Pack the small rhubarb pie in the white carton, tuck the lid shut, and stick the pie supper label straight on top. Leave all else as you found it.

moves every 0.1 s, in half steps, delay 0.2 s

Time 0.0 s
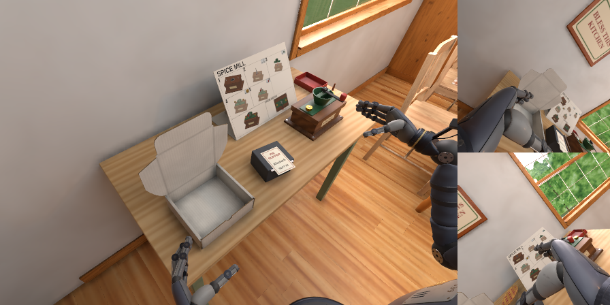C548 R607615394402514516513481597096t515488623i521606624m504606625r487607622l472604602e671678317 L495632298549507587587498451096t515512623i521394624m504394625r487393622l472396602e547672203

hold
Lt507496501i500497499m500499500
Lt537474501i501491496m500491499r500496499
Lt558443487i503475486m500478495r499487495l497496497
Lt550418467i505470479m500461483r497472485l494491493
Lt510412453i505470475m500465479r496469480l490484486
Lt485438464i503484485r496479484l491484485
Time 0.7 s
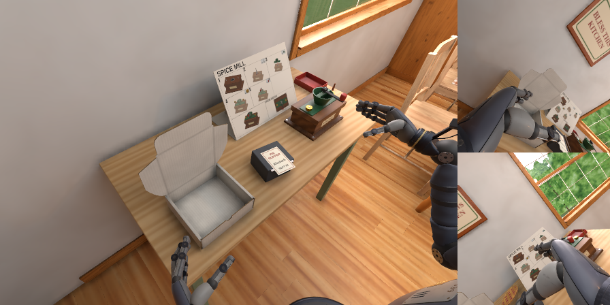C548 R607615394402514516513481597096t515488623i521606624m504606625r487607622l472604602e671678317 L495632298549507587587498451082t565475619i523379617m504378623r487384619l471395602e547672203

Lm501491491r498489489l493487487
Lt487488493i500497496l497495494
Lt493495498l499497496
Rt507504501i500503499m500501500
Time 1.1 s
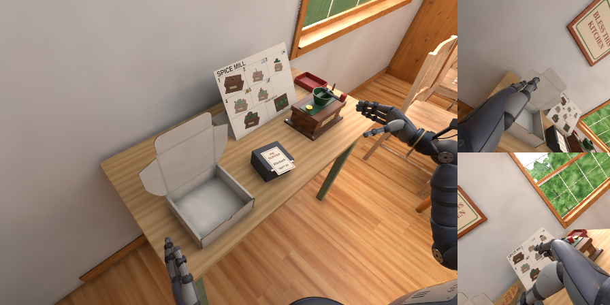C548 R607615394402514516513481597096t515488623i521606624m504606625r487607622l472604602e671678317 L495632298549507587587498451033t563401577i527358599m504349603r483358600l461380589e547672203

Rt537527501i501509496m500509499r500504499 Li500500499
Rt558557487i503525486m500522495r499513495l497504497
Rt550582467i505530479m500539482r497528485l494509493 Li500499499
Rt510588453i505530475m500535479r496531480l490516486 Li500499499l500501500
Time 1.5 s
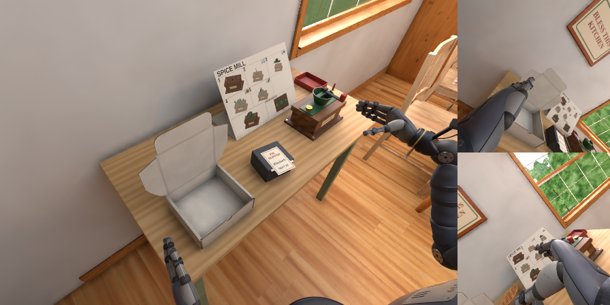C548 R607615394402514516513481597096t527494625i521609623m504609625r487608621l472604602e671678317 L495632298549507587587498451028t556396575i526360601m505347602r483355597l460377585e547672203

Rt486561464i503516485r496521484l491516485 Li501496495
Rt479531482m501509491r498511489l493513487
Rt487510495i500503496m501503497l497505494
Rt492505498m500502499l499503496 Ll500500501
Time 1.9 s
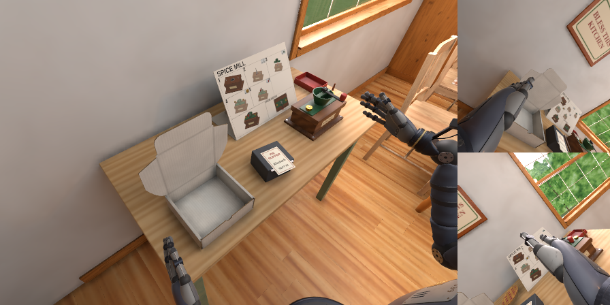C548 R607615394402514516513481597035t566596578i527642600m504651604r483641601l462619591e671678317 L495632298549507587587498451028t556396575i526359601m505347602r483355597l461378585e547672203

R500496500 L500496500
R500484500i500500499e500484500 L500484500l499500500e500484500
R500468500e501466498 L500468500e502466501
R501454498t500500499i500501499e499456502 L500454500e498456499
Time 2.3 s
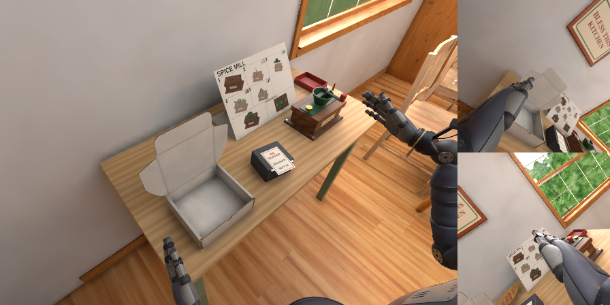C548 R607614394402514516513481597029t556603575i526641600m504654602r483644597l460623585e671676317 L495631298549507587587498451028t556396575i527359600m505347602r483355597l461377586e547671203

R501446498i500501499e499454511 L500446500e490456497
R500450500i501504495e498456508 L500452500e494458499
R499460502l500499500e500460500 L500460500e502460501
R500462500e501460498 L500460500l501500500e502460501
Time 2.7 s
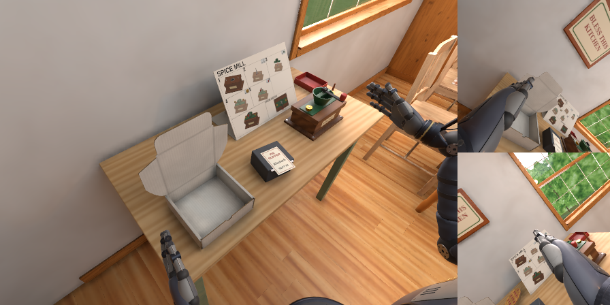C548 R607605394402514516513481597028t555604575i526640601m504653602r483644597l460623585e671669318 L495622298549507587587498451028t556396575i527359600m505347602r483355597l460377585e546663203

R501460498e501460498 L501460498e502460501
R500460500e500460500 L500462500e503460499
R500462500l500500501e499460497 L500462500e503460499
R500468500e500462491 L500470500e508460502
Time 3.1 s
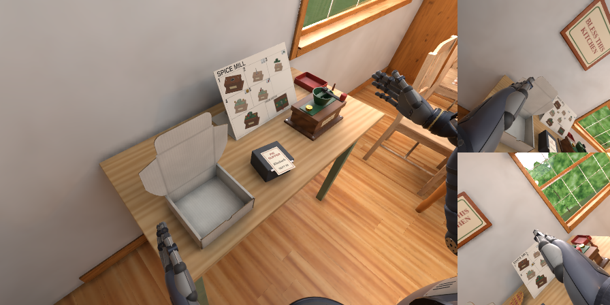C548 R607596394402514516513481597029t556603574i527641600m504653602r483644597l461622585e671660318 L495613297549507587587498451028t556396575i527359600m505347602r483355597l460377585e546654203

R500484500l499500500e501476489 L500484500e510474503
hold
hold
hold
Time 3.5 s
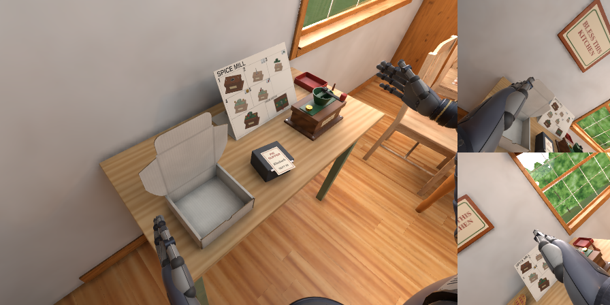C548 R607590394402514516513481597029t556603574i527641600m504653602r483644597l460622586e671652317 L495607298549507587587498451028t556396575i527359600m505347602r483355597l461377585e547647203

L500498500
Rl501500500
R491490495497496501500 L511490517501508494500
R480482491492488502500 L527478544504520484500
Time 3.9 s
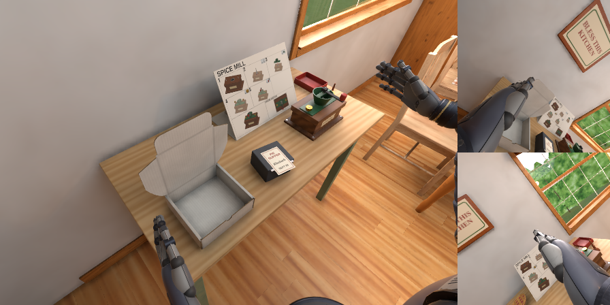C548 R607590394402514516513481597029t556603574i527641600m504653602r483644597l460623585e671653317 L495607298549507587587498451028t556396575i527359600m505347602r483355597l461377585e547647203

R471478491487484502500 L534474559507528479500
R468476492486484504500 L534472564508530477500
R469474490488486505500 L535470562508528477500
R471474487489484503500 L539470559507528479500
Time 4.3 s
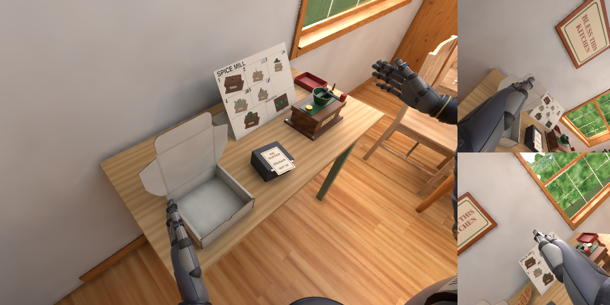C548 R603587392401513508506486599029t556603574i527641600m504653602r483644597l461623585e670651322 L500603305560499580580491441028t556396575i527359600m505347602r483355597l461377585e539647206

R471474487487484502500 L540468560504528480500
R470476488484486500500 L544466562501530482500
R471476487483488498500 L549464565494530486500
R471476487483490498500 L555460566490530488500
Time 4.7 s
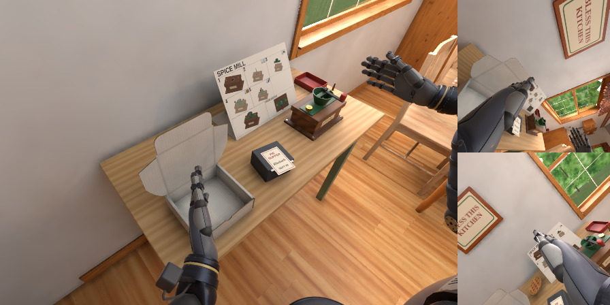C548 R596581389401510494494497600029t556603574i527641600m504653602r483644597l461623585e665646331 L510594320576483563560482422028t556396575i527359600m505347602r483355597l461377585e521648218

R470476484482490495500 L560456566488530493500
R472476485479492493500 L564454566484530496500e405456585
R474478486478496490500 L567454565479524500500e408444591
R475478487478498490500 L565456564477518506500e415430595
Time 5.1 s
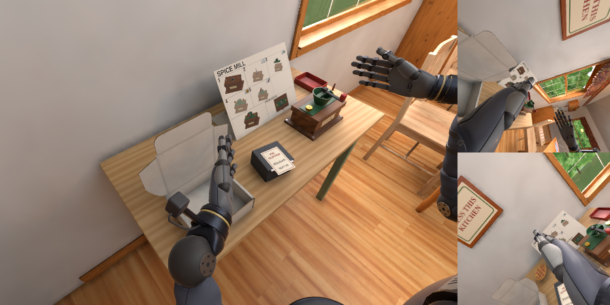C548 R589576385402512484486511598029t556603574i527641600m504653602r483644597l461623585e661639340 L523585334588481544538472412028t556396575i527359600m505347602r483355597l461377585e500641233

R477478488479502489500 L563458561472512510500e424420600
R479480489477506488500 L559460559470504513500e440416608
R482482491477510488500 L554464556471496516500
R486484492477512488500 L547466552473490517500
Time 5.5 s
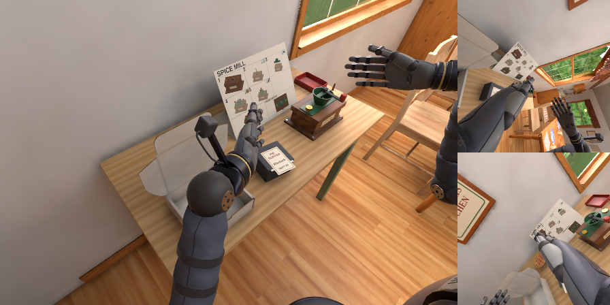C548 R584571382403516482488529595029t556603574i527641600m504653602r483644597l461623585e656631349 L537577347593492535528456415028t556396575i527359600m505347602r483355597l461377585e484625256

R489484494479514489500e487454532 L537470549475484516500
R493484496483518489500e505452532 L528472545480478516500
R496486498485518490500e515450531 L522474539483472516500
R498488499486520492500e516450529 L517474536484470517500
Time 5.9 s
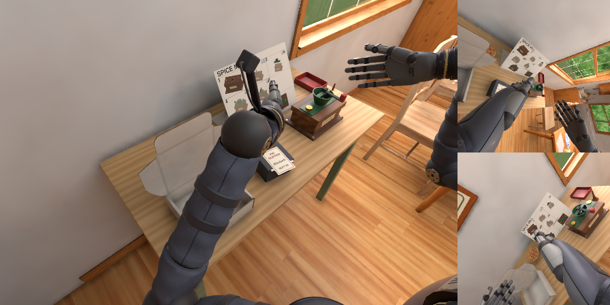C548 R581569381403522487498544590029t556603574i527641600m504653602r483644597l461623585e653623354 L545571358591508541538445425028t556396575i527359600m505347602r483355597l461377585e481613272

R498488499486520492500e513446527 L514476537485468515500
R498488499484520492500e511446526 L514478537485468515500
R498492499489514494500e507460517 L509484525490478510500
R500496500 L503492511
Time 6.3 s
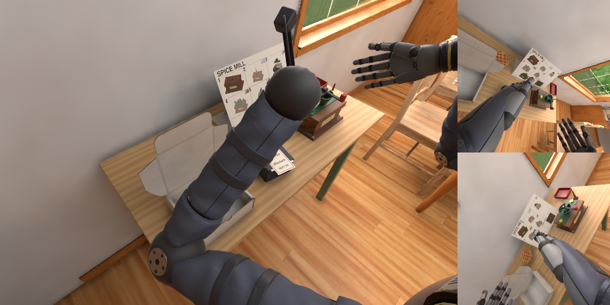C548 R580566381404527499515553583029t556603574i527641600m504653602r483644597l461623585e656613360 L549567367578524558559443443028t556396575i527359600m505347602r483355597l461377585e484600290

hold
hold
R498500499500500500500
hold
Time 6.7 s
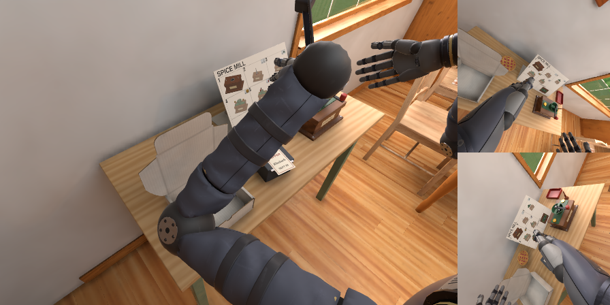C548 R580565382405530504521557580029t556603574i527641600m504653602r483644597l461623585e657608363 L549565371571530564567443452028t556396575i527359600m505347602r483355597l461377585e487594296

L503500499
L503502499
L502502501
hold
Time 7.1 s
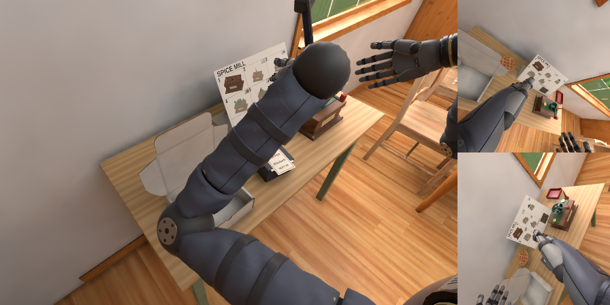C548 R580565382405530504521557580029t556603574i527641600m504653602r483644597l461623585e657608363 L550565371571530564567443452028t556396575i527359600m505347602r483355597l461377585e487594296

hold
hold
B500500505
B500500518
B500500535
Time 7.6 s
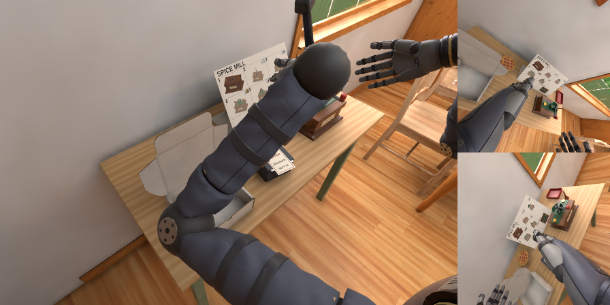C548 R580565382405530504521557580029t556603574i527641600m504653602r483644597l461623585e657608363 L550565371571530564567443452028t556396575i527359600m505347602r483355597l461377585e487594297

R495500497 L495500497 B500500549
L493500496 B500500560
R495498497 L496500495 B500500567
B500500570
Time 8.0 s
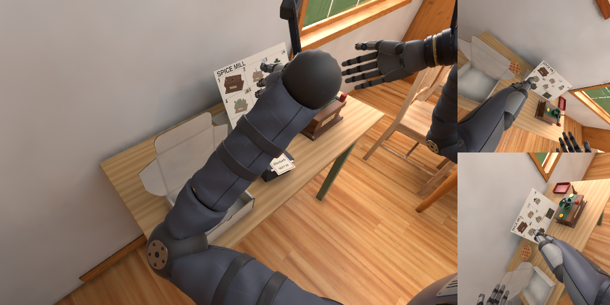C548 R568565378405530495514557581029t556603574i527641600m504653602r483644597l461623585e646608366 L539565365565530570571443459028t556396575i527359600m505347602r483355597l461377585e483594285

L501498498 B500500568
B500500563
B500500554
B500500542
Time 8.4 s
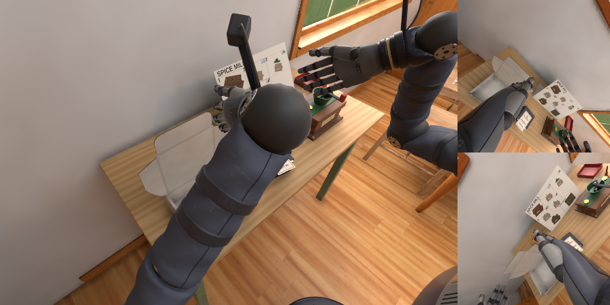C548 R539565365408530474495557582029t556603574i527641600m504653602r483644597l461623585e616607372 L514565345547530583579443476028t556396575i527359600m505347602r483355597l461377585e478594252

R504500502 B500500527
L504500505 B501500511
R507500504 B506500501
R504500505 B517500498
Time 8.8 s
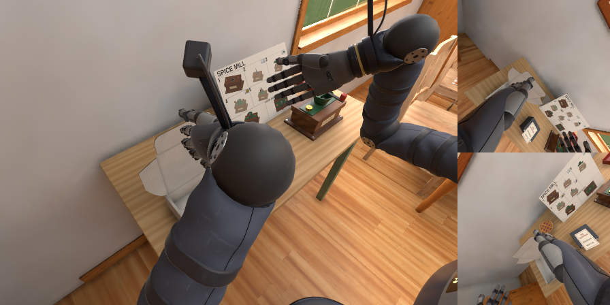C548 R527565356412530464486557581029t556603574i527641600m504653602r483644597l461623585e605607372 L504565334538530588581443484028t556396575i527359600m505347602r483355597l461377585e479594240

Ri500500499 B530500499
B541500500
B550500500
Ri500501499 B557500499
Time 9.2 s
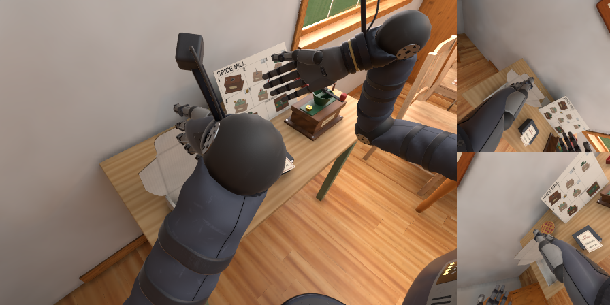C548 R524564361412530464486556581029t556603574i527641600m504653602r483644597l461623585e600608377 L501564338538530588581444484028t556396575i527359600m505347602r483355597l461377585e474594245

Ri500504495 B562500499
B563500500
B562500500
B558500500
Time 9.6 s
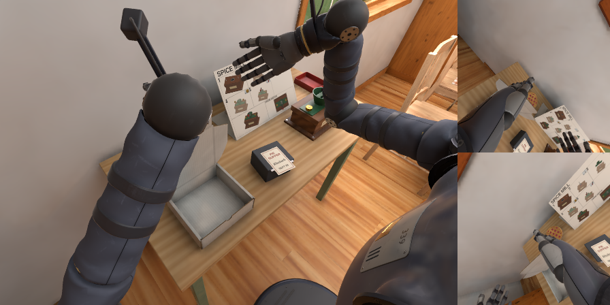C548 R506565379412530464486557581028t556603574i526640602m504653602r483644597l461623585e584608394 L483565356538530588581443485028t556396575i527359600m505347602r483355597l461377585e457594263

B552500500
B544500500
B533500499
B521500500
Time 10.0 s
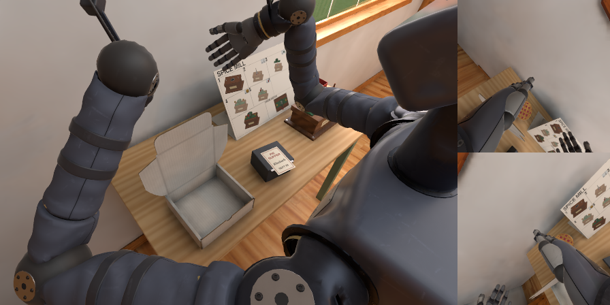C548 R486565399412530464486557581028t556603574i526640601m504653602r483644597l461623585e563607415 L463566377538530587581443485028t556396575i527359600m505347602r483355597l461377585e436594284

hold
hold
hold
L504498497
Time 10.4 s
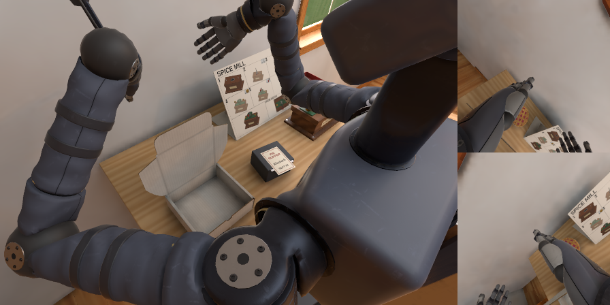C548 R480566405412530464486557581028t556603574i526640601m504653602r483644597l461623585e559608419 L457566382538530587581443485028t556396575i527359600m505347602r483355597l461377585e432594288

hold
hold
hold
hold
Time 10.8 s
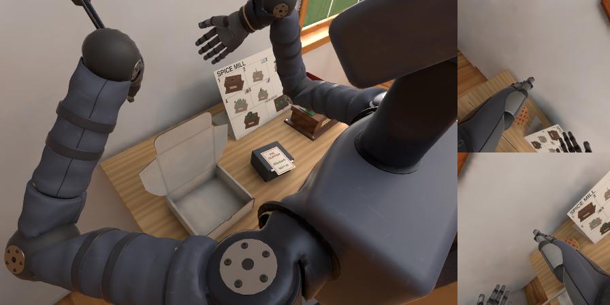C548 R481565404412530464486557581028t556603574i526640601m504653602r483644597l461623585e559608419 L459565381538530588581443485028t556396575i527359600m505347602r483355597l461377585e432594288

R501514528492504489500e523484517 L479510514490502490500
R498532563483506477500e545468531 L453524532479504480500
R498540580478508473500e550458534 L442530541476504478500
R498540580478508473500e541452529 L443530542476504478500
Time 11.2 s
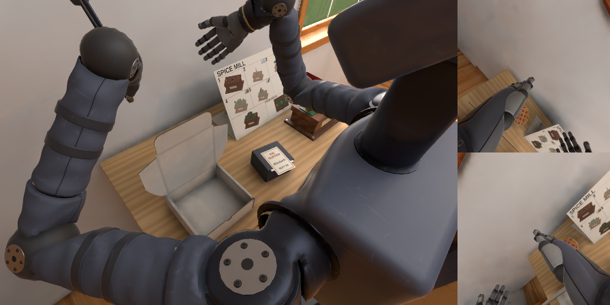C548 R481566406412532464489559580028t556603574i526640601m504653602r483644597l461623585e561606420 L457566382539531586579440486028t556396575i527359600m505347602r483355597l461377585e433594288

R500538572478508473500e537454524 L446530537476504478500
R500542564480508473500e531456519 L451532533475504480500
R498550555484508475500e526462514 L459542530478502481500
R496560550485508476500e519470510 L464552529480502482500
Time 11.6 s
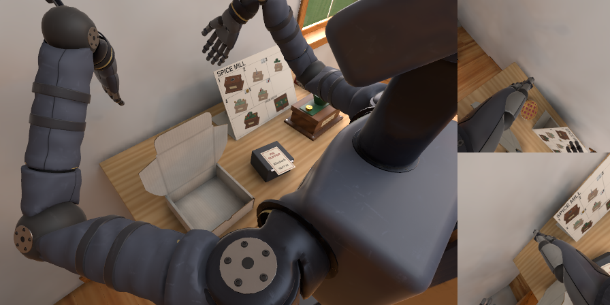C548 R481575423418544463507572569028t556603574i526640601m504653602r483644597l461623585e570597427 L445573391548539578567426496028t556396575i527359600m505347602r483355597l461377585e434591294

R494570540485506478500e507490504 L472562526482500483500
R491578529488504480500 L481570522482500486500
R490590515490502481500 L489580517484500487500
R491594509491502484500 L495586513486500488500
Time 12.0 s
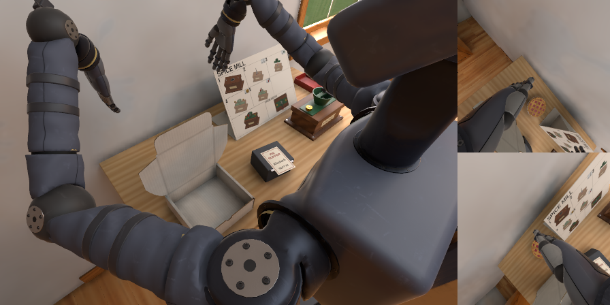C548 R480589434425553461523577559028t556603574i526640601m504653602r483644597l461623585e574591429 L437584397556543571556417507028t556396575i527359600m505347602r483355597l461377585e436591301

R490598506492502485500 L498590512487498491500
R490598506492502485500 L499588515487500491500
R491596504491502486500 L500586513490500490500
R492590502493502487500 L501584512490500493500
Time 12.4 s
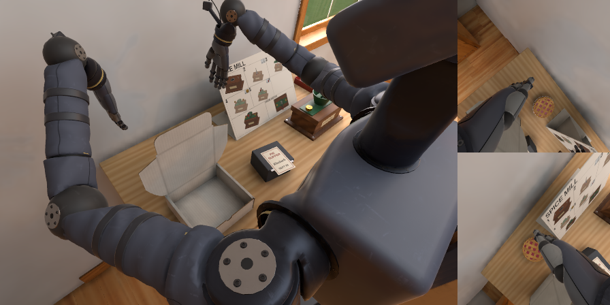C548 R478609436432559457534577553028t556603574i526640601m504653602r483644597l461623585e572598427 L436603400560546566548414516028t556396575i527359600m505347602r483355597l461377585e438597304

R495586502496502491500 L501580507491500495500
R496582503497502494500e500524491 L500574504496498495500
R497580501 L502572505497498496500
R498576499499500497500 L502570505
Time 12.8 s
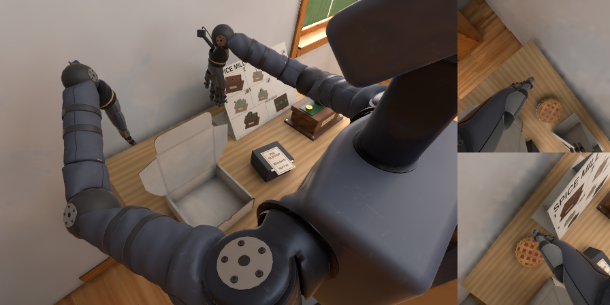C548 R476630437437563455542577548028t556603574i526640601m504653602r483644597l461623585e570605424 L436621402563547562542412523028t556396575i527359600m505347602r483355597l461377585e441603306

R500578500i501503496 L503568504498500499500
R500570500 L502562501e506520497
R500542500 L502538501
Ri500503496
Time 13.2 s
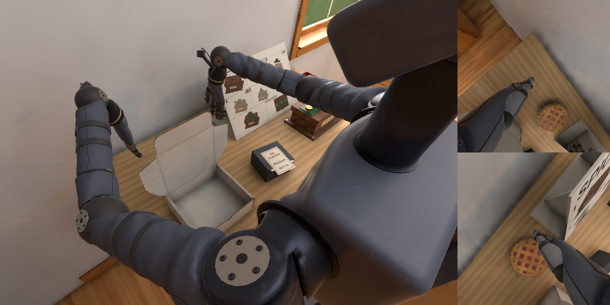C548 R476647437438564454544576547028t556603574i526640601m504653602r483644597l461623585e570611422 L436637403564546561540412524028t556396575i527359600m505347602r483355597l461377585e444609306

R501500498
hold
hold
L500500500
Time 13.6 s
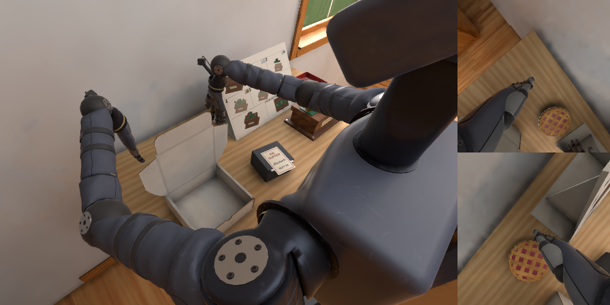C548 R476653437438564454544576548028t556603574i526641601m504653602r483644597l461623585e570613421 L436642404564546561540412524028t556396575i527359600m505347602r483355597l461377585e445611306

hold
L498500499
hold
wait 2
R493512492498500499500 L500506496
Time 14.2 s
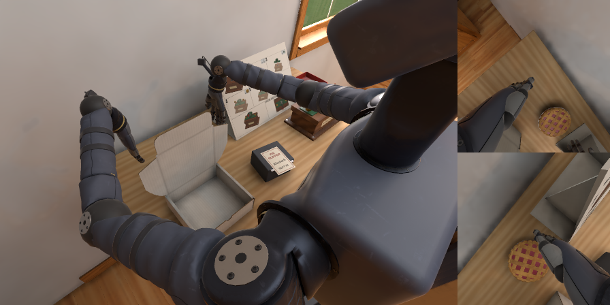C548 R476653437438564454544576548028t556603574i526641601m504653602r483644597l461623585e571613421 L436642404564546561540412524028t556396575i527359600m505347602r483355597l461377585e445611306

R486524484 L498516492
R488532484 L495526488
R495534493 L495530488
R498532499 L498528492
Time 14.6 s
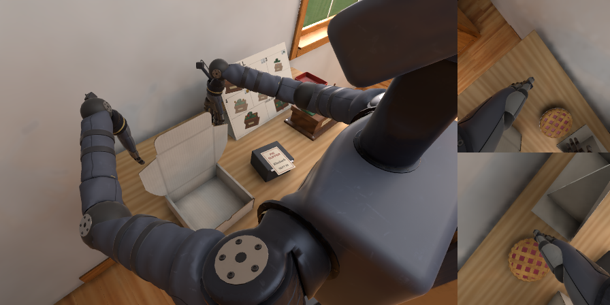C548 R474657435439564454544577547029t556603574i526641601m504653602r483644597l461623585e569615419 L435645402564546561540412524028t556396575i527359600m505347602r483355597l461377585e445612304

R498526499 L499522497
R499522497 L501518498
R499520497 L501516498
R498512499 L500508500
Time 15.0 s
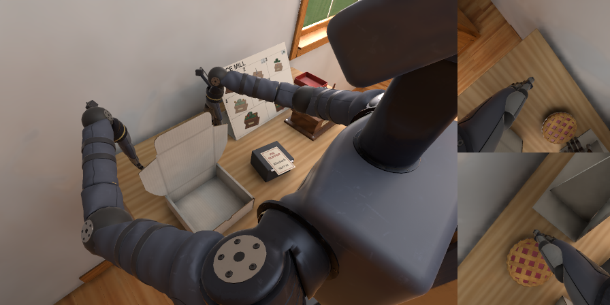C548 R474662434439564454544577547029t556603574i526641601m504653602r483644597l461623585e568617418 L435650401564546561540412524028t556396575i527359600m505347602r483355597l461377585e445614303

hold
hold
hold
hold
R494498494
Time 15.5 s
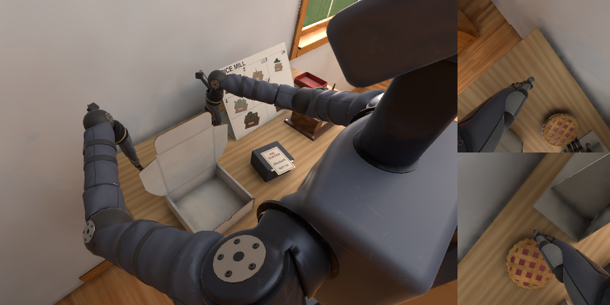C548 R473665434438564454544577547029t556603574i526641601m504653602r483644597l461623585e568618418 L435651401564546561540412524028t556396575i527359600m505347602r483355597l461377585e445615303

R486500488
R482500483 L500502500
R478498481499500502500 L500504500
R474498477495500504500i500502497 L502508501
R472496476495500504500i500502496 L502512501
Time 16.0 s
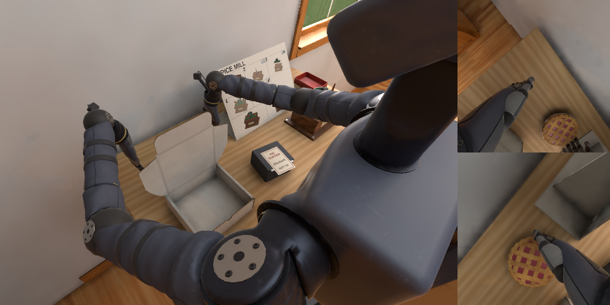C548 R471665432439564454544576547029t556603574i526642600m504653602r483644597l461623585e566618417 L435651401564546561540412524028t556396575i527359600m505347602r483355597l461377585e446615303

R469496472494498506500i500503496m500501499e480498494 L502514501
R467496473494498506500i500503495 L503514499
R469496474494500506500i500501498r500499501 L503514499
R468496471494500506500i500500499m500499501 L502514501
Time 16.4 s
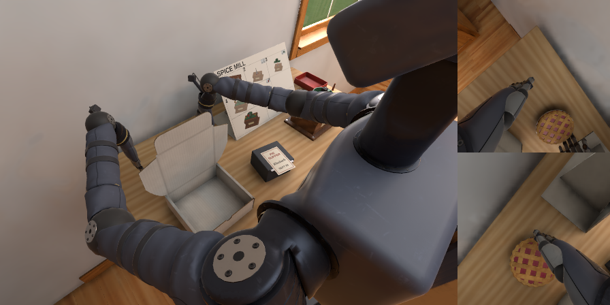C548 R465664427437560451541579545029t556603574i526642599m504654602r483645597l461623585e562618415 L435654402564546561540412524028t556396575i527359600m505347602r483355597l461377585e446616303

R468496471494500506500m500500499r500499502 L502514501
R467496473494500508500i501502497r499500501 L502514501
R469496474494500508500m500499500 L502512501
R469496472494500506500i501504495 L504510502
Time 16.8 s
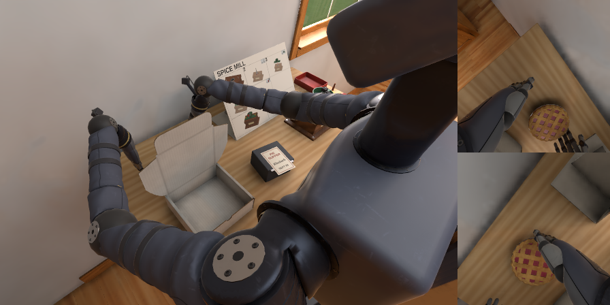C548 R458663421435556449538583542029t556603574i526640601m504654602r483644597l461623585e557618412 L436657402564546561540412524028t556396575i527359600m505347602r483355597l461377585e447617304

R469496472496500507500i500503496r499500500 L504510502
R469496474496500507500i500503496r500500499 L501510503
R470498475495500504500 L501508503
R473498479495498504500i500502497r501499501 L502506501
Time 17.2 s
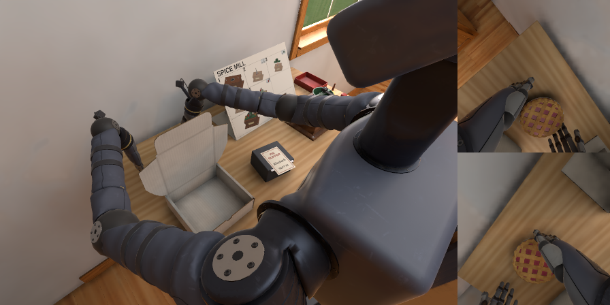C548 R451662415432550447533586538028t556603574i527641600m504653602r482646597l461623585e553619409 L436659402564546561540412524028t556396575i527359600m505347602r483355597l461377585e448618304

R478500481r501498502 L500506500
R483502484i500503496 L500504500
R490502490r501498503
Rr501498503
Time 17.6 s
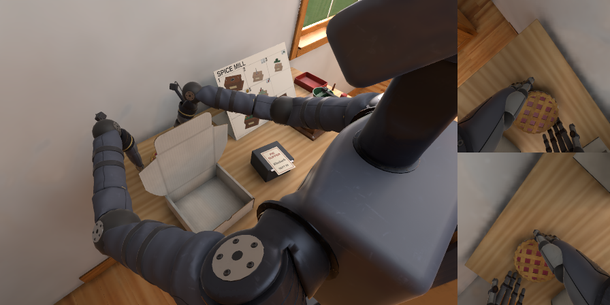C548 R445662410431547444531588536028t556603574i526640601m504653602r482646596l461623585e549619406 L436661402564546561540412524028t556396575i527359600m505347602r483355597l461377585e448618304

hold
Rr500498502
hold
R503500499 L501500498
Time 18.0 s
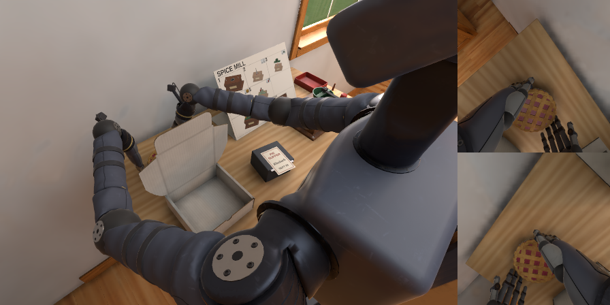C548 R444662409431547445531588536028t556603574i526641600m504653602r483644598l461623585e547619405 L437661402564546561540412524028t556396575i527359600m505347602r483355597l461377585e448618304

R512500495 L508500493
R521500491r499500500 L518500487
R516498488499500502500m500501500r500501499 L521498491501500498500
R505498487498500504500 L519496499502500496500
R493498487495500504500r500501499e502500501 L515498506503502495500
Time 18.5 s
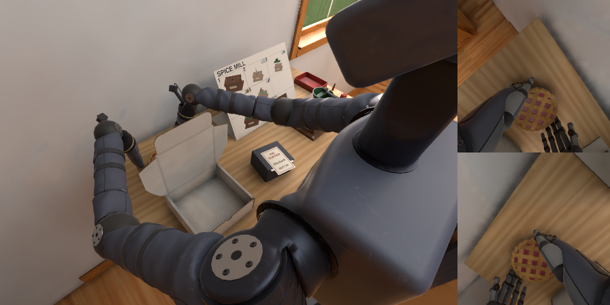C548 R446662408431547445531588536028t556603574i526641600m504653602r483643599l461623585e550620406 L438662401564546561540412525028t556396575i527359600m505347602r483355597l461377585e448620302

R487496486494500506500i500502497 L515498510506502494500
R483496484494500508500m500499501 L514496512506500494500
R483494482494498508500 L517494511506502494500i499500499
R484488483494498508500i500500499m501497503 L515488510506502492500i499503503
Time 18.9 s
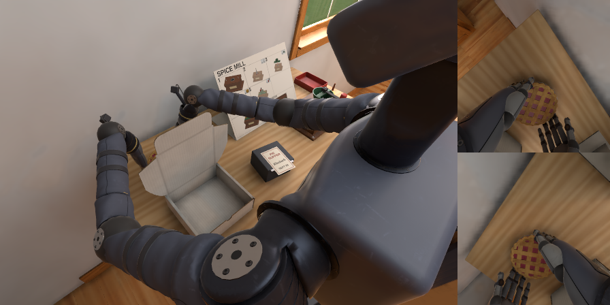C548 R446661406429544444528590534031t556603574i527644596m504655600r482646597l461623585e551621407 L442661402565543562538410522030t556396575i527356596m505346601r483355597l461377585e449621302

R489478487491498509500i499499501 L510480507507502490500i499504504m499502503
R495470493489498512500m501495505r501497504 L506470506508502489500i499504504r500502503
R498464495486496513500i499498501m501496505r501496505 L505464503512504486500i499504504
R501462498484496514500i499498501 L502462501511504483500i499505504m500504505r500503504e495492497
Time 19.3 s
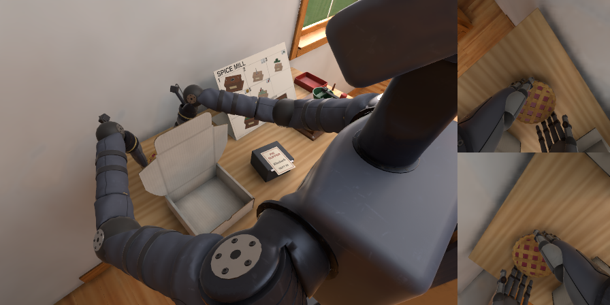C548 R445659406429541443527591532033t556603574i527646594m504656598r482648594l461623585e552621407 L441658402566540563535409521032t556396575i527354594m504344598r482353594l461377585e448621301

R502458501483498516500i499497501m501496506 L500460500512502482500m500505506r501504505e491490495
R501452503484498517500i499498501m501496505r502495505 L498452499512502482500i499503502m501506506
R499444502485498515500i499499499m501494507r502495506 L498446499512502482500i499502500m501505506
R500436500486498513500i499499499m500495506r502495506 L499438502511502483500i499501501m501505506
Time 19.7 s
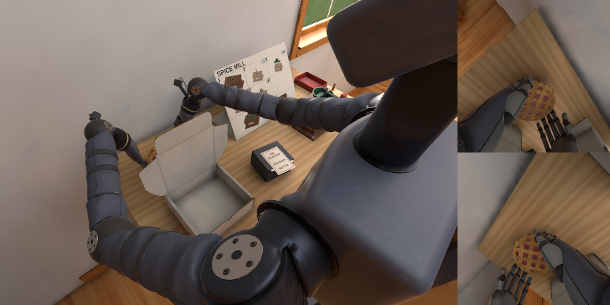C548 R447651407427531439520595524032t556603574i527645595m504656599r482647595l461623585e555621409 L440651400570531564527405516031t556396575i527356595m504345600r482354596l461377585e446619300

R501430498486500513500m500494506r501495506 L501432503510502485500i499502502
R498426499487500511500i500498503m499494506 L502426501509502487500
R498426499487498511500i500499503m499494506 L502424501509500487500m500506506r501503503
R498424499487498511500i500499504m499495506 L502426501510500485500i500498498m499506506r501503503
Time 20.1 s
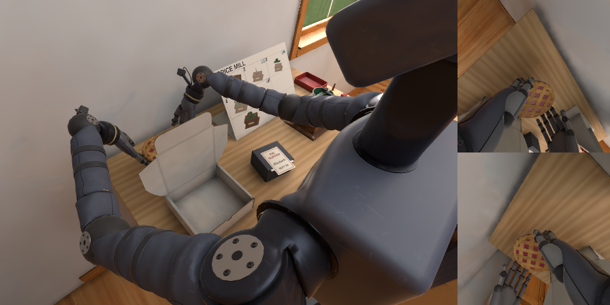C548 R448640409426522437514597517031t556603574i526644594m505654601r483645597l461623585e556620411 L438639400573522565519403511031t556396575i527356594m505345600r482354597l461377585e445616300

R499424497487500511500i500500502m499495506 L502426501509502487500i500501502
R499422497489500512500i500500501 L502424501508502489500i500498499m499505506
R499422497490500510500i500499501m499496504e496476512 L505422503508502489500i500500501
R497418496m499497504r500498502 L507420504507500490500
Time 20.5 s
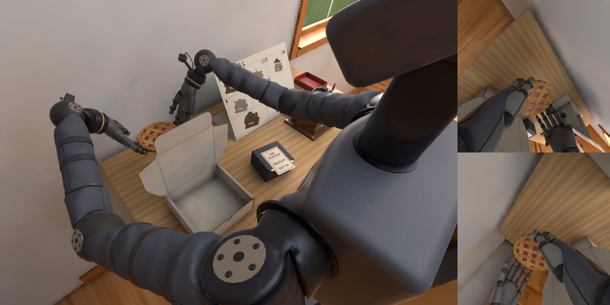C548 R449624410425514435509599510030t556603574i527644596m505652603r483644599l461623585e556616413 L437624399574514565512401507030t556396575i526356594m505347602r482356598l461377585e442612300

R497418494494500506500 L507418504506500492500i500502503
R496416491i500499501m500497504 L508418502
R496414491m500496504r500498501 L510414503r501501501
R498412492r500499501 L512414504
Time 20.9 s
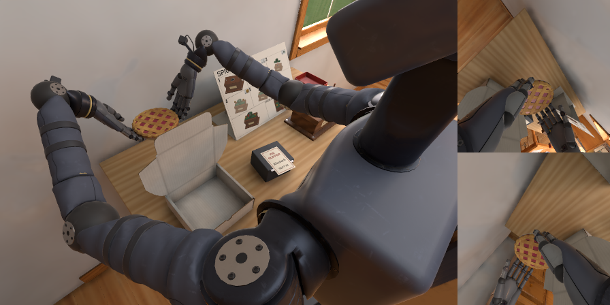C548 R449608411424510435507600507030t556603574i527644596m504654602r482644599l461623585e554609416 L436608398575509566508400505030t556396575i526355595m504346602r482356598l461377585e441605302

R498414492 L512414504
R498416492r501498503 L512416504i500502502
R498416492497498505500r501498502 L512416502
R507424488r501499502 L519424499r500500501
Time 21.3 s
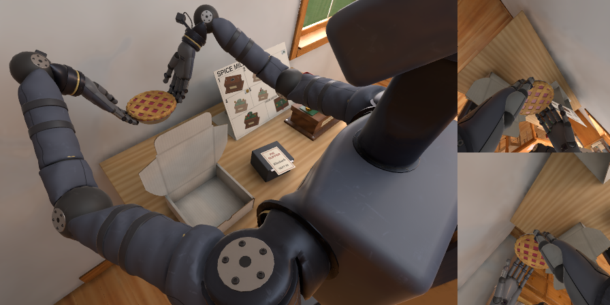C548 R450591411425509435506600507030t556603574i527643597m504653602r482644598l461623585e551600417 L437590398575509566507400505030t556396575i527356596m504347602r483356599l461377585e439597305

R517434482 L526434494e496476495
R529450475495498504500 L542450486504498497500r499500500e495500488
R539462469r501498502 L555462477r500502502e494516481
R551474464497496505500r501497503 L565476471505498496500i500501502m500504505e494530477
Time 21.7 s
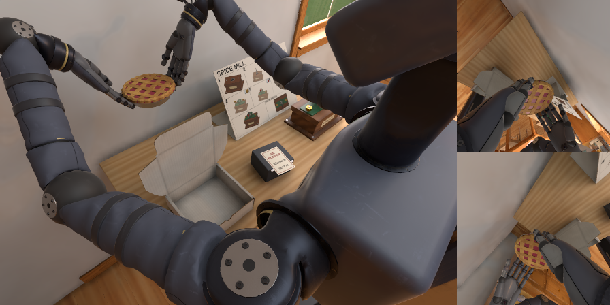C548 R452576409425509434506600507030t556603574i527644596m504653602r482646597l461623585e549592418 L439575397575509566507400504029t556396575i527356596m504347602r483355598l461377585e438589307

R560486460i500499502 L573486469505498496500r501500500
R564492457496496503500r500498502e543530514 L577492466505496496500m500505505
R565490455496494503500m500497504e541524513 L578492465i500503503m500504504r500500499
R565492455i499499501r500499501 L579492463504498497500
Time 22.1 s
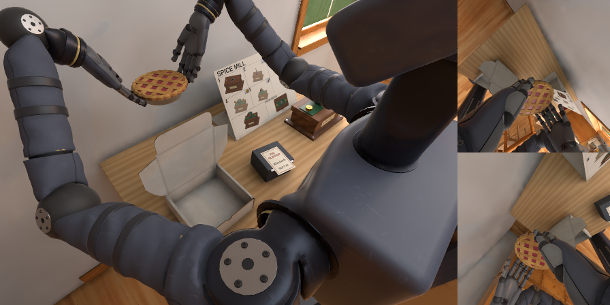C548 R463571403426509433505600507030t556603574i527644596m504653602r483645598l461623585e555595421 L451570390573508568508400504030t556396575i527356596m504346602r482356599l461377585e437593302

R563494459497494505500i499498502 L575492465504498497500m500504504r499499499
R540494472m500498503 L551494477m500505505
R514496487m500497503
Ri500499502m501496504 L505498503
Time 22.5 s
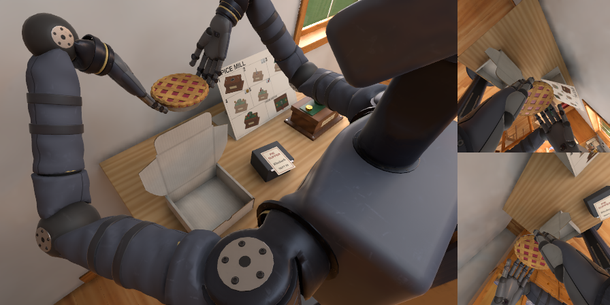C548 R479570395428508431505600507030t556603574i527644597m504654602r482644598l461623585e565600424 L467569382571508570508400504029t556396575i527357597m504347602r482355597l461377585e436599296

Ri500499500m501495504r501500500
Ri500500499m501497503 L504498502502500496500
Ri500501499 Li499501501 B494500500
Ri500501499 B484500500
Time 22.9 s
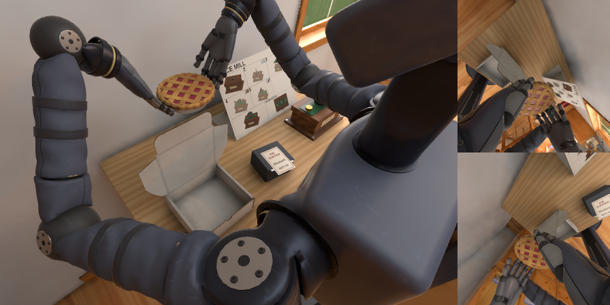C548 R480570394429507430504600506029t556603574i527642598m505653602r483644598l461623585e565600424 L468569382571508570507400504029t556396575i527357598m504348603r482355597l461377585e436600296

Li499500500 B471500500
R506492489499500502500r500499501 B460500500
Lm500503503 B451500500
Rm499497504 B443500500
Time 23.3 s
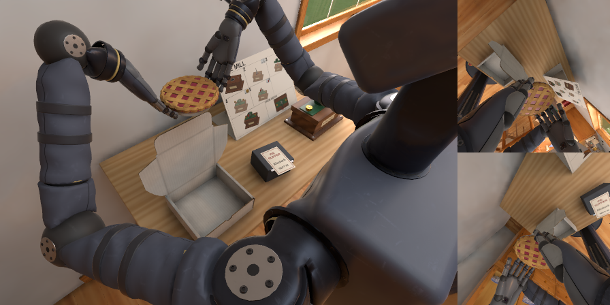C548 R483570391429507430504600506030t556603574i527643597m505653602r483645597l461623585e570600419 L472570378571507570506400504029t556396575i527358598m504348603r482355597l461377585e441600292

Rr499499501 B438500500
Lm500503504 B437500500
Rm500497503 B437500500
Rr500499502 Lm500503504r501500500 B440500500
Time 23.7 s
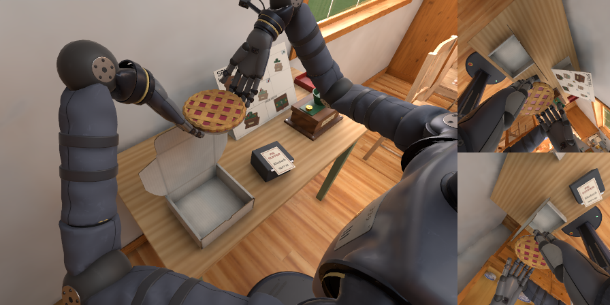C548 R501570373429507430505600506030t556603574i527643597m504654602r482645597l461623585e587600402 L490569360571507570506400504029t556396575i526357597m504347602r482355597l461377585e458600275

Li500499500m500503503 B446500499
R496498498m500497504r500499502 Lr501501501 B454500499
Rr501499501 B464500500
Rr501498502 Li501500500 B476500500
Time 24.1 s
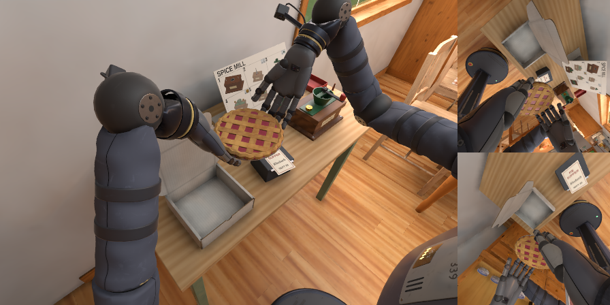C548 R522569352429508430504600506030t556603574i527643597m504653602r482646597l461623585e608600380 L510569339571507570507400503030t556396575i527356596m504347603r482354597l461377585e479600253

Li500501501m500502503 B488500500
Rm500496504
hold
Rm500497503 Lm500502502
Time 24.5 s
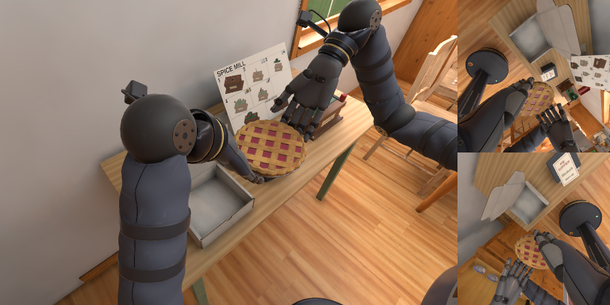C548 R528569345429508430504600506030t556603574i527643597m504654602r482645598l461623585e613600376 L517569332571507570507400503030t556396575i527355595m504347602r483355597l461377585e484600248

Rm500497502 Li500501501
hold
Lm500503503
Rm500496504r501500501 Lr499500500
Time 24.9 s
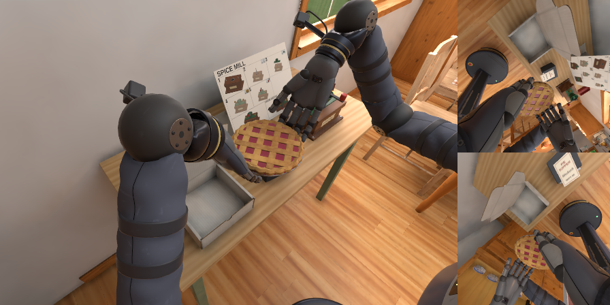C548 R527570346429507430505600506030t556603574i527643597m504653602r482645598l461623585e613600376 L516569333571507570506400504030t556396575i527356596m504346602r483355598l461377585e484600248

hold
Lm500502502
Rr500499501
R500502496m500497504 L504502500
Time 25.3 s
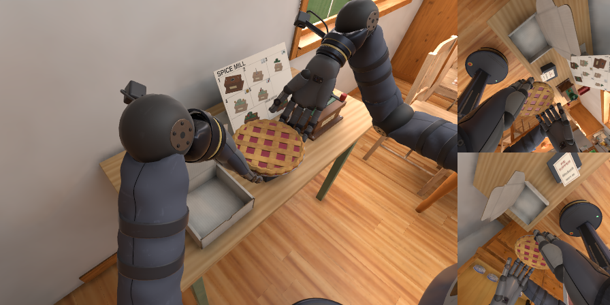C548 R527570346429507430504600506029t556603574i527643597m504652602r483646597l461623585e613600376 L516569333571507570506400503030t556396575i527356596m504347602r482355597l461377585e484600248

R499514497r500499501e498520499 L504516502i499501501e501518503
R498530499r500500499e498536499 L502532501e501536503
R496544498m500498503r500499500e500546500 L501544503r501500500e502546501
R496548498r500499501e503550499 L502550501i500501501e501550498
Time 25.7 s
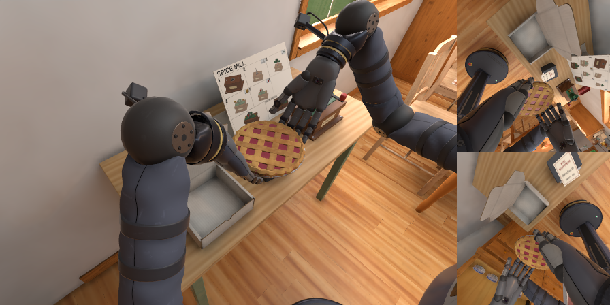C548 R528571346429507430504600506029t556603574i527643597m504652603r483645597l461623585e613602376 L516571333571507570506400503030t556396575i527356596m504347602r482355597l461377585e484601248

R499546497m500498503e501550498 L503548499e501548498
R501542498r500498502e501546498 L503542499e502544501
R499538497r500499501e500542500 L504536502r500501501e501540503
R499538497m500497504e498542499 L504538502e501540503
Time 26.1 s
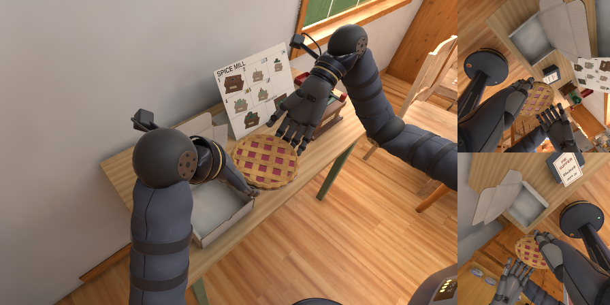C548 R527583346429507430504600506030t556603574i527643597m504654602r482645597l461623585e613615375 L516583333571507570506400504029t556396575i527357597m505347602r482355597l461377585e484614247

R499536497m500496504r500499501e498542499 L504536502e501540503
R499534497m500495505r500500501e498540499 L502534501e501538503
R499524497m500497502r500501500e496532500 L504524502r501501502e499532506
R497510496m500499500e496518500 Li500501502e499518506
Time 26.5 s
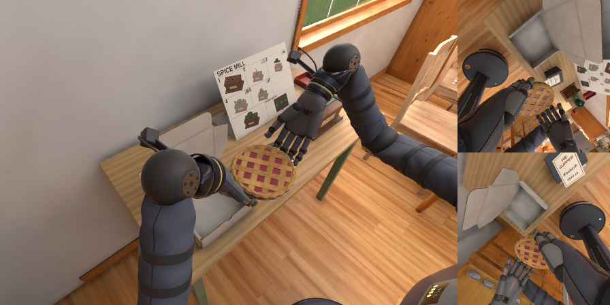C548 R527591346429507430504600506030t556603574i527643597m504654602r482644598l461623585e613621375 L516591333571507570506400504030t556396575i527357596m505347602r482355597l461377585e484621248

Rm500500499r500501499 Lm499502503
Rm500500498r500499500 L504496500r501501501
Rm500500498 Lr501502502
Rm500500498 Li500502502
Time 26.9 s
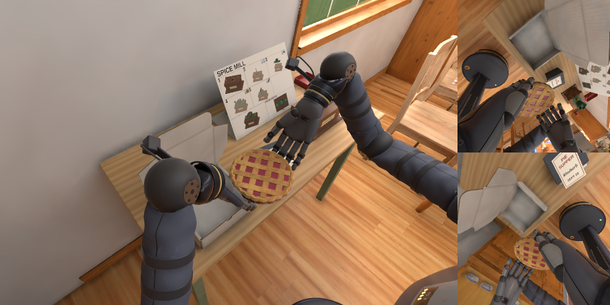C548 R527595346429508430505600506029t556603574i527643597m504652604r482645598l461623585e613625376 L516594333571507570507400504030t556396575i527356596m504347602r482354596l461377585e484625248

R495500497m500500498r500501499 L502500505i500503502
R481518506m500500497 L485518515i499502502m500501502r500502502
R462538516499502502500m500501496 L465538522501502498500i499501500
R449550523499504502500m500498499 L451550528501504498500i499500500m501501501
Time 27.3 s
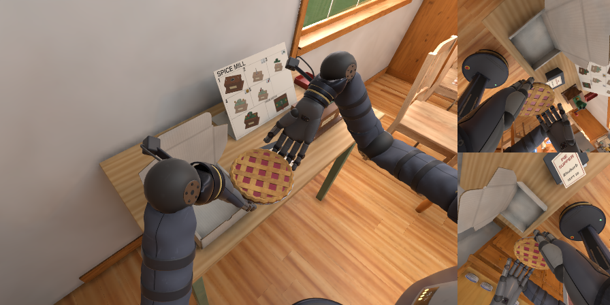C548 R527595346429508430505600506029t556603574i527643597m504652604r482644598l461623585e613625376 L516594333571507570507400504029t556396575i527357598m504347602r483355597l461377585e484625248

R448552524m500499498 L448552529i500499499
R453550525499504502500m500500499 L451550528502502501500r500499499
R453548525r500498502 L454548527502502501500
R453548525500504500500 L452548526500502500500m500502502r500499499
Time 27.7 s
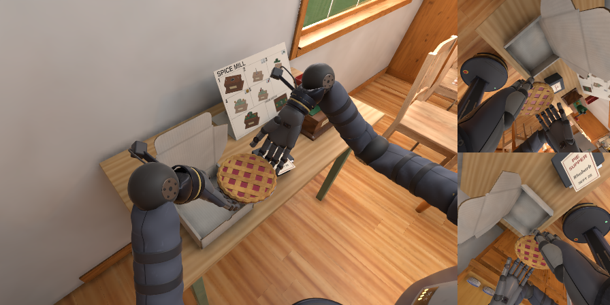C548 R518604351428507431504600506030t556603574i527643596m504653600r482646596l461623585e610629374 L506604338573507568506400503029t556396575i526358597m504346602r483356599l461377585e485628248

R453550525500504500500m500499503 L449550527500502500500
R454552523500504500500m500499504r500498502 L452550526
R456548522500504500500i500500501 L455548526499500502500i501500500
R460546519503504499500m500499502r500498503 L462546525498502504500
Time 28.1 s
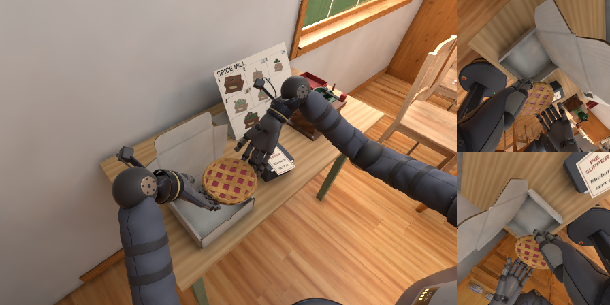C548 R507615356426507433504600506030t556603574i527644596m504654599r482645597l461623585e606631371 L495615344574507566506400503030t556396575i526357597m505347602r482355597l461377585e486629250

R465546515504502497500m500499502r501498503 L467544523
R471546512505502496500i500498503m500499502 L476544519500500504500
R476544507505502496500i500496504 L483544516496500507500
R480542503507502495500m500499500r500499501 L491544513495500509500
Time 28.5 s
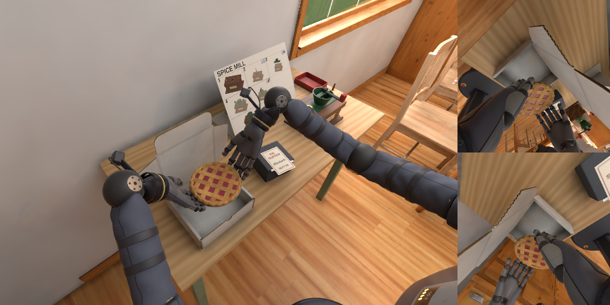C548 R497628361425509434505600507031t556603574i527645596m504654602r482644598l461623585e601633367 L485627350575509565508400504030t556396575i527356596m505346602r482355597l461377585e487629254

R485540499507502495500i499499501m500501499 L498540512495498509500i499500501
R488540496508502493500i499502498m500501499 L503540511495498509500
R491540495508502493500i499502498 L506540510494498511500m499502502r500501501
R492538494510502494500i500501498m500499501r501500501 L509538509494500511500i499503503
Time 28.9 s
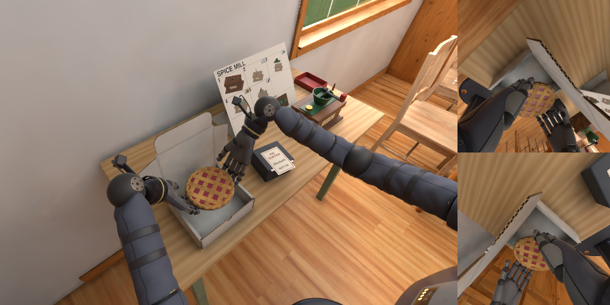C548 R494636362425514435509599512029t556603574i527642599m504653602r482644598l461623585e599633366 L483636352575515565514401507030t556396575i527356596m505347602r482355597l461377585e488630255

R490534493510502494500i500501498 L509534509494500511500i499504504
R491530491510500494500i500500499r501499501 L511532508496500512500
R491528491510500494500i500500501m500499501r501498502 L514528508497498510500i500501501
R490522488510502494500m500498501 L514524508497498510500
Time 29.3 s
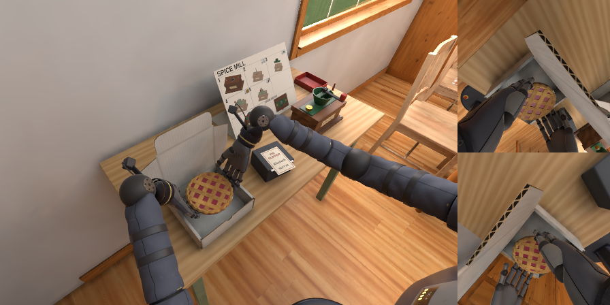C548 R492645362425523437514597519031t556603574i526644596m504654601r482647595l461623585e598635365 L484645354573524564522403512029t556396575i527356597m504348603r482355597l461377585e489631256

R491520486510502494500m500498502r501497503 L514520508497500510500
R490518485509500496500i500498502m500498502 L516518508497500510500
R490518485509500496500i500497503r501497504 L518520509497500510500m501501502
R490516485506502497500m500498503 L517518511498500508500r501501502
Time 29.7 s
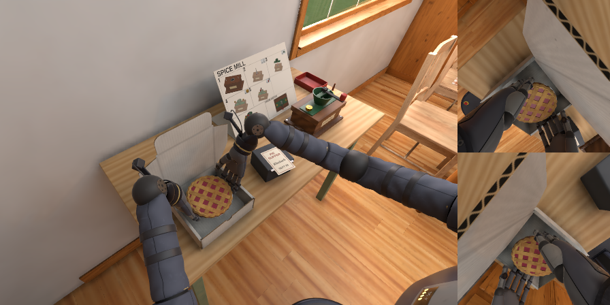C548 R490652360427532440519594527031t556603574i527646594m504653601r482646596l461623585e596635363 L485651355570532564530406515030t556396575i527356596m504347602r482355597l461377585e490633256

R490514485506502497500 L515516510499498506500
R490514485504500497500r501496505 L516514508498500504500r501503503
R490512485503500499500 L518514509498500504500i499502503m500505506
R490510488503500499500 L515512510498500504500r501504504
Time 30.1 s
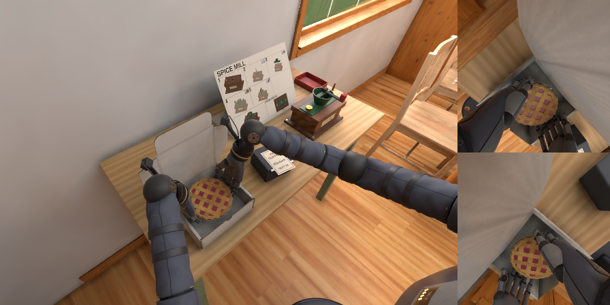C548 R489657359428540443524591533031t556603574i527644596m505655600r482647595l461623585e595635362 L486656356566540563537409519031t556396575i527356596m505344599r482353595l461377585e491634256

R492508489504502497500i499498502m499496505r501495505 L513510509498500504500i499503504m500506507r501503504
R493504492506502494500m499495505 L511506506495500504500i499502503m500505506r501503504
R497502494506502492500m499495505r501495506 L507502504494498506500
R498502495506500494500i499499502r501496505 L505502503494498508500m500504505
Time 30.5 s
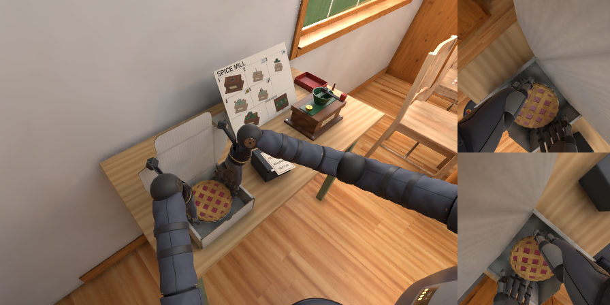C548 R489661359429545445528589537031t556603574i527643596m505655600r482646596l461623585e593635361 L487660356564546562541412522031t556396575i527355595m505345600r482355597l461377585e491635257

R499500497505502496500i500500501m500497504 L504500502494500506500i499503504
R500500500505502496500m500499502r501497503 L502498501495500504500i499503503m500503503r500501501
R500500500504502493500 L503500499496498507500
R501500498504502493500i500500499 L503500499496498507500i499501500r500499498
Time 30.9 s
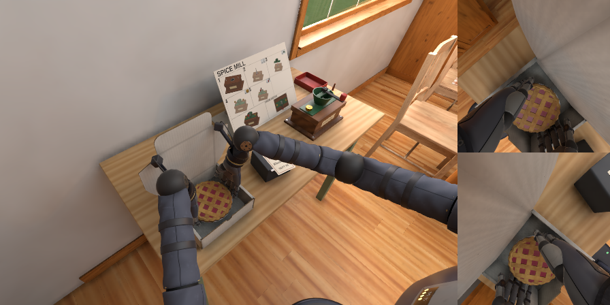C548 R489662359432552448533585541028t556603574i526643598m504651605r482643599l461623585e591633361 L487661356560553560546416527029t556396575i527356597m505347603r483357600l461377585e492633259

R501498498506500494500i500501499r500500499 L500502500494500506500i499501500r500498498
R502500501506500494500m501499500r500501499 L498502499494500506500i500500499m499501500
R501502503506502494500 L498502499494498506500i500499499m499500499
Ri500501499m500502497r500502498 L498502499i501498498m500497497
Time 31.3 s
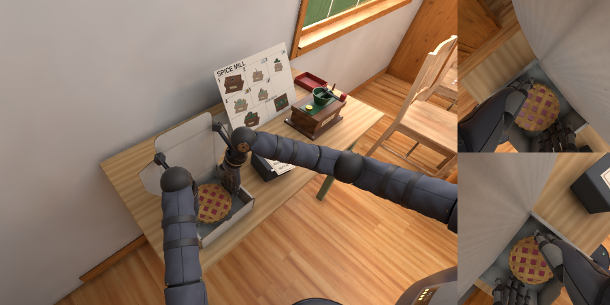C548 R489663359434557451538582544028t556603574i527643598m504651605r483642600l461623585e589631360 L487662356557558558550419531027t556396575i526359599m505349605r483356599l461377585e492632260

R502500501i500501498m500503497r500502498 Lm500498499
Lm501498498
Rm500501500 Lm500499498
R502498501i500501498m500501499 L500496500m500499498
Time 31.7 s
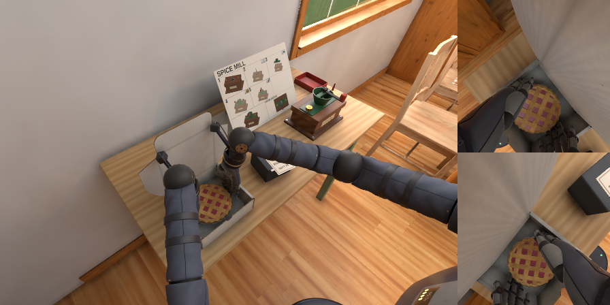C548 R489663359435560453540579546029t556603574i527644596m504652603r483644598l461623585e588630360 L487663356555561557552421533029t556396575i527357597m504348603r483355598l461377585e492632261

R501480498502500501500i500501498e501484507 L501478498m500498498e492486498
R502456496 L502456496501500503500
R502444496504500500500 L502446496
R502444496 L505446498501500503500
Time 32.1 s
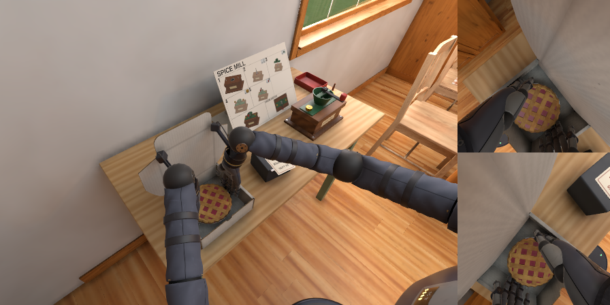C548 R489661359435560453540579546029t556603574i526642599m505653602r483645598l461623585e589629360 L487661356555560557552421533029t556396575i527357597m504347602r483355598l461377585e491631260

R502448496504496500500 L505450498502502505500
R502450496506492501500 L504456497502506508500
R505454496510488503500 L503464495505512512500
R506458494512484507500 L504474493506516514500
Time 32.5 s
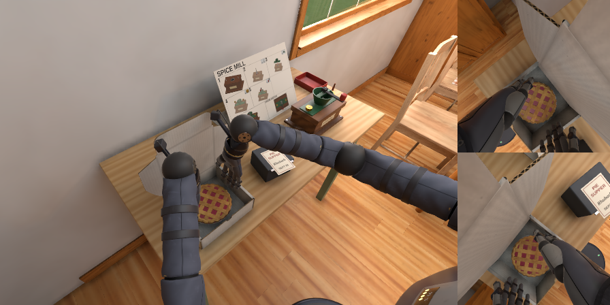C548 R490649359436561454539578549029t556603574i526641600m505654602r483645598l461623585e587622362 L487648356553562558555423532030t556396575i527357597m504346602r483355598l461377585e489625261

R508462493517480507500 L506484492508522518500
R509464491520476506500 L509492491509526521500
R509466491520472506500 L508498489508528523500
R509468491520470509500 L507498488510528524500
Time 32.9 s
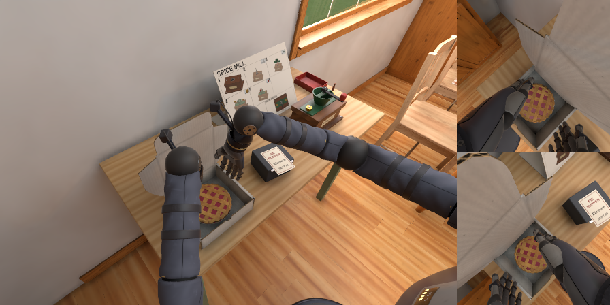C548 R491640357438563453530574560029t556603574i526641600m505654602r483645598l461623585e588620363 L488644354553565554566428522029t556396575i527357597m504346602r483355598l461377585e488624259

R507468490520472509500 L507496490510528524500
R509468491521472507500 L507496490510528524500
R510466490521472507500 L510498490510528524500
R510466490521472507500 L508500489508528523500e488500471
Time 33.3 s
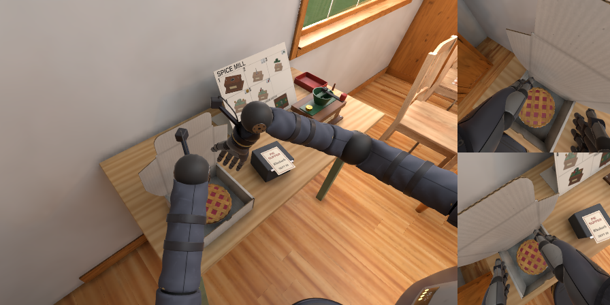C548 R494633355446568451509563577029t556603574i526641600m505654602r483645598l461623585e591616366 L490643351552572547582442499029t556396575i527357597m504346602r483355598l461377585e486625253

R509466491520472506500e514480512 L508498489508528523500
R509468491520472506500e514480512 L508496489511528522500
R508466489520470509500e512482511 L510498490511528522500
R510468490520470509500 L508498489510528524500
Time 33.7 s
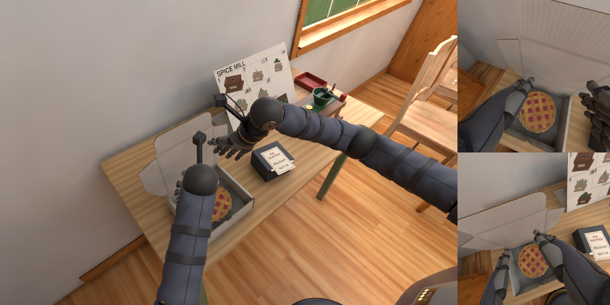C548 R496626353452573451492552585029t556603574i526641600m505654602r483645598l461623585e593613368 L491643349548577542587456479029t556396575i527357597m504346602r483355598l461377585e484625248

R509466491520472509500 L507496490510528524500
R510466490520472506500 L510498490510528524500
R510466490520472506500 L508498489510528524500
R508468489521472507500 L508498489508528523500
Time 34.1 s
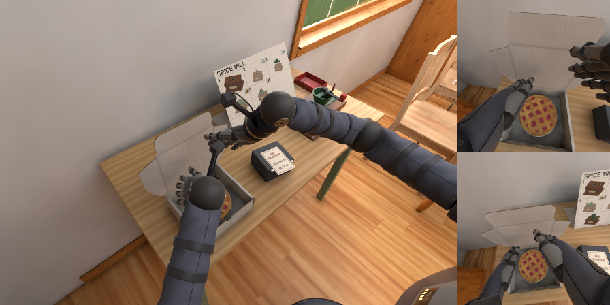C548 R498619351458578453469537588029t556603574i526641600m505654602r483645598l461623585e596610371 L493643347543582538587474458029t556396575i527357597m504346602r483355598l461377585e482626243

R508468489520472509500 L508496489508528523500
R510468490520472509500 L508498489510528524500
R508468493521472507500 L508498489510528524500
R506470494520472506500 L506500489510528524500
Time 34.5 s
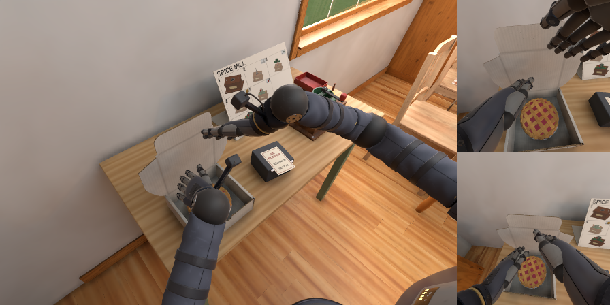C548 R500613349464583457449521584029t556603574i526641600m505654602r483645598l461623585e598607372 L495642344535587535579493439029t556396575i527357597m504346602r483355598l461377585e481627237

R501476498519472508500 L499502493511528522500
R498482504520472509500 L496504495511528522500
R494488511521472507500 L492504498508528523500
R490492515521472507500 L488506498508528523500
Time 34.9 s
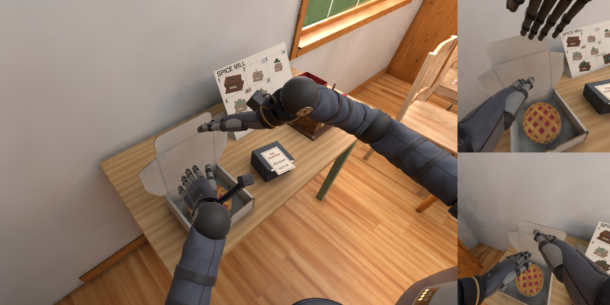C548 R501606348467587463432505573029t556603574i526641600m505654602r483645598l461623585e600604373 L495643342527590535563511423029t556396575i527357597m504346602r483355598l461377585e481627231

R484498521521472507500 L482508499510528524500e498496478
R482502525519472508500 L478510502510526524500e497492480
R479506527519472508500 L475510505510528524500
R477508531520472509500 L472512505510528524500
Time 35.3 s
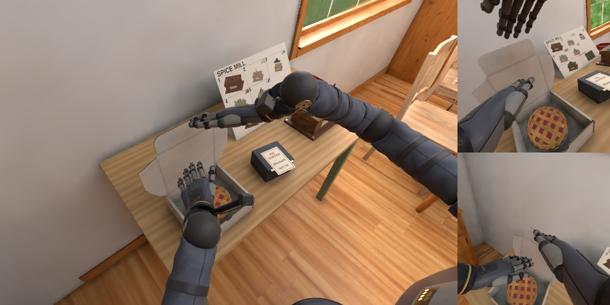C548 R499605352470591471418491556029t556603574i526641600m505654602r483645598l461623585e601604374 L492644342519591536542526413029t556396575i527357597m504346602r483355598l461377585e480627226

R475508530521472507500 L472512505511528522500
R477508531521472507500 L472512505511528522500
R477506531520472509500 L472512505510528524500
R477506531520474509500 L475510505510526524500
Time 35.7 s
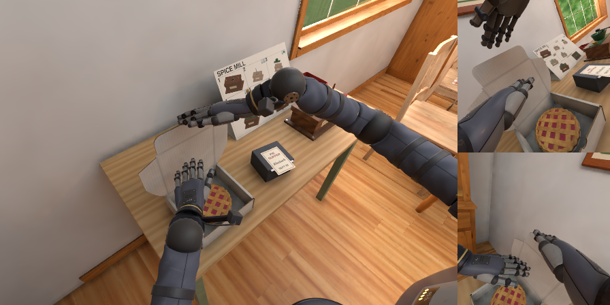C548 R494606358470593478409479535029t556603574i526641600m505654602r483645598l461623585e601606374 L486646343511591540517538409029t556396575i527357597m504346602r483355598l461377585e480626223

R485504519513484505500 L485506503506516514500
R494502506505494503500 L493502501502506505500
hold
hold
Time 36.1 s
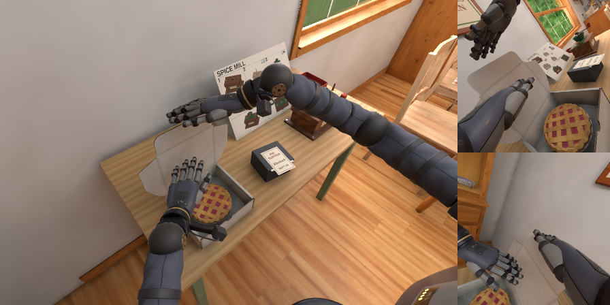C548 R489608364469594485405471515029t556603574i526641600m505654602r483645598l461623585e598606372 L481649344505589545495545411029t556396575i527357597m504346602r483355598l461377585e480626222

R502500501
hold
R497506501 L498502504
R494520503e502502501 L493504512502500501500
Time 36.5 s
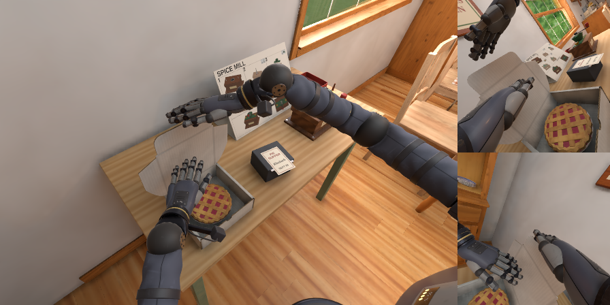C548 R489608364468594486406470514029t556603574i526641600m505654602r483645598l461623585e599607373 L481648344504589545495545411029t556396575i527357597m504346602r483355598l461377585e480626223

R491530504 L491506520504502502500
R491532504 L489506524504502502500
R496530498498500499500 L491504518
R505524491 L494502508502500501500
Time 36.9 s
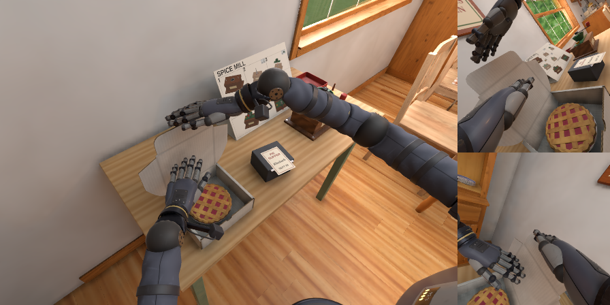C548 R488611365469594485406470514029t556603574i526641600m505654602r483645598l461623585e599608373 L480649347504589546494546411029t556396575i527357597m504346602r483355598l461377585e480627225

R512520486
R517516482 L502498501
R518514480 Lr500500499
R519516478m500498502 Lr499499499
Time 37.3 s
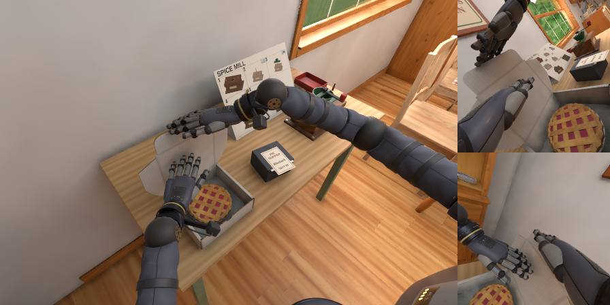C548 R489617363469594485405471514029t556603574i526641600m505654601r483645598l461623585e600611373 L478650349504588547493547412029t556396575i527357597m504346602r483355598l461377585e480628227

R519518478m500497503
R518524480m500497504r499499501l499500500 Lr497498498
R517530482m500498503
R513534484r499498503 Lr495498498
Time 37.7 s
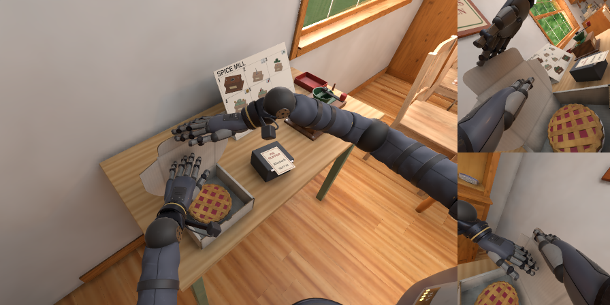C548 R493619359467593485406469514030t556603574i526641600m504655599r483646596l460623584e604614374 L478650349504588547493548412029t556396575i527357597m504346602r485356599l461377585e481628227

R512538486m500496506l500499502
R511540488495500493500m500495507r500497504 Lr496498497
R512536486494500490500r500498502l500499502
R513530484490500488500m499496505r500499501 Lr498498497
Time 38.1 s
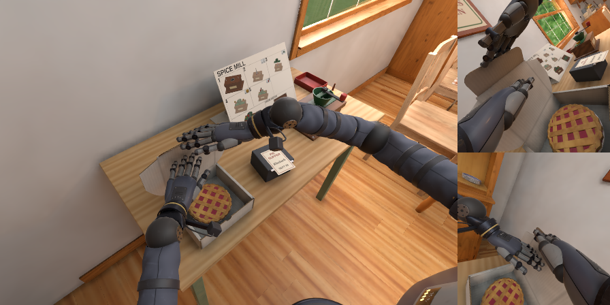C548 R496623355467593486406469514030t556603574i526641600m505656598r482647595l460623584e607617375 L479650349503588547493547412029t556396575i527357597m504346602r482355598l461377585e480628227

R512528486489500487500m499495506l500501499 Lr498500498
R510530490487500486500r500497503l500499500
R510520494489500487500r500496504l501499501 L498502499r498500499
R516494500m499497503l501500500 L497504494
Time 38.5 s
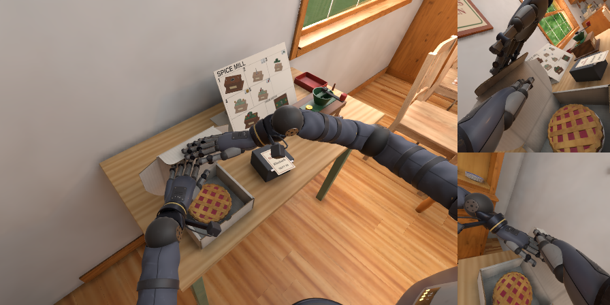C548 R499628352471594482405474516029t556603574i526641600m505654601r482647595l460624584e608620375 L479650349504588547493547412029t556396575i527357597m504346602r482355597l461377585e480628227

R524468502m499497502r500495505l500498502 L498504487
R530452503499500497500m499498501l500499501 L500502484r498501501
R530446503500502500500m499500499e520472513 L501500482499498497500r499501502
R528450506499504502500m499501497r500502499e518470512 L499500481498496495500
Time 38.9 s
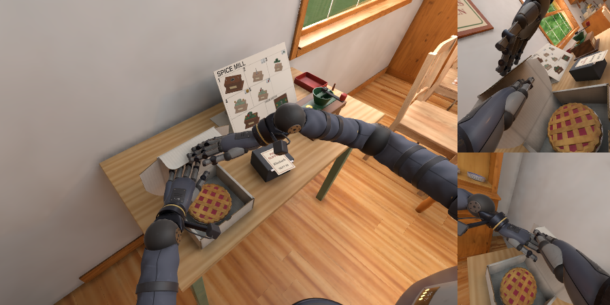C548 R502627351475594477404479516027t556603574i526641600m505650606r482644598l460623584e610619376 L478650348503588547493547412029t556396575i527357597m504346602r481355596l461377585e480628225

R525460509495508502500m499502495 L498498483498492490500r501500501
R520472509491512504500m500504494r500502498 L497494485499488486500
R517486511488518505500m501503496 L494492486499484481500
R513496514484522505500m501504496 L493490487500482475500r501500500
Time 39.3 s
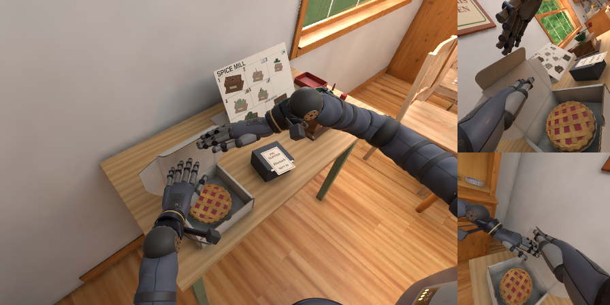C548 R509616352474594477405478520027t556603574i526642600m504649608r482644598l460623585e614614379 L478650344506588547498547412029t556396575i527357597m504346602r481356598l461377585e480628221

R511504513481524506500 L491488486499478472500
R510508515479526505500 L491486486498478470500
R510508515479526505500 L494486486498478470500
R510506515479524505500 L492488485497478471500
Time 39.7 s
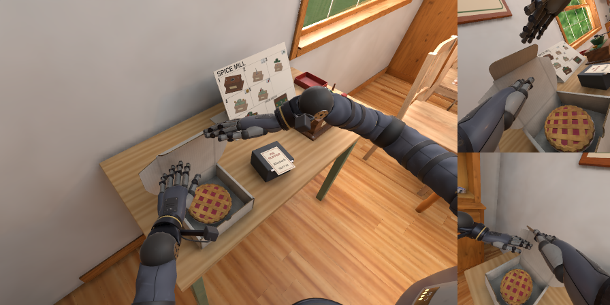C548 R511615355466589471410477537029t556603574i526642600m504653602r482645597l460623585e619616380 L477648341514587548518545413029t556396575i527357597m504346602r482356598l461377585e480627218

R510508515482524504500 L491488486497478471500e499492486
R510508515482526504500 L493486487498476470500e499492486
R511508513479526505500 L493486487498476470500
R513508514479526505500 L492488485498478470500
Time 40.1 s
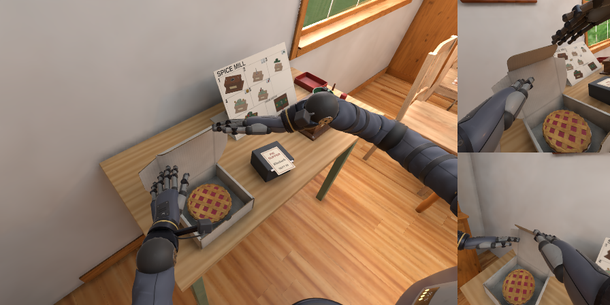C548 R513616358457583466420482557029t556603574i526642599m505653602r482645597l460623585e623620380 L476645338526583550542537417029t556396575i527357597m504346602r482356598l461377585e480626214

R510508515479526505500 L494488486497478471500
R510506515479526505500 L492488485497478471500
R511508513481526506500 L491488486500478470500
R510508512481526506500 L493488487498478470500
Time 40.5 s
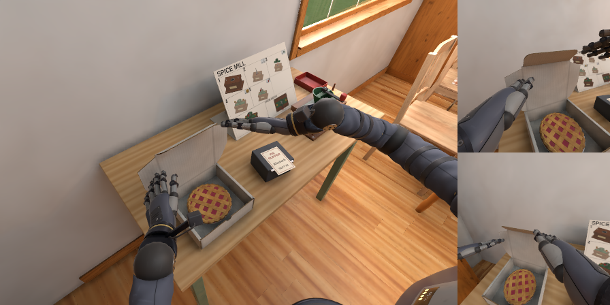C548 R515618361446576463433489574029t556603574i526642599m504653602r482645597l460623585e626624380 L474642335535577554563524426029t556396575i527357597m504346602r482356598l461377585e480625211

R508508515479526505500i501502497 L492488489497478471500
R503506520478524504500 L488486493497476471500
R497508523478524504500e499506497 L484488500497476471500
R492508528478524504500 L481486510498478470500
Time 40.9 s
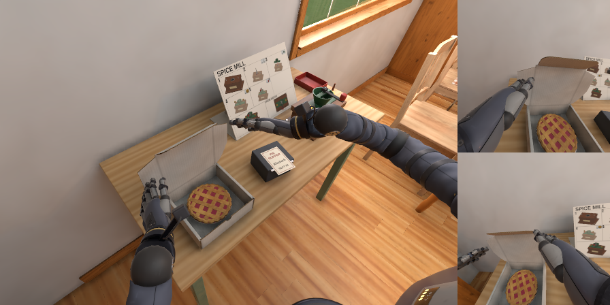C548 R517619364436568464450499587029t556603574i526642599m504653602r482645597l460623585e628627379 L473639332541569560578507438029t556396575i527357597m504346602r482356598l461377585e480625209

R487508532476524503500 L475486516498478470500
R480508537474524502500 L473486522497478471500
R473508542474524502500 L469486529497478471500
R468508547474524502500 L464484537497476471500
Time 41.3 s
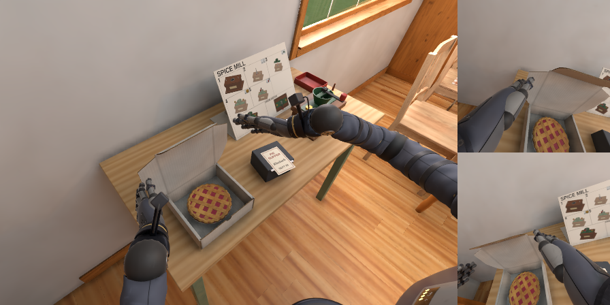C548 R515620370428559465466514593029t556603574i527641600m504653602r482645597l460623585e627629378 L469635334545560567587487453029t556396575i527357597m504346602r482356598l461377585e480625213

R466508550471524503500 L461484543497476471500
R463506553471524503500 L459484544499478472500
R463506553471524503500 L459484544499478472500
R462506550471522503500 L459484544497476471500e501478562
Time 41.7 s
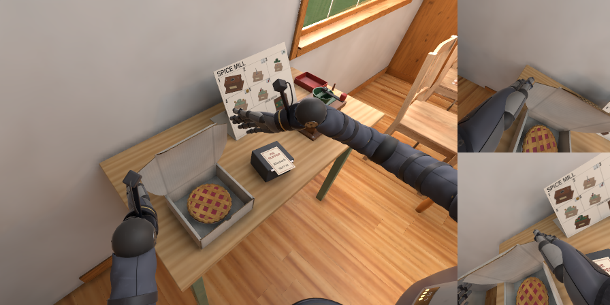C548 R508622380421551466483534592029t556603574i527641600m504653602r482645597l460623585e620631376 L461632342545551573589466469029t556396575i527357597m504346602r482356598l461377585e479624223

R464508551471522503500 L460484545497476471500
R463508553471524503500e457482491 L460482545497476471500
R463506553471524503500e456478490 L459482546497476471500
R461504552471524503500e453474486 L459482546497476471500
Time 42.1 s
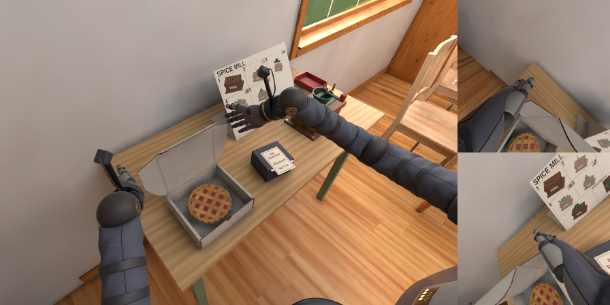C548 R499623392415542470497554584029t556603574i527641600m504653602r482645597l460623585e611629374 L452628352542542580583447484029t556396575i527357597m504346602r482355598l461377585e480620237

R469504540477520501500 L468486535499482477500
R485502519488512501500 L484492517499490488500
L496498503
hold
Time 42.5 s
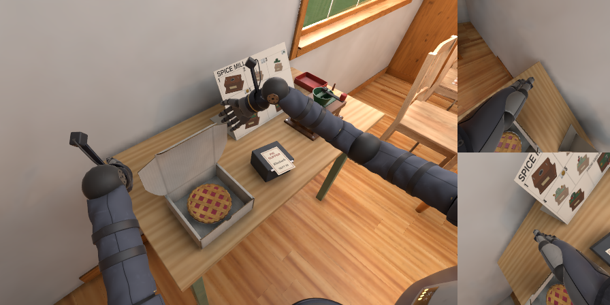C548 R491624403410535476509570571029t556603574i527641600m504653602r482645597l460623585e601624371 L443624361537535586571430497029t556396575i527357597m504346602r482356598l461377585e483614252

hold
hold
R487502491 L514502512
R473500479500498500500 L529500522
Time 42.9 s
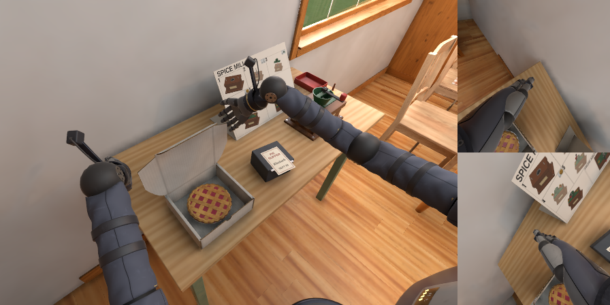C548 R491624403409535478510571570029t556603574i527641600m504653602r482645597l460623585e601624371 L443624362536535586571429499029t556396575i527357597m504346602r482356598l461377585e483614253

R472498476 L531498523500498500500
R479498480502500501500 L523498517
R490498485504500502500 L516498508504500502500
R499498486504500505500 L513498500504500505500
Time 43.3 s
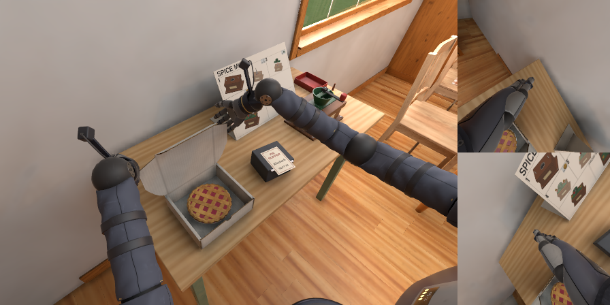C548 R486624400409535477510571570029t556603574i527641600m504653602r482645597l460623585e597623369 L447624365536535587571429499030t556396575i527357597m504346602r482355598l461377585e484614255

R505498487506500506500 L514498491506500506500
R508498484508500506500 L516496488508500506500
R512496482509500509500 L516498486510500507500l499500500
R512498482509500509500 L516498486510500507500
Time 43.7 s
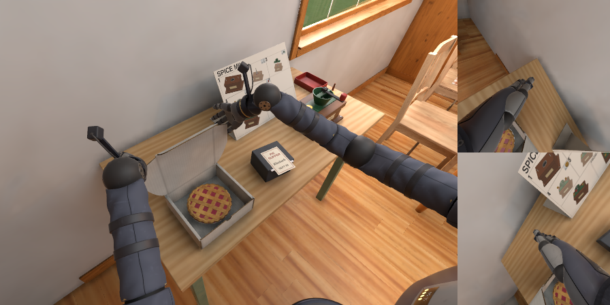C548 R485624397408534478508569572029t556603574i527641600m504653602r482645597l460623585e598625369 L450624366535533588573431497030t556396575i527357597m504346602r482355598l461377585e483616252

R510498481508500506500 L516498486508500506500
R509500482506498506500 L516498488508500506500l499501502e494510474
R508498484505500507500l499499501 L514498491507502504500e495506475
R506500485503500506500 L514500494505500503500
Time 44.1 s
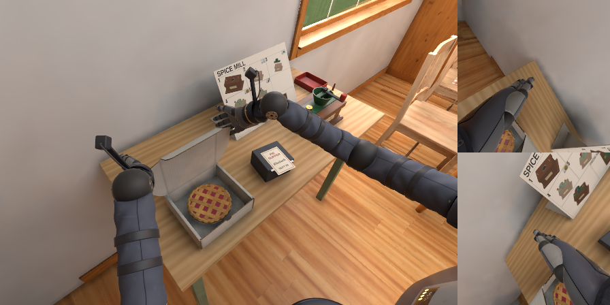C548 R488623393407530480504564577029t556603574i527641600m504653602r482645597l461623584e602630369 L453623363533530590577436493030t556396575i527357597m504346602r482355598l460376584e482620246

R503500486504500505500 L516500495505500503500l500502502
R503500486503500504500 L518500496506500501500
R502500483502500505500 L517500498504500500500
R501500482l499498503 L517500498504500500500l499504504
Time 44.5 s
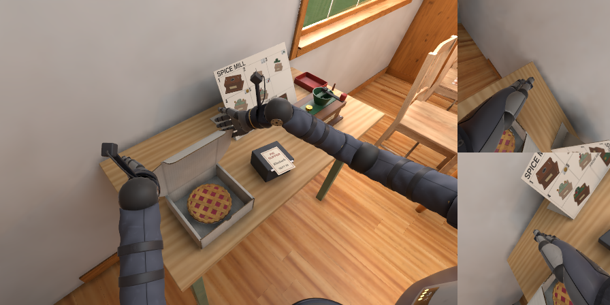C548 R490623390406527481502561579029t556603574i527641600m504653602r482645597l460624583e605633370 L455623360532528591579440491030t556396575i527357597m504346602r482355598l460375583e481622241

R500502479497500501500 L519502499501500498500l499503504
R497504476 L523504499498500495500l499505506
R495504468492500498500 L532504499498500492500
R492504460490500497500l499495506e487498495 L542504502496500491500l499505506
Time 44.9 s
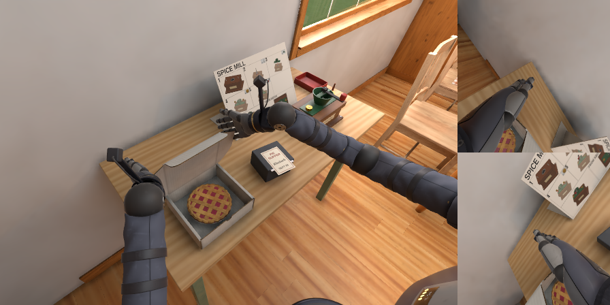C548 R491624388406527482501559580029t556603574i527641600m504653602r482645597l460626581e607634370 L458624359531527591580441490030t556396575i527357597m504346602r482355598l460375582e480623238

R483502450489500499500l499495507e481498492 L549504510496500491500l499505506
R479504455490500497500l499495506 L546504516496500491500l499505506
R475504462l500496505 L541504520498502492500
R474504468494496499500l500495505 L535504519498504495500
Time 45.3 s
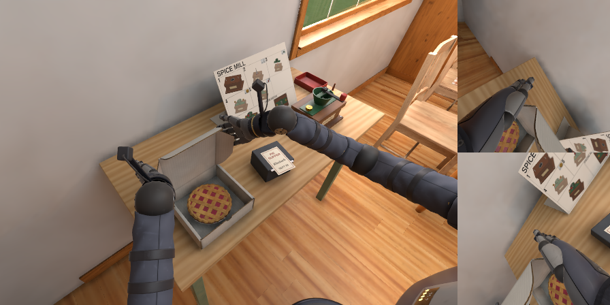C548 R490624380407530480503563578029t556603574i527641600m504653602r482645597l460623585e603634368 L466624358533530590578437492030t556396575i527357597m504346602r482355598l460377585e481623239

R484502475496488500500l500495505 L529504513499510497500l500503503
R493500478500482500500l500494505 L524502506500518500500
R497500480502480501500l500497503 L520502501500522500500
R498502478504480502500t502500500l500498502 L521502500502522501500l500502502
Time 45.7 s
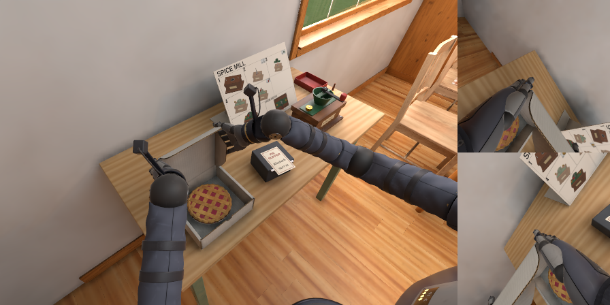C548 R487625374408531475501565576029t556603574i527641600m504653602r482645597l460621587e600634367 L472625361537531588576436491030t556396575i527357597m504346602r482355598l460378587e481623242

R504506471508484506500l500499500 L528508490508516506500l499501501
R514512462513490514500t501499502i500502497r500498503 L536514483517508511500e498522461
R517516455516494517500t498499503l501500500 L542518477520506513500r500503504
R518520453517494518500t498499503i500502497r500497504l501499502 L543520475519506515500t500502503l500501501
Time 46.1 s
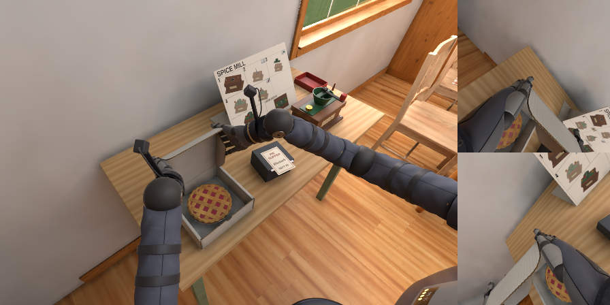C548 R488626371411532466492561579028t557605572i527642599m504653602r482647595l460620588e603635368 L475626359546532583577439481028t556395572i527357597m504346602r482353595l460379587e481624239

R517522455517494518500t499498504i500502496r500496505l501498502 L541524479519504515500r500504505l500501500
R516524457517496518500t498498504i500502496l500500501e534538491 L540526481520504513500t500502504r499504505l500501500
R515528456517496518500i500502495r500496505 L541526479522506514500t499502504l499500500
R515530456517494518500t498499504 L540528481522506514500t500502505l500502502
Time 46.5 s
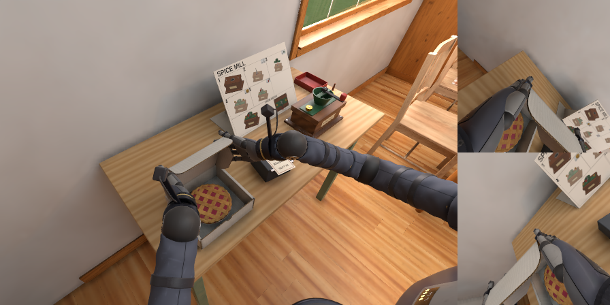C548 R494629364408526469484548586028t556605572i527642599m504653602r483647595l460621587e612644367 L481629352543526587584453473028t555395572i527357597m504346602r483353595l460378586e481630227

R514532457516494517500t498499504r499495505l500499501 L539532482520506513500r498503504l500502503
R513532459517494516500i500501500l501496504 L538534484519504515500r498504504l500501502
R510536460518494517500t499498504i500498503l500499500 L537536486519504515500t501503504l500501502
R509538462518494517500i500498503r499496504 L534538487519506515500t500503505r498504504l500501501
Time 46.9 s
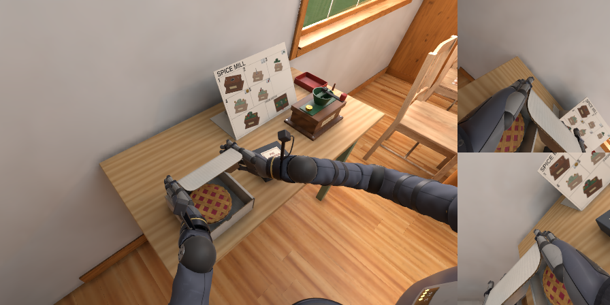C548 R500634358405518473480532592029t555605573i527643595m504653602r483647596l460623586e621653364 L486634346540517590589468466029t556396574i527357597m504346602r483353595l460377585e485639217

R508540464518492517500t499498505i500499501r499496504l499502496 L534538487519508515500r498506506l500503504
R509540466517492516500i500501499l499502496e531536467 L532540487517508516500l500503503
R508542468518490514500t499497505r499495505l499502496 L531540489516508517500l500502502
R506542472519490510500t496498505l499501496 L527542492514510516500t501503504r499506506l500500499
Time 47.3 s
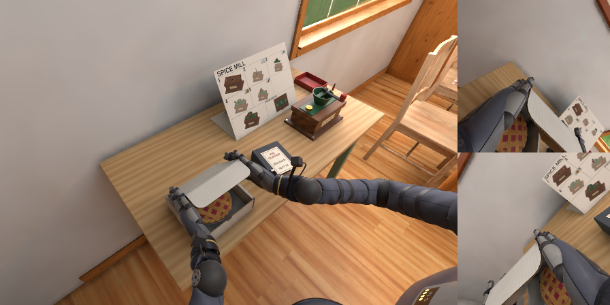C548 R505642353404509474476513596029t556604574i527643597m504653602r482645596l461621588e631664355 L491642340539509592592488462029t555396574i527357597m504346602r482354596l460378586e495653208

R509542475520488506500t499498504 L524542490510512519500l500500499
R511542479521484502500r499495506l499501496 L520540488505514521500r499506506l500499499
R512542482523482499500l500500499 L516540488502516522500t502503503r499506507l500500501
R512540486521484495500t501498502l501500502 L511538488499516522500r499507507l500499500
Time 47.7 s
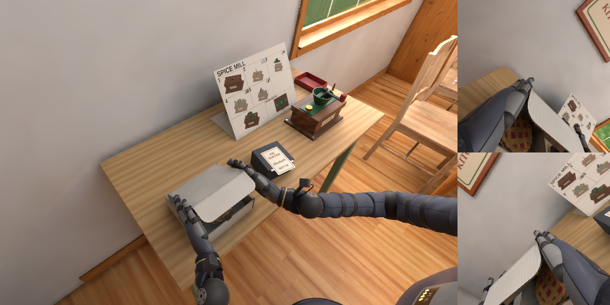C548 R508649350404506472472498596029t553604576i527643597m504653602r483645596l460622585e637669351 L493649336541506591591503458029t555396575i527357597m504346602r482355597l460378586e502660204

R506526489514490496500t502498502l501499503 L510524494499512515500t503502502r499506507
R498512492t501498501r499495506l501498503e502492510 Lr499505506l500500499
Rt502499500l500500501e496492512 L509504505t503501500
Rt501499501l500501499 Lr500505505
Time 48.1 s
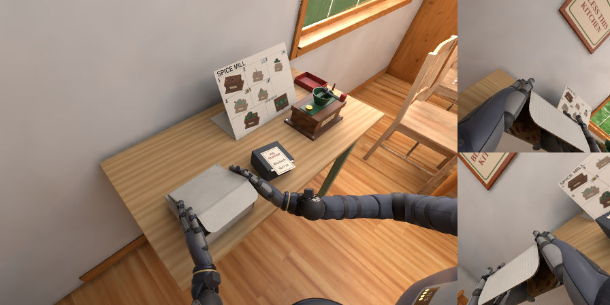C548 R512656348407512465464484592030t555603576i527643597m504653602r482645597l460623585e643669350 L494656333547511587586516452030t555397577i527357597m504346602r482356598l460377586e503660201

Rt501500500 Ll500501501
R496502495501494498500 L506502506499504502500t502501500l500498497
R504506500510488490500 L501506498496508507500t501501500
R515510506519482481500r500494506 L496508491492512511500
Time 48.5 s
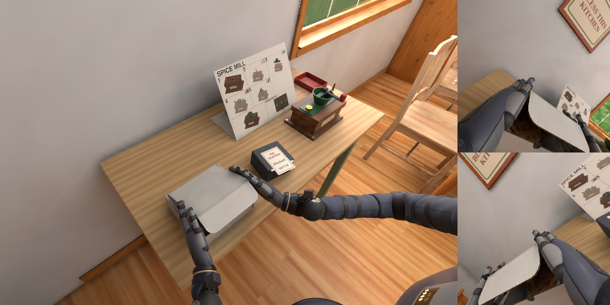C548 R512656348407512465464484592030t556603576i527643597m504653602r482646597l460623585e643668351 L495656333547511587586516451030t556397576i527357597m504346602r481355597l461380589e503659201

R520512509521478477500t500500499 L492510489491512513500r501505506
R521512511521478477500 L490508488491512513500t500499500r501505505
R518508509519482481500t500501499r501497502 L490496493486508506500t499498499
R514504508515486485500r501499501 L489484499481502497500r501503503
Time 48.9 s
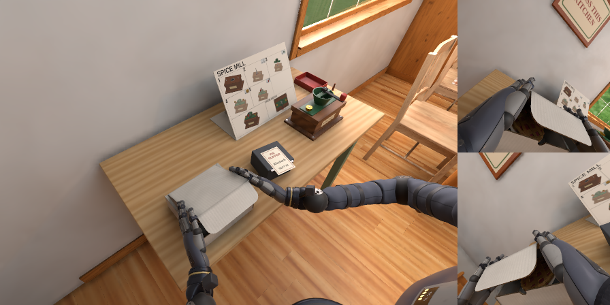C548 R515658349413526458453478585030t556603576i527643597m504653602r481643600l460623585e647658362 L494658331551518584582520446031t557398576i527357597m504346602r482357599l461380588e498653199

R510502507510490490500r501501499 L490474506475496487500r501501501
R506500506508494493500r500503498 L492466511471492482500t501500500r500497497
R503500504506496494500r500503497 L491460513470488479500t499500500r500496496
R503498504506496494500 L488462514470488479500r500496496e459388530
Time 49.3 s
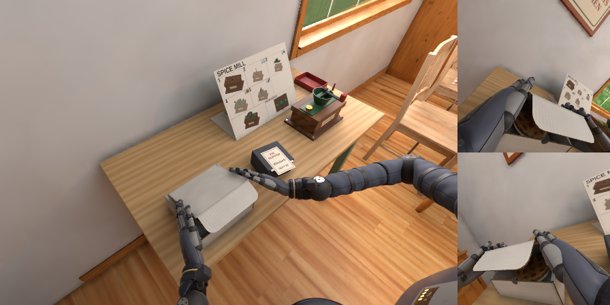C548 R518660350421541454441475577029t556604575i527643597m504653602r482641601l460623585e648645371 L492655331554528580581511442029t556396574i527357597m504346602r483360602l461379588e488638199

R502498505506496494500r500501498 L488462514470490479500t499500500l499498497e469396533
R503498504506496494500 L488460514470490479500t499499500r500499499e479410534
R503498504506496494500r500501499 L492462514470492479500t498499500e486418535
R501498503506496497500 L492464514471494482500t499500500
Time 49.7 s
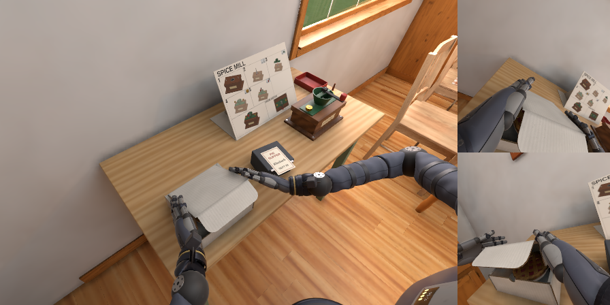C548 R519660351425546453438474574029t556604575i527643597m504653602r482644598l460623585e648640374 L489647334552537577585485450030t556397574i527357597m504346602r483356598l461379588e479616205

R501500503504496497500 L493472512476498489500
R502500501504496497500 L494480511481506497500t501500500
R502500501504498497500 L493490505486514506500
R500498500 L494498503491522513500
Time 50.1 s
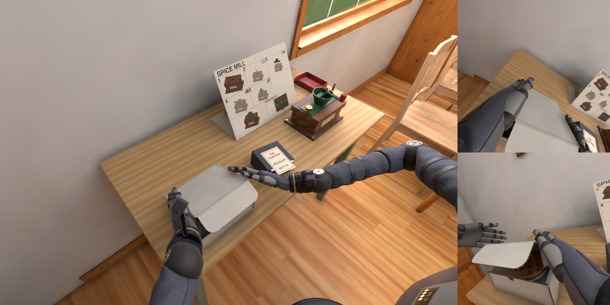C548 R519660351428550453435473571029t556604575i527643597m504653602r482645597l460623585e647636376 L488641336554545571584465459029t555396574i527357597m504346602r483355598l461380588e477601212

L495508502495526518500
L496512500498530521500t501500500
L496514500498530524500
L496514500498530524500
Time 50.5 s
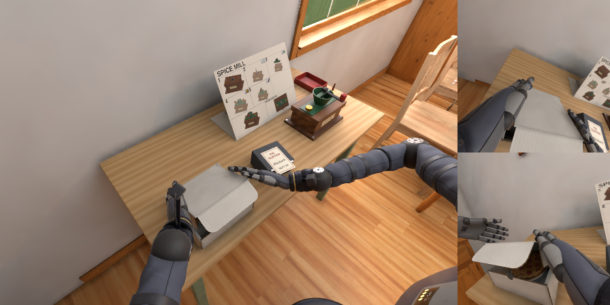C548 R519660352429552453434473570029t556604575i527643597m504653602r482645597l460623585e647635377 L486641337559555559580468450029t556396574i527357597m504346602r483355598l461380588e477597215

L496514500497532523500
L496512500498532521500t498499500
L496512500499532522500
L496514500498530524500
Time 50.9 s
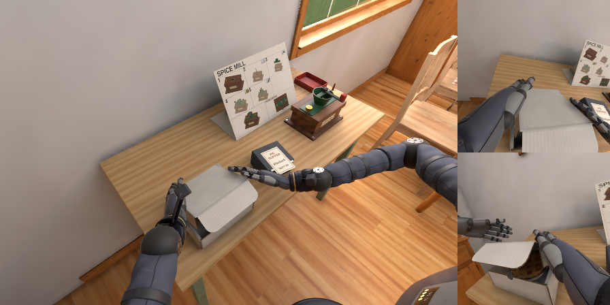C548 R519660352429552453434473570029t556604575i527643597m504653602r482645597l460623585e647635377 L485644336561566544571480432030t557397574i527357597m504346602r483355598l461380588e476599218

L496514498497530523500t501500500
L498514499498532521500
L497514501499532522500e498504517
L497514501499530522500t499500500
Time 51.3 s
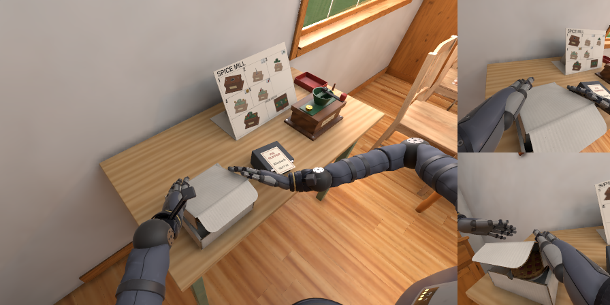C548 R519660352429552453434473570029t556604575i527643597m504653602r482645597l460623585e647635377 L484648335556578527553490416030t556396574i527357597m504346602r483355598l461380588e476603222

L498512499498530524500
L498514499497530523500t498499500
L500514504498528521500
L503518511499526518500t499500500
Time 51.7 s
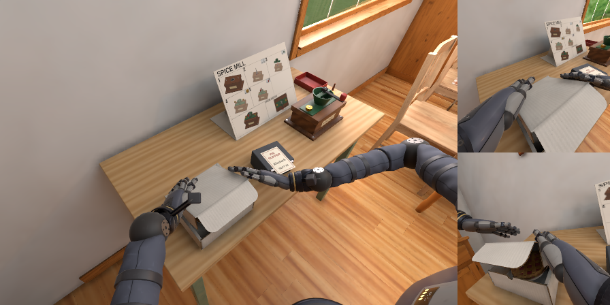C548 R519660352429552453434473570029t556604575i527643597m504653602r482645597l460623585e647635377 L484651335548586515536496407030t557397574i527357597m504346602r483355598l461379588e476603225

L507524522502522517500t499500500
L512528533504516514500
L517530548506510510500
L519534558506506506500t501500500e511516551
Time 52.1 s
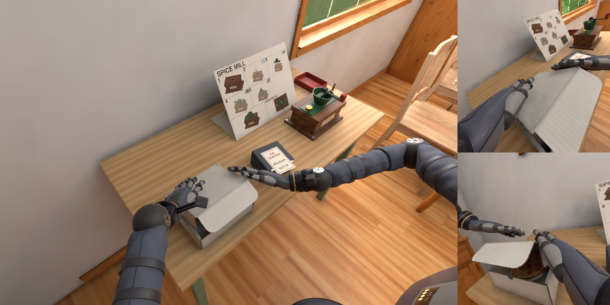C548 R519660352429552453434473570029t556604575i527643597m504653602r482645597l460623585e647635377 L484655337537593506517499402029t555396574i527357597m504346602r483355598l460379588e477605231

L521538559507504504500e513518552
L519538553507502504500
L511538538
R500498500498500499500 L504534522504500502500
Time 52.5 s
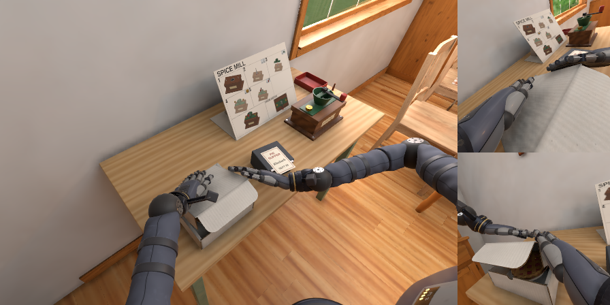C548 R519660352429552453434473570029t556604575i527643597m504653602r482645597l460623585e647634376 L487663349533594508511505401029t556396574i527357597m504346602r483355598l460379588e479609242

R500494500496504495500 L502530510
R500488504493510492500 L498524504
R499478506487514486500 L499518502l500498497
R500474509481518481500e481450519 L500514500i500501501
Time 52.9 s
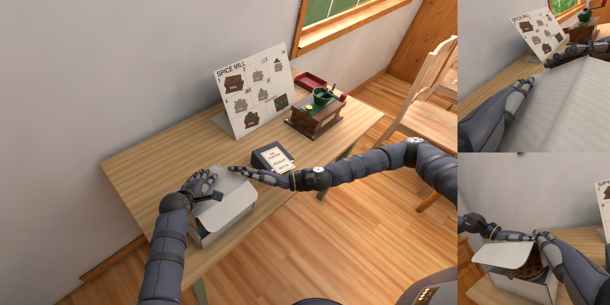C548 R519660352429552453434475571029t556604575i527643597m504653602r482645597l460623585e647634377 L489670355532594510510507401029t556396574i527357597m504346602r483355598l460379588e481614247

R499472511480522478500e481448519 L500516500l499499498
R500472513480524478500e476452515 L498516499m500501501l499499498
R498470512478522477500e476456512 L501516498i499501502l498499497
R499470511480520478500e476456510 L501518498l498499497
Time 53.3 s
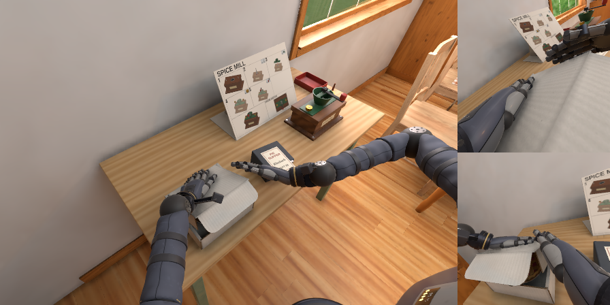C548 R520654354429555456443492582029t556604575i527643597m504653602r482645597l460623585e643625380 L488672355531594512511509401030t556396574i527357597m505346601r483355598l461378586e481615248

R503474506485514478500e478460507 Ll498502501
R507478499489506478500 L502518496i499501501l498500497
R514480491496496482500 L502518496m499502502
R520482484503486486500 Ll498499496
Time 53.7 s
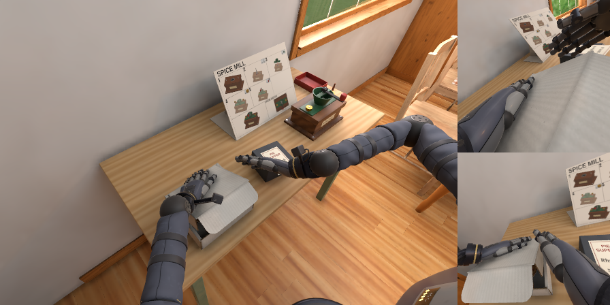C548 R520648356433561458456513589029t556604575i527643597m504653602r482645597l460623585e639616382 L488672356531594513511510401030t557396574i527356597m505346601r483355598l461377586e482616248

R527486476507476488500 Lr500500499l499501499
R529490468511470488500 L502514496l500500501
R530492466513466489500 Lt498500501i499502503m499503504r500501500l501501503
R531492467513464489500
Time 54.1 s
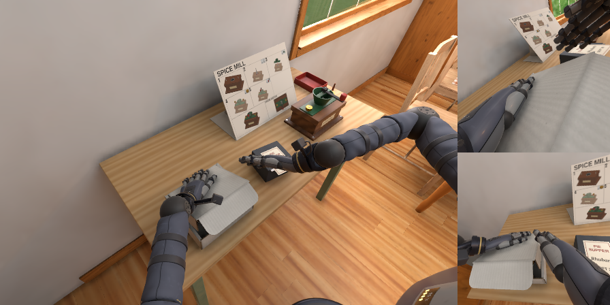C548 R525645352444568453450518585029t556604575i527643597m504653602r482645597l460623585e640609383 L488673356531594513511510401031t557396574i527356595m505345600r483355597l459377582e482616248

R532490465513466489500 Li499503504m499504505r500500501l502501502
R532490465513466489500e507470499 Li499501502r500500501e502500505
R531492464513464489500e503472499 Lm499504505l501501502
R531492464513466489500e498478499 Li499502503m499505505l501501502
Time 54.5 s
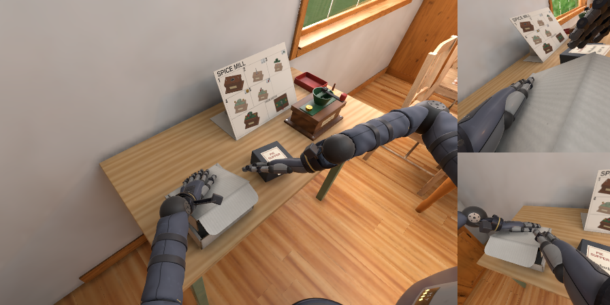C548 R534643343465578448429515569029t556604575i527643597m504653602r482645597l460623585e643602383 L488673356531594513511510401031t555396574i527355596m505345601r483355597l460377584e482617248

R531492464513466489500e500478500 Li499503503m499504505
R530492461512466490500
R523492460510468490500 Li499502502m499505505
R512494461510470490500 Li499503503
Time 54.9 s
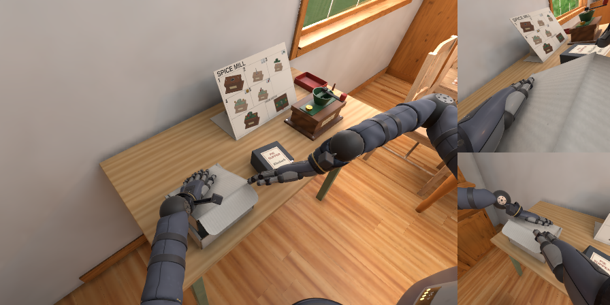C548 R541641336483584449416515553029t556604575i527643597m504653602r482645597l460623585e643598383 L488673356531594513511510401030t555396575i527356596m504346601r483355597l460377585e482616248

R495500459508476493500 Ll501501502
R476502455505484496500
R455506453504492497500 Li498503503l500501501
R437510453503496499500
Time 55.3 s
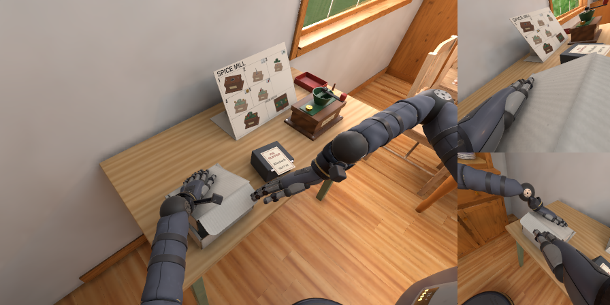C548 R544641327499589454408517535029t556604575i527643597m504653602r482645597l460623585e637596383 L488673356531594513511510401030t555396575i527356596m504346601r483355597l460377585e482617248

R427512450e406494481 Li498504504
R430512453 Lm499505506l500501501
R456506472 Li499504504
R487504491 Lt500500499i499504504
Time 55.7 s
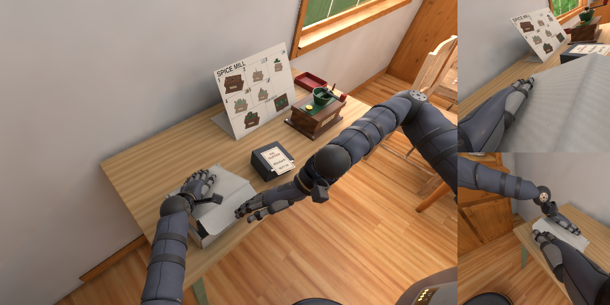C548 R530643315503590456407518531029t556604575i527643597m504653602r482645597l460623585e614594379 L488673356531594513511510401029t555396575i527357597m504347602r483355597l461377586e482616248

Li499504505
R501500503
R499502502 Lt501500500m500504504l499500499
R494514506 Li499503503
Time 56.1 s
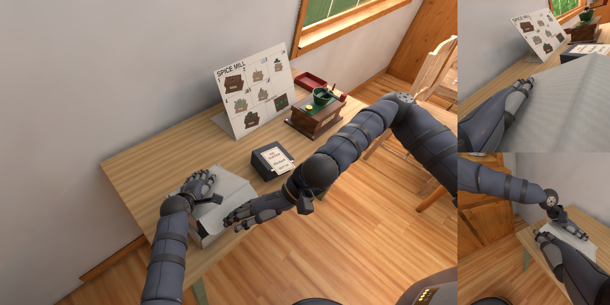C548 R527643313503590456407518531029t556604575i527643597m504653602r482645597l460623585e612595378 L488673356530594513511510401029t555396574i526357597m504347602r483355597l460378586e482616248

R492526511 Ll499500499
R488532514 Ll500500498
R488530514 Ll499499497
R485528515 Ll499499496
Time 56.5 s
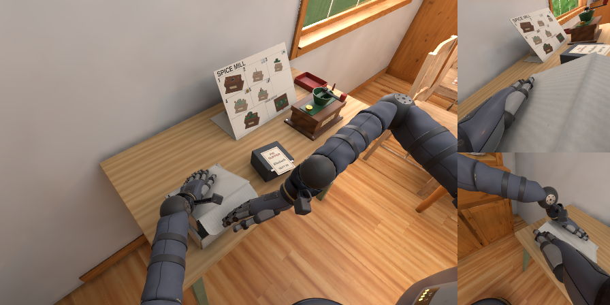C548 R526646314502590456407518531029t556604575i527643597m504653602r482645597l460623585e612597378 L488673356530594513511510401029t556396574i526357597m504347602r483355597l460378586e482616248

R483528518 Ll499498496
R483524518 L501516494496500500500m501504505l499498495
R486520518 L501518494498500504500l500500499
R493518510r498502497 L501522494503502506500l501501503
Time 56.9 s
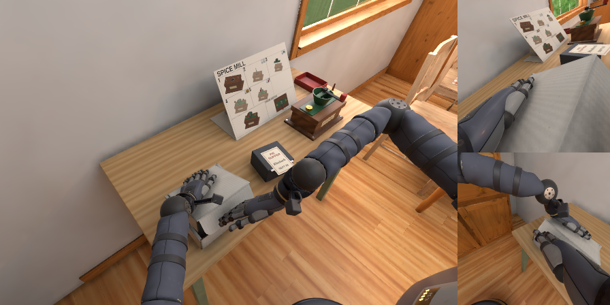C548 R523652317502590456407517531029t556604575i527643597m504653602r484644599l460623585e611600378 L488673356531594513511510401030t556396574i526356596m504346601r483355597l459376583e482616248

R496518503r497503496 L503528495508502511500i499504505l501502504
R501518498 L502530496511500513500m500505505
R502516496r496503496 L500530496511500513500e497500489
R505512498r497504496 L501530494510502515500i500504505m501505505e498502487
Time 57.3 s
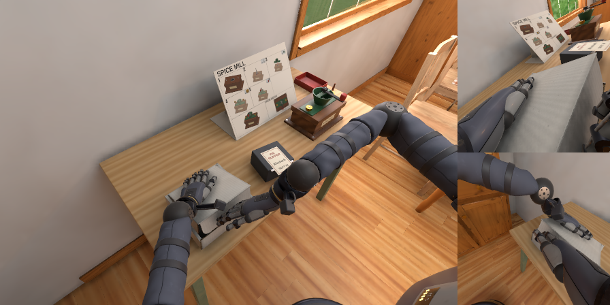C548 R522657318502590456406517531029t556604575i527643597m505653602r484642600l460623585e611603378 L488675356524595521510519402030t555396574i526356596m504346601r483355597l460376584e481618245

R509510500 L504536493510502515500e499508486
R516502500r496503497 L504540493514500512500e499512486
R526494498r495504495 L506544492517498511500i500502503
R530486500e521486507 L503534495519498510500i501502503m501503503
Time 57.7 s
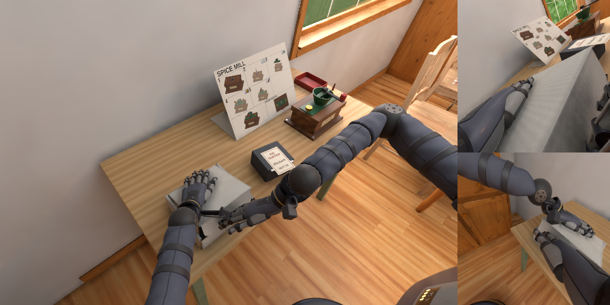C548 R524659318502590456406517531029t556604575i527643597m505653602r484644598l460623585e612604379 L486676357515595527507526404026t554396574i526358599m504350605r483355597l460377585e480617244

R530486503500500500500r499502497e527484510 L502524496513500509500t502501501i501504504
R531488505502498501500r502498502 L503522495509500509500m500504505
R532490513503498504500r502498503 L502520496507500508500i501502502
R530492521503498506500r502498503 L499518497507500508500t501501500i501503503
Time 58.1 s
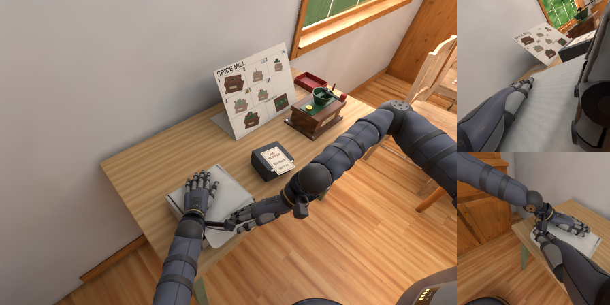C548 R530656318502590456406517531029t556604575i527643597m504653602r480647594l460623585e618602381 L487680357507592539505539408029t556396574i526357597m504347602r483355597l460377585e481622240

R531492528503496506500 L499516497505502507500
R529494531505496507500 L501516498505502507500t501500500i501503503m501504504
R528494533504496509500 L501516498505500507500t501500500
R528496533504496509500 L501518498505500507500
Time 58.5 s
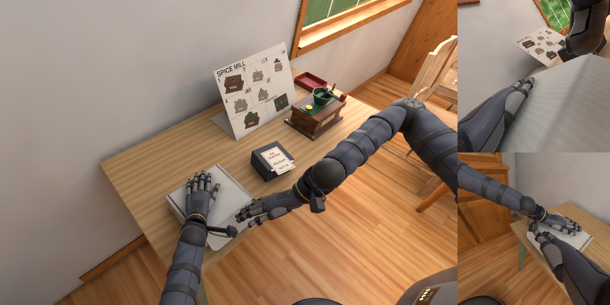C548 R536655322499591458405513530029t556604575i527643597m504653602r482645597l460623585e626602382 L486681358503590544503544410029t556396575i526357597m504347602r483355597l460377585e482626238

R528496533505496507500 L498520499505500507500i501501501
R529496534505496507500 L497522501508500506500m501501501
R526496532505496507500 L497524501508498506500i501500500
R514498521 L498526499507498504500i500499499m501499499
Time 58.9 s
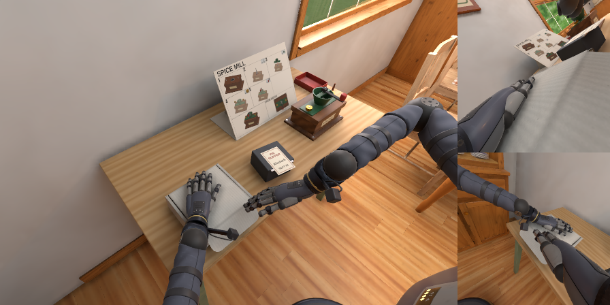C548 R542653329494592462404505527029t556604575i527643597m504653602r482645598l460623585e638602383 L486681358499588547500547412028t557397574i527358599m504349604r483355597l460377585e483630237

Lm500498498
R497500501500500500500 Li499498498
Lm499498498
hold
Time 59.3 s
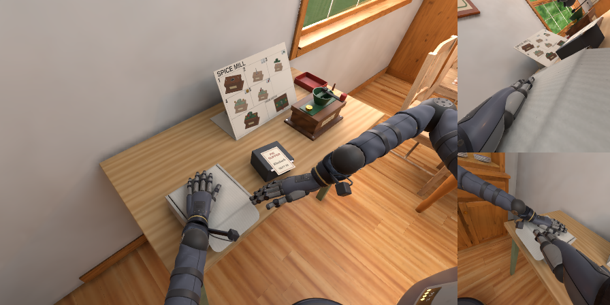C548 R546653334491593464403501526029t556604575i527643597m504653602r482645598l460623585e645602383 L486681358497588548499548412028t556396574i527358598m505348603r483355597l460377585e483631237

hold
hold
R496502503e500492500 Le513540489
R495502504
hold
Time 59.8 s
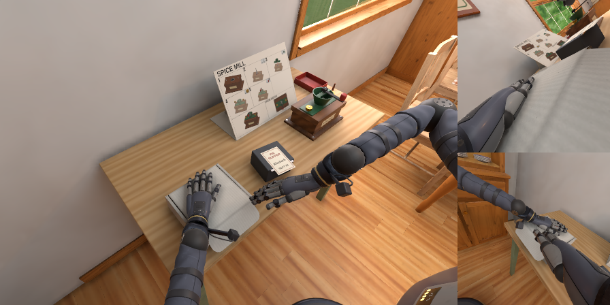C548 R546653333491593464403501526029t556604575i527643597m504653602r482645598l460623585e645602383 L486681358497588548499548412030t556396574i527356597m504346602r483355597l460377585e483631237

hold
hold
R497486480497502496500 L500520500504498497500
R498472458495504493500 L501516498500498496500
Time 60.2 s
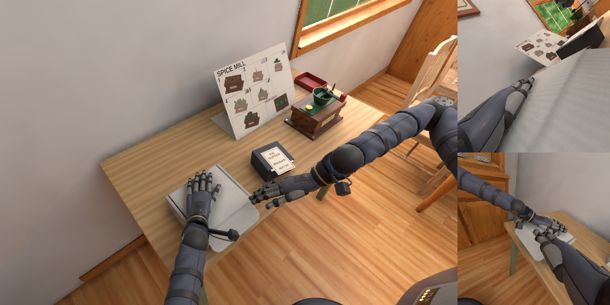C548 R546653334491593464403501526029t556604575i527643597m504653602r482645598l460623585e645601383 L486681358497588548499548412030t556396574i527356597m504346602r483355597l460377585e483631237

R497464451496504491500 L501510498498498495500t500501501
R499462452496504491500 L502506496495498493500
R499462452494504490500 L502502496492500494500e492466511
R498464453494504490500 L502498496490500493500
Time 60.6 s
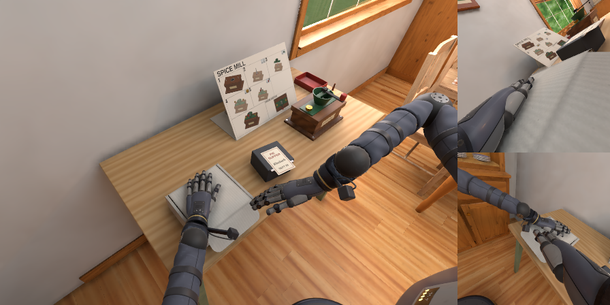C548 R546647325495592462404506528029t556604575i527643597m504653602r482645598l460623585e640598383 L486682357501589545502545411030t555396574i527356596m504346602r483355597l460377585e482629238

R490470463495502493500 L502494496490500490500i500501501
R485476474496502495500 L500490496486500488500t500499500
R477480483497502496500 L499488497483498489500m500502502e496446520
R473482490497500496500 L499486497483498489500r500502502l500501501e499476511
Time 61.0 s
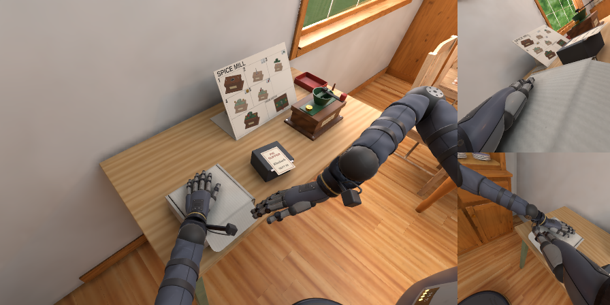C548 R545639316500591458406513530029t556604575i527643597m504653602r482645598l460623585e631593382 L487680357508592539504539408031t556397575i526356597m504345601r483354596l460377584e480620240

R471484491497500496500 L501484498482500486500t500500499m500502502e501492507
R471484491497500496500 L501484498482500486500
R475486491e474486493 L503484499482500486500r499501501l500501501
R480490494498502499500e480488494 L502482501481500485500l500500501
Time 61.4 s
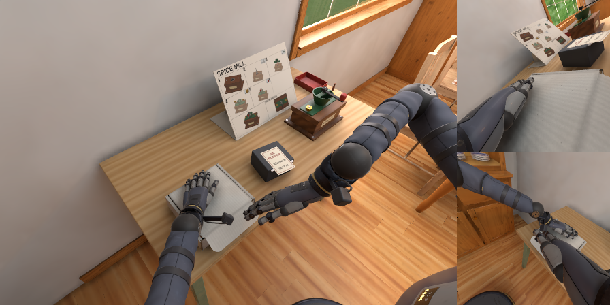C548 R539635313502590457406517531029t556604575i527643597m504653602r482645598l460623585e623590381 L487677356516595528508527404029t556396574i526357597m505346601r483355597l460377585e480613243

R488494496498502499500e488492496 L500480500480500482500m499502502
L500478500478500481500t499500500r500499500l499500500
L499476502478500481500m498501502l500499499
L499478502480500482500m498502502
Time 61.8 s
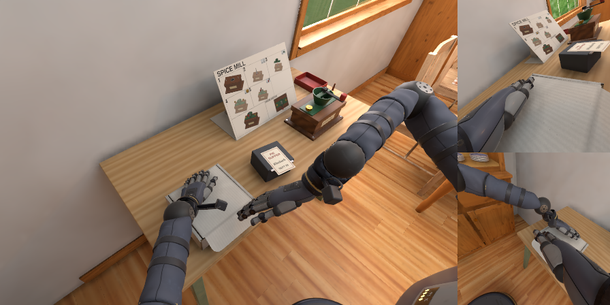C548 R536633312503590456407518531029t556604575i527643597m504653602r482645598l460623585e619588380 L488673355527595515510513401030t556397574i526357597m505347602r482356598l460377585e480612246

L500486500488500489500t500499500m499501501
R500500500 L500494500495500497500t499499500l500499498
Lt500500501
hold
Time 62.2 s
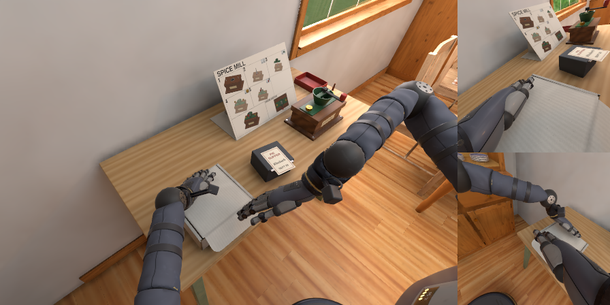C548 R536633312503590456407518531029t556604575i527643597m504653602r482645598l460623585e619588379 L488669355537593504511500401029t556396574i526357597m504347603r482355597l460376584e482611251

Ll499499499
Lm500500501
R501500498 Lm500499500l499498498
R504500497 Ll500498498
hold
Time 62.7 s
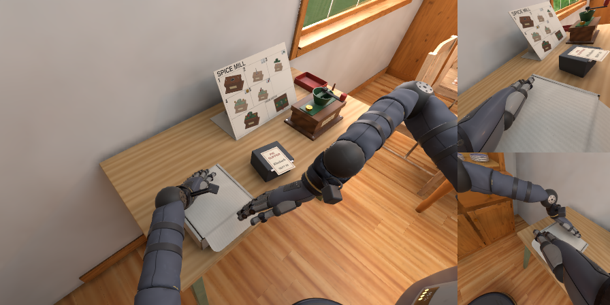C548 R536633312503590456407518531029t556604575i527643597m504653602r482645598l460623585e619588379 L488669355536593504511500401029t556396575i526357597m504347603r482355597l460377586e482611251

hold
hold
R503536495504498505500 Ll500501501
R507572490510496512500
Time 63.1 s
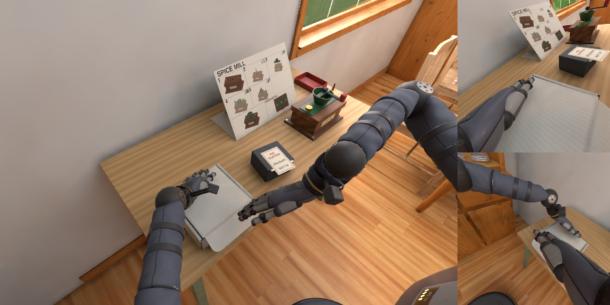C548 R536633312503590456407518531029t556604575i527643597m504653602r482645598l460623585e619588380 L488669355536593504511500401030t556396575i526357597m504346602r482355597l460376583e482611251

R511588488510496515500 Ll500501501
R511588488510496515500
R511588488510496515500
R509588487510496515500e496564500 Le501500498
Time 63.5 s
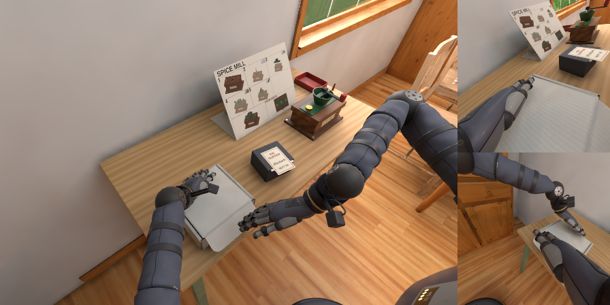C548 R537651310495592462405507529029t556604575i527643597m504653602r482645598l460623585e619598381 L488669355536593504511500401030t556396575i526357597m504346602r482355597l460377585e482611251

R507584490511496513500
R506578492511496513500
R503572495511498513500
R501564498510498510500
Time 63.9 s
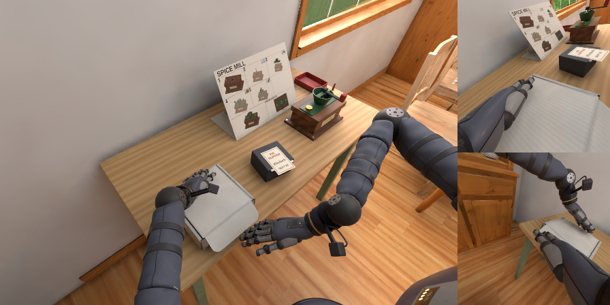C548 R539669308487594469404495526029t556604575i527643597m504653602r482645598l460623585e618613380 L488669355536593504511500401030t556396575i526357597m504346602r482355597l460377585e482611251

R498554504510500507500e501538494
R494544508508500506500e501530494
R488530514
R485518519
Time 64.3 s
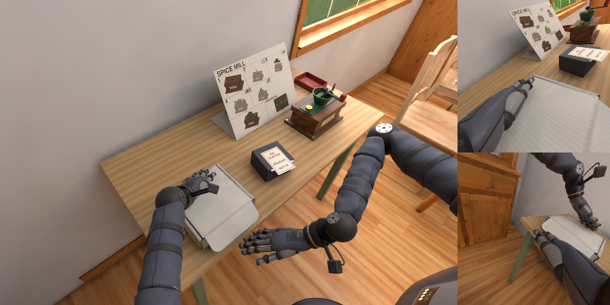C548 R538680308482595475404488525029t556604575i527643597m504653602r482645598l460623585e619621379 L488669355536593504511500401030t556396575i526357597m504346602r482355597l460377585e482611251

R481512522
R481508522
R482502520
R486494518
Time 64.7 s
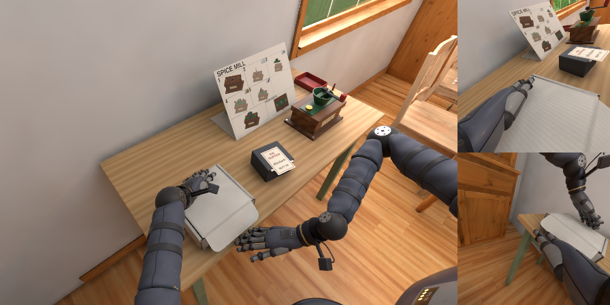C548 R535684312481595476404487524029t556604575i527643597m504653602r482645598l460623585e619624378 L488669355536593504511500401030t556396575i526357597m504346602r482355597l460377585e482611251

R494482508
R498470504502500501500e497474505
R500466500e495472504
R501464498e497472505
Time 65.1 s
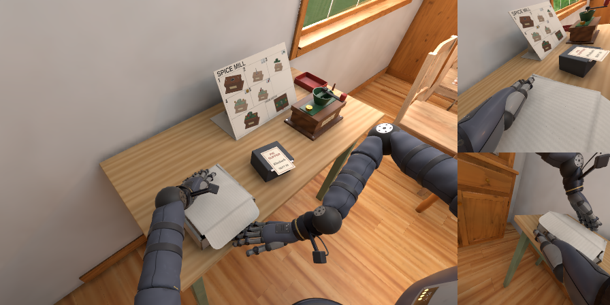C548 R532681315481595476404486525029t556604575i527643597m504653602r482644598l460623585e619620379 L488669355536593504511500401030t556396575i526357597m504346602r482355597l460377585e482611251

R501464498
R499464502
R498464504
R496464503
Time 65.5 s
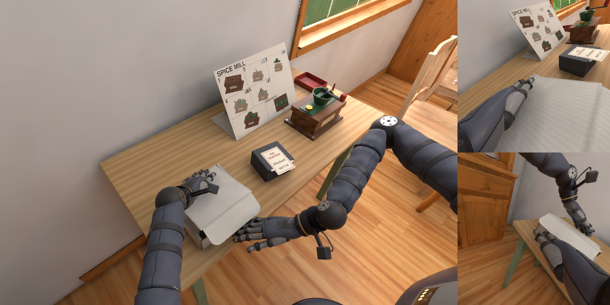C548 R532674315480595477404486524029t556604575i527643597m504653602r482644598l460623585e619616380 L488669355536593504511500401030t556396575i526357597m504346602r482355597l460377585e482611251

R495464504
R495466504
R494466506e499468502
R494466506r500501499
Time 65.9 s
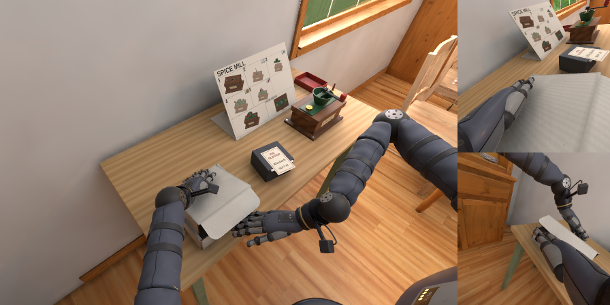C548 R531666316481595477404486524029t556604575i527643597m504653602r482644598l460623585e619609381 L488669355536593504511500401030t556396575i526357597m504346602r482355597l460377585e482611251

R494466508
R494466508
R493466510 Lm501503503
R494468508r500501499
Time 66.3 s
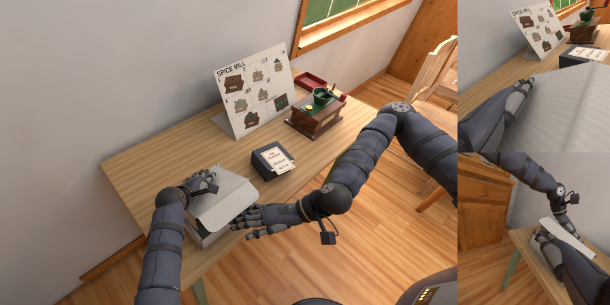C548 R530659318480595477404486524029t556604575i527643597m504653602r482645597l460623585e619604381 L488669355536593504511500401030t556396575i526357597m504346602r482355597l460377585e482611251

R495478504 Lm501502501
Rr500501498 Lm500500499
Rr500501498 Lm500499498
Lt500500499
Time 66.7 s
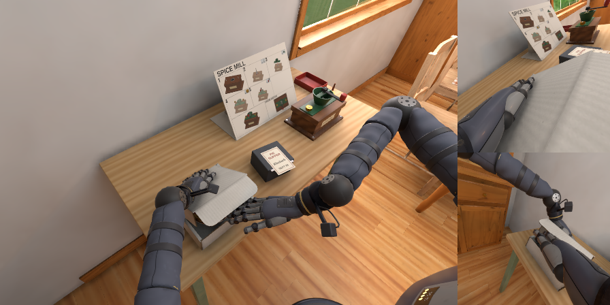C548 R529654319481595477404486524029t556604575i527643597m504653602r482645597l460623585e620600381 L488669355536593504511500401029t556396575i526357597m504347602r482355597l460377585e482611251

Rr499500499
Rr499500500 Lm500500501
Rr499499500 Lt500499500m500500501
R510490490498502499500r499501500 Lt502500500
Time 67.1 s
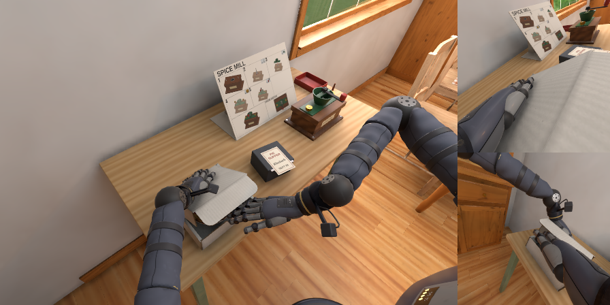C548 R529654319481595477404486524029t556604575i527643597m504653602r483645597l460623585e619600381 L488669355537593504511500401029t555396574i527357597m504346601r482355597l460377585e482611251

R519480476496502495500r499500500e496480498 Lt500500501
R522474471495502493500 Lt501501500
R517468473493502492500r501499501 Lt501501500
R506458480490502488500 Lt499500500
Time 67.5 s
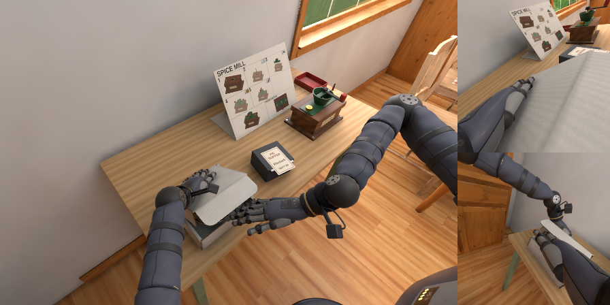C548 R532651316482595475404489526029t556604575i527643597m504653602r482645597l460623585e619598381 L489669355536593504511500401030t557396574i526357597m504346602r482355597l460377585e482611251

R497452489488504484500
R490448493484504483500 Lt497499500
R488448496484504483500
R482454504484504483500e490472493
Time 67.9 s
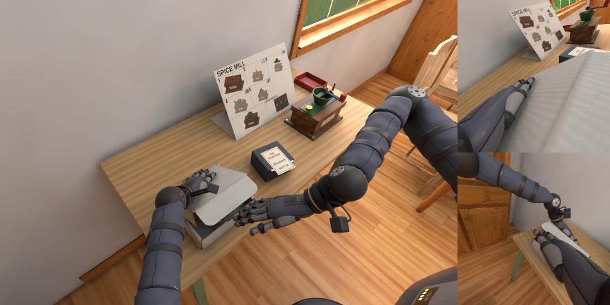C548 R533640311492594466404502529029t556604575i527643597m504653602r483645598l460623585e617589379 L488669355536593504511500401030t555396574i527357597m504346602r482355597l460377585e482611251

R475464514482504483500e489480492 Lt499500500
R466474521480504482500
R464480524483502482500 Lt501500500
R477490517489500487500 Lt501500500
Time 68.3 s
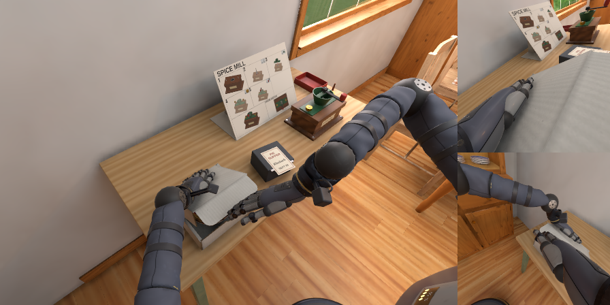C548 R528632313503589454407519530029t556604575i527643597m504653602r483645598l460623585e614585378 L488669355537593504511500401029t553396574i527357597m504346602r482355597l460377585e482611251

hold
hold
hold
R500512500
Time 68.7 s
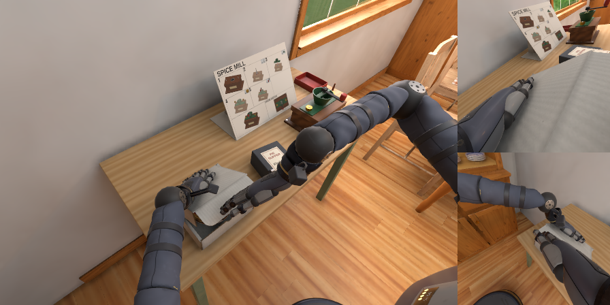C548 R525630315508586450408526529029t556604575i527643597m504653602r483645598l460623585e612586377 L488669355537593504511500401029t554396574i526357597m504346602r482355597l460377585e482611251

R500524500
R500528500501500503500
R499526502503500504500
R499526502504500505500
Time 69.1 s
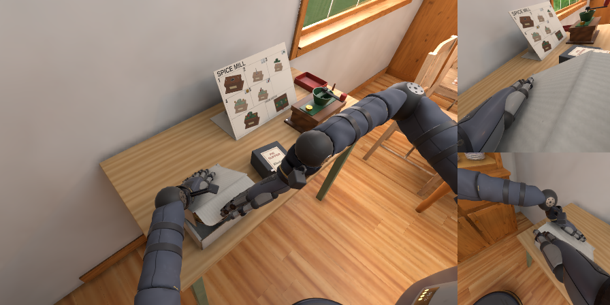C548 R525634315508586450408525529029t556604575i527643597m504653602r483645598l460623585e612588377 L488669355537593504511500401029t554396574i527357597m504346602r482355597l460377585e482611251

R499528502505500503500
R498528504505500503500 Lt501500500
R495526504504500505500r499501499
R494526508504500505500 Lt502501500
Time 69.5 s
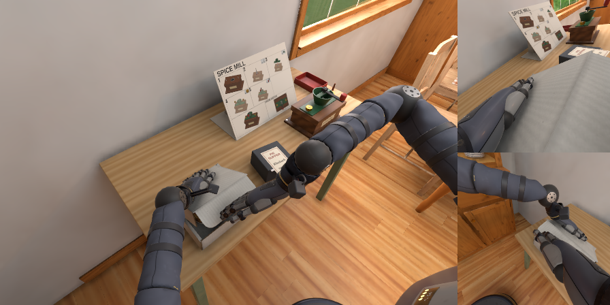C548 R525640316506588453407522530029t556604575i527643597m504653602r483644598l460623585e612590378 L488669355536593504511500401029t554396574i526357597m504346602r482355597l460377585e482611251

R493524510504500502500e496502498 Lt501500500
R494514506502500501500r498501499e496498498
Lm500500499
Rr497501498 Lt499500500m500501500
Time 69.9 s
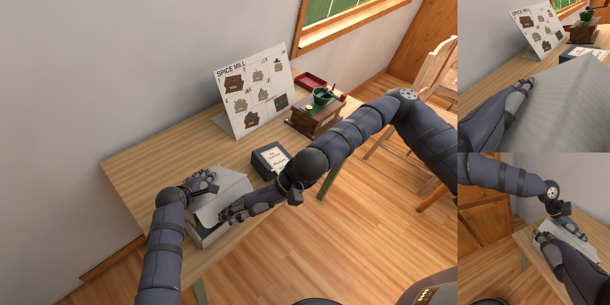C548 R523645317503590456407518530029t556604575i527643597m504653602r484644598l460623585e612591378 L489669355536593504511500401030t556396574i526357597m504346602r482355597l460377585e482611251

R499502502
R498502504
R493508510
R487516516
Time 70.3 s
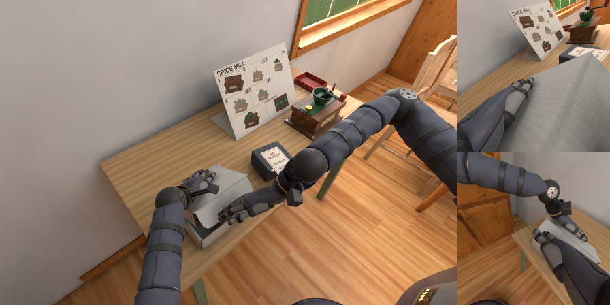C548 R523645317503590456406518530029t556604575i527643597m504653602r483644598l460623585e612591378 L488669355536593504511500401029t555396574i526357597m504347601r482355597l460377585e482611251

R485522519 L502504501504500502500
R487524516 L502508501506500506500
R494526508 L503512499508500506500t499500500m500499500r501503503
R500528500500502500500r496502498 L503516499510500510500t500500501
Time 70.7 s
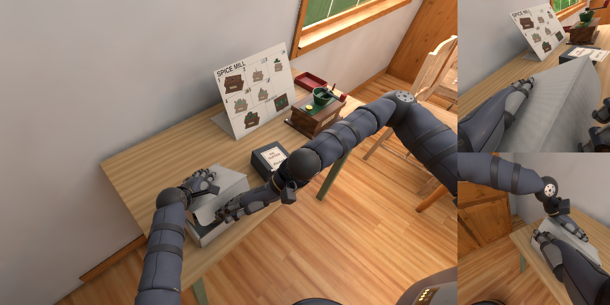C548 R521648320503590456406518530029t556604575i527643597m504653602r483643599l460623585e611593378 L489669355535593506511502401030t555396574i526356597m504347601r482354597l460377585e482611251

R503532495 L501520498514500512500m500501501r501502502
R505530496r496503497 L501518498512500511500t501500500r500500499
R503518499r496504496 L501512498508502506500m500501501
Lr500501500
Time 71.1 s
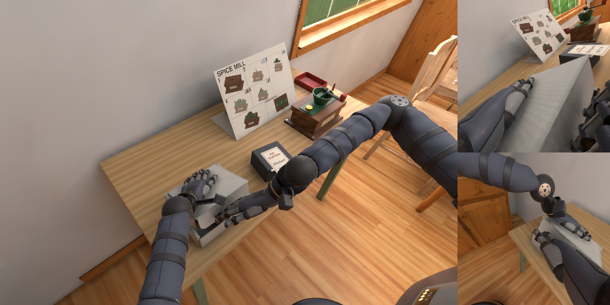C548 R521654320502590456406518531029t556604575i527643597m504653602r483643599l460623585e611597378 L489672355528595515511512401030t556396575i526356597m504346601r482355597l460377585e481612247

R499502502r496503495 Lm500501502r501501501
Lr501500500
R498502504 L500504500i501501501
R499508502 L500510500503500504500m501501501
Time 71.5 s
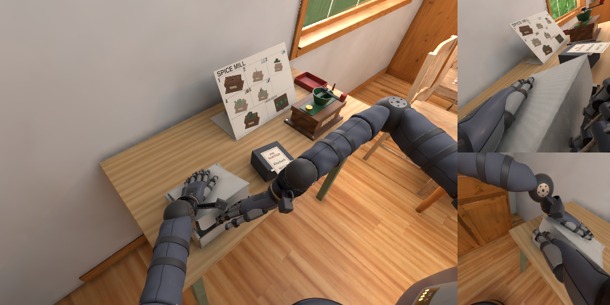C548 R521656319503590456406518530029t556604575i527643597m504653602r483644599l460623585e611598378 L489673355526595517510515402030t556396574i526356596m504346601r482355596l460377585e480613246

R499516502r495505493 L500516500505500507500t499500500m501502502l500501501
R499520502 L499520502509500509500e498498495
R500520504 L499522502510500510500m500502502r499500501
R500518504r496505492 L499522502510500510500
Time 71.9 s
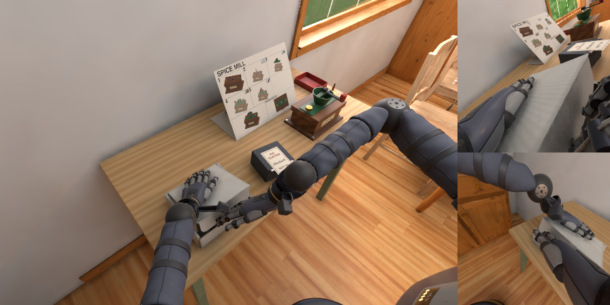C548 R521659319503590456406518530029t556604575i527643597m504653602r483643600l460623585e610600378 L488675356522595522509520402030t555396574i527356596m505346601r483354596l460377585e480613245

R498516504r496505491e496502498 L500522500509500509500t499500500m499502502r499501502
R498510504r496506491 L501518498504500505500
Rr497506490 Lr500501500
Rr497506489 Li499501502r500501501
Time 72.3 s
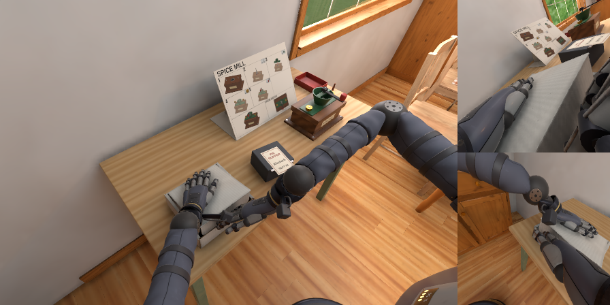C548 R522662319503589455406518530029t556604575i527643597m504653602r481643601l460623585e610601378 L488677356516594529508528404029t553396574i527356596m505346601r482354596l460377585e480613244

Rr497507488 Lm499502503
Rr497507488 Ll500501501
R500494500r498506489 L500510500499500502500i500501501r501502502
R506488494r498507489 L502512501501502503500t502500500m499502502
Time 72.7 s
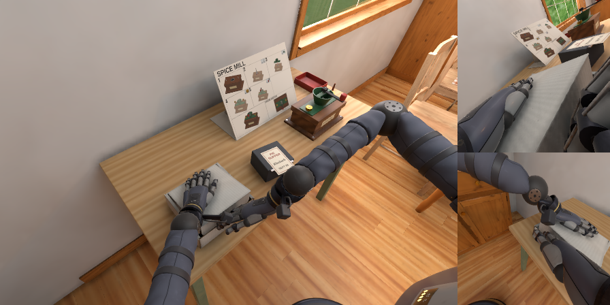C548 R522662319503589455407519530029t556604575i527643597m504653602r481643597l460623585e610601378 L488677356516594529508528404029t552395574i527356597m505346601r482354596l460377585e480614244

R515482490502504501500 L502516501502502505500m499501501l500501501
R521480491r499506493 L499520502505502507500m499501501
R525480495 L499520502507502508500t502501500i500501500m500502503r501502502
R529482502r502498505 L499520502507500508500
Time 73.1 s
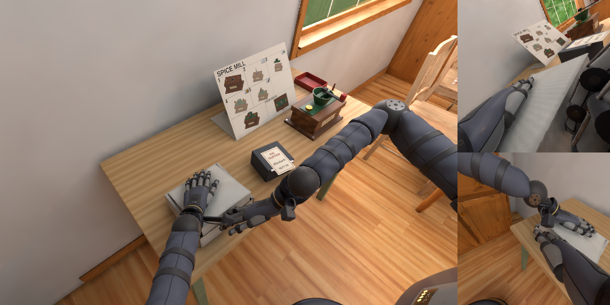C548 R524660317503590456407519532029t556604575i527643597m504653602r480649588l460623585e611600378 L487678357513594532506532405030t555396574i527356597m504346601r482355597l460377585e480614244

R529484504r502496508 L501520503507500508500i500501501m500502501r501502503
R531484510501498503500 L502520501505502507500i500502502r500503503l500501501
R530486516502498505500r501498504 L502520501505502507500t501501501i500501501m500502501r500502503
R528490524503498506500r501498504 L502518501505500507500i500501501m500503502
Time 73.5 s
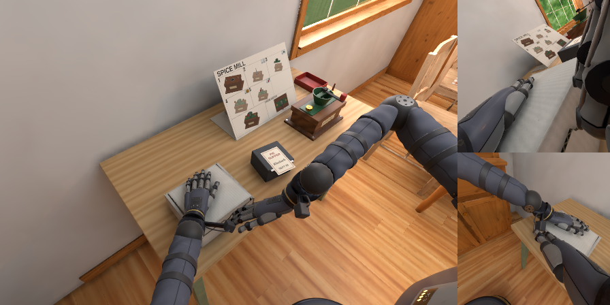C548 R531656318502590456407517532029t556604575i527643597m504653602r482647593l460623585e618598380 L487680358507591540503540408029t556396574i527357597m504347602r483355597l460378585e480617242

R528494529505496507500e549496510 L502520501505500507500i500502502m501501500l500501501
R528496533505496507500e551492507 L501518503503500506500i500500501m501501500l500499500
R529496536505496507500r500499501 L499518502503500506500m501501499r501500500e506528497
R529496536507496508500 L499518502503500506500t499500500m501501499
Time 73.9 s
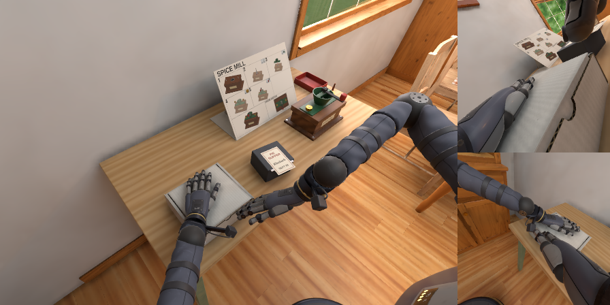C548 R537654323498591459405511531029t556604575i527643597m504653602r482646597l460623585e626598382 L486681358503589545501545411029t556397575i527358598m503347603r482356598l460378586e481625240

R529496536506494510500 L499518502503500506500i500500499m502500498l500499499
R529498536504496509500 L499518502505500507500t499499500m502499497l500499498
R522496530505496507500 L499516502503500506500t502500500m502498496
R511498517503498504500 Lt501500500m502497494r499500499
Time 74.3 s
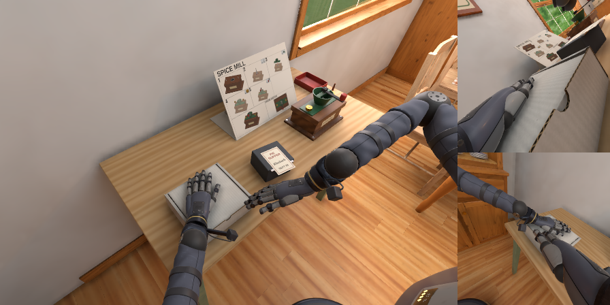C548 R543653331493593463404503528029t556604575i527643597m504653602r482645597l460623585e638597383 L486683359499587549500549413029t555396575i527357597m504348604r483355598l460377585e482631238

Lm501496493l500499499
Lt499500500m500495491
Lm499497496
Ll499498498
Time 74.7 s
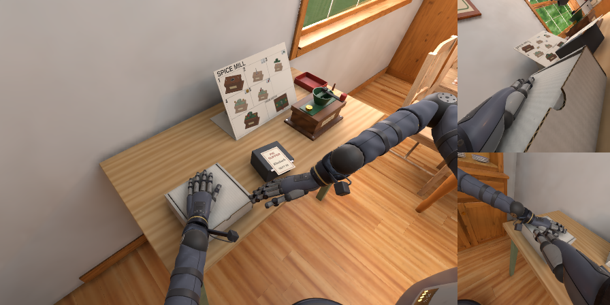C548 R545653334490593464404500527029t556604575i527643597m504653602r482645597l460623585e644598383 L486683359498587550498550413029t556396574i527357597m505346602r482356598l460378586e483632238

hold
R496502503 Lt501500500m500499498
Lt501500500
R498502504 Lt501501500
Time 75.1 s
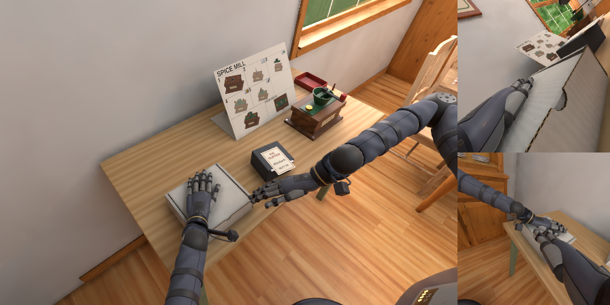C548 R545653334490593464404500527029t556604575i527643597m504653602r482645597l460623585e644598383 L486683359498587550499550413029t555396574i527357596m504346602r482356597l460377585e483633238

L497516501504500502500m500498498
Lm500499499
Lm500497497
Rt507495502i499497504m500499501 Lt503501501
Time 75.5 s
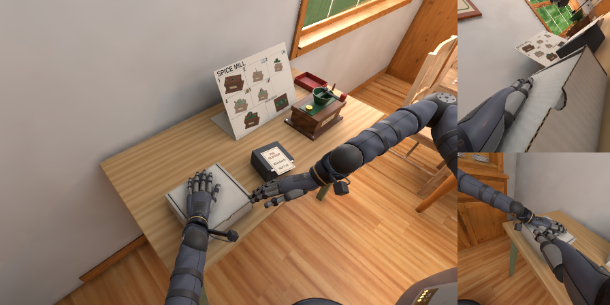C548 R545653334490593464404500527029t556604575i527643597m504653602r482645597l460623585e644598383 L486683359497587550499550413029t553395574i527357596m504346602r482356597l460377585e483633237

Rt521474516i498491510m500490509r501496504l500499501 Lt504502501
Rt518445534i496476521m500477517r502487513l502498503
Rt490419545i495467523m500463520r504478517l506492510 L497516501t501501500
Rt444410534i497476515m500466514r504473517l510483516 Lt499500500
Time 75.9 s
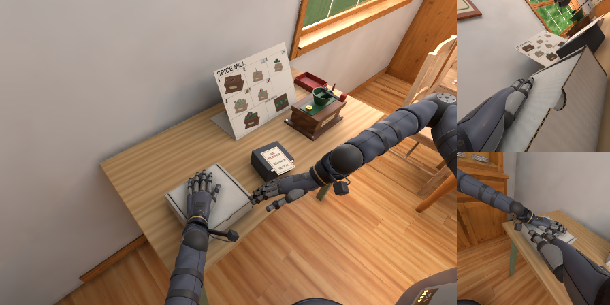C548 R545653334490593464404500527037t570590583i525637603m504647608r483643600l461622585e644598383 L486683359498587550499550413030t555396574i527357596m504346601r482356597l460377585e483633238

Rt442435516l509484514
Rt465467502i499494503m499490502r501486506l505490508 Ll500499499
Rt491487497r501491503 Lt500500501
Rt494499500i500496502m500497500r500493502l501499501 Lt499500500
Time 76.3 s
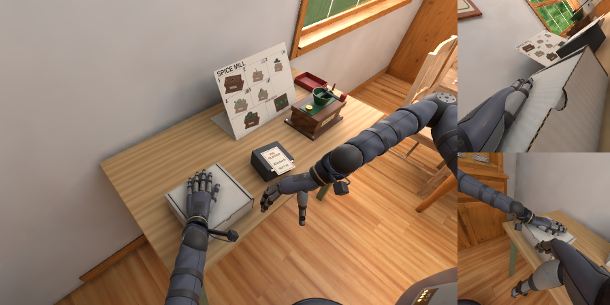C548 R545653334490593464404500527096t524496625i522609623m505610625r487615619l471606601e644598383 L486683359498587550499550413029t553396574i527357596m504346601r482356597l460376585e483633238

R488490514507506504500t494510500i500485502m500490500r500488501l501493504 L495504493502500501500t497499500
R471472532515514510500t495515501i500484502m500488500r500486501l501491505 L487488482500500500500
R461460543522520514500t499512500i500488500m500488500r500487500l501491504 L482470474t498499500
R460456545524522515500t500510500i500491499m500488500r500488500l501490504 L481456472501500498500t502500500
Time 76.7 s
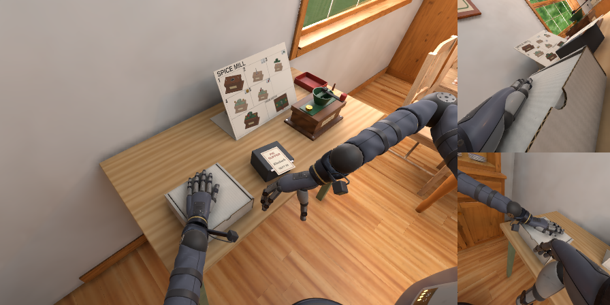C548 R543651337487594468405497530088t516496625i521597626m504601625r487601622l472601604e644598383 L486682358498587549499549413028t551395574i527357596m504346601r482356597l460376584e483632237

R465458545523522517500t500511500i500491500m500488500r500488500l500492503 L484454471t505501500
R471464546523522517500t500512500i500488500m500488500r500488500l500487502 L483456473496502498500t505502500
R478472541522520514500t500511500i500488500m500488500r500488500l500488500e485490499 L487466477494506499500t503501500
R487478534520518513500t500509500i500490500m500488500r500489500l500490499e489492499 L485474481494506499500
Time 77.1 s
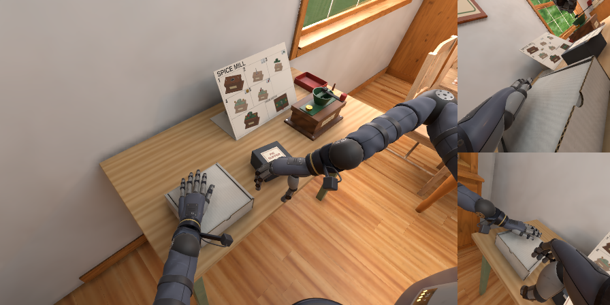C548 R534642347473595487412480543059t515511625i521583626m504586625r487585622l472589609e641596383 L482674352499587549499549413029t554395574i527357596m504346601r482356597l460376584e479623231

R494482528518516512500t500502500m500495500r500495500l500498499e495504502 L483480482496506500500
R500486530518516512500t500502500m500495500r500496500l500496500e499506502 L478478481495508502500
R507490533518518512500i500498500m500499500 L471478478489510503500t501500500
R516492534520518513500t500508498i500495499m500497499 L467484473486514504500e523422533
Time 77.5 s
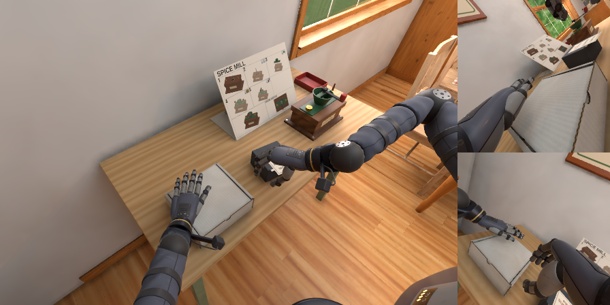C548 R531637355463593505421465550038t515520625i521572626m504574625r487574622l472577609e639595383 L478668347501589546495546411030t556396574i527357596m504346601r482356597l460376584e477601234

R523494533522520514500t500503500i500499500m500499500 L467486473486516504500e510466507
R526498532522520514500t500501500i500501500m500499500 L467492473485518503500t499500500e503490499
R530500532522520514500 L464492474485520503500e502496501
R536502535524522515500 L461492475482522504500e502500505
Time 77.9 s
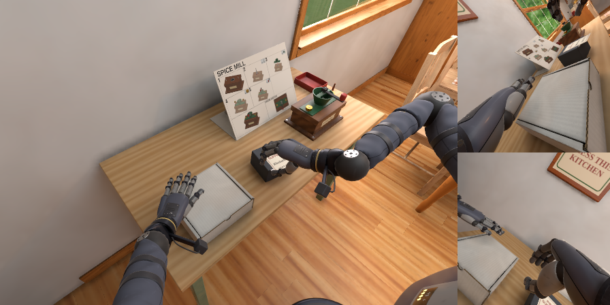C548 R536635365455585528434448554032t515524624i521570625m504572625r487572622l472574609e641598383 L471664341504593536482536409030t557397574i527357596m504346601r482356597l460376584e481583241

R537504538524522515500t500499500 L463490476481522506500e502500513
R535502537524522515500 L463492476484522505500t499499500e505502516
R534502534524522515500 L464492474484522505500t501500500e504506518
R534502534524522515500 L461492475484522505500t501500500e501516519
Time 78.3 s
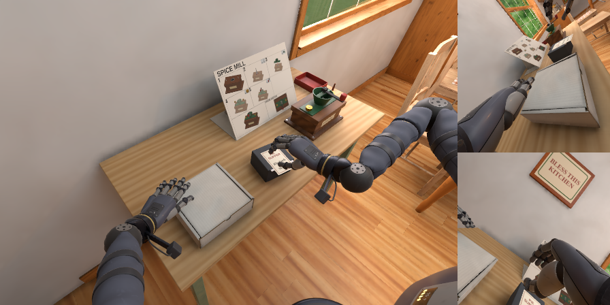C548 R542635373452574546448433554033t515523624i521571625m504572625r487572622l472574609e643602383 L463662336505597525467525409030t556396574i527357596m504346601r482356597l460376584e482583242

R533502536524522515500 L463490476484522505500t499500500e501520523
R535504537524522515500 L463490476484522505500t501500500e503524524
R535504537524522515500 L463490476484522505500t500501500e505528528
R529502531520518513500 L468492479486518504500t499500500e505528528
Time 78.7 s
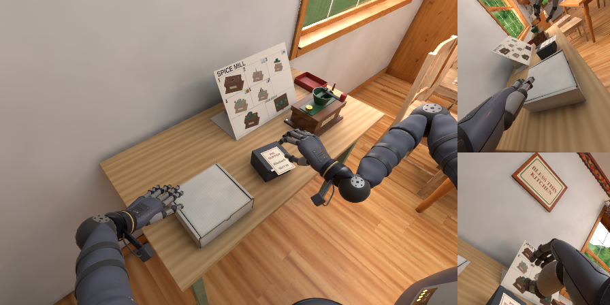C548 R551635382454557568468418546034t515522624i521571625m504571625r487572622l472574609e645608383 L454660329504599511450512414030t556396574i527357596m504346601r482356597l460376584e482587247

R514502516510510507500 L483496489t499500500e503516515
L496498498497502501500e502504505
hold
hold
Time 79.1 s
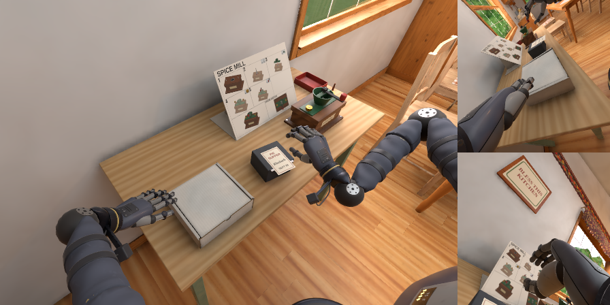C548 R554635387457547577477412541034t515522624i521571625m504571625r487572622l472574609e646611383 L450659326503600505443506418030t555396574i527357596m504346601r482356597l460376584e483591251

L500502500
hold
R501500498
hold
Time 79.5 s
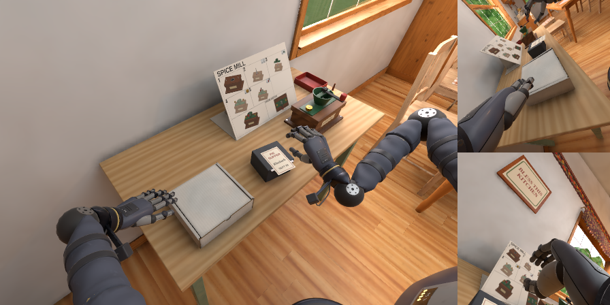C548 R554635387457547577477412541034t515522624i521571625m504571625r487572622l472574609e645611383 L450659326503600504443505418030t555396574i527357596m504346601r482356597l460376584e483591251

R503500499
hold
hold
R509530480
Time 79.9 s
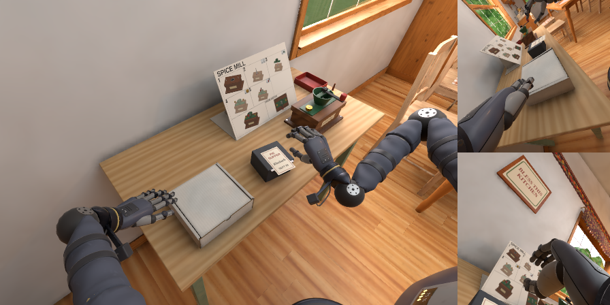C548 R555635386457547577477412541034t515522624i521571625m504571625r487572622l472574609e645611383 L450659326503600504443505418030t555396574i527357596m504346601r482356597l460376584e483591251

R518560462e488552493
R520572454e493576487
R519572456e506588480
R518570462e513586475
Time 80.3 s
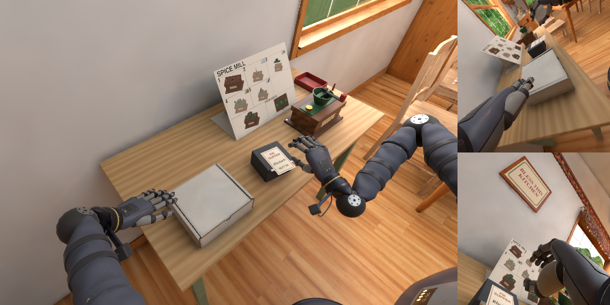C548 R557643381457547577477412541034t515522624i521571625m504571625r487572622l472574609e644616382 L450659326503600504443505418030t555396574i527357596m504346601r482356597l460376584e483591251

R515564472e514574474
R505554487e515556476
R497548501e513542480
R493542512e514532482
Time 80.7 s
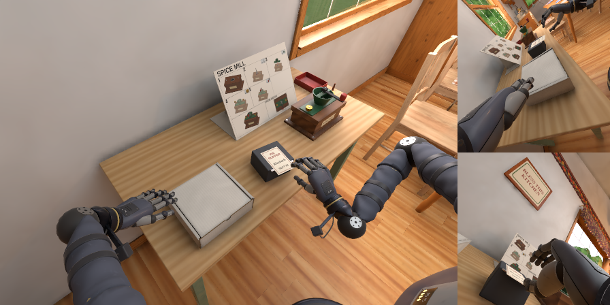C548 R561658374457547577477412541034t515522624i521571625m504571625r487572622l472574609e646634378 L450659326503600504443505418030t555396574i527357596m504346601r482356597l460376584e483591251

R490534519e512526486
R494518515e508512493
R498506504e504504497
R500500500
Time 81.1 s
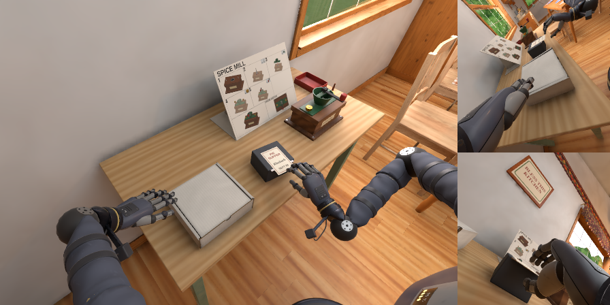C548 R559666377457547577477412541034t515522624i521571625m504571625r487572622l472574609e649641374 L450659326503600504443505418030t555396574i527357596m504346601r482356597l460376584e483591251

hold
R499500502
R494500511
R490498519
R488498523
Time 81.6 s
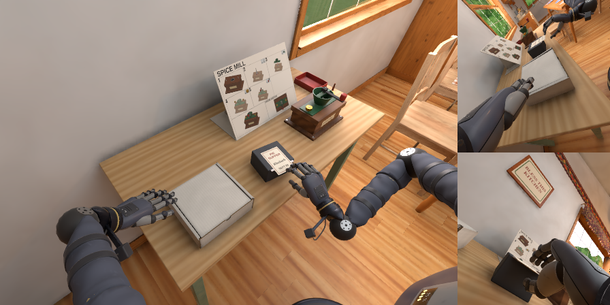C548 R559666377457547577477412541034t515522624i521571625m504571625r487572622l472574609e649642373 L450659326503600504443505418030t555396574i527357596m504346601r482356597l460376584e483591251

R488500523
R488500523
R488500523
R492500514
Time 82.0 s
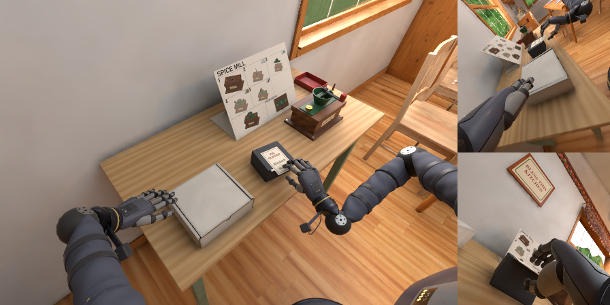C548 R556666382457548577477412541034t515522624i521571625m504571625r487572622l472574609e649641374 L450659326503600504443505418030t555396574i527357596m504346601r482356597l460376584e483591251

hold
hold
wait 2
Rt500505500i500495500m500495500r500495500l500495500
hold
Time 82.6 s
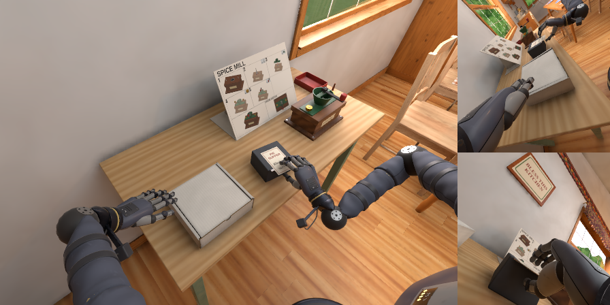C548 R555666385457547577477412541034t515522624i521571625m504571625r487572622l472574609e649640374 L450659326503600504443505418030t555396574i527357596m504346601r482356597l460376584e483591251

Rt500505500i500494500m500495500r500495500l500495500
Rt500504500i500494500m500495500r500495500l500495500
Rt500504500i500494500m500495500r500495500l500495500
Rt500504500i500494500m500495500r500495500l500495500
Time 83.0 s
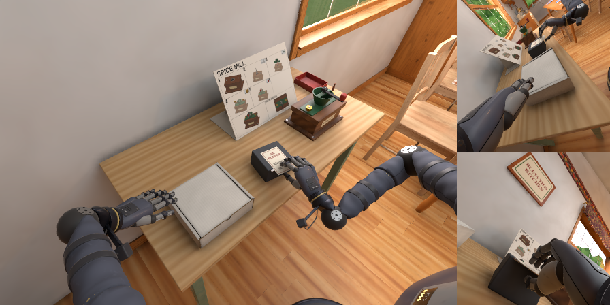C548 R555666385457547577477412541023t515527624i521565626m504566625r487567622l472569609e649640374 L450659326503600504443505418030t555396574i527357596m504346601r482356597l460376584e483591251

Rt500504500i500494500m500495500r500495500l500495500
Rt500504500i500494500m500495500r500495500l500495500
Rt500504500i500494500m500495500r500495500l500495500
Rt500505500i500498500m500495500r500495500l501495500
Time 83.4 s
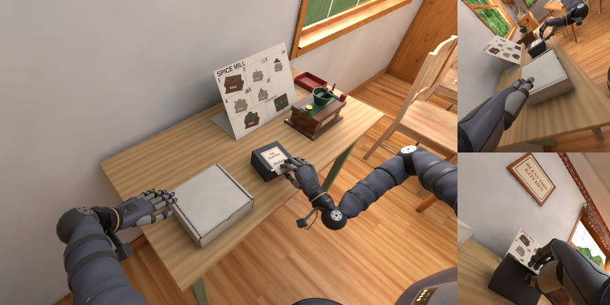C548 R555666385457547577477412541012t515532624i521558626m504560625r487560622l472562609e649640374 L450659326503600504443505418030t555396574i527357596m504346601r482356597l460376584e483591251

Rt500505500i500499499m500495500r500495500l501495500
Rt500505500m500497500r500494500l500495500
Rt500505500m500500499l500496500
Rt500506500r500499500
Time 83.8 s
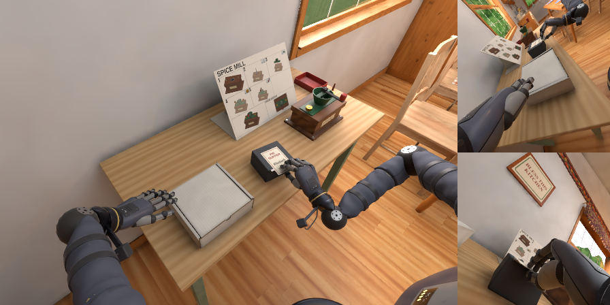C548 R555666385457547577477412541003t515537625i521556626m504555626r487553622l473555609e649640374 L450659326503600504443505418030t555396574i527357596m504346601r482356597l460376584e483591251

Rt501514495i500493498m500494498r501496498l500497500 L500500500
Rt503526488i499485494m501490496r501494497
Rt505533481i498480491m501487494r501492496
R499498502i498481491
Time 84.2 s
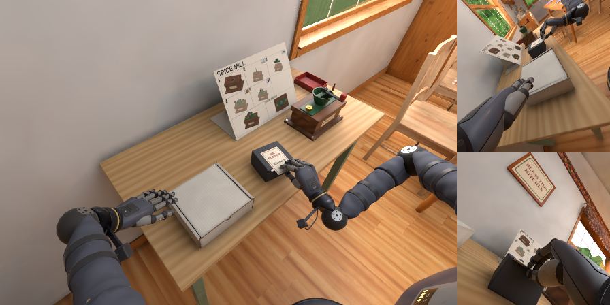C548 R555666384457547577477412541000t515541624i521555625m504556626r487553622l472552609e649640374 L450659326503600504443505418030t555396574i527357596m504346601r482356597l460376584e483591251

R500490500i497481491m501487494l500499500
R498480499
R499474497m500489495e499486506
R502468496t504530484l501498499e498484508
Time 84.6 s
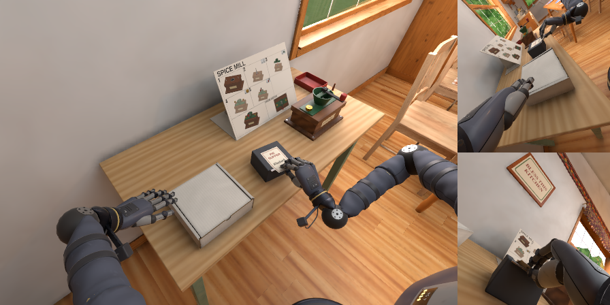C548 R554664385457547577476412541000t516543623i521553625m505553625r487552622l472550609e649640375 L450659326503600504443505418030t555396574i527357596m504346601r482356597l460376584e483591251

R502464496
R500456500i501480490r500500501
R499448502
R499444502t504528485r500500501
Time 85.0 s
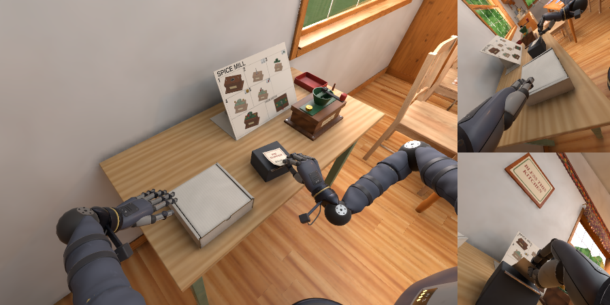C548 R555657384457548577476412541000t515544623i519554625m504552625r488546619l473549609e650637376 L450659326503600504443505418030t555396574i527357596m504346601r482356597l460376584e483591251

R499440502e500474509
R498436504r500498499e499468511
R494432511e497466510
R484432514
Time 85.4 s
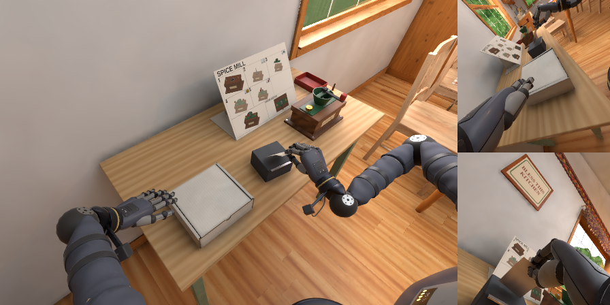C548 R554645385457548577477412541000t515544623i519554625m504552625r488547620l473548608e651632378 L450659326503600504443505418030t555396574i527357596m504346601r482356597l460376584e483591251

R472436510
R452450497502496501500
R430470478502494501500
R415484464500492500500e410504499
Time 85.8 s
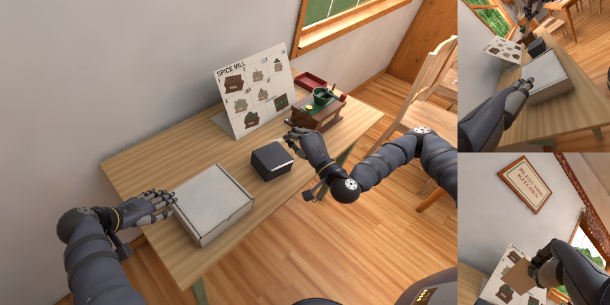C548 R550631387457548577476412541000t515544623i519554625m504552625r488546620l473548608e648626380 L450659326503600504443505418030t555396574i527357596m504346601r482356597l460376584e483591251

R409488458500492500500e404504494
R409488454502492501500e405506487
R412490448502492501500e406506481
R414492445502492501500e410504477
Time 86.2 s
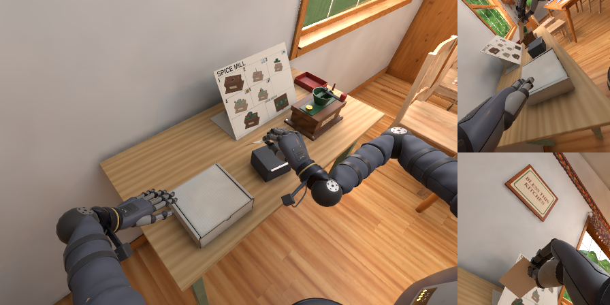C548 R531627379452547574474412540000t515544623i519554625m504552625r488546620l473548608e631627380 L450659326503600504443505418030t555396574i527357596m504346601r482356597l460376584e483591251

R416492441500492500500t503527486i500479490r501499500e413502472
R418490438500492500500e416502466
R421490435500492500500e421502462
R422492433501490503500e423500457
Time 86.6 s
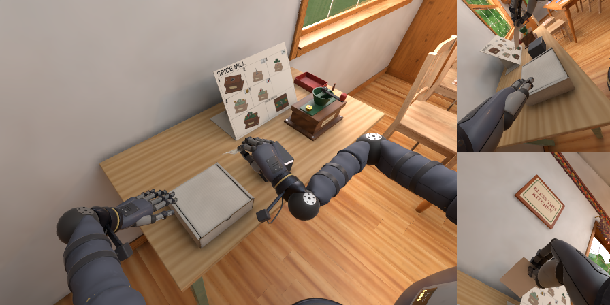C548 R512625367448547572472412537000t515544623i520554625m504552625r488545620l473548608e610628374 L450659326503600504443505418030t555396574i527357596m504346601r482356597l460376584e483591251

R422490433501490503500e425496453
R442492448e444498461
R473496474e474498481
R496500495500498500500
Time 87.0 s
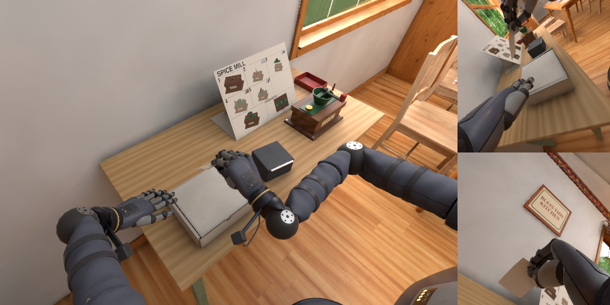C548 R495623352443546569471411535000t516544623i521553625m504553625r489545620l473548608e593628365 L450659326503600504443505418030t555396574i527357596m504346601r482356597l460376584e483591251

hold
hold
hold
R500534500505500503500 L501502498
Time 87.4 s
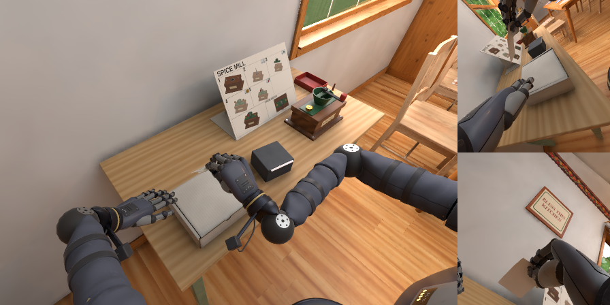C548 R493623351443546568470411535000t516544623i521553625m504553625r489545620l473548608e589627362 L450659326503600504443505418030t555396574i527357596m504346601r482356597l460376584e483591251

R500568500512498504500 L504502502
R502584501512498504500e511536492 Le497504494
R503580499512498504500e507532490 L504500505
R502574496512498504500e507534488 L504502502
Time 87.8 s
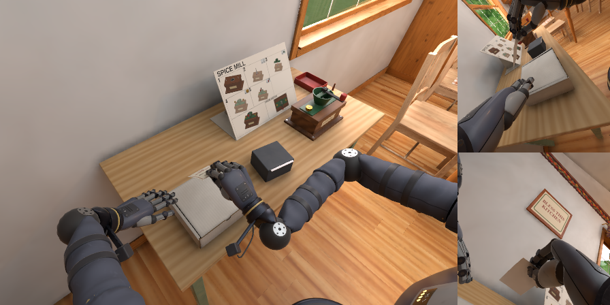C548 R493634351441540570472409529000t516544623i521553625m504553625r489545620l473548608e591633361 L450659326503600504443505418030t555396574i527357596m504346601r482356597l460376584e482591251

R502568496510498503500e505532487 L505502503498500499500e498506499
R503556499507498504500e504526488 L509502505496500498500e497508501
R504548497e502522488 L510506507496500495500e502514508
R505538496 L511506508494500494500e505514516
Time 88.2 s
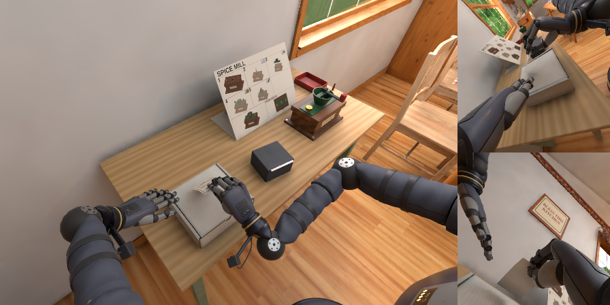C548 R493647350440534572474406522000t516544623i521553625m504553625r489545620l473548608e592638359 L451660327504600503443505418030t555396574i527357596m504346601r482356597l460376584e482592250

R505530496 L513508509494500494500e505514521
R506526494 L512508511494500494500e506520519
R506524494 L513508509492500494500
R503524495 L513508509492500494500
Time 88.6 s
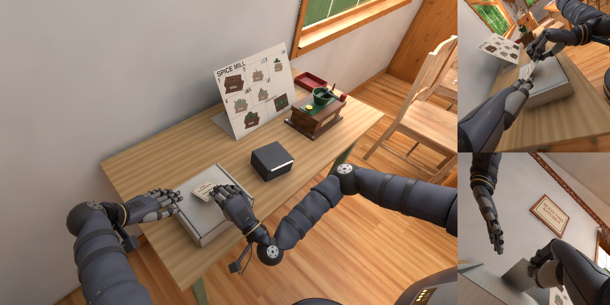C548 R494655350439533572475406522000t516544623i521553625m504553625r489545620l473548608e593642357 L454661328508600499443504418030t555396574i527357596m504346601r482356597l460376584e483595253

R503524495t502527486m501489494 L510506510494500494500
R505516496 L508504506
R503504499502500501500 L504502502498498499500
hold
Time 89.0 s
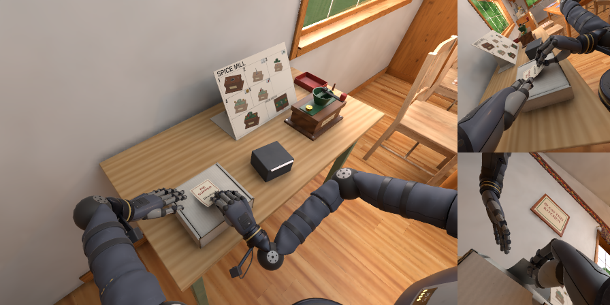C548 R495660348439533572475406522000t515544623i521553625m504553625r489545620l473548608e593645355 L456663330512599494443502418030t555396574i527357596m504346601r482356597l460376584e485599258

L500498500500500500500
hold
L504502502
L518508514e498508499
L531514526e498512504
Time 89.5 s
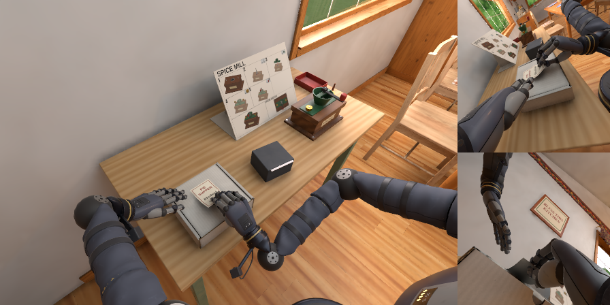C548 R495660348439532572475405521000t515544623i521553625m503552625r489545620l473548608e593646355 L457663330512599494443502418030t555396574i527357596m504346601r482356597l460376584e485599259

L539518532
L539518532
L533518527
Rt501526487i498479489 L524518519
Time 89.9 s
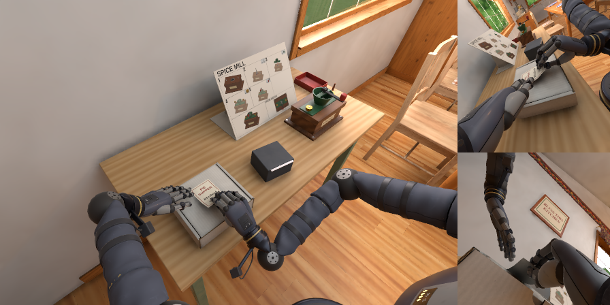C548 R495660348439532572475405521000t515544623i521553625m503552625r489545620l473548608e593646355 L462666335512599494443502418030t555396574i527357596m504346601r482356597l460376584e485600259

L512518511
L504520502
L500518500
L500518500m500501500
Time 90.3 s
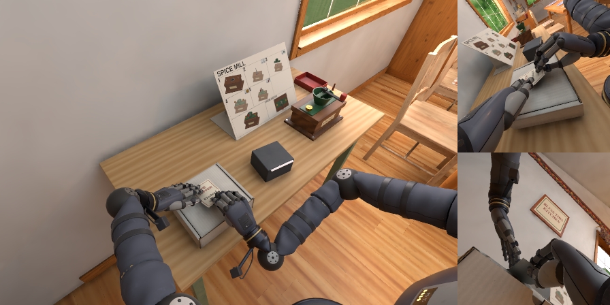C548 R495660349439532572475405521000t515544623i521553625m503552625r489545620l473548608e593646355 L468670340512599494443502418030t555396574i527357596m504346601r482356597l460376584e486602262

Lr500499500
Lm498502502
Lr500501502
Lm498502502r500503503
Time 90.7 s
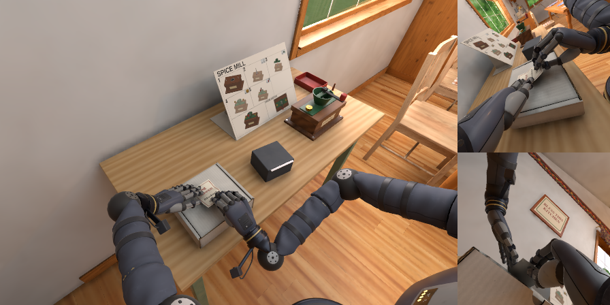C548 R495660348439532572475405521000t515543623i521553625m503552625r489545620l473548608e593646355 L467672340513599496444504418031t555396574i527357596m506345600r482353595l460376584e486604261

Rt501520490i498484492m501492495 Lm497502501
Rt500507498i499494498m500497499 L501510498m497502501
Rt500499500i498501500m500501500r500501500l500501500 Lm497503502
Rt501499500i496503500m500502500r500502500l500502500 Lm497502501
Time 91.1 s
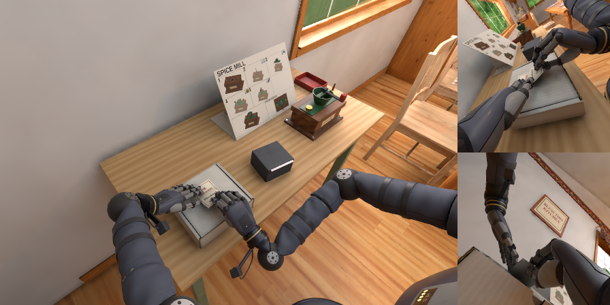C548 R495660349439532572475405521000t515543623i523552625m503552625r489545620l473548608e593646355 L468672340513599496443504418030t555396574i527357596m506345601r483354596l460376584e486604261

Rt501497500i499504500m500503500r500504500l500504500 Lm497502501
Rt501496500i500505500m500504500r500505500l499505500 Lm497501499r500502503
Rt500492500i500506500m500507500r500512501l499509500 Lm497501499
Rt500491500r499512502l500510501 Lm496499497
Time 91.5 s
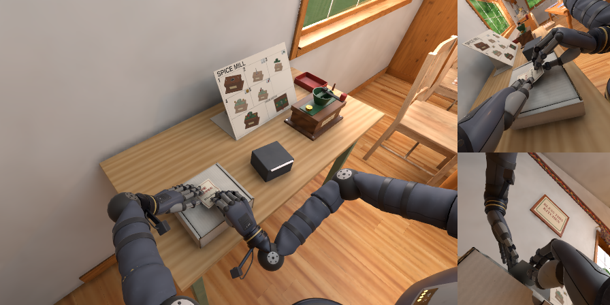C548 R495660348439532572475405521001t515540624i522555625m503555626r489548620l473551608e593646355 L468672340513599497443505418030t555396574i527357596m505345601r482354596l460376584e486604261

Rt500492501m501504500r499510502 Lm496499497r500503503
Rt500494501i499501501m501501500l500505500 Lm496498495
Rl500503500 Lm497498496
Lm497498495
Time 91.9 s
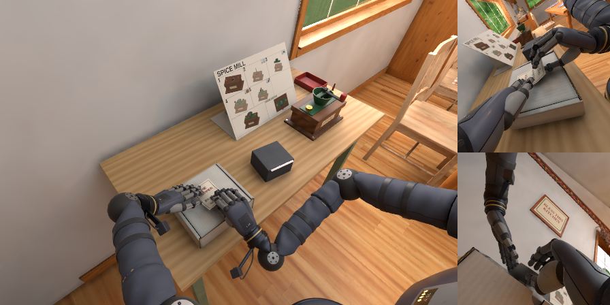C548 R495660348439532572475405521015t515531624i522560625m503561626r488560621l472561609e593646355 L468672340513599497443505418031t555396574i527357596m505344600r482354596l460376584e486604261

Lm498498495
Rt500501500 Lm498498495r500504505
Lm498498494
R500502500t500502500 Lm499497493r500505506
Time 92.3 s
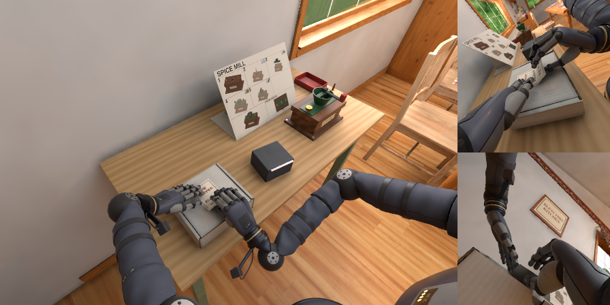C548 R495660348439532572475405521018t515528625i521561626m504562626r488561622l472564609e593646355 L468672340513599496443504418031t555396574i527357596m503343598r482354595l460376584e486604261

R506502492t500502500 Lm500499496
R513500484t500502500 Lm502504506
R517500482t500503500 Lm502507511
R518500480
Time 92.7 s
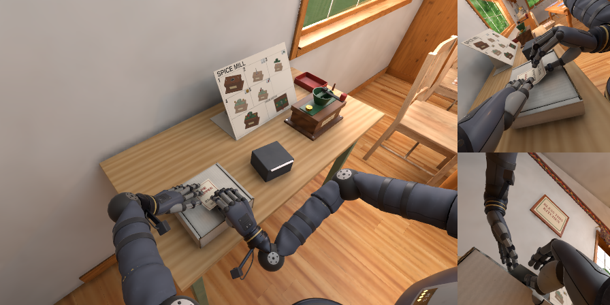C548 R496660348439532572475405521017t515529625i521561626m504562626r488561622l472564609e593646355 L467673340513599496444504418033t555396574i527357596m502340592r483353595l460376584e486604261

R520500484 Lm501501502r499506506
R524496488t500501500e520516504 L501508498496500503500m501501502
R536488497t500500499e532516513 L505512496497500505500m501502503r498506506
R546482504t500500499e542514518 L506512494499500506500m500504504
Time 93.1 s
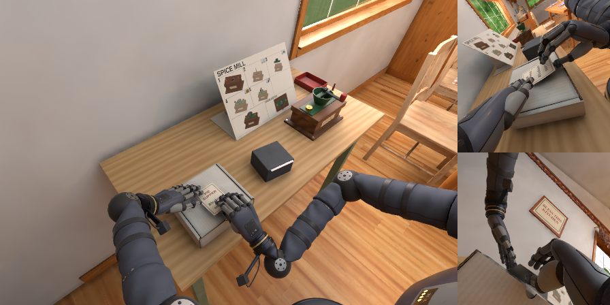C548 R500660343439532572475405521014t515532625i521561626m504562626r488561622l472564609e595647355 L468672340513599496444504418031t555396574i527357596m504344599r483354596l460376584e486604261

R548478512e549514522 L509514491499502506500m501504505r499507507
R548480521 L511516488499502506500m501505506
R541480529 L515516485499502506500m503504505
R533480536 L519514481498502504500m503506507r503507508
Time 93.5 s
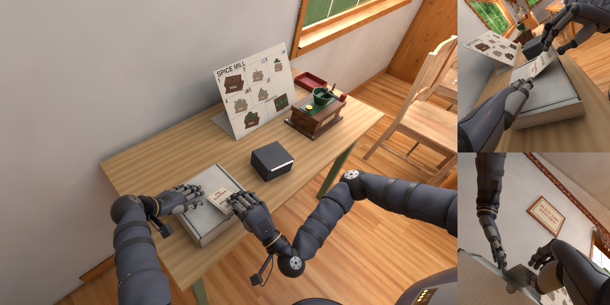C548 R509657344439532572475406521014t515532624i521561626m504562626r488561622l472564609e603651358 L468673340510600500444505417031t555396574i527357596m502344599r480355596l460376584e484602258

R529482538 L523514478497504505500m504506508
R529482538e537478529 L523514478499504506500m504507508r504507508
R531482539t500499501e537476529 L523514478497504505500m504506507r505506506
R531484539e540478526 L523514478497504505500m504505505
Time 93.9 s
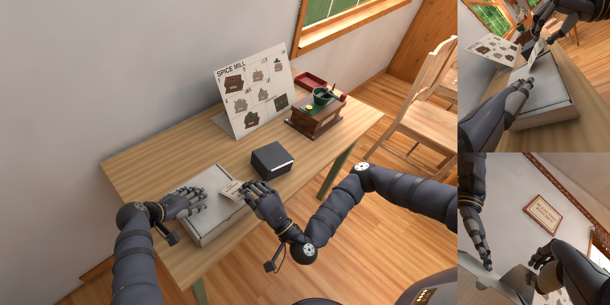C548 R517652351439532572475405521014t515532624i521561626m504562626r488561622l472564609e613649365 L471673337507600504444507417031t555396574i527357596m503344599r479356598l460376584e482599251

R528484540e540478523 L524516477497504505500m505505506r506504505
R526482541 L523514474495504504500m505506506r505503504
R523482542 L524512472m504507507r505504505
R521484545 L524512472m504506507r504504504
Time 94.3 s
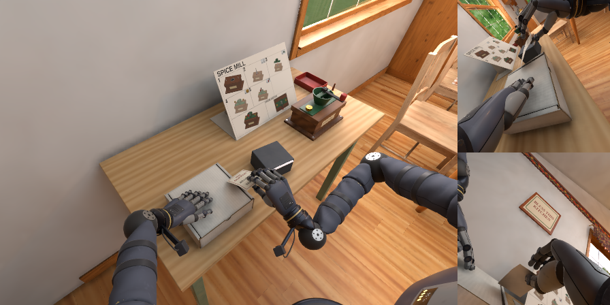C548 R524649360439532572475405521015t515531625i521561626m504562626r488561622l472564609e621644371 L476674334504600507444508417030t555396574i527357596m503345600r481357599l460376584e480596244

R521484545t499500500 L523512469m504507508
R522484544e538472518 L524512468
R524484545 L523512469m504507508r503503503e497496480
R521484541 L522512471m504507507e497500480
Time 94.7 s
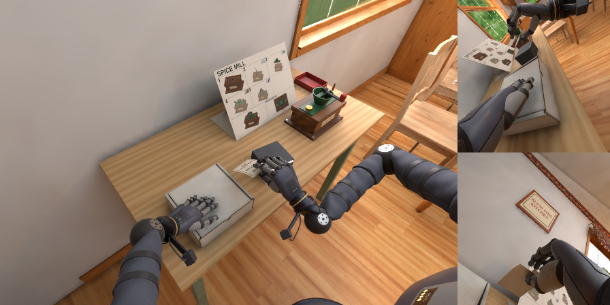C548 R529645369439532572475405521015t515531625i521561626m504562626r488561622l472564609e630639375 L480674329504600507444508417030t555396574i527357596m504345600r483356599l460376584e479594239

R512490524t500501500 L515510481r502502502
Rt501501499 Lr501502502
R499500502 Lm504508508
Lm504509509r500501501
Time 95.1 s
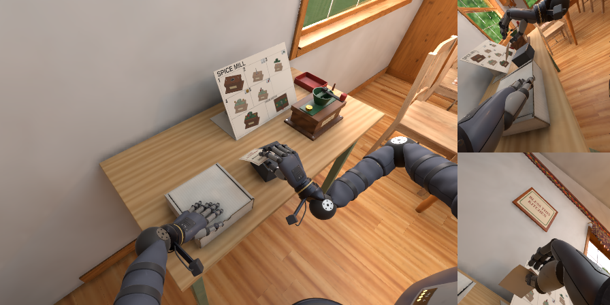C548 R533642377439532572475405521015t514531625i521561626m504562626r488561622l472564609e637634378 L484674325504600507444508417030t555396574i527357596m504346601r484357599l460376584e478593234

Rt500497500i500504500m500503500r500504500l500503500 L503508495
Rt500487500i500512500m500511500r500512500l500511500 L498486492r500501501
Rt500475499i500519500m500517500r500519500l499516501 L492460489m504509509
R502498501t500472498i500519500m500515500l499519500 L484442487496500503500m502508507r499499499
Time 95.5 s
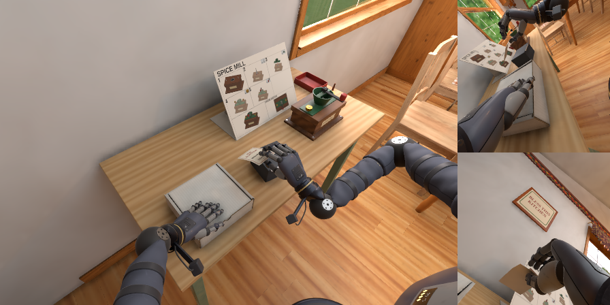C548 R533642377439532572475405521017t515531624i521563626m504563626r488563622l472565609e637634378 L484674325504600507444508418030t555396574i527357596m505347601r484357599l460376584e478592233

R504492500t500476498m500513500r500512500l501513499 L478434481496496503500m498497498r499498498e502472471
R508486502t500485498 L468438471496490503500m497494495e500478462
R510482503t501493499 L459440462496486503500m497493494r499499499e500482453
R511478506t501500500 L452444454495484502500m498496495e502486445
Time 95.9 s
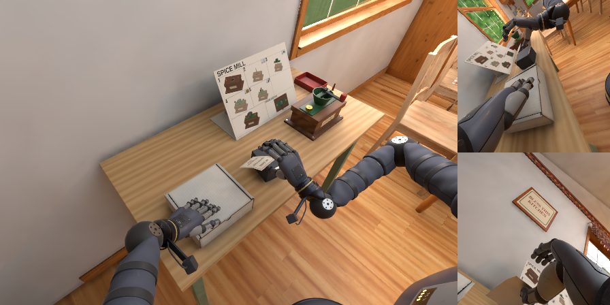C548 R533641378439532572475405521064t515503623i521583626m504580626r488581622l472585610e638634378 L481663322503600504444505417026t555396574i527357596m508354609r483356599l460376584e478587229

R514476508t500504501 L449444452495482502500
R515474506t500506501 L449444452497482501500
R513476505t500507501 L452446454496482503500e505496453
R507484504t500507501 L469466470497488501500
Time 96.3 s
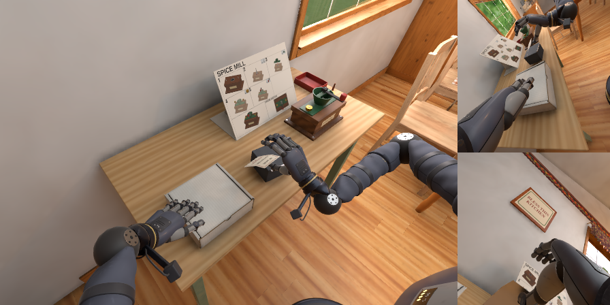C548 R536636379439532572475405521070t516499623i521584626m504584626r488584622l473587609e642630379 L469649311501600502456502410029t555396574i527357596m504347602r482355598l460376584e479583215

Rt499507501 L488488489
R501500503t499505500
Rt499504500 L501500503
hold
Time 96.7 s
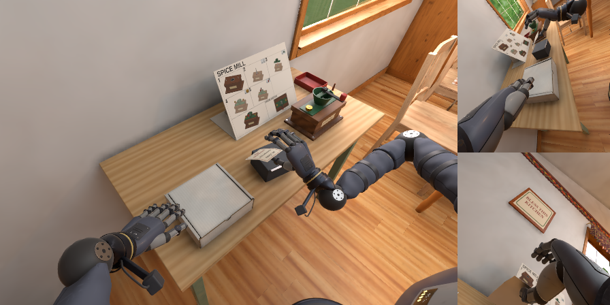C548 R537633379439532572475405521063t516506624i521584626m504584626r488584622l473587609e643629379 L464643305500600501463501407029t555396574i527357596m504347602r482355598l460376584e480583211

Rt500502500
hold
R501500498
Rt500500501
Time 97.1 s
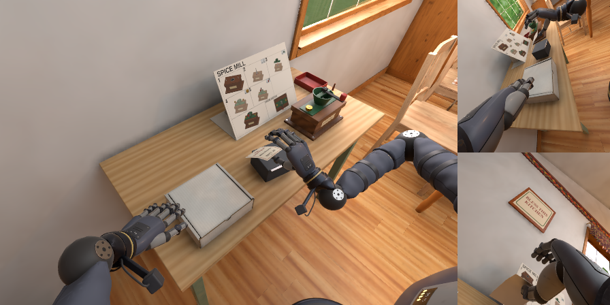C548 R537633380439532572475405521059t515510624i521584626m504584626r488584622l473587609e643629379 L464643306500600501463501407029t555396574i527357596m504347602r482355598l460376584e480583211

hold
Rt500499501
Rt500499500
Rt500499500
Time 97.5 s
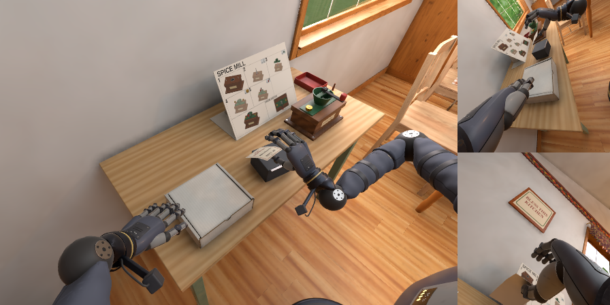C548 R537633380439532572475405521058t515511624i521584626m504584626r488584622l473587609e643629379 L464643306500600501463501407029t555396574i527357596m504347602r482355598l460376584e480583211

Rt500499500
Rt500499500
R495500497 L499502502
R468498483t500499500 L489514517500506500500
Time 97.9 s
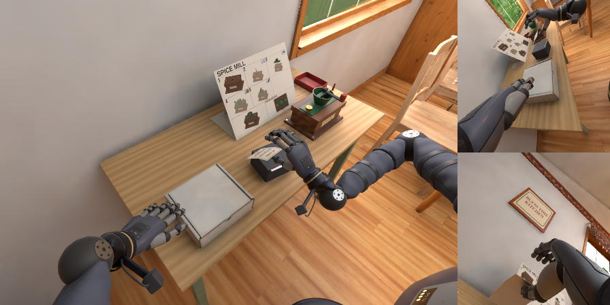C548 R537633380439532572475405521059t515510625i521584626m504584626r488584622l473587609e643629379 L464643306500600501463501407029t555396574i527357596m504347602r482355598l460376584e480583211

R438498467502502501500e424516493 L475528534501510498500
R424500459e407520487 L468538542503512499500
R422498458502502501500e407516482 L468538542503514499500
R427496459e412514478 L471534541503514499500
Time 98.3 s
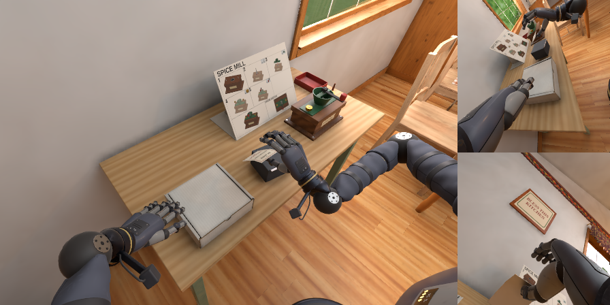C548 R531633376439531573476405521060t515509625i521584626m504584626r488584622l473587609e635631379 L462646309501600501459501409029t555396574i527357596m504347602r482355598l460376584e479585217

R428494457502502501500e415512473 L474530540503514499500
R430498458502502501500e418512467 L474530540503512499500
R429502460e424510464 L476530537503512499500
R434510462502500501500e434512462 L480526528503510499500
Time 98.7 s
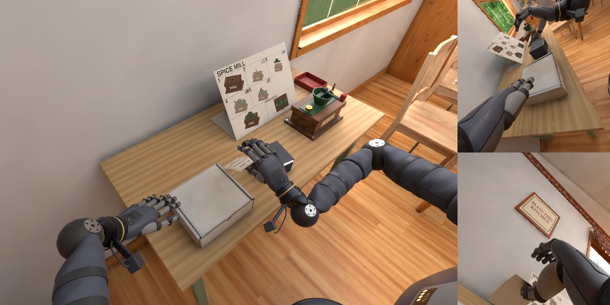C548 R514632367440530574476405520060t515509625i521584626m504584626r488584622l473587609e615635374 L455653318502600503450503414029t555396574i527357596m504347602r482355598l460376584e478592231

R442518464e441514462 L489518521502506501500
R450528466e450516462 L498510512502504501500
R457534470e459518462 L505504507
R466538475e470518468 L505502503500500500500
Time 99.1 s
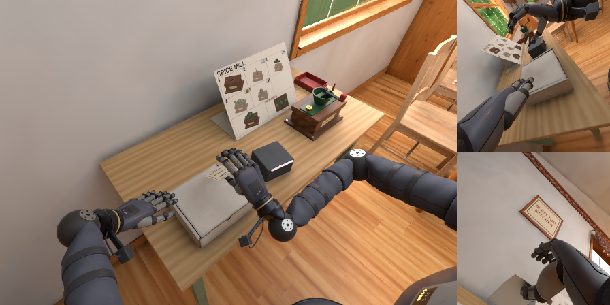C548 R500634358441529575477405519060t515509625i521584626m504584626r488584622l473587609e600637365 L451659325503600504444505418029t555396574i527357596m504347602r482355598l460376584e479599244

R476536481e477516474 L508502502498500499500
R487530486 L512502504496500498500
R496528491 L515504506495500497500
R501528494500500500500t501499500 L515506506495500497500
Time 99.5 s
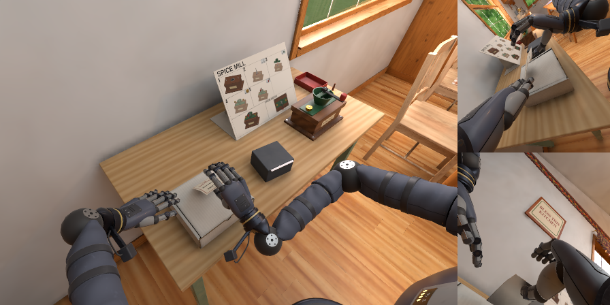C548 R492642353441529575477405519060t515509625i521584626m504584626r488584622l473587609e593641358 L452660326504600504443505418029t555396574i527357596m504347602r482355598l460376584e480600245

R504524493t501500499 L513506505496500495500
R506524494 L513506505496500495500
R505524496 L512508507496500495500
R505524496 L514508508496500495500
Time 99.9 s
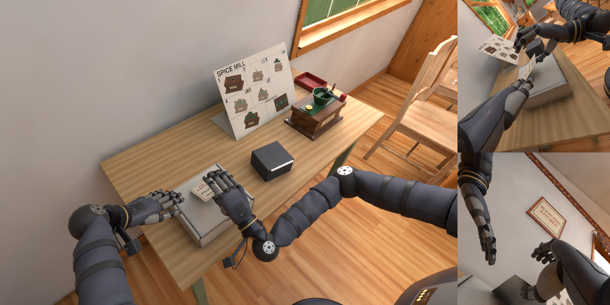C548 R492648351441529575477404519061t515508624i521584626m504584626r488584622l473587609e592644356 L455661327506600500443504418029t555396574i527357596m504347602r482355598l460376584e480600247

R505522496 L512506507495500497500
R504514497 L508504502496500498500
Rt499500501
R500500500
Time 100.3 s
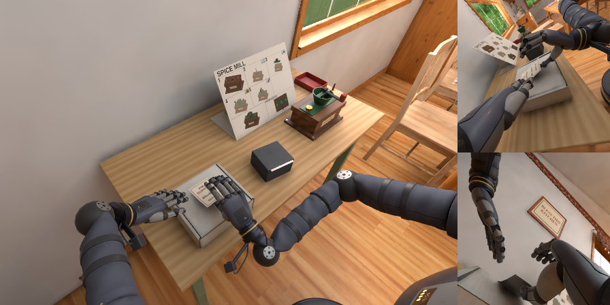C548 R493653350440529575477405519060t516509624i521584626m504584626r488584622l473587609e593647354 L458663328509600497443503418029t555396574i527357596m504347602r482355598l460376584e481601250

hold
hold
hold
hold
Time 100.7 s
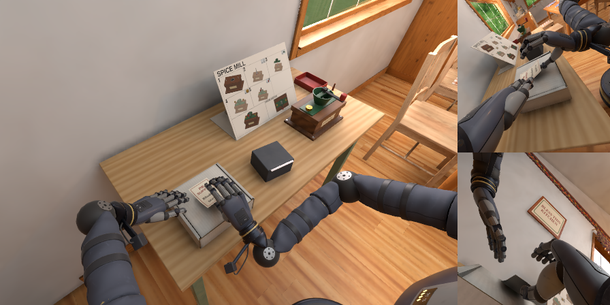C548 R493654350441529575477405519061t515509624i521584626m504584626r488584622l473587609e593647354 L458663328510599497443503418029t555396574i527357596m504347602r482355598l460376584e481601250

hold
R501498503
hold
R500500500
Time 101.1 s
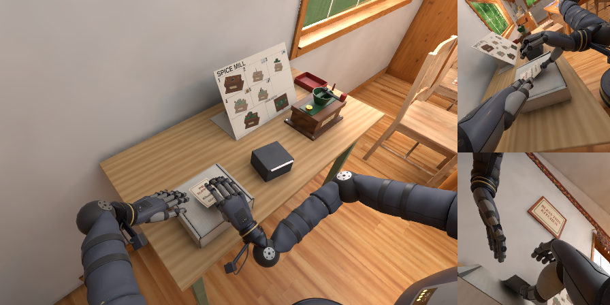C548 R493654350441529575477405519060t515509625i521584626m504584626r488584622l473587609e593647354 L458663328510599497443503418029t555396574i527357596m504347602r482355598l460376584e481601250

hold
L508502506
L520508518
R501500498500502500500 L530510525
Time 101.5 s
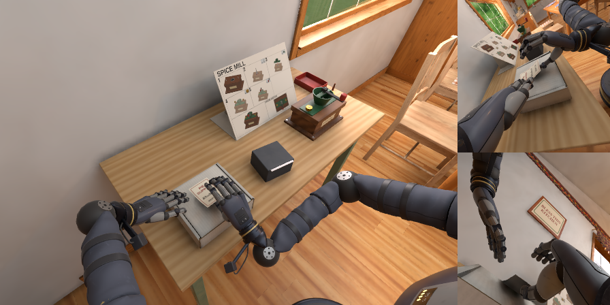C548 R493654350441529575477405519060t515509625i521584626m504584626r488584622l473587609e593647354 L458663328510599497443503418029t555396574i527357596m504347602r482355598l460376584e481601250

L531512526502500501500
R502500496 L529512527
R502500496500502500500 L530512525
L525512520
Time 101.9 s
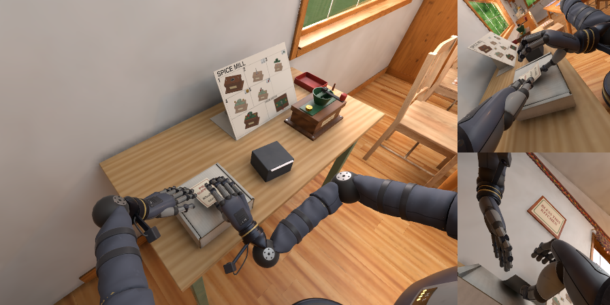C548 R493654350441529576477405519060t515509625i521584626m504584626r488584622l473587609e593648353 L465666335509600497443503418029t555396574i527357596m504347602r482355598l460376584e482601252

Rt501500500 L518516514501500503500
L510518507
L503520504
L502520501
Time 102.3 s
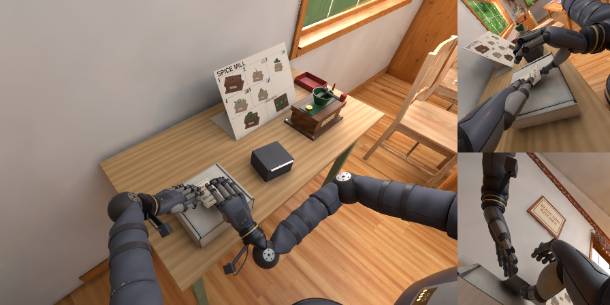C548 R493654350442529576478405520060t515509625i521584626m504584626r488584622l473587609e593648353 L469669338508600497443503418029t555396574i527357596m504347602r482355598l460376584e482602253

L502522501
L502522501m500501502
Rt499500500 L502524501i500501501m500501502
L502526501
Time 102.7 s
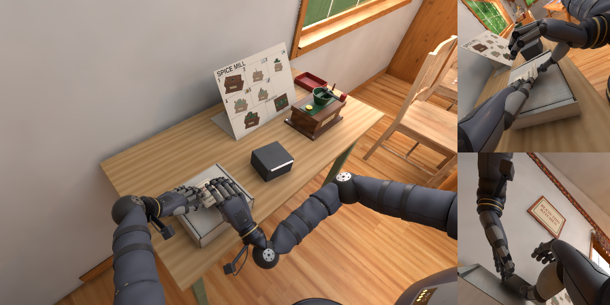C548 R493654350442529576478405520061t516508625i521584626m504584626r488584622l473587609e593648353 L469672338509600499443504418031t555396574i527356596m505345599r483354597l460376584e483604254

R500500500t499501499 Li500501502m499504505
Li499503504r499503504
Rt500502499 Li499503504r499504504
Rt500503500 Li499502503m498506507
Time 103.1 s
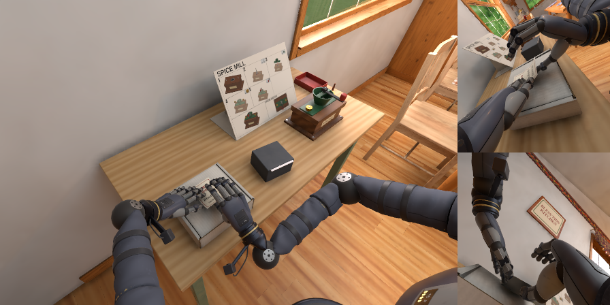C548 R493654349442529576478404519062t515507624i521584626m504584626r488584622l473587609e593648353 L469674338510600502443507418032t555396574i528355594m506343597r483353595l460376584e483607253

R503500499e496494503 Li499502503m498507508r498504504
R506500494t500503500 Lm497507509
R506500494 Li499502503m497508509
R506502494t500500501 Li499501502r498504505
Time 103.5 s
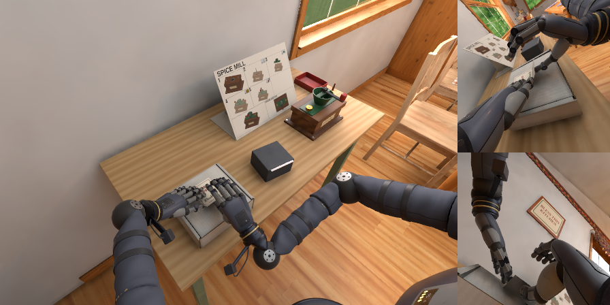C548 R494653349442529576478404519060t515509624i521584626m504584626r488584622l473587609e593647353 L469674339510599502443507418032t555396574i527356597m505343598r483354595l460376584e482607253

R507502495 Li499502502m498507508
R507502495 Li499504505m498509510r499504505
R506502492 Li499505505m498510511r499505506
R506502492 Li500500499
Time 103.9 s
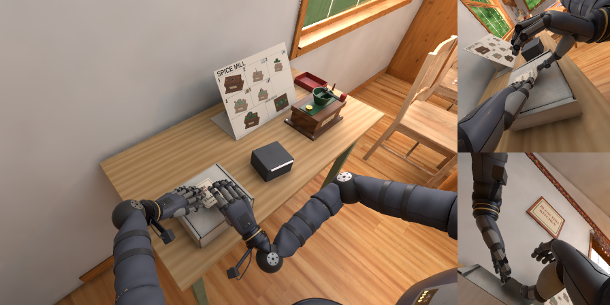C548 R496653347442529576478404519060t515509625i521584626m504584626r488584622l473587609e593648353 L469674339510599502443508418030t555396574i526358599m504344599r482354596l460376584e482607253

R505502496 Lm498510511
Li500500499m498510510
Li500499499m498511511
hold
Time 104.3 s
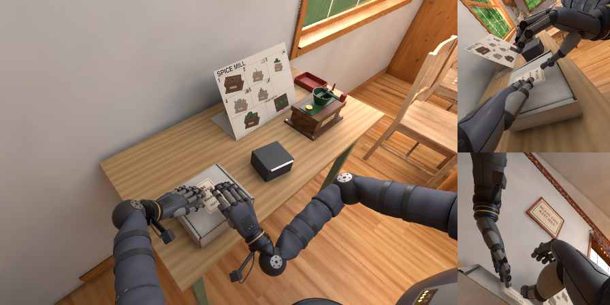C548 R497653345442529576478404519060t515509625i521584626m504584626r488584622l473587609e593648353 L470673339510599503443508418030t555396574i526358598m504345600r482355597l460376584e482607253

hold
Lm498511511
Lm498512512
R495504504 Lr499504504
hold
R496504503 Lr499504504
Lm498513513
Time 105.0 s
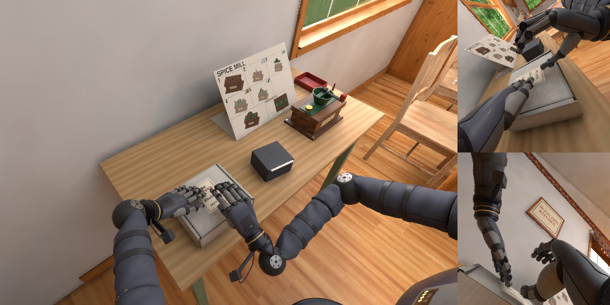C548 R497654345442529576478404519060t515509625i521584626m504584626r488584622l473587609e593648353 L470673339510599503443508418030t555396574i526357597m504345600r482355598l460376584e482607253

hold
R501502503
R521496502 L500520496
R546488504500498500500 L504520493491500504500m498514513
R555486507e537490536 L506518492492500507500
R553486510500498500500 L506518492494500508500m499514514
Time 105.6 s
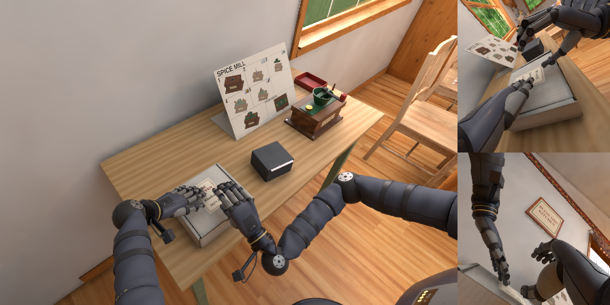C548 R500653345442529576478404519060t515509625i521584626m504584626r488584622l473587609e595649354 L470673339510599503443508418030t555396574i526357597m504346601r482355598l460376584e482607253

R541484517 L508520489492500507500
R529484527 L513520484492500507500m501513513r502502503
R521484532 L515520481492502507500r503502502
R521486534 L518520480493504505500m503514514
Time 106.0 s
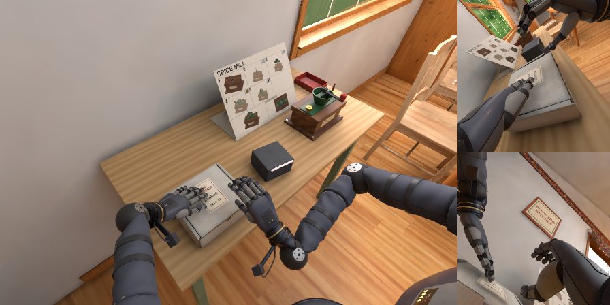C548 R511649348440529575477404519060t515509625i521584626m504584626r488584622l473587609e603647361 L471673338507600506444509418030t555396574i526357597m499346601r480356599l460376584e481605249

R521486532e528482524 L518520480493504505500m506514514r503502502
R521484532e528480524 L519518481493504505500m507514514
R521486534e529482522 L519518481493504505500i501500500m509514514r502502502
R521486534 L519518478m510514514r502501501
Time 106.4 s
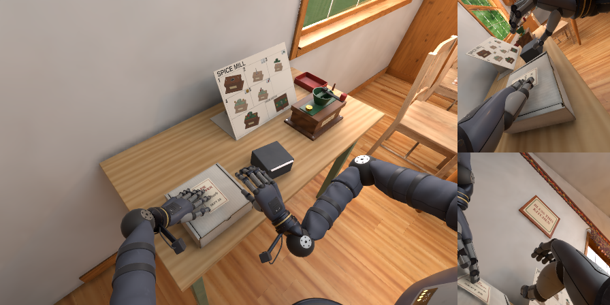C548 R516646355440529575477404519060t515509625i521584626m504584626r488584622l473587609e610644367 L474674336505600508445509417030t555396574i526356597m496346601r482356599l460376584e479604244

R521486534 L519518478491506504500m511514514
R519486533 L519518476m512515514
R520488535 L519518476m512515514
R520488535 L517518477m512515514
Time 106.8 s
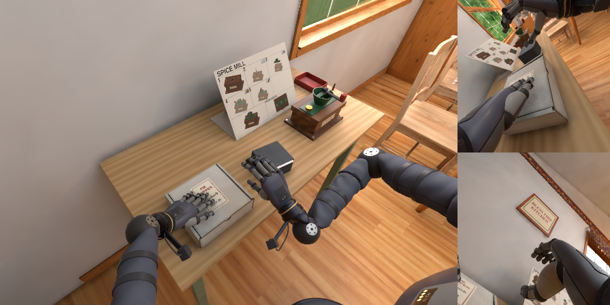C548 R520643363440529575477404519060t515509625i521584626m504584626r488584622l473587609e616640371 L477674333505600509445510417030t555396574i527356597m498346601r484357599l460376584e478602240

R520486535e532478517 L517518477m512514513r499500500
R518486535e530476516 L517518477m513515513
R517488532e529482513 L515516476m511515513
R516490529e528486511 L514512478r500499500
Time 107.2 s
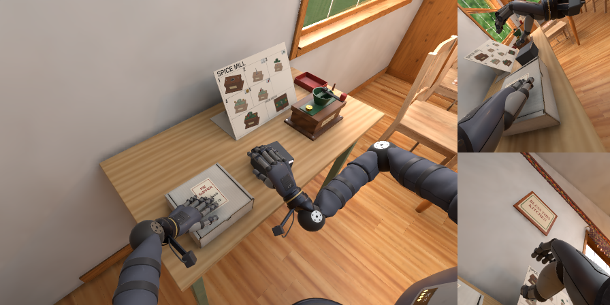C548 R524640370440529575478404519060t515509625i521584626m504584626r488584622l473587609e624637375 L480674329505600509445510417030t555396574i527356597m504347602r483357599l460376584e477601236

R510494519 L505494482
L498474487r500499499
R500500500 L491462491m505512510
L490456493m502509507
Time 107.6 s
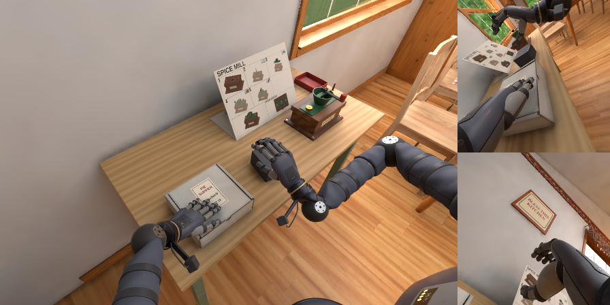C548 R527638375440529575478404519060t515509625i521584626m504584626r488584622l473587609e629633377 L482672326504600507444509418027t555396574i527356597m512353608r483355598l460376584e477599233

L495468497m495495497r500501500
L498488499m492488490r500501500
Lm492486488r500501500
Lm494491491r499495494
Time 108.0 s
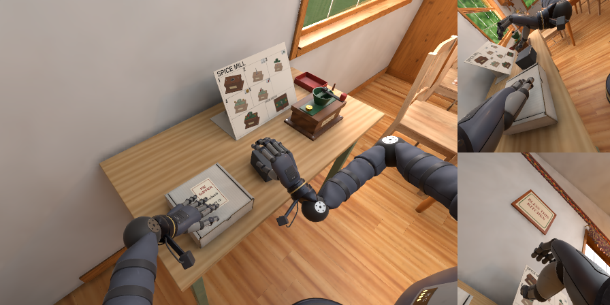C548 R527638375440529575478404519060t515509625i521584626m504584626r488584622l473587609e629633377 L480665325503600505443506418024t555396574i527356597m512359613r483359602l460376584e477594231

hold
hold
R503500499
R503498499 Lr500501500
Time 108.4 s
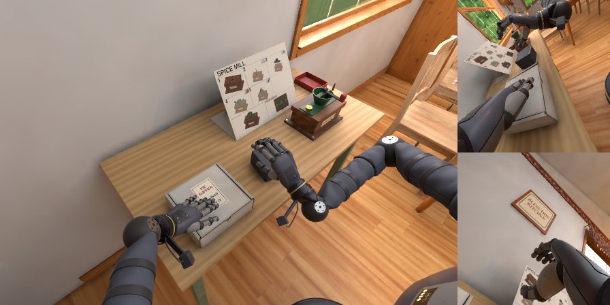C548 R527638375441529575477404519060t515509625i521584626m504584626r488584622l473587609e629633377 L480665325503600504443506418029t555396574i527356597m504347603r483358601l460376584e477594232

R503498499
Lr500497496
hold
hold
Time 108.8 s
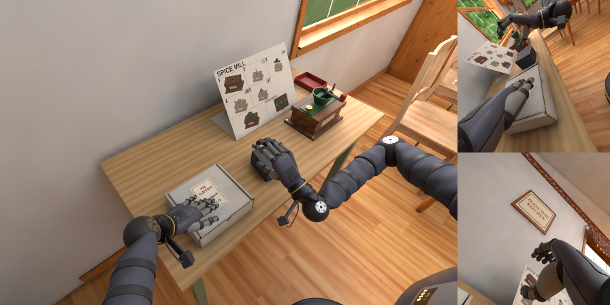C548 R528638375441529575477404519060t515509625i521584626m504584626r488584622l473587609e630633377 L480665325503600504443505418030t555396574i527356597m504347602r483361604l460376584e477594232

L488504527495500497500
L475508555492500494500
L471510566490500493500
L474512561492498494500
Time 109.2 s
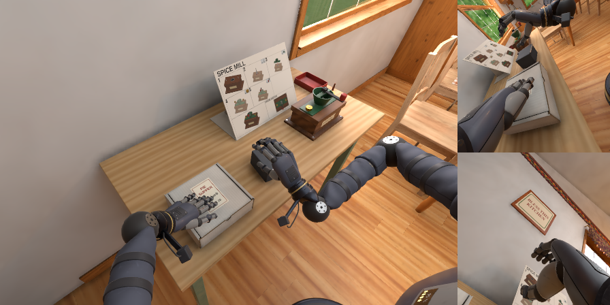C548 R528637375441529575478404519060t515509625i521584626m504584626r488584622l473587609e630633377 L478665329505600502443505418030t555396574i527356597m504347602r483358602l460376584e478595235

L481514544494500494500
L489516526496500498500
L493518512498500499500
L497520505
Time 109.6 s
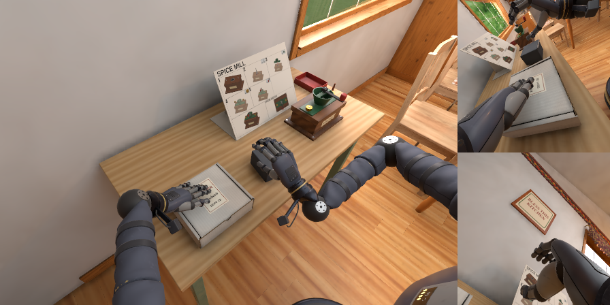C548 R528638375441529575477404519060t515509625i521584626m504584626r488584622l473587609e630633377 L473669340510599496443503418030t555396574i527356597m504347602r483358601l460376584e483602255

L499522502
L498524499r499498497
L498528499496500500500r498498497
L499532502
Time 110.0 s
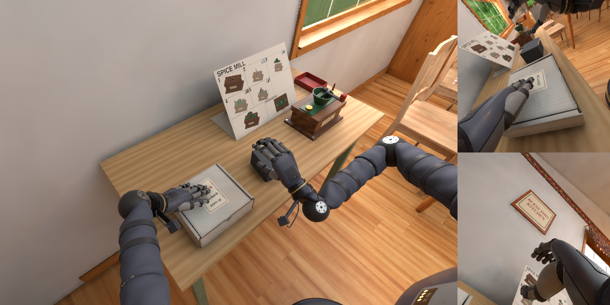C548 R528637375440529575478404519060t515509625i521584626m504584626r488584622l473587609e630633377 L473672341511599497443504418030t555396574i527356597m505346601r484356599l460376584e484604256

L497528505495500502500r497500499
L495524509494500503500m498503504r496504503
L493520510492500507500r495502500
L490514510494498508500m496504505r495504503
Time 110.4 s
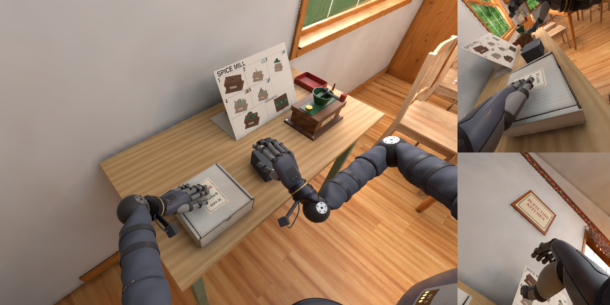C548 R528637374440529575478404519060t515509625i521584626m504584626r488584622l473587609e629633377 L472674341512599501443507418031t555396574i527356597m507344598r486353595l460376584e484607257

L489502508494498508500m496505506r494504501
L489490503494498508500i499500500m495506507r495502500
L490472497496498507500m495506508r495500499
L490458488499498506500m496506507r500499501
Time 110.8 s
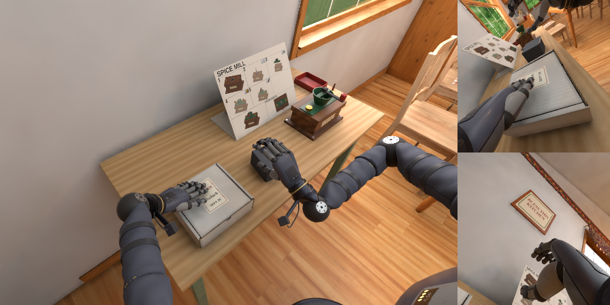C548 R528638375441529575478404519060t515509625i521584626m504584626r488584622l473587609e630633377 L470673343509600502442507419031t555396574i527356597m506344598r481355595l460376584e485608258

L485454474502498505500m499503503r503499501
R501500498 L475460457m502499498r503500502e484464458
L466468445501500503500m503497496r502501502
L461470441502500501500m502497497
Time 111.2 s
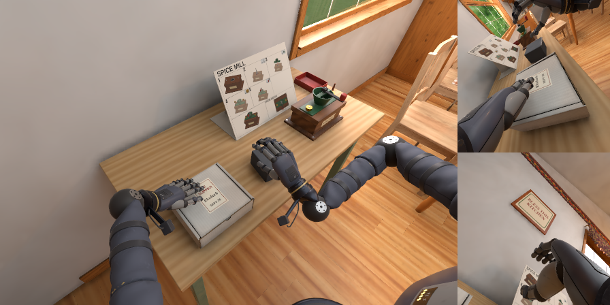C548 R528638375441529575478404519060t515509625i521584626m504584626r488584622l473587609e630633377 L466664338505600502443505418028t555396574i526356597m502350605r481354595l460376584e481600251

L461472438502500501500
L462474443504500502500
L478484465
L493494487
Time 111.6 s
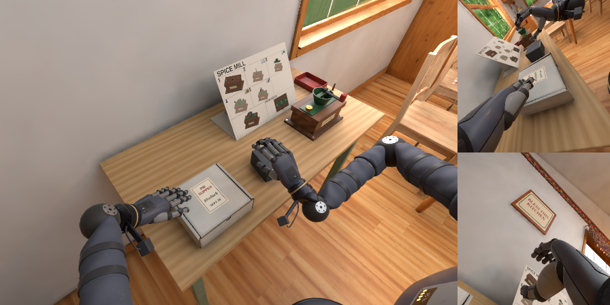C548 R528638375440529575477404519060t515509625i521584626m504584626r488584622l473587609e630633377 L459659327503600504443505418030t555396574i526356597m504347602r482355597l460376584e479596242

hold
hold
L528514508
L556526514501500503500
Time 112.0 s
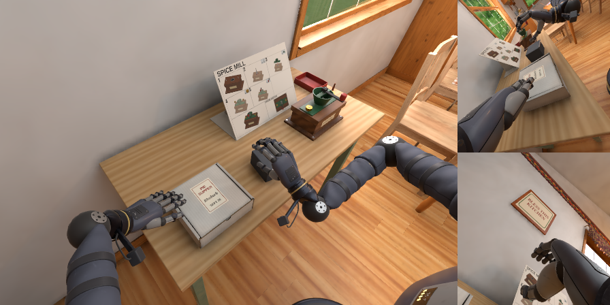C548 R528638375441529575477404519060t515509625i521584626m504584626r488584622l473587609e630633377 L457657324503600505443506418030t555396574i526356597m504347602r482355597l460376584e478596237

L568532516
L568532516504500502500
L564532516
L558532515502500501500
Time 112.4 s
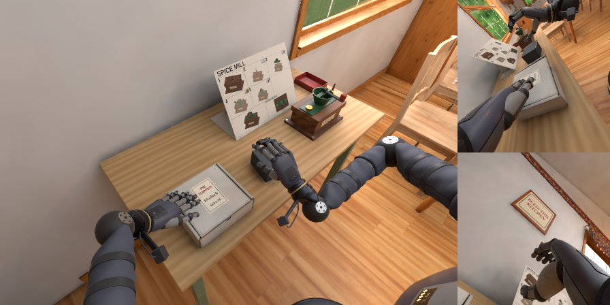C548 R528638375441529575478404519060t515509625i521584626m504584626r488584622l473587609e630633377 L468663327502600505443505418030t555396574i526356597m504347602r482355597l460376584e478595236

L544530510502502501500
L530528507
L516526504502500501500
L506526501
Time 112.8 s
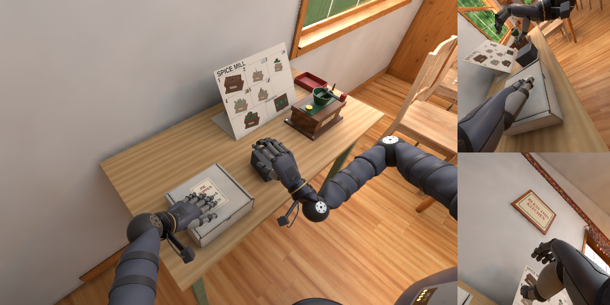C548 R528638375441529575478404519060t515509625i521584626m504584626r488584622l473587609e630633377 L479670330501600507442506418030t555396574i526356597m504347602r482355597l460376584e478596236

L502524501502500501500
L502524501m500501501
L502530501
L501532503497500501500
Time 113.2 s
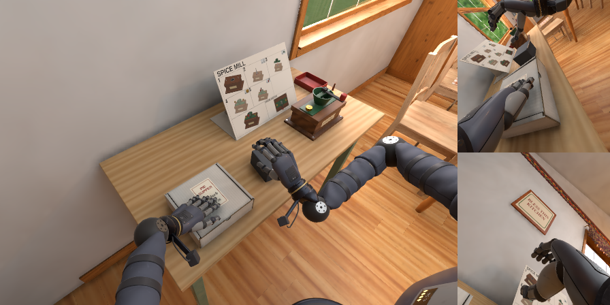C548 R528638375440529575478404519060t515509625i521584626m504584626r488584622l473587609e629633377 L481674330500600509443507418031t555396574i526356596m504344599r482355597l460376584e478599237

L496528507i500502503
L492522514490500502500r500502503
L490518519487500502500i500504505r500503504
L487518520485500503500i499505506m498506508
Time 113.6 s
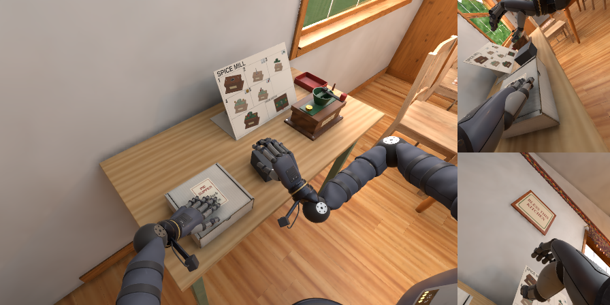C548 R528637374440529575478404519060t515509625i521584626m504584626r488584622l473587609e629633377 L480676331502599513443512419034t555396574i528353593m506342595r483353595l460376584e477602236

L484518517m497507509r499505505
L483518516486498501500i497505506
L482518517486496501500i496506506m496510511r497505505
L482518517i496505505m495511512
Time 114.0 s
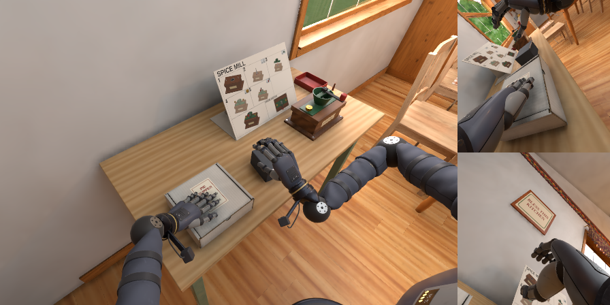C548 R528637374441529575478404519060t515509625i521584626m504584626r488584622l473587609e630634377 L479676334504599511441511420033t555396574i529354594m507342596r485353595l460376584e478604240

L485520510486496504500i496505506m494510511r496504505
Li496505506r496505505
Li497505506m493510511r497505506
hold
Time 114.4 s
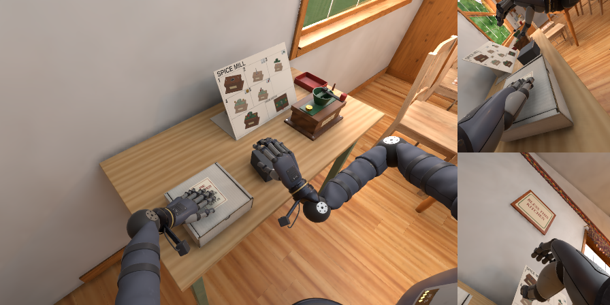C548 R528637375441529575478404519060t515509625i521584626m504584626r488584622l473587609e630633377 L477675337506599510441511420032t555396574i527356596m507344598r483354596l460376584e479605245

L492518498r498505506
L486498492m494511512
L481474490m494511512
L481454485m496511511
R500498500 L484442480492496502500i501498498r501499499
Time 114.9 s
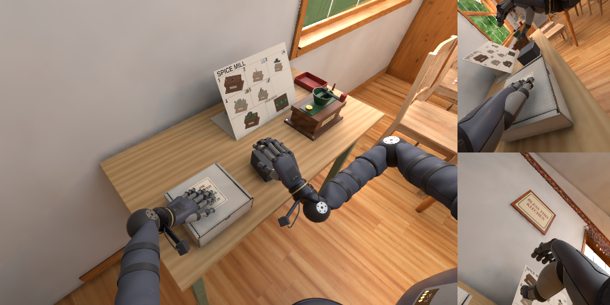C548 R528637375441529575478404519060t515509625i521584626m504584626r488584622l473587609e630634377 L476674337505599509441510420029t555396574i525358599m503346600r481356599l460376584e479604244

R505492503 L484438471495494502500i502496496m503497497r502497496
R509488509 L481440458496490503500i502496496m504492492r502496496
R512484516 L477442442496486503500m504492492
R515480519 L472444430495484502500m502495495e498452431
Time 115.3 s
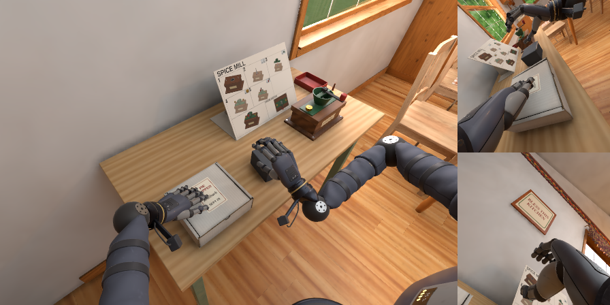C548 R528637375441529575478404519060t515509625i521584626m504584626r488584622l473587609e630633378 L472663332503600505444506418024t555396574i525359599m500355610r481358600l460376584e479596240

R515476519 L472444426495484502500
R516476520 L473444427497484501500i501500499
R516478520 L472444426497484501500
R515480519 L474448429496486503500
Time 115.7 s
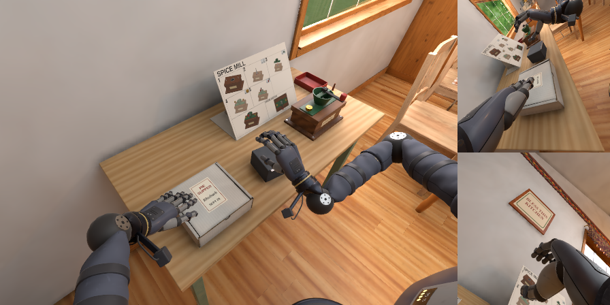C548 R531633379441529575477404519060t515509625i521584626m504584626r488584622l473587609e635630379 L466651318501600502453502412030t555396574i526356597m504347602r482355598l460376584e478586225

R508486511e511482506 L485468456497492501500
Re501490503
L499500502i500500501
R499504502 L498502504498500499500
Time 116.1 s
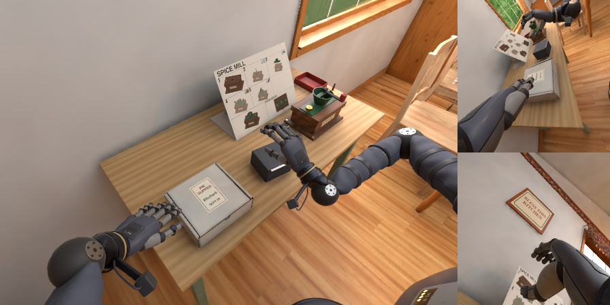C548 R534629383440529575477404519060t515509625i521584626m504584626r488584622l473587609e639627380 L462640304500600501462501407030t555396574i527356596m504347602r482355598l460376584e480582211

hold
hold
Li500500499
hold
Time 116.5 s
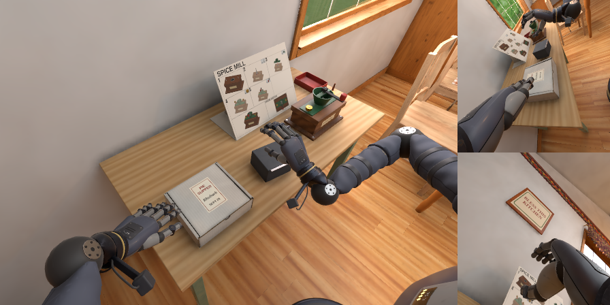C548 R533629383441529575478404519060t515509625i521584626m504584626r488584622l473587609e639627380 L461641304500600500462500407030t555396574i527356597m504347602r482355598l460376584e480582211

Li500500499
hold
hold
hold
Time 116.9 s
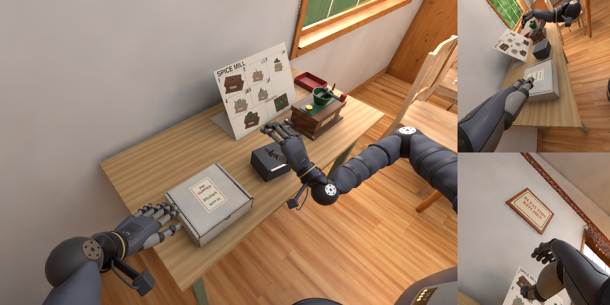C548 R533629383441529575477404519060t515509625i521584626m504584626r488584622l473587609e639627380 L461641304500600500462500407030t555396574i527357596m504347602r482355598l460376584e480582211

hold
hold
hold
hold
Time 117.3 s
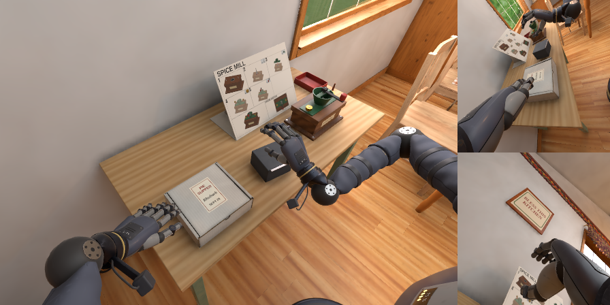C548 R533629383441529575477404519060t515509625i521584626m504584626r488584622l473587609e639627380 L461641304500600500462500407030t555396574i527357596m504347602r482355598l460376584e480582211

hold
hold
hold
hold
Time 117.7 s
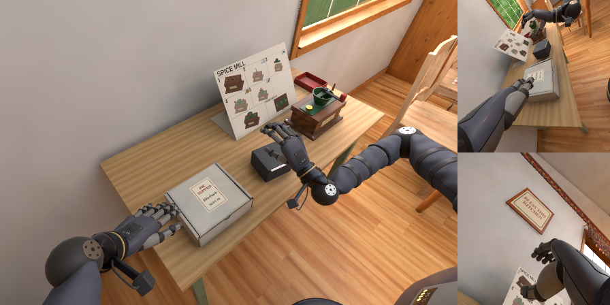C548 R533629383441529575477404519060t515509625i521584626m504584626r488584622l473587609e639627380 L461641304500600500462500407030t555396574i527357596m504347602r482355598l460376584e480582211

done
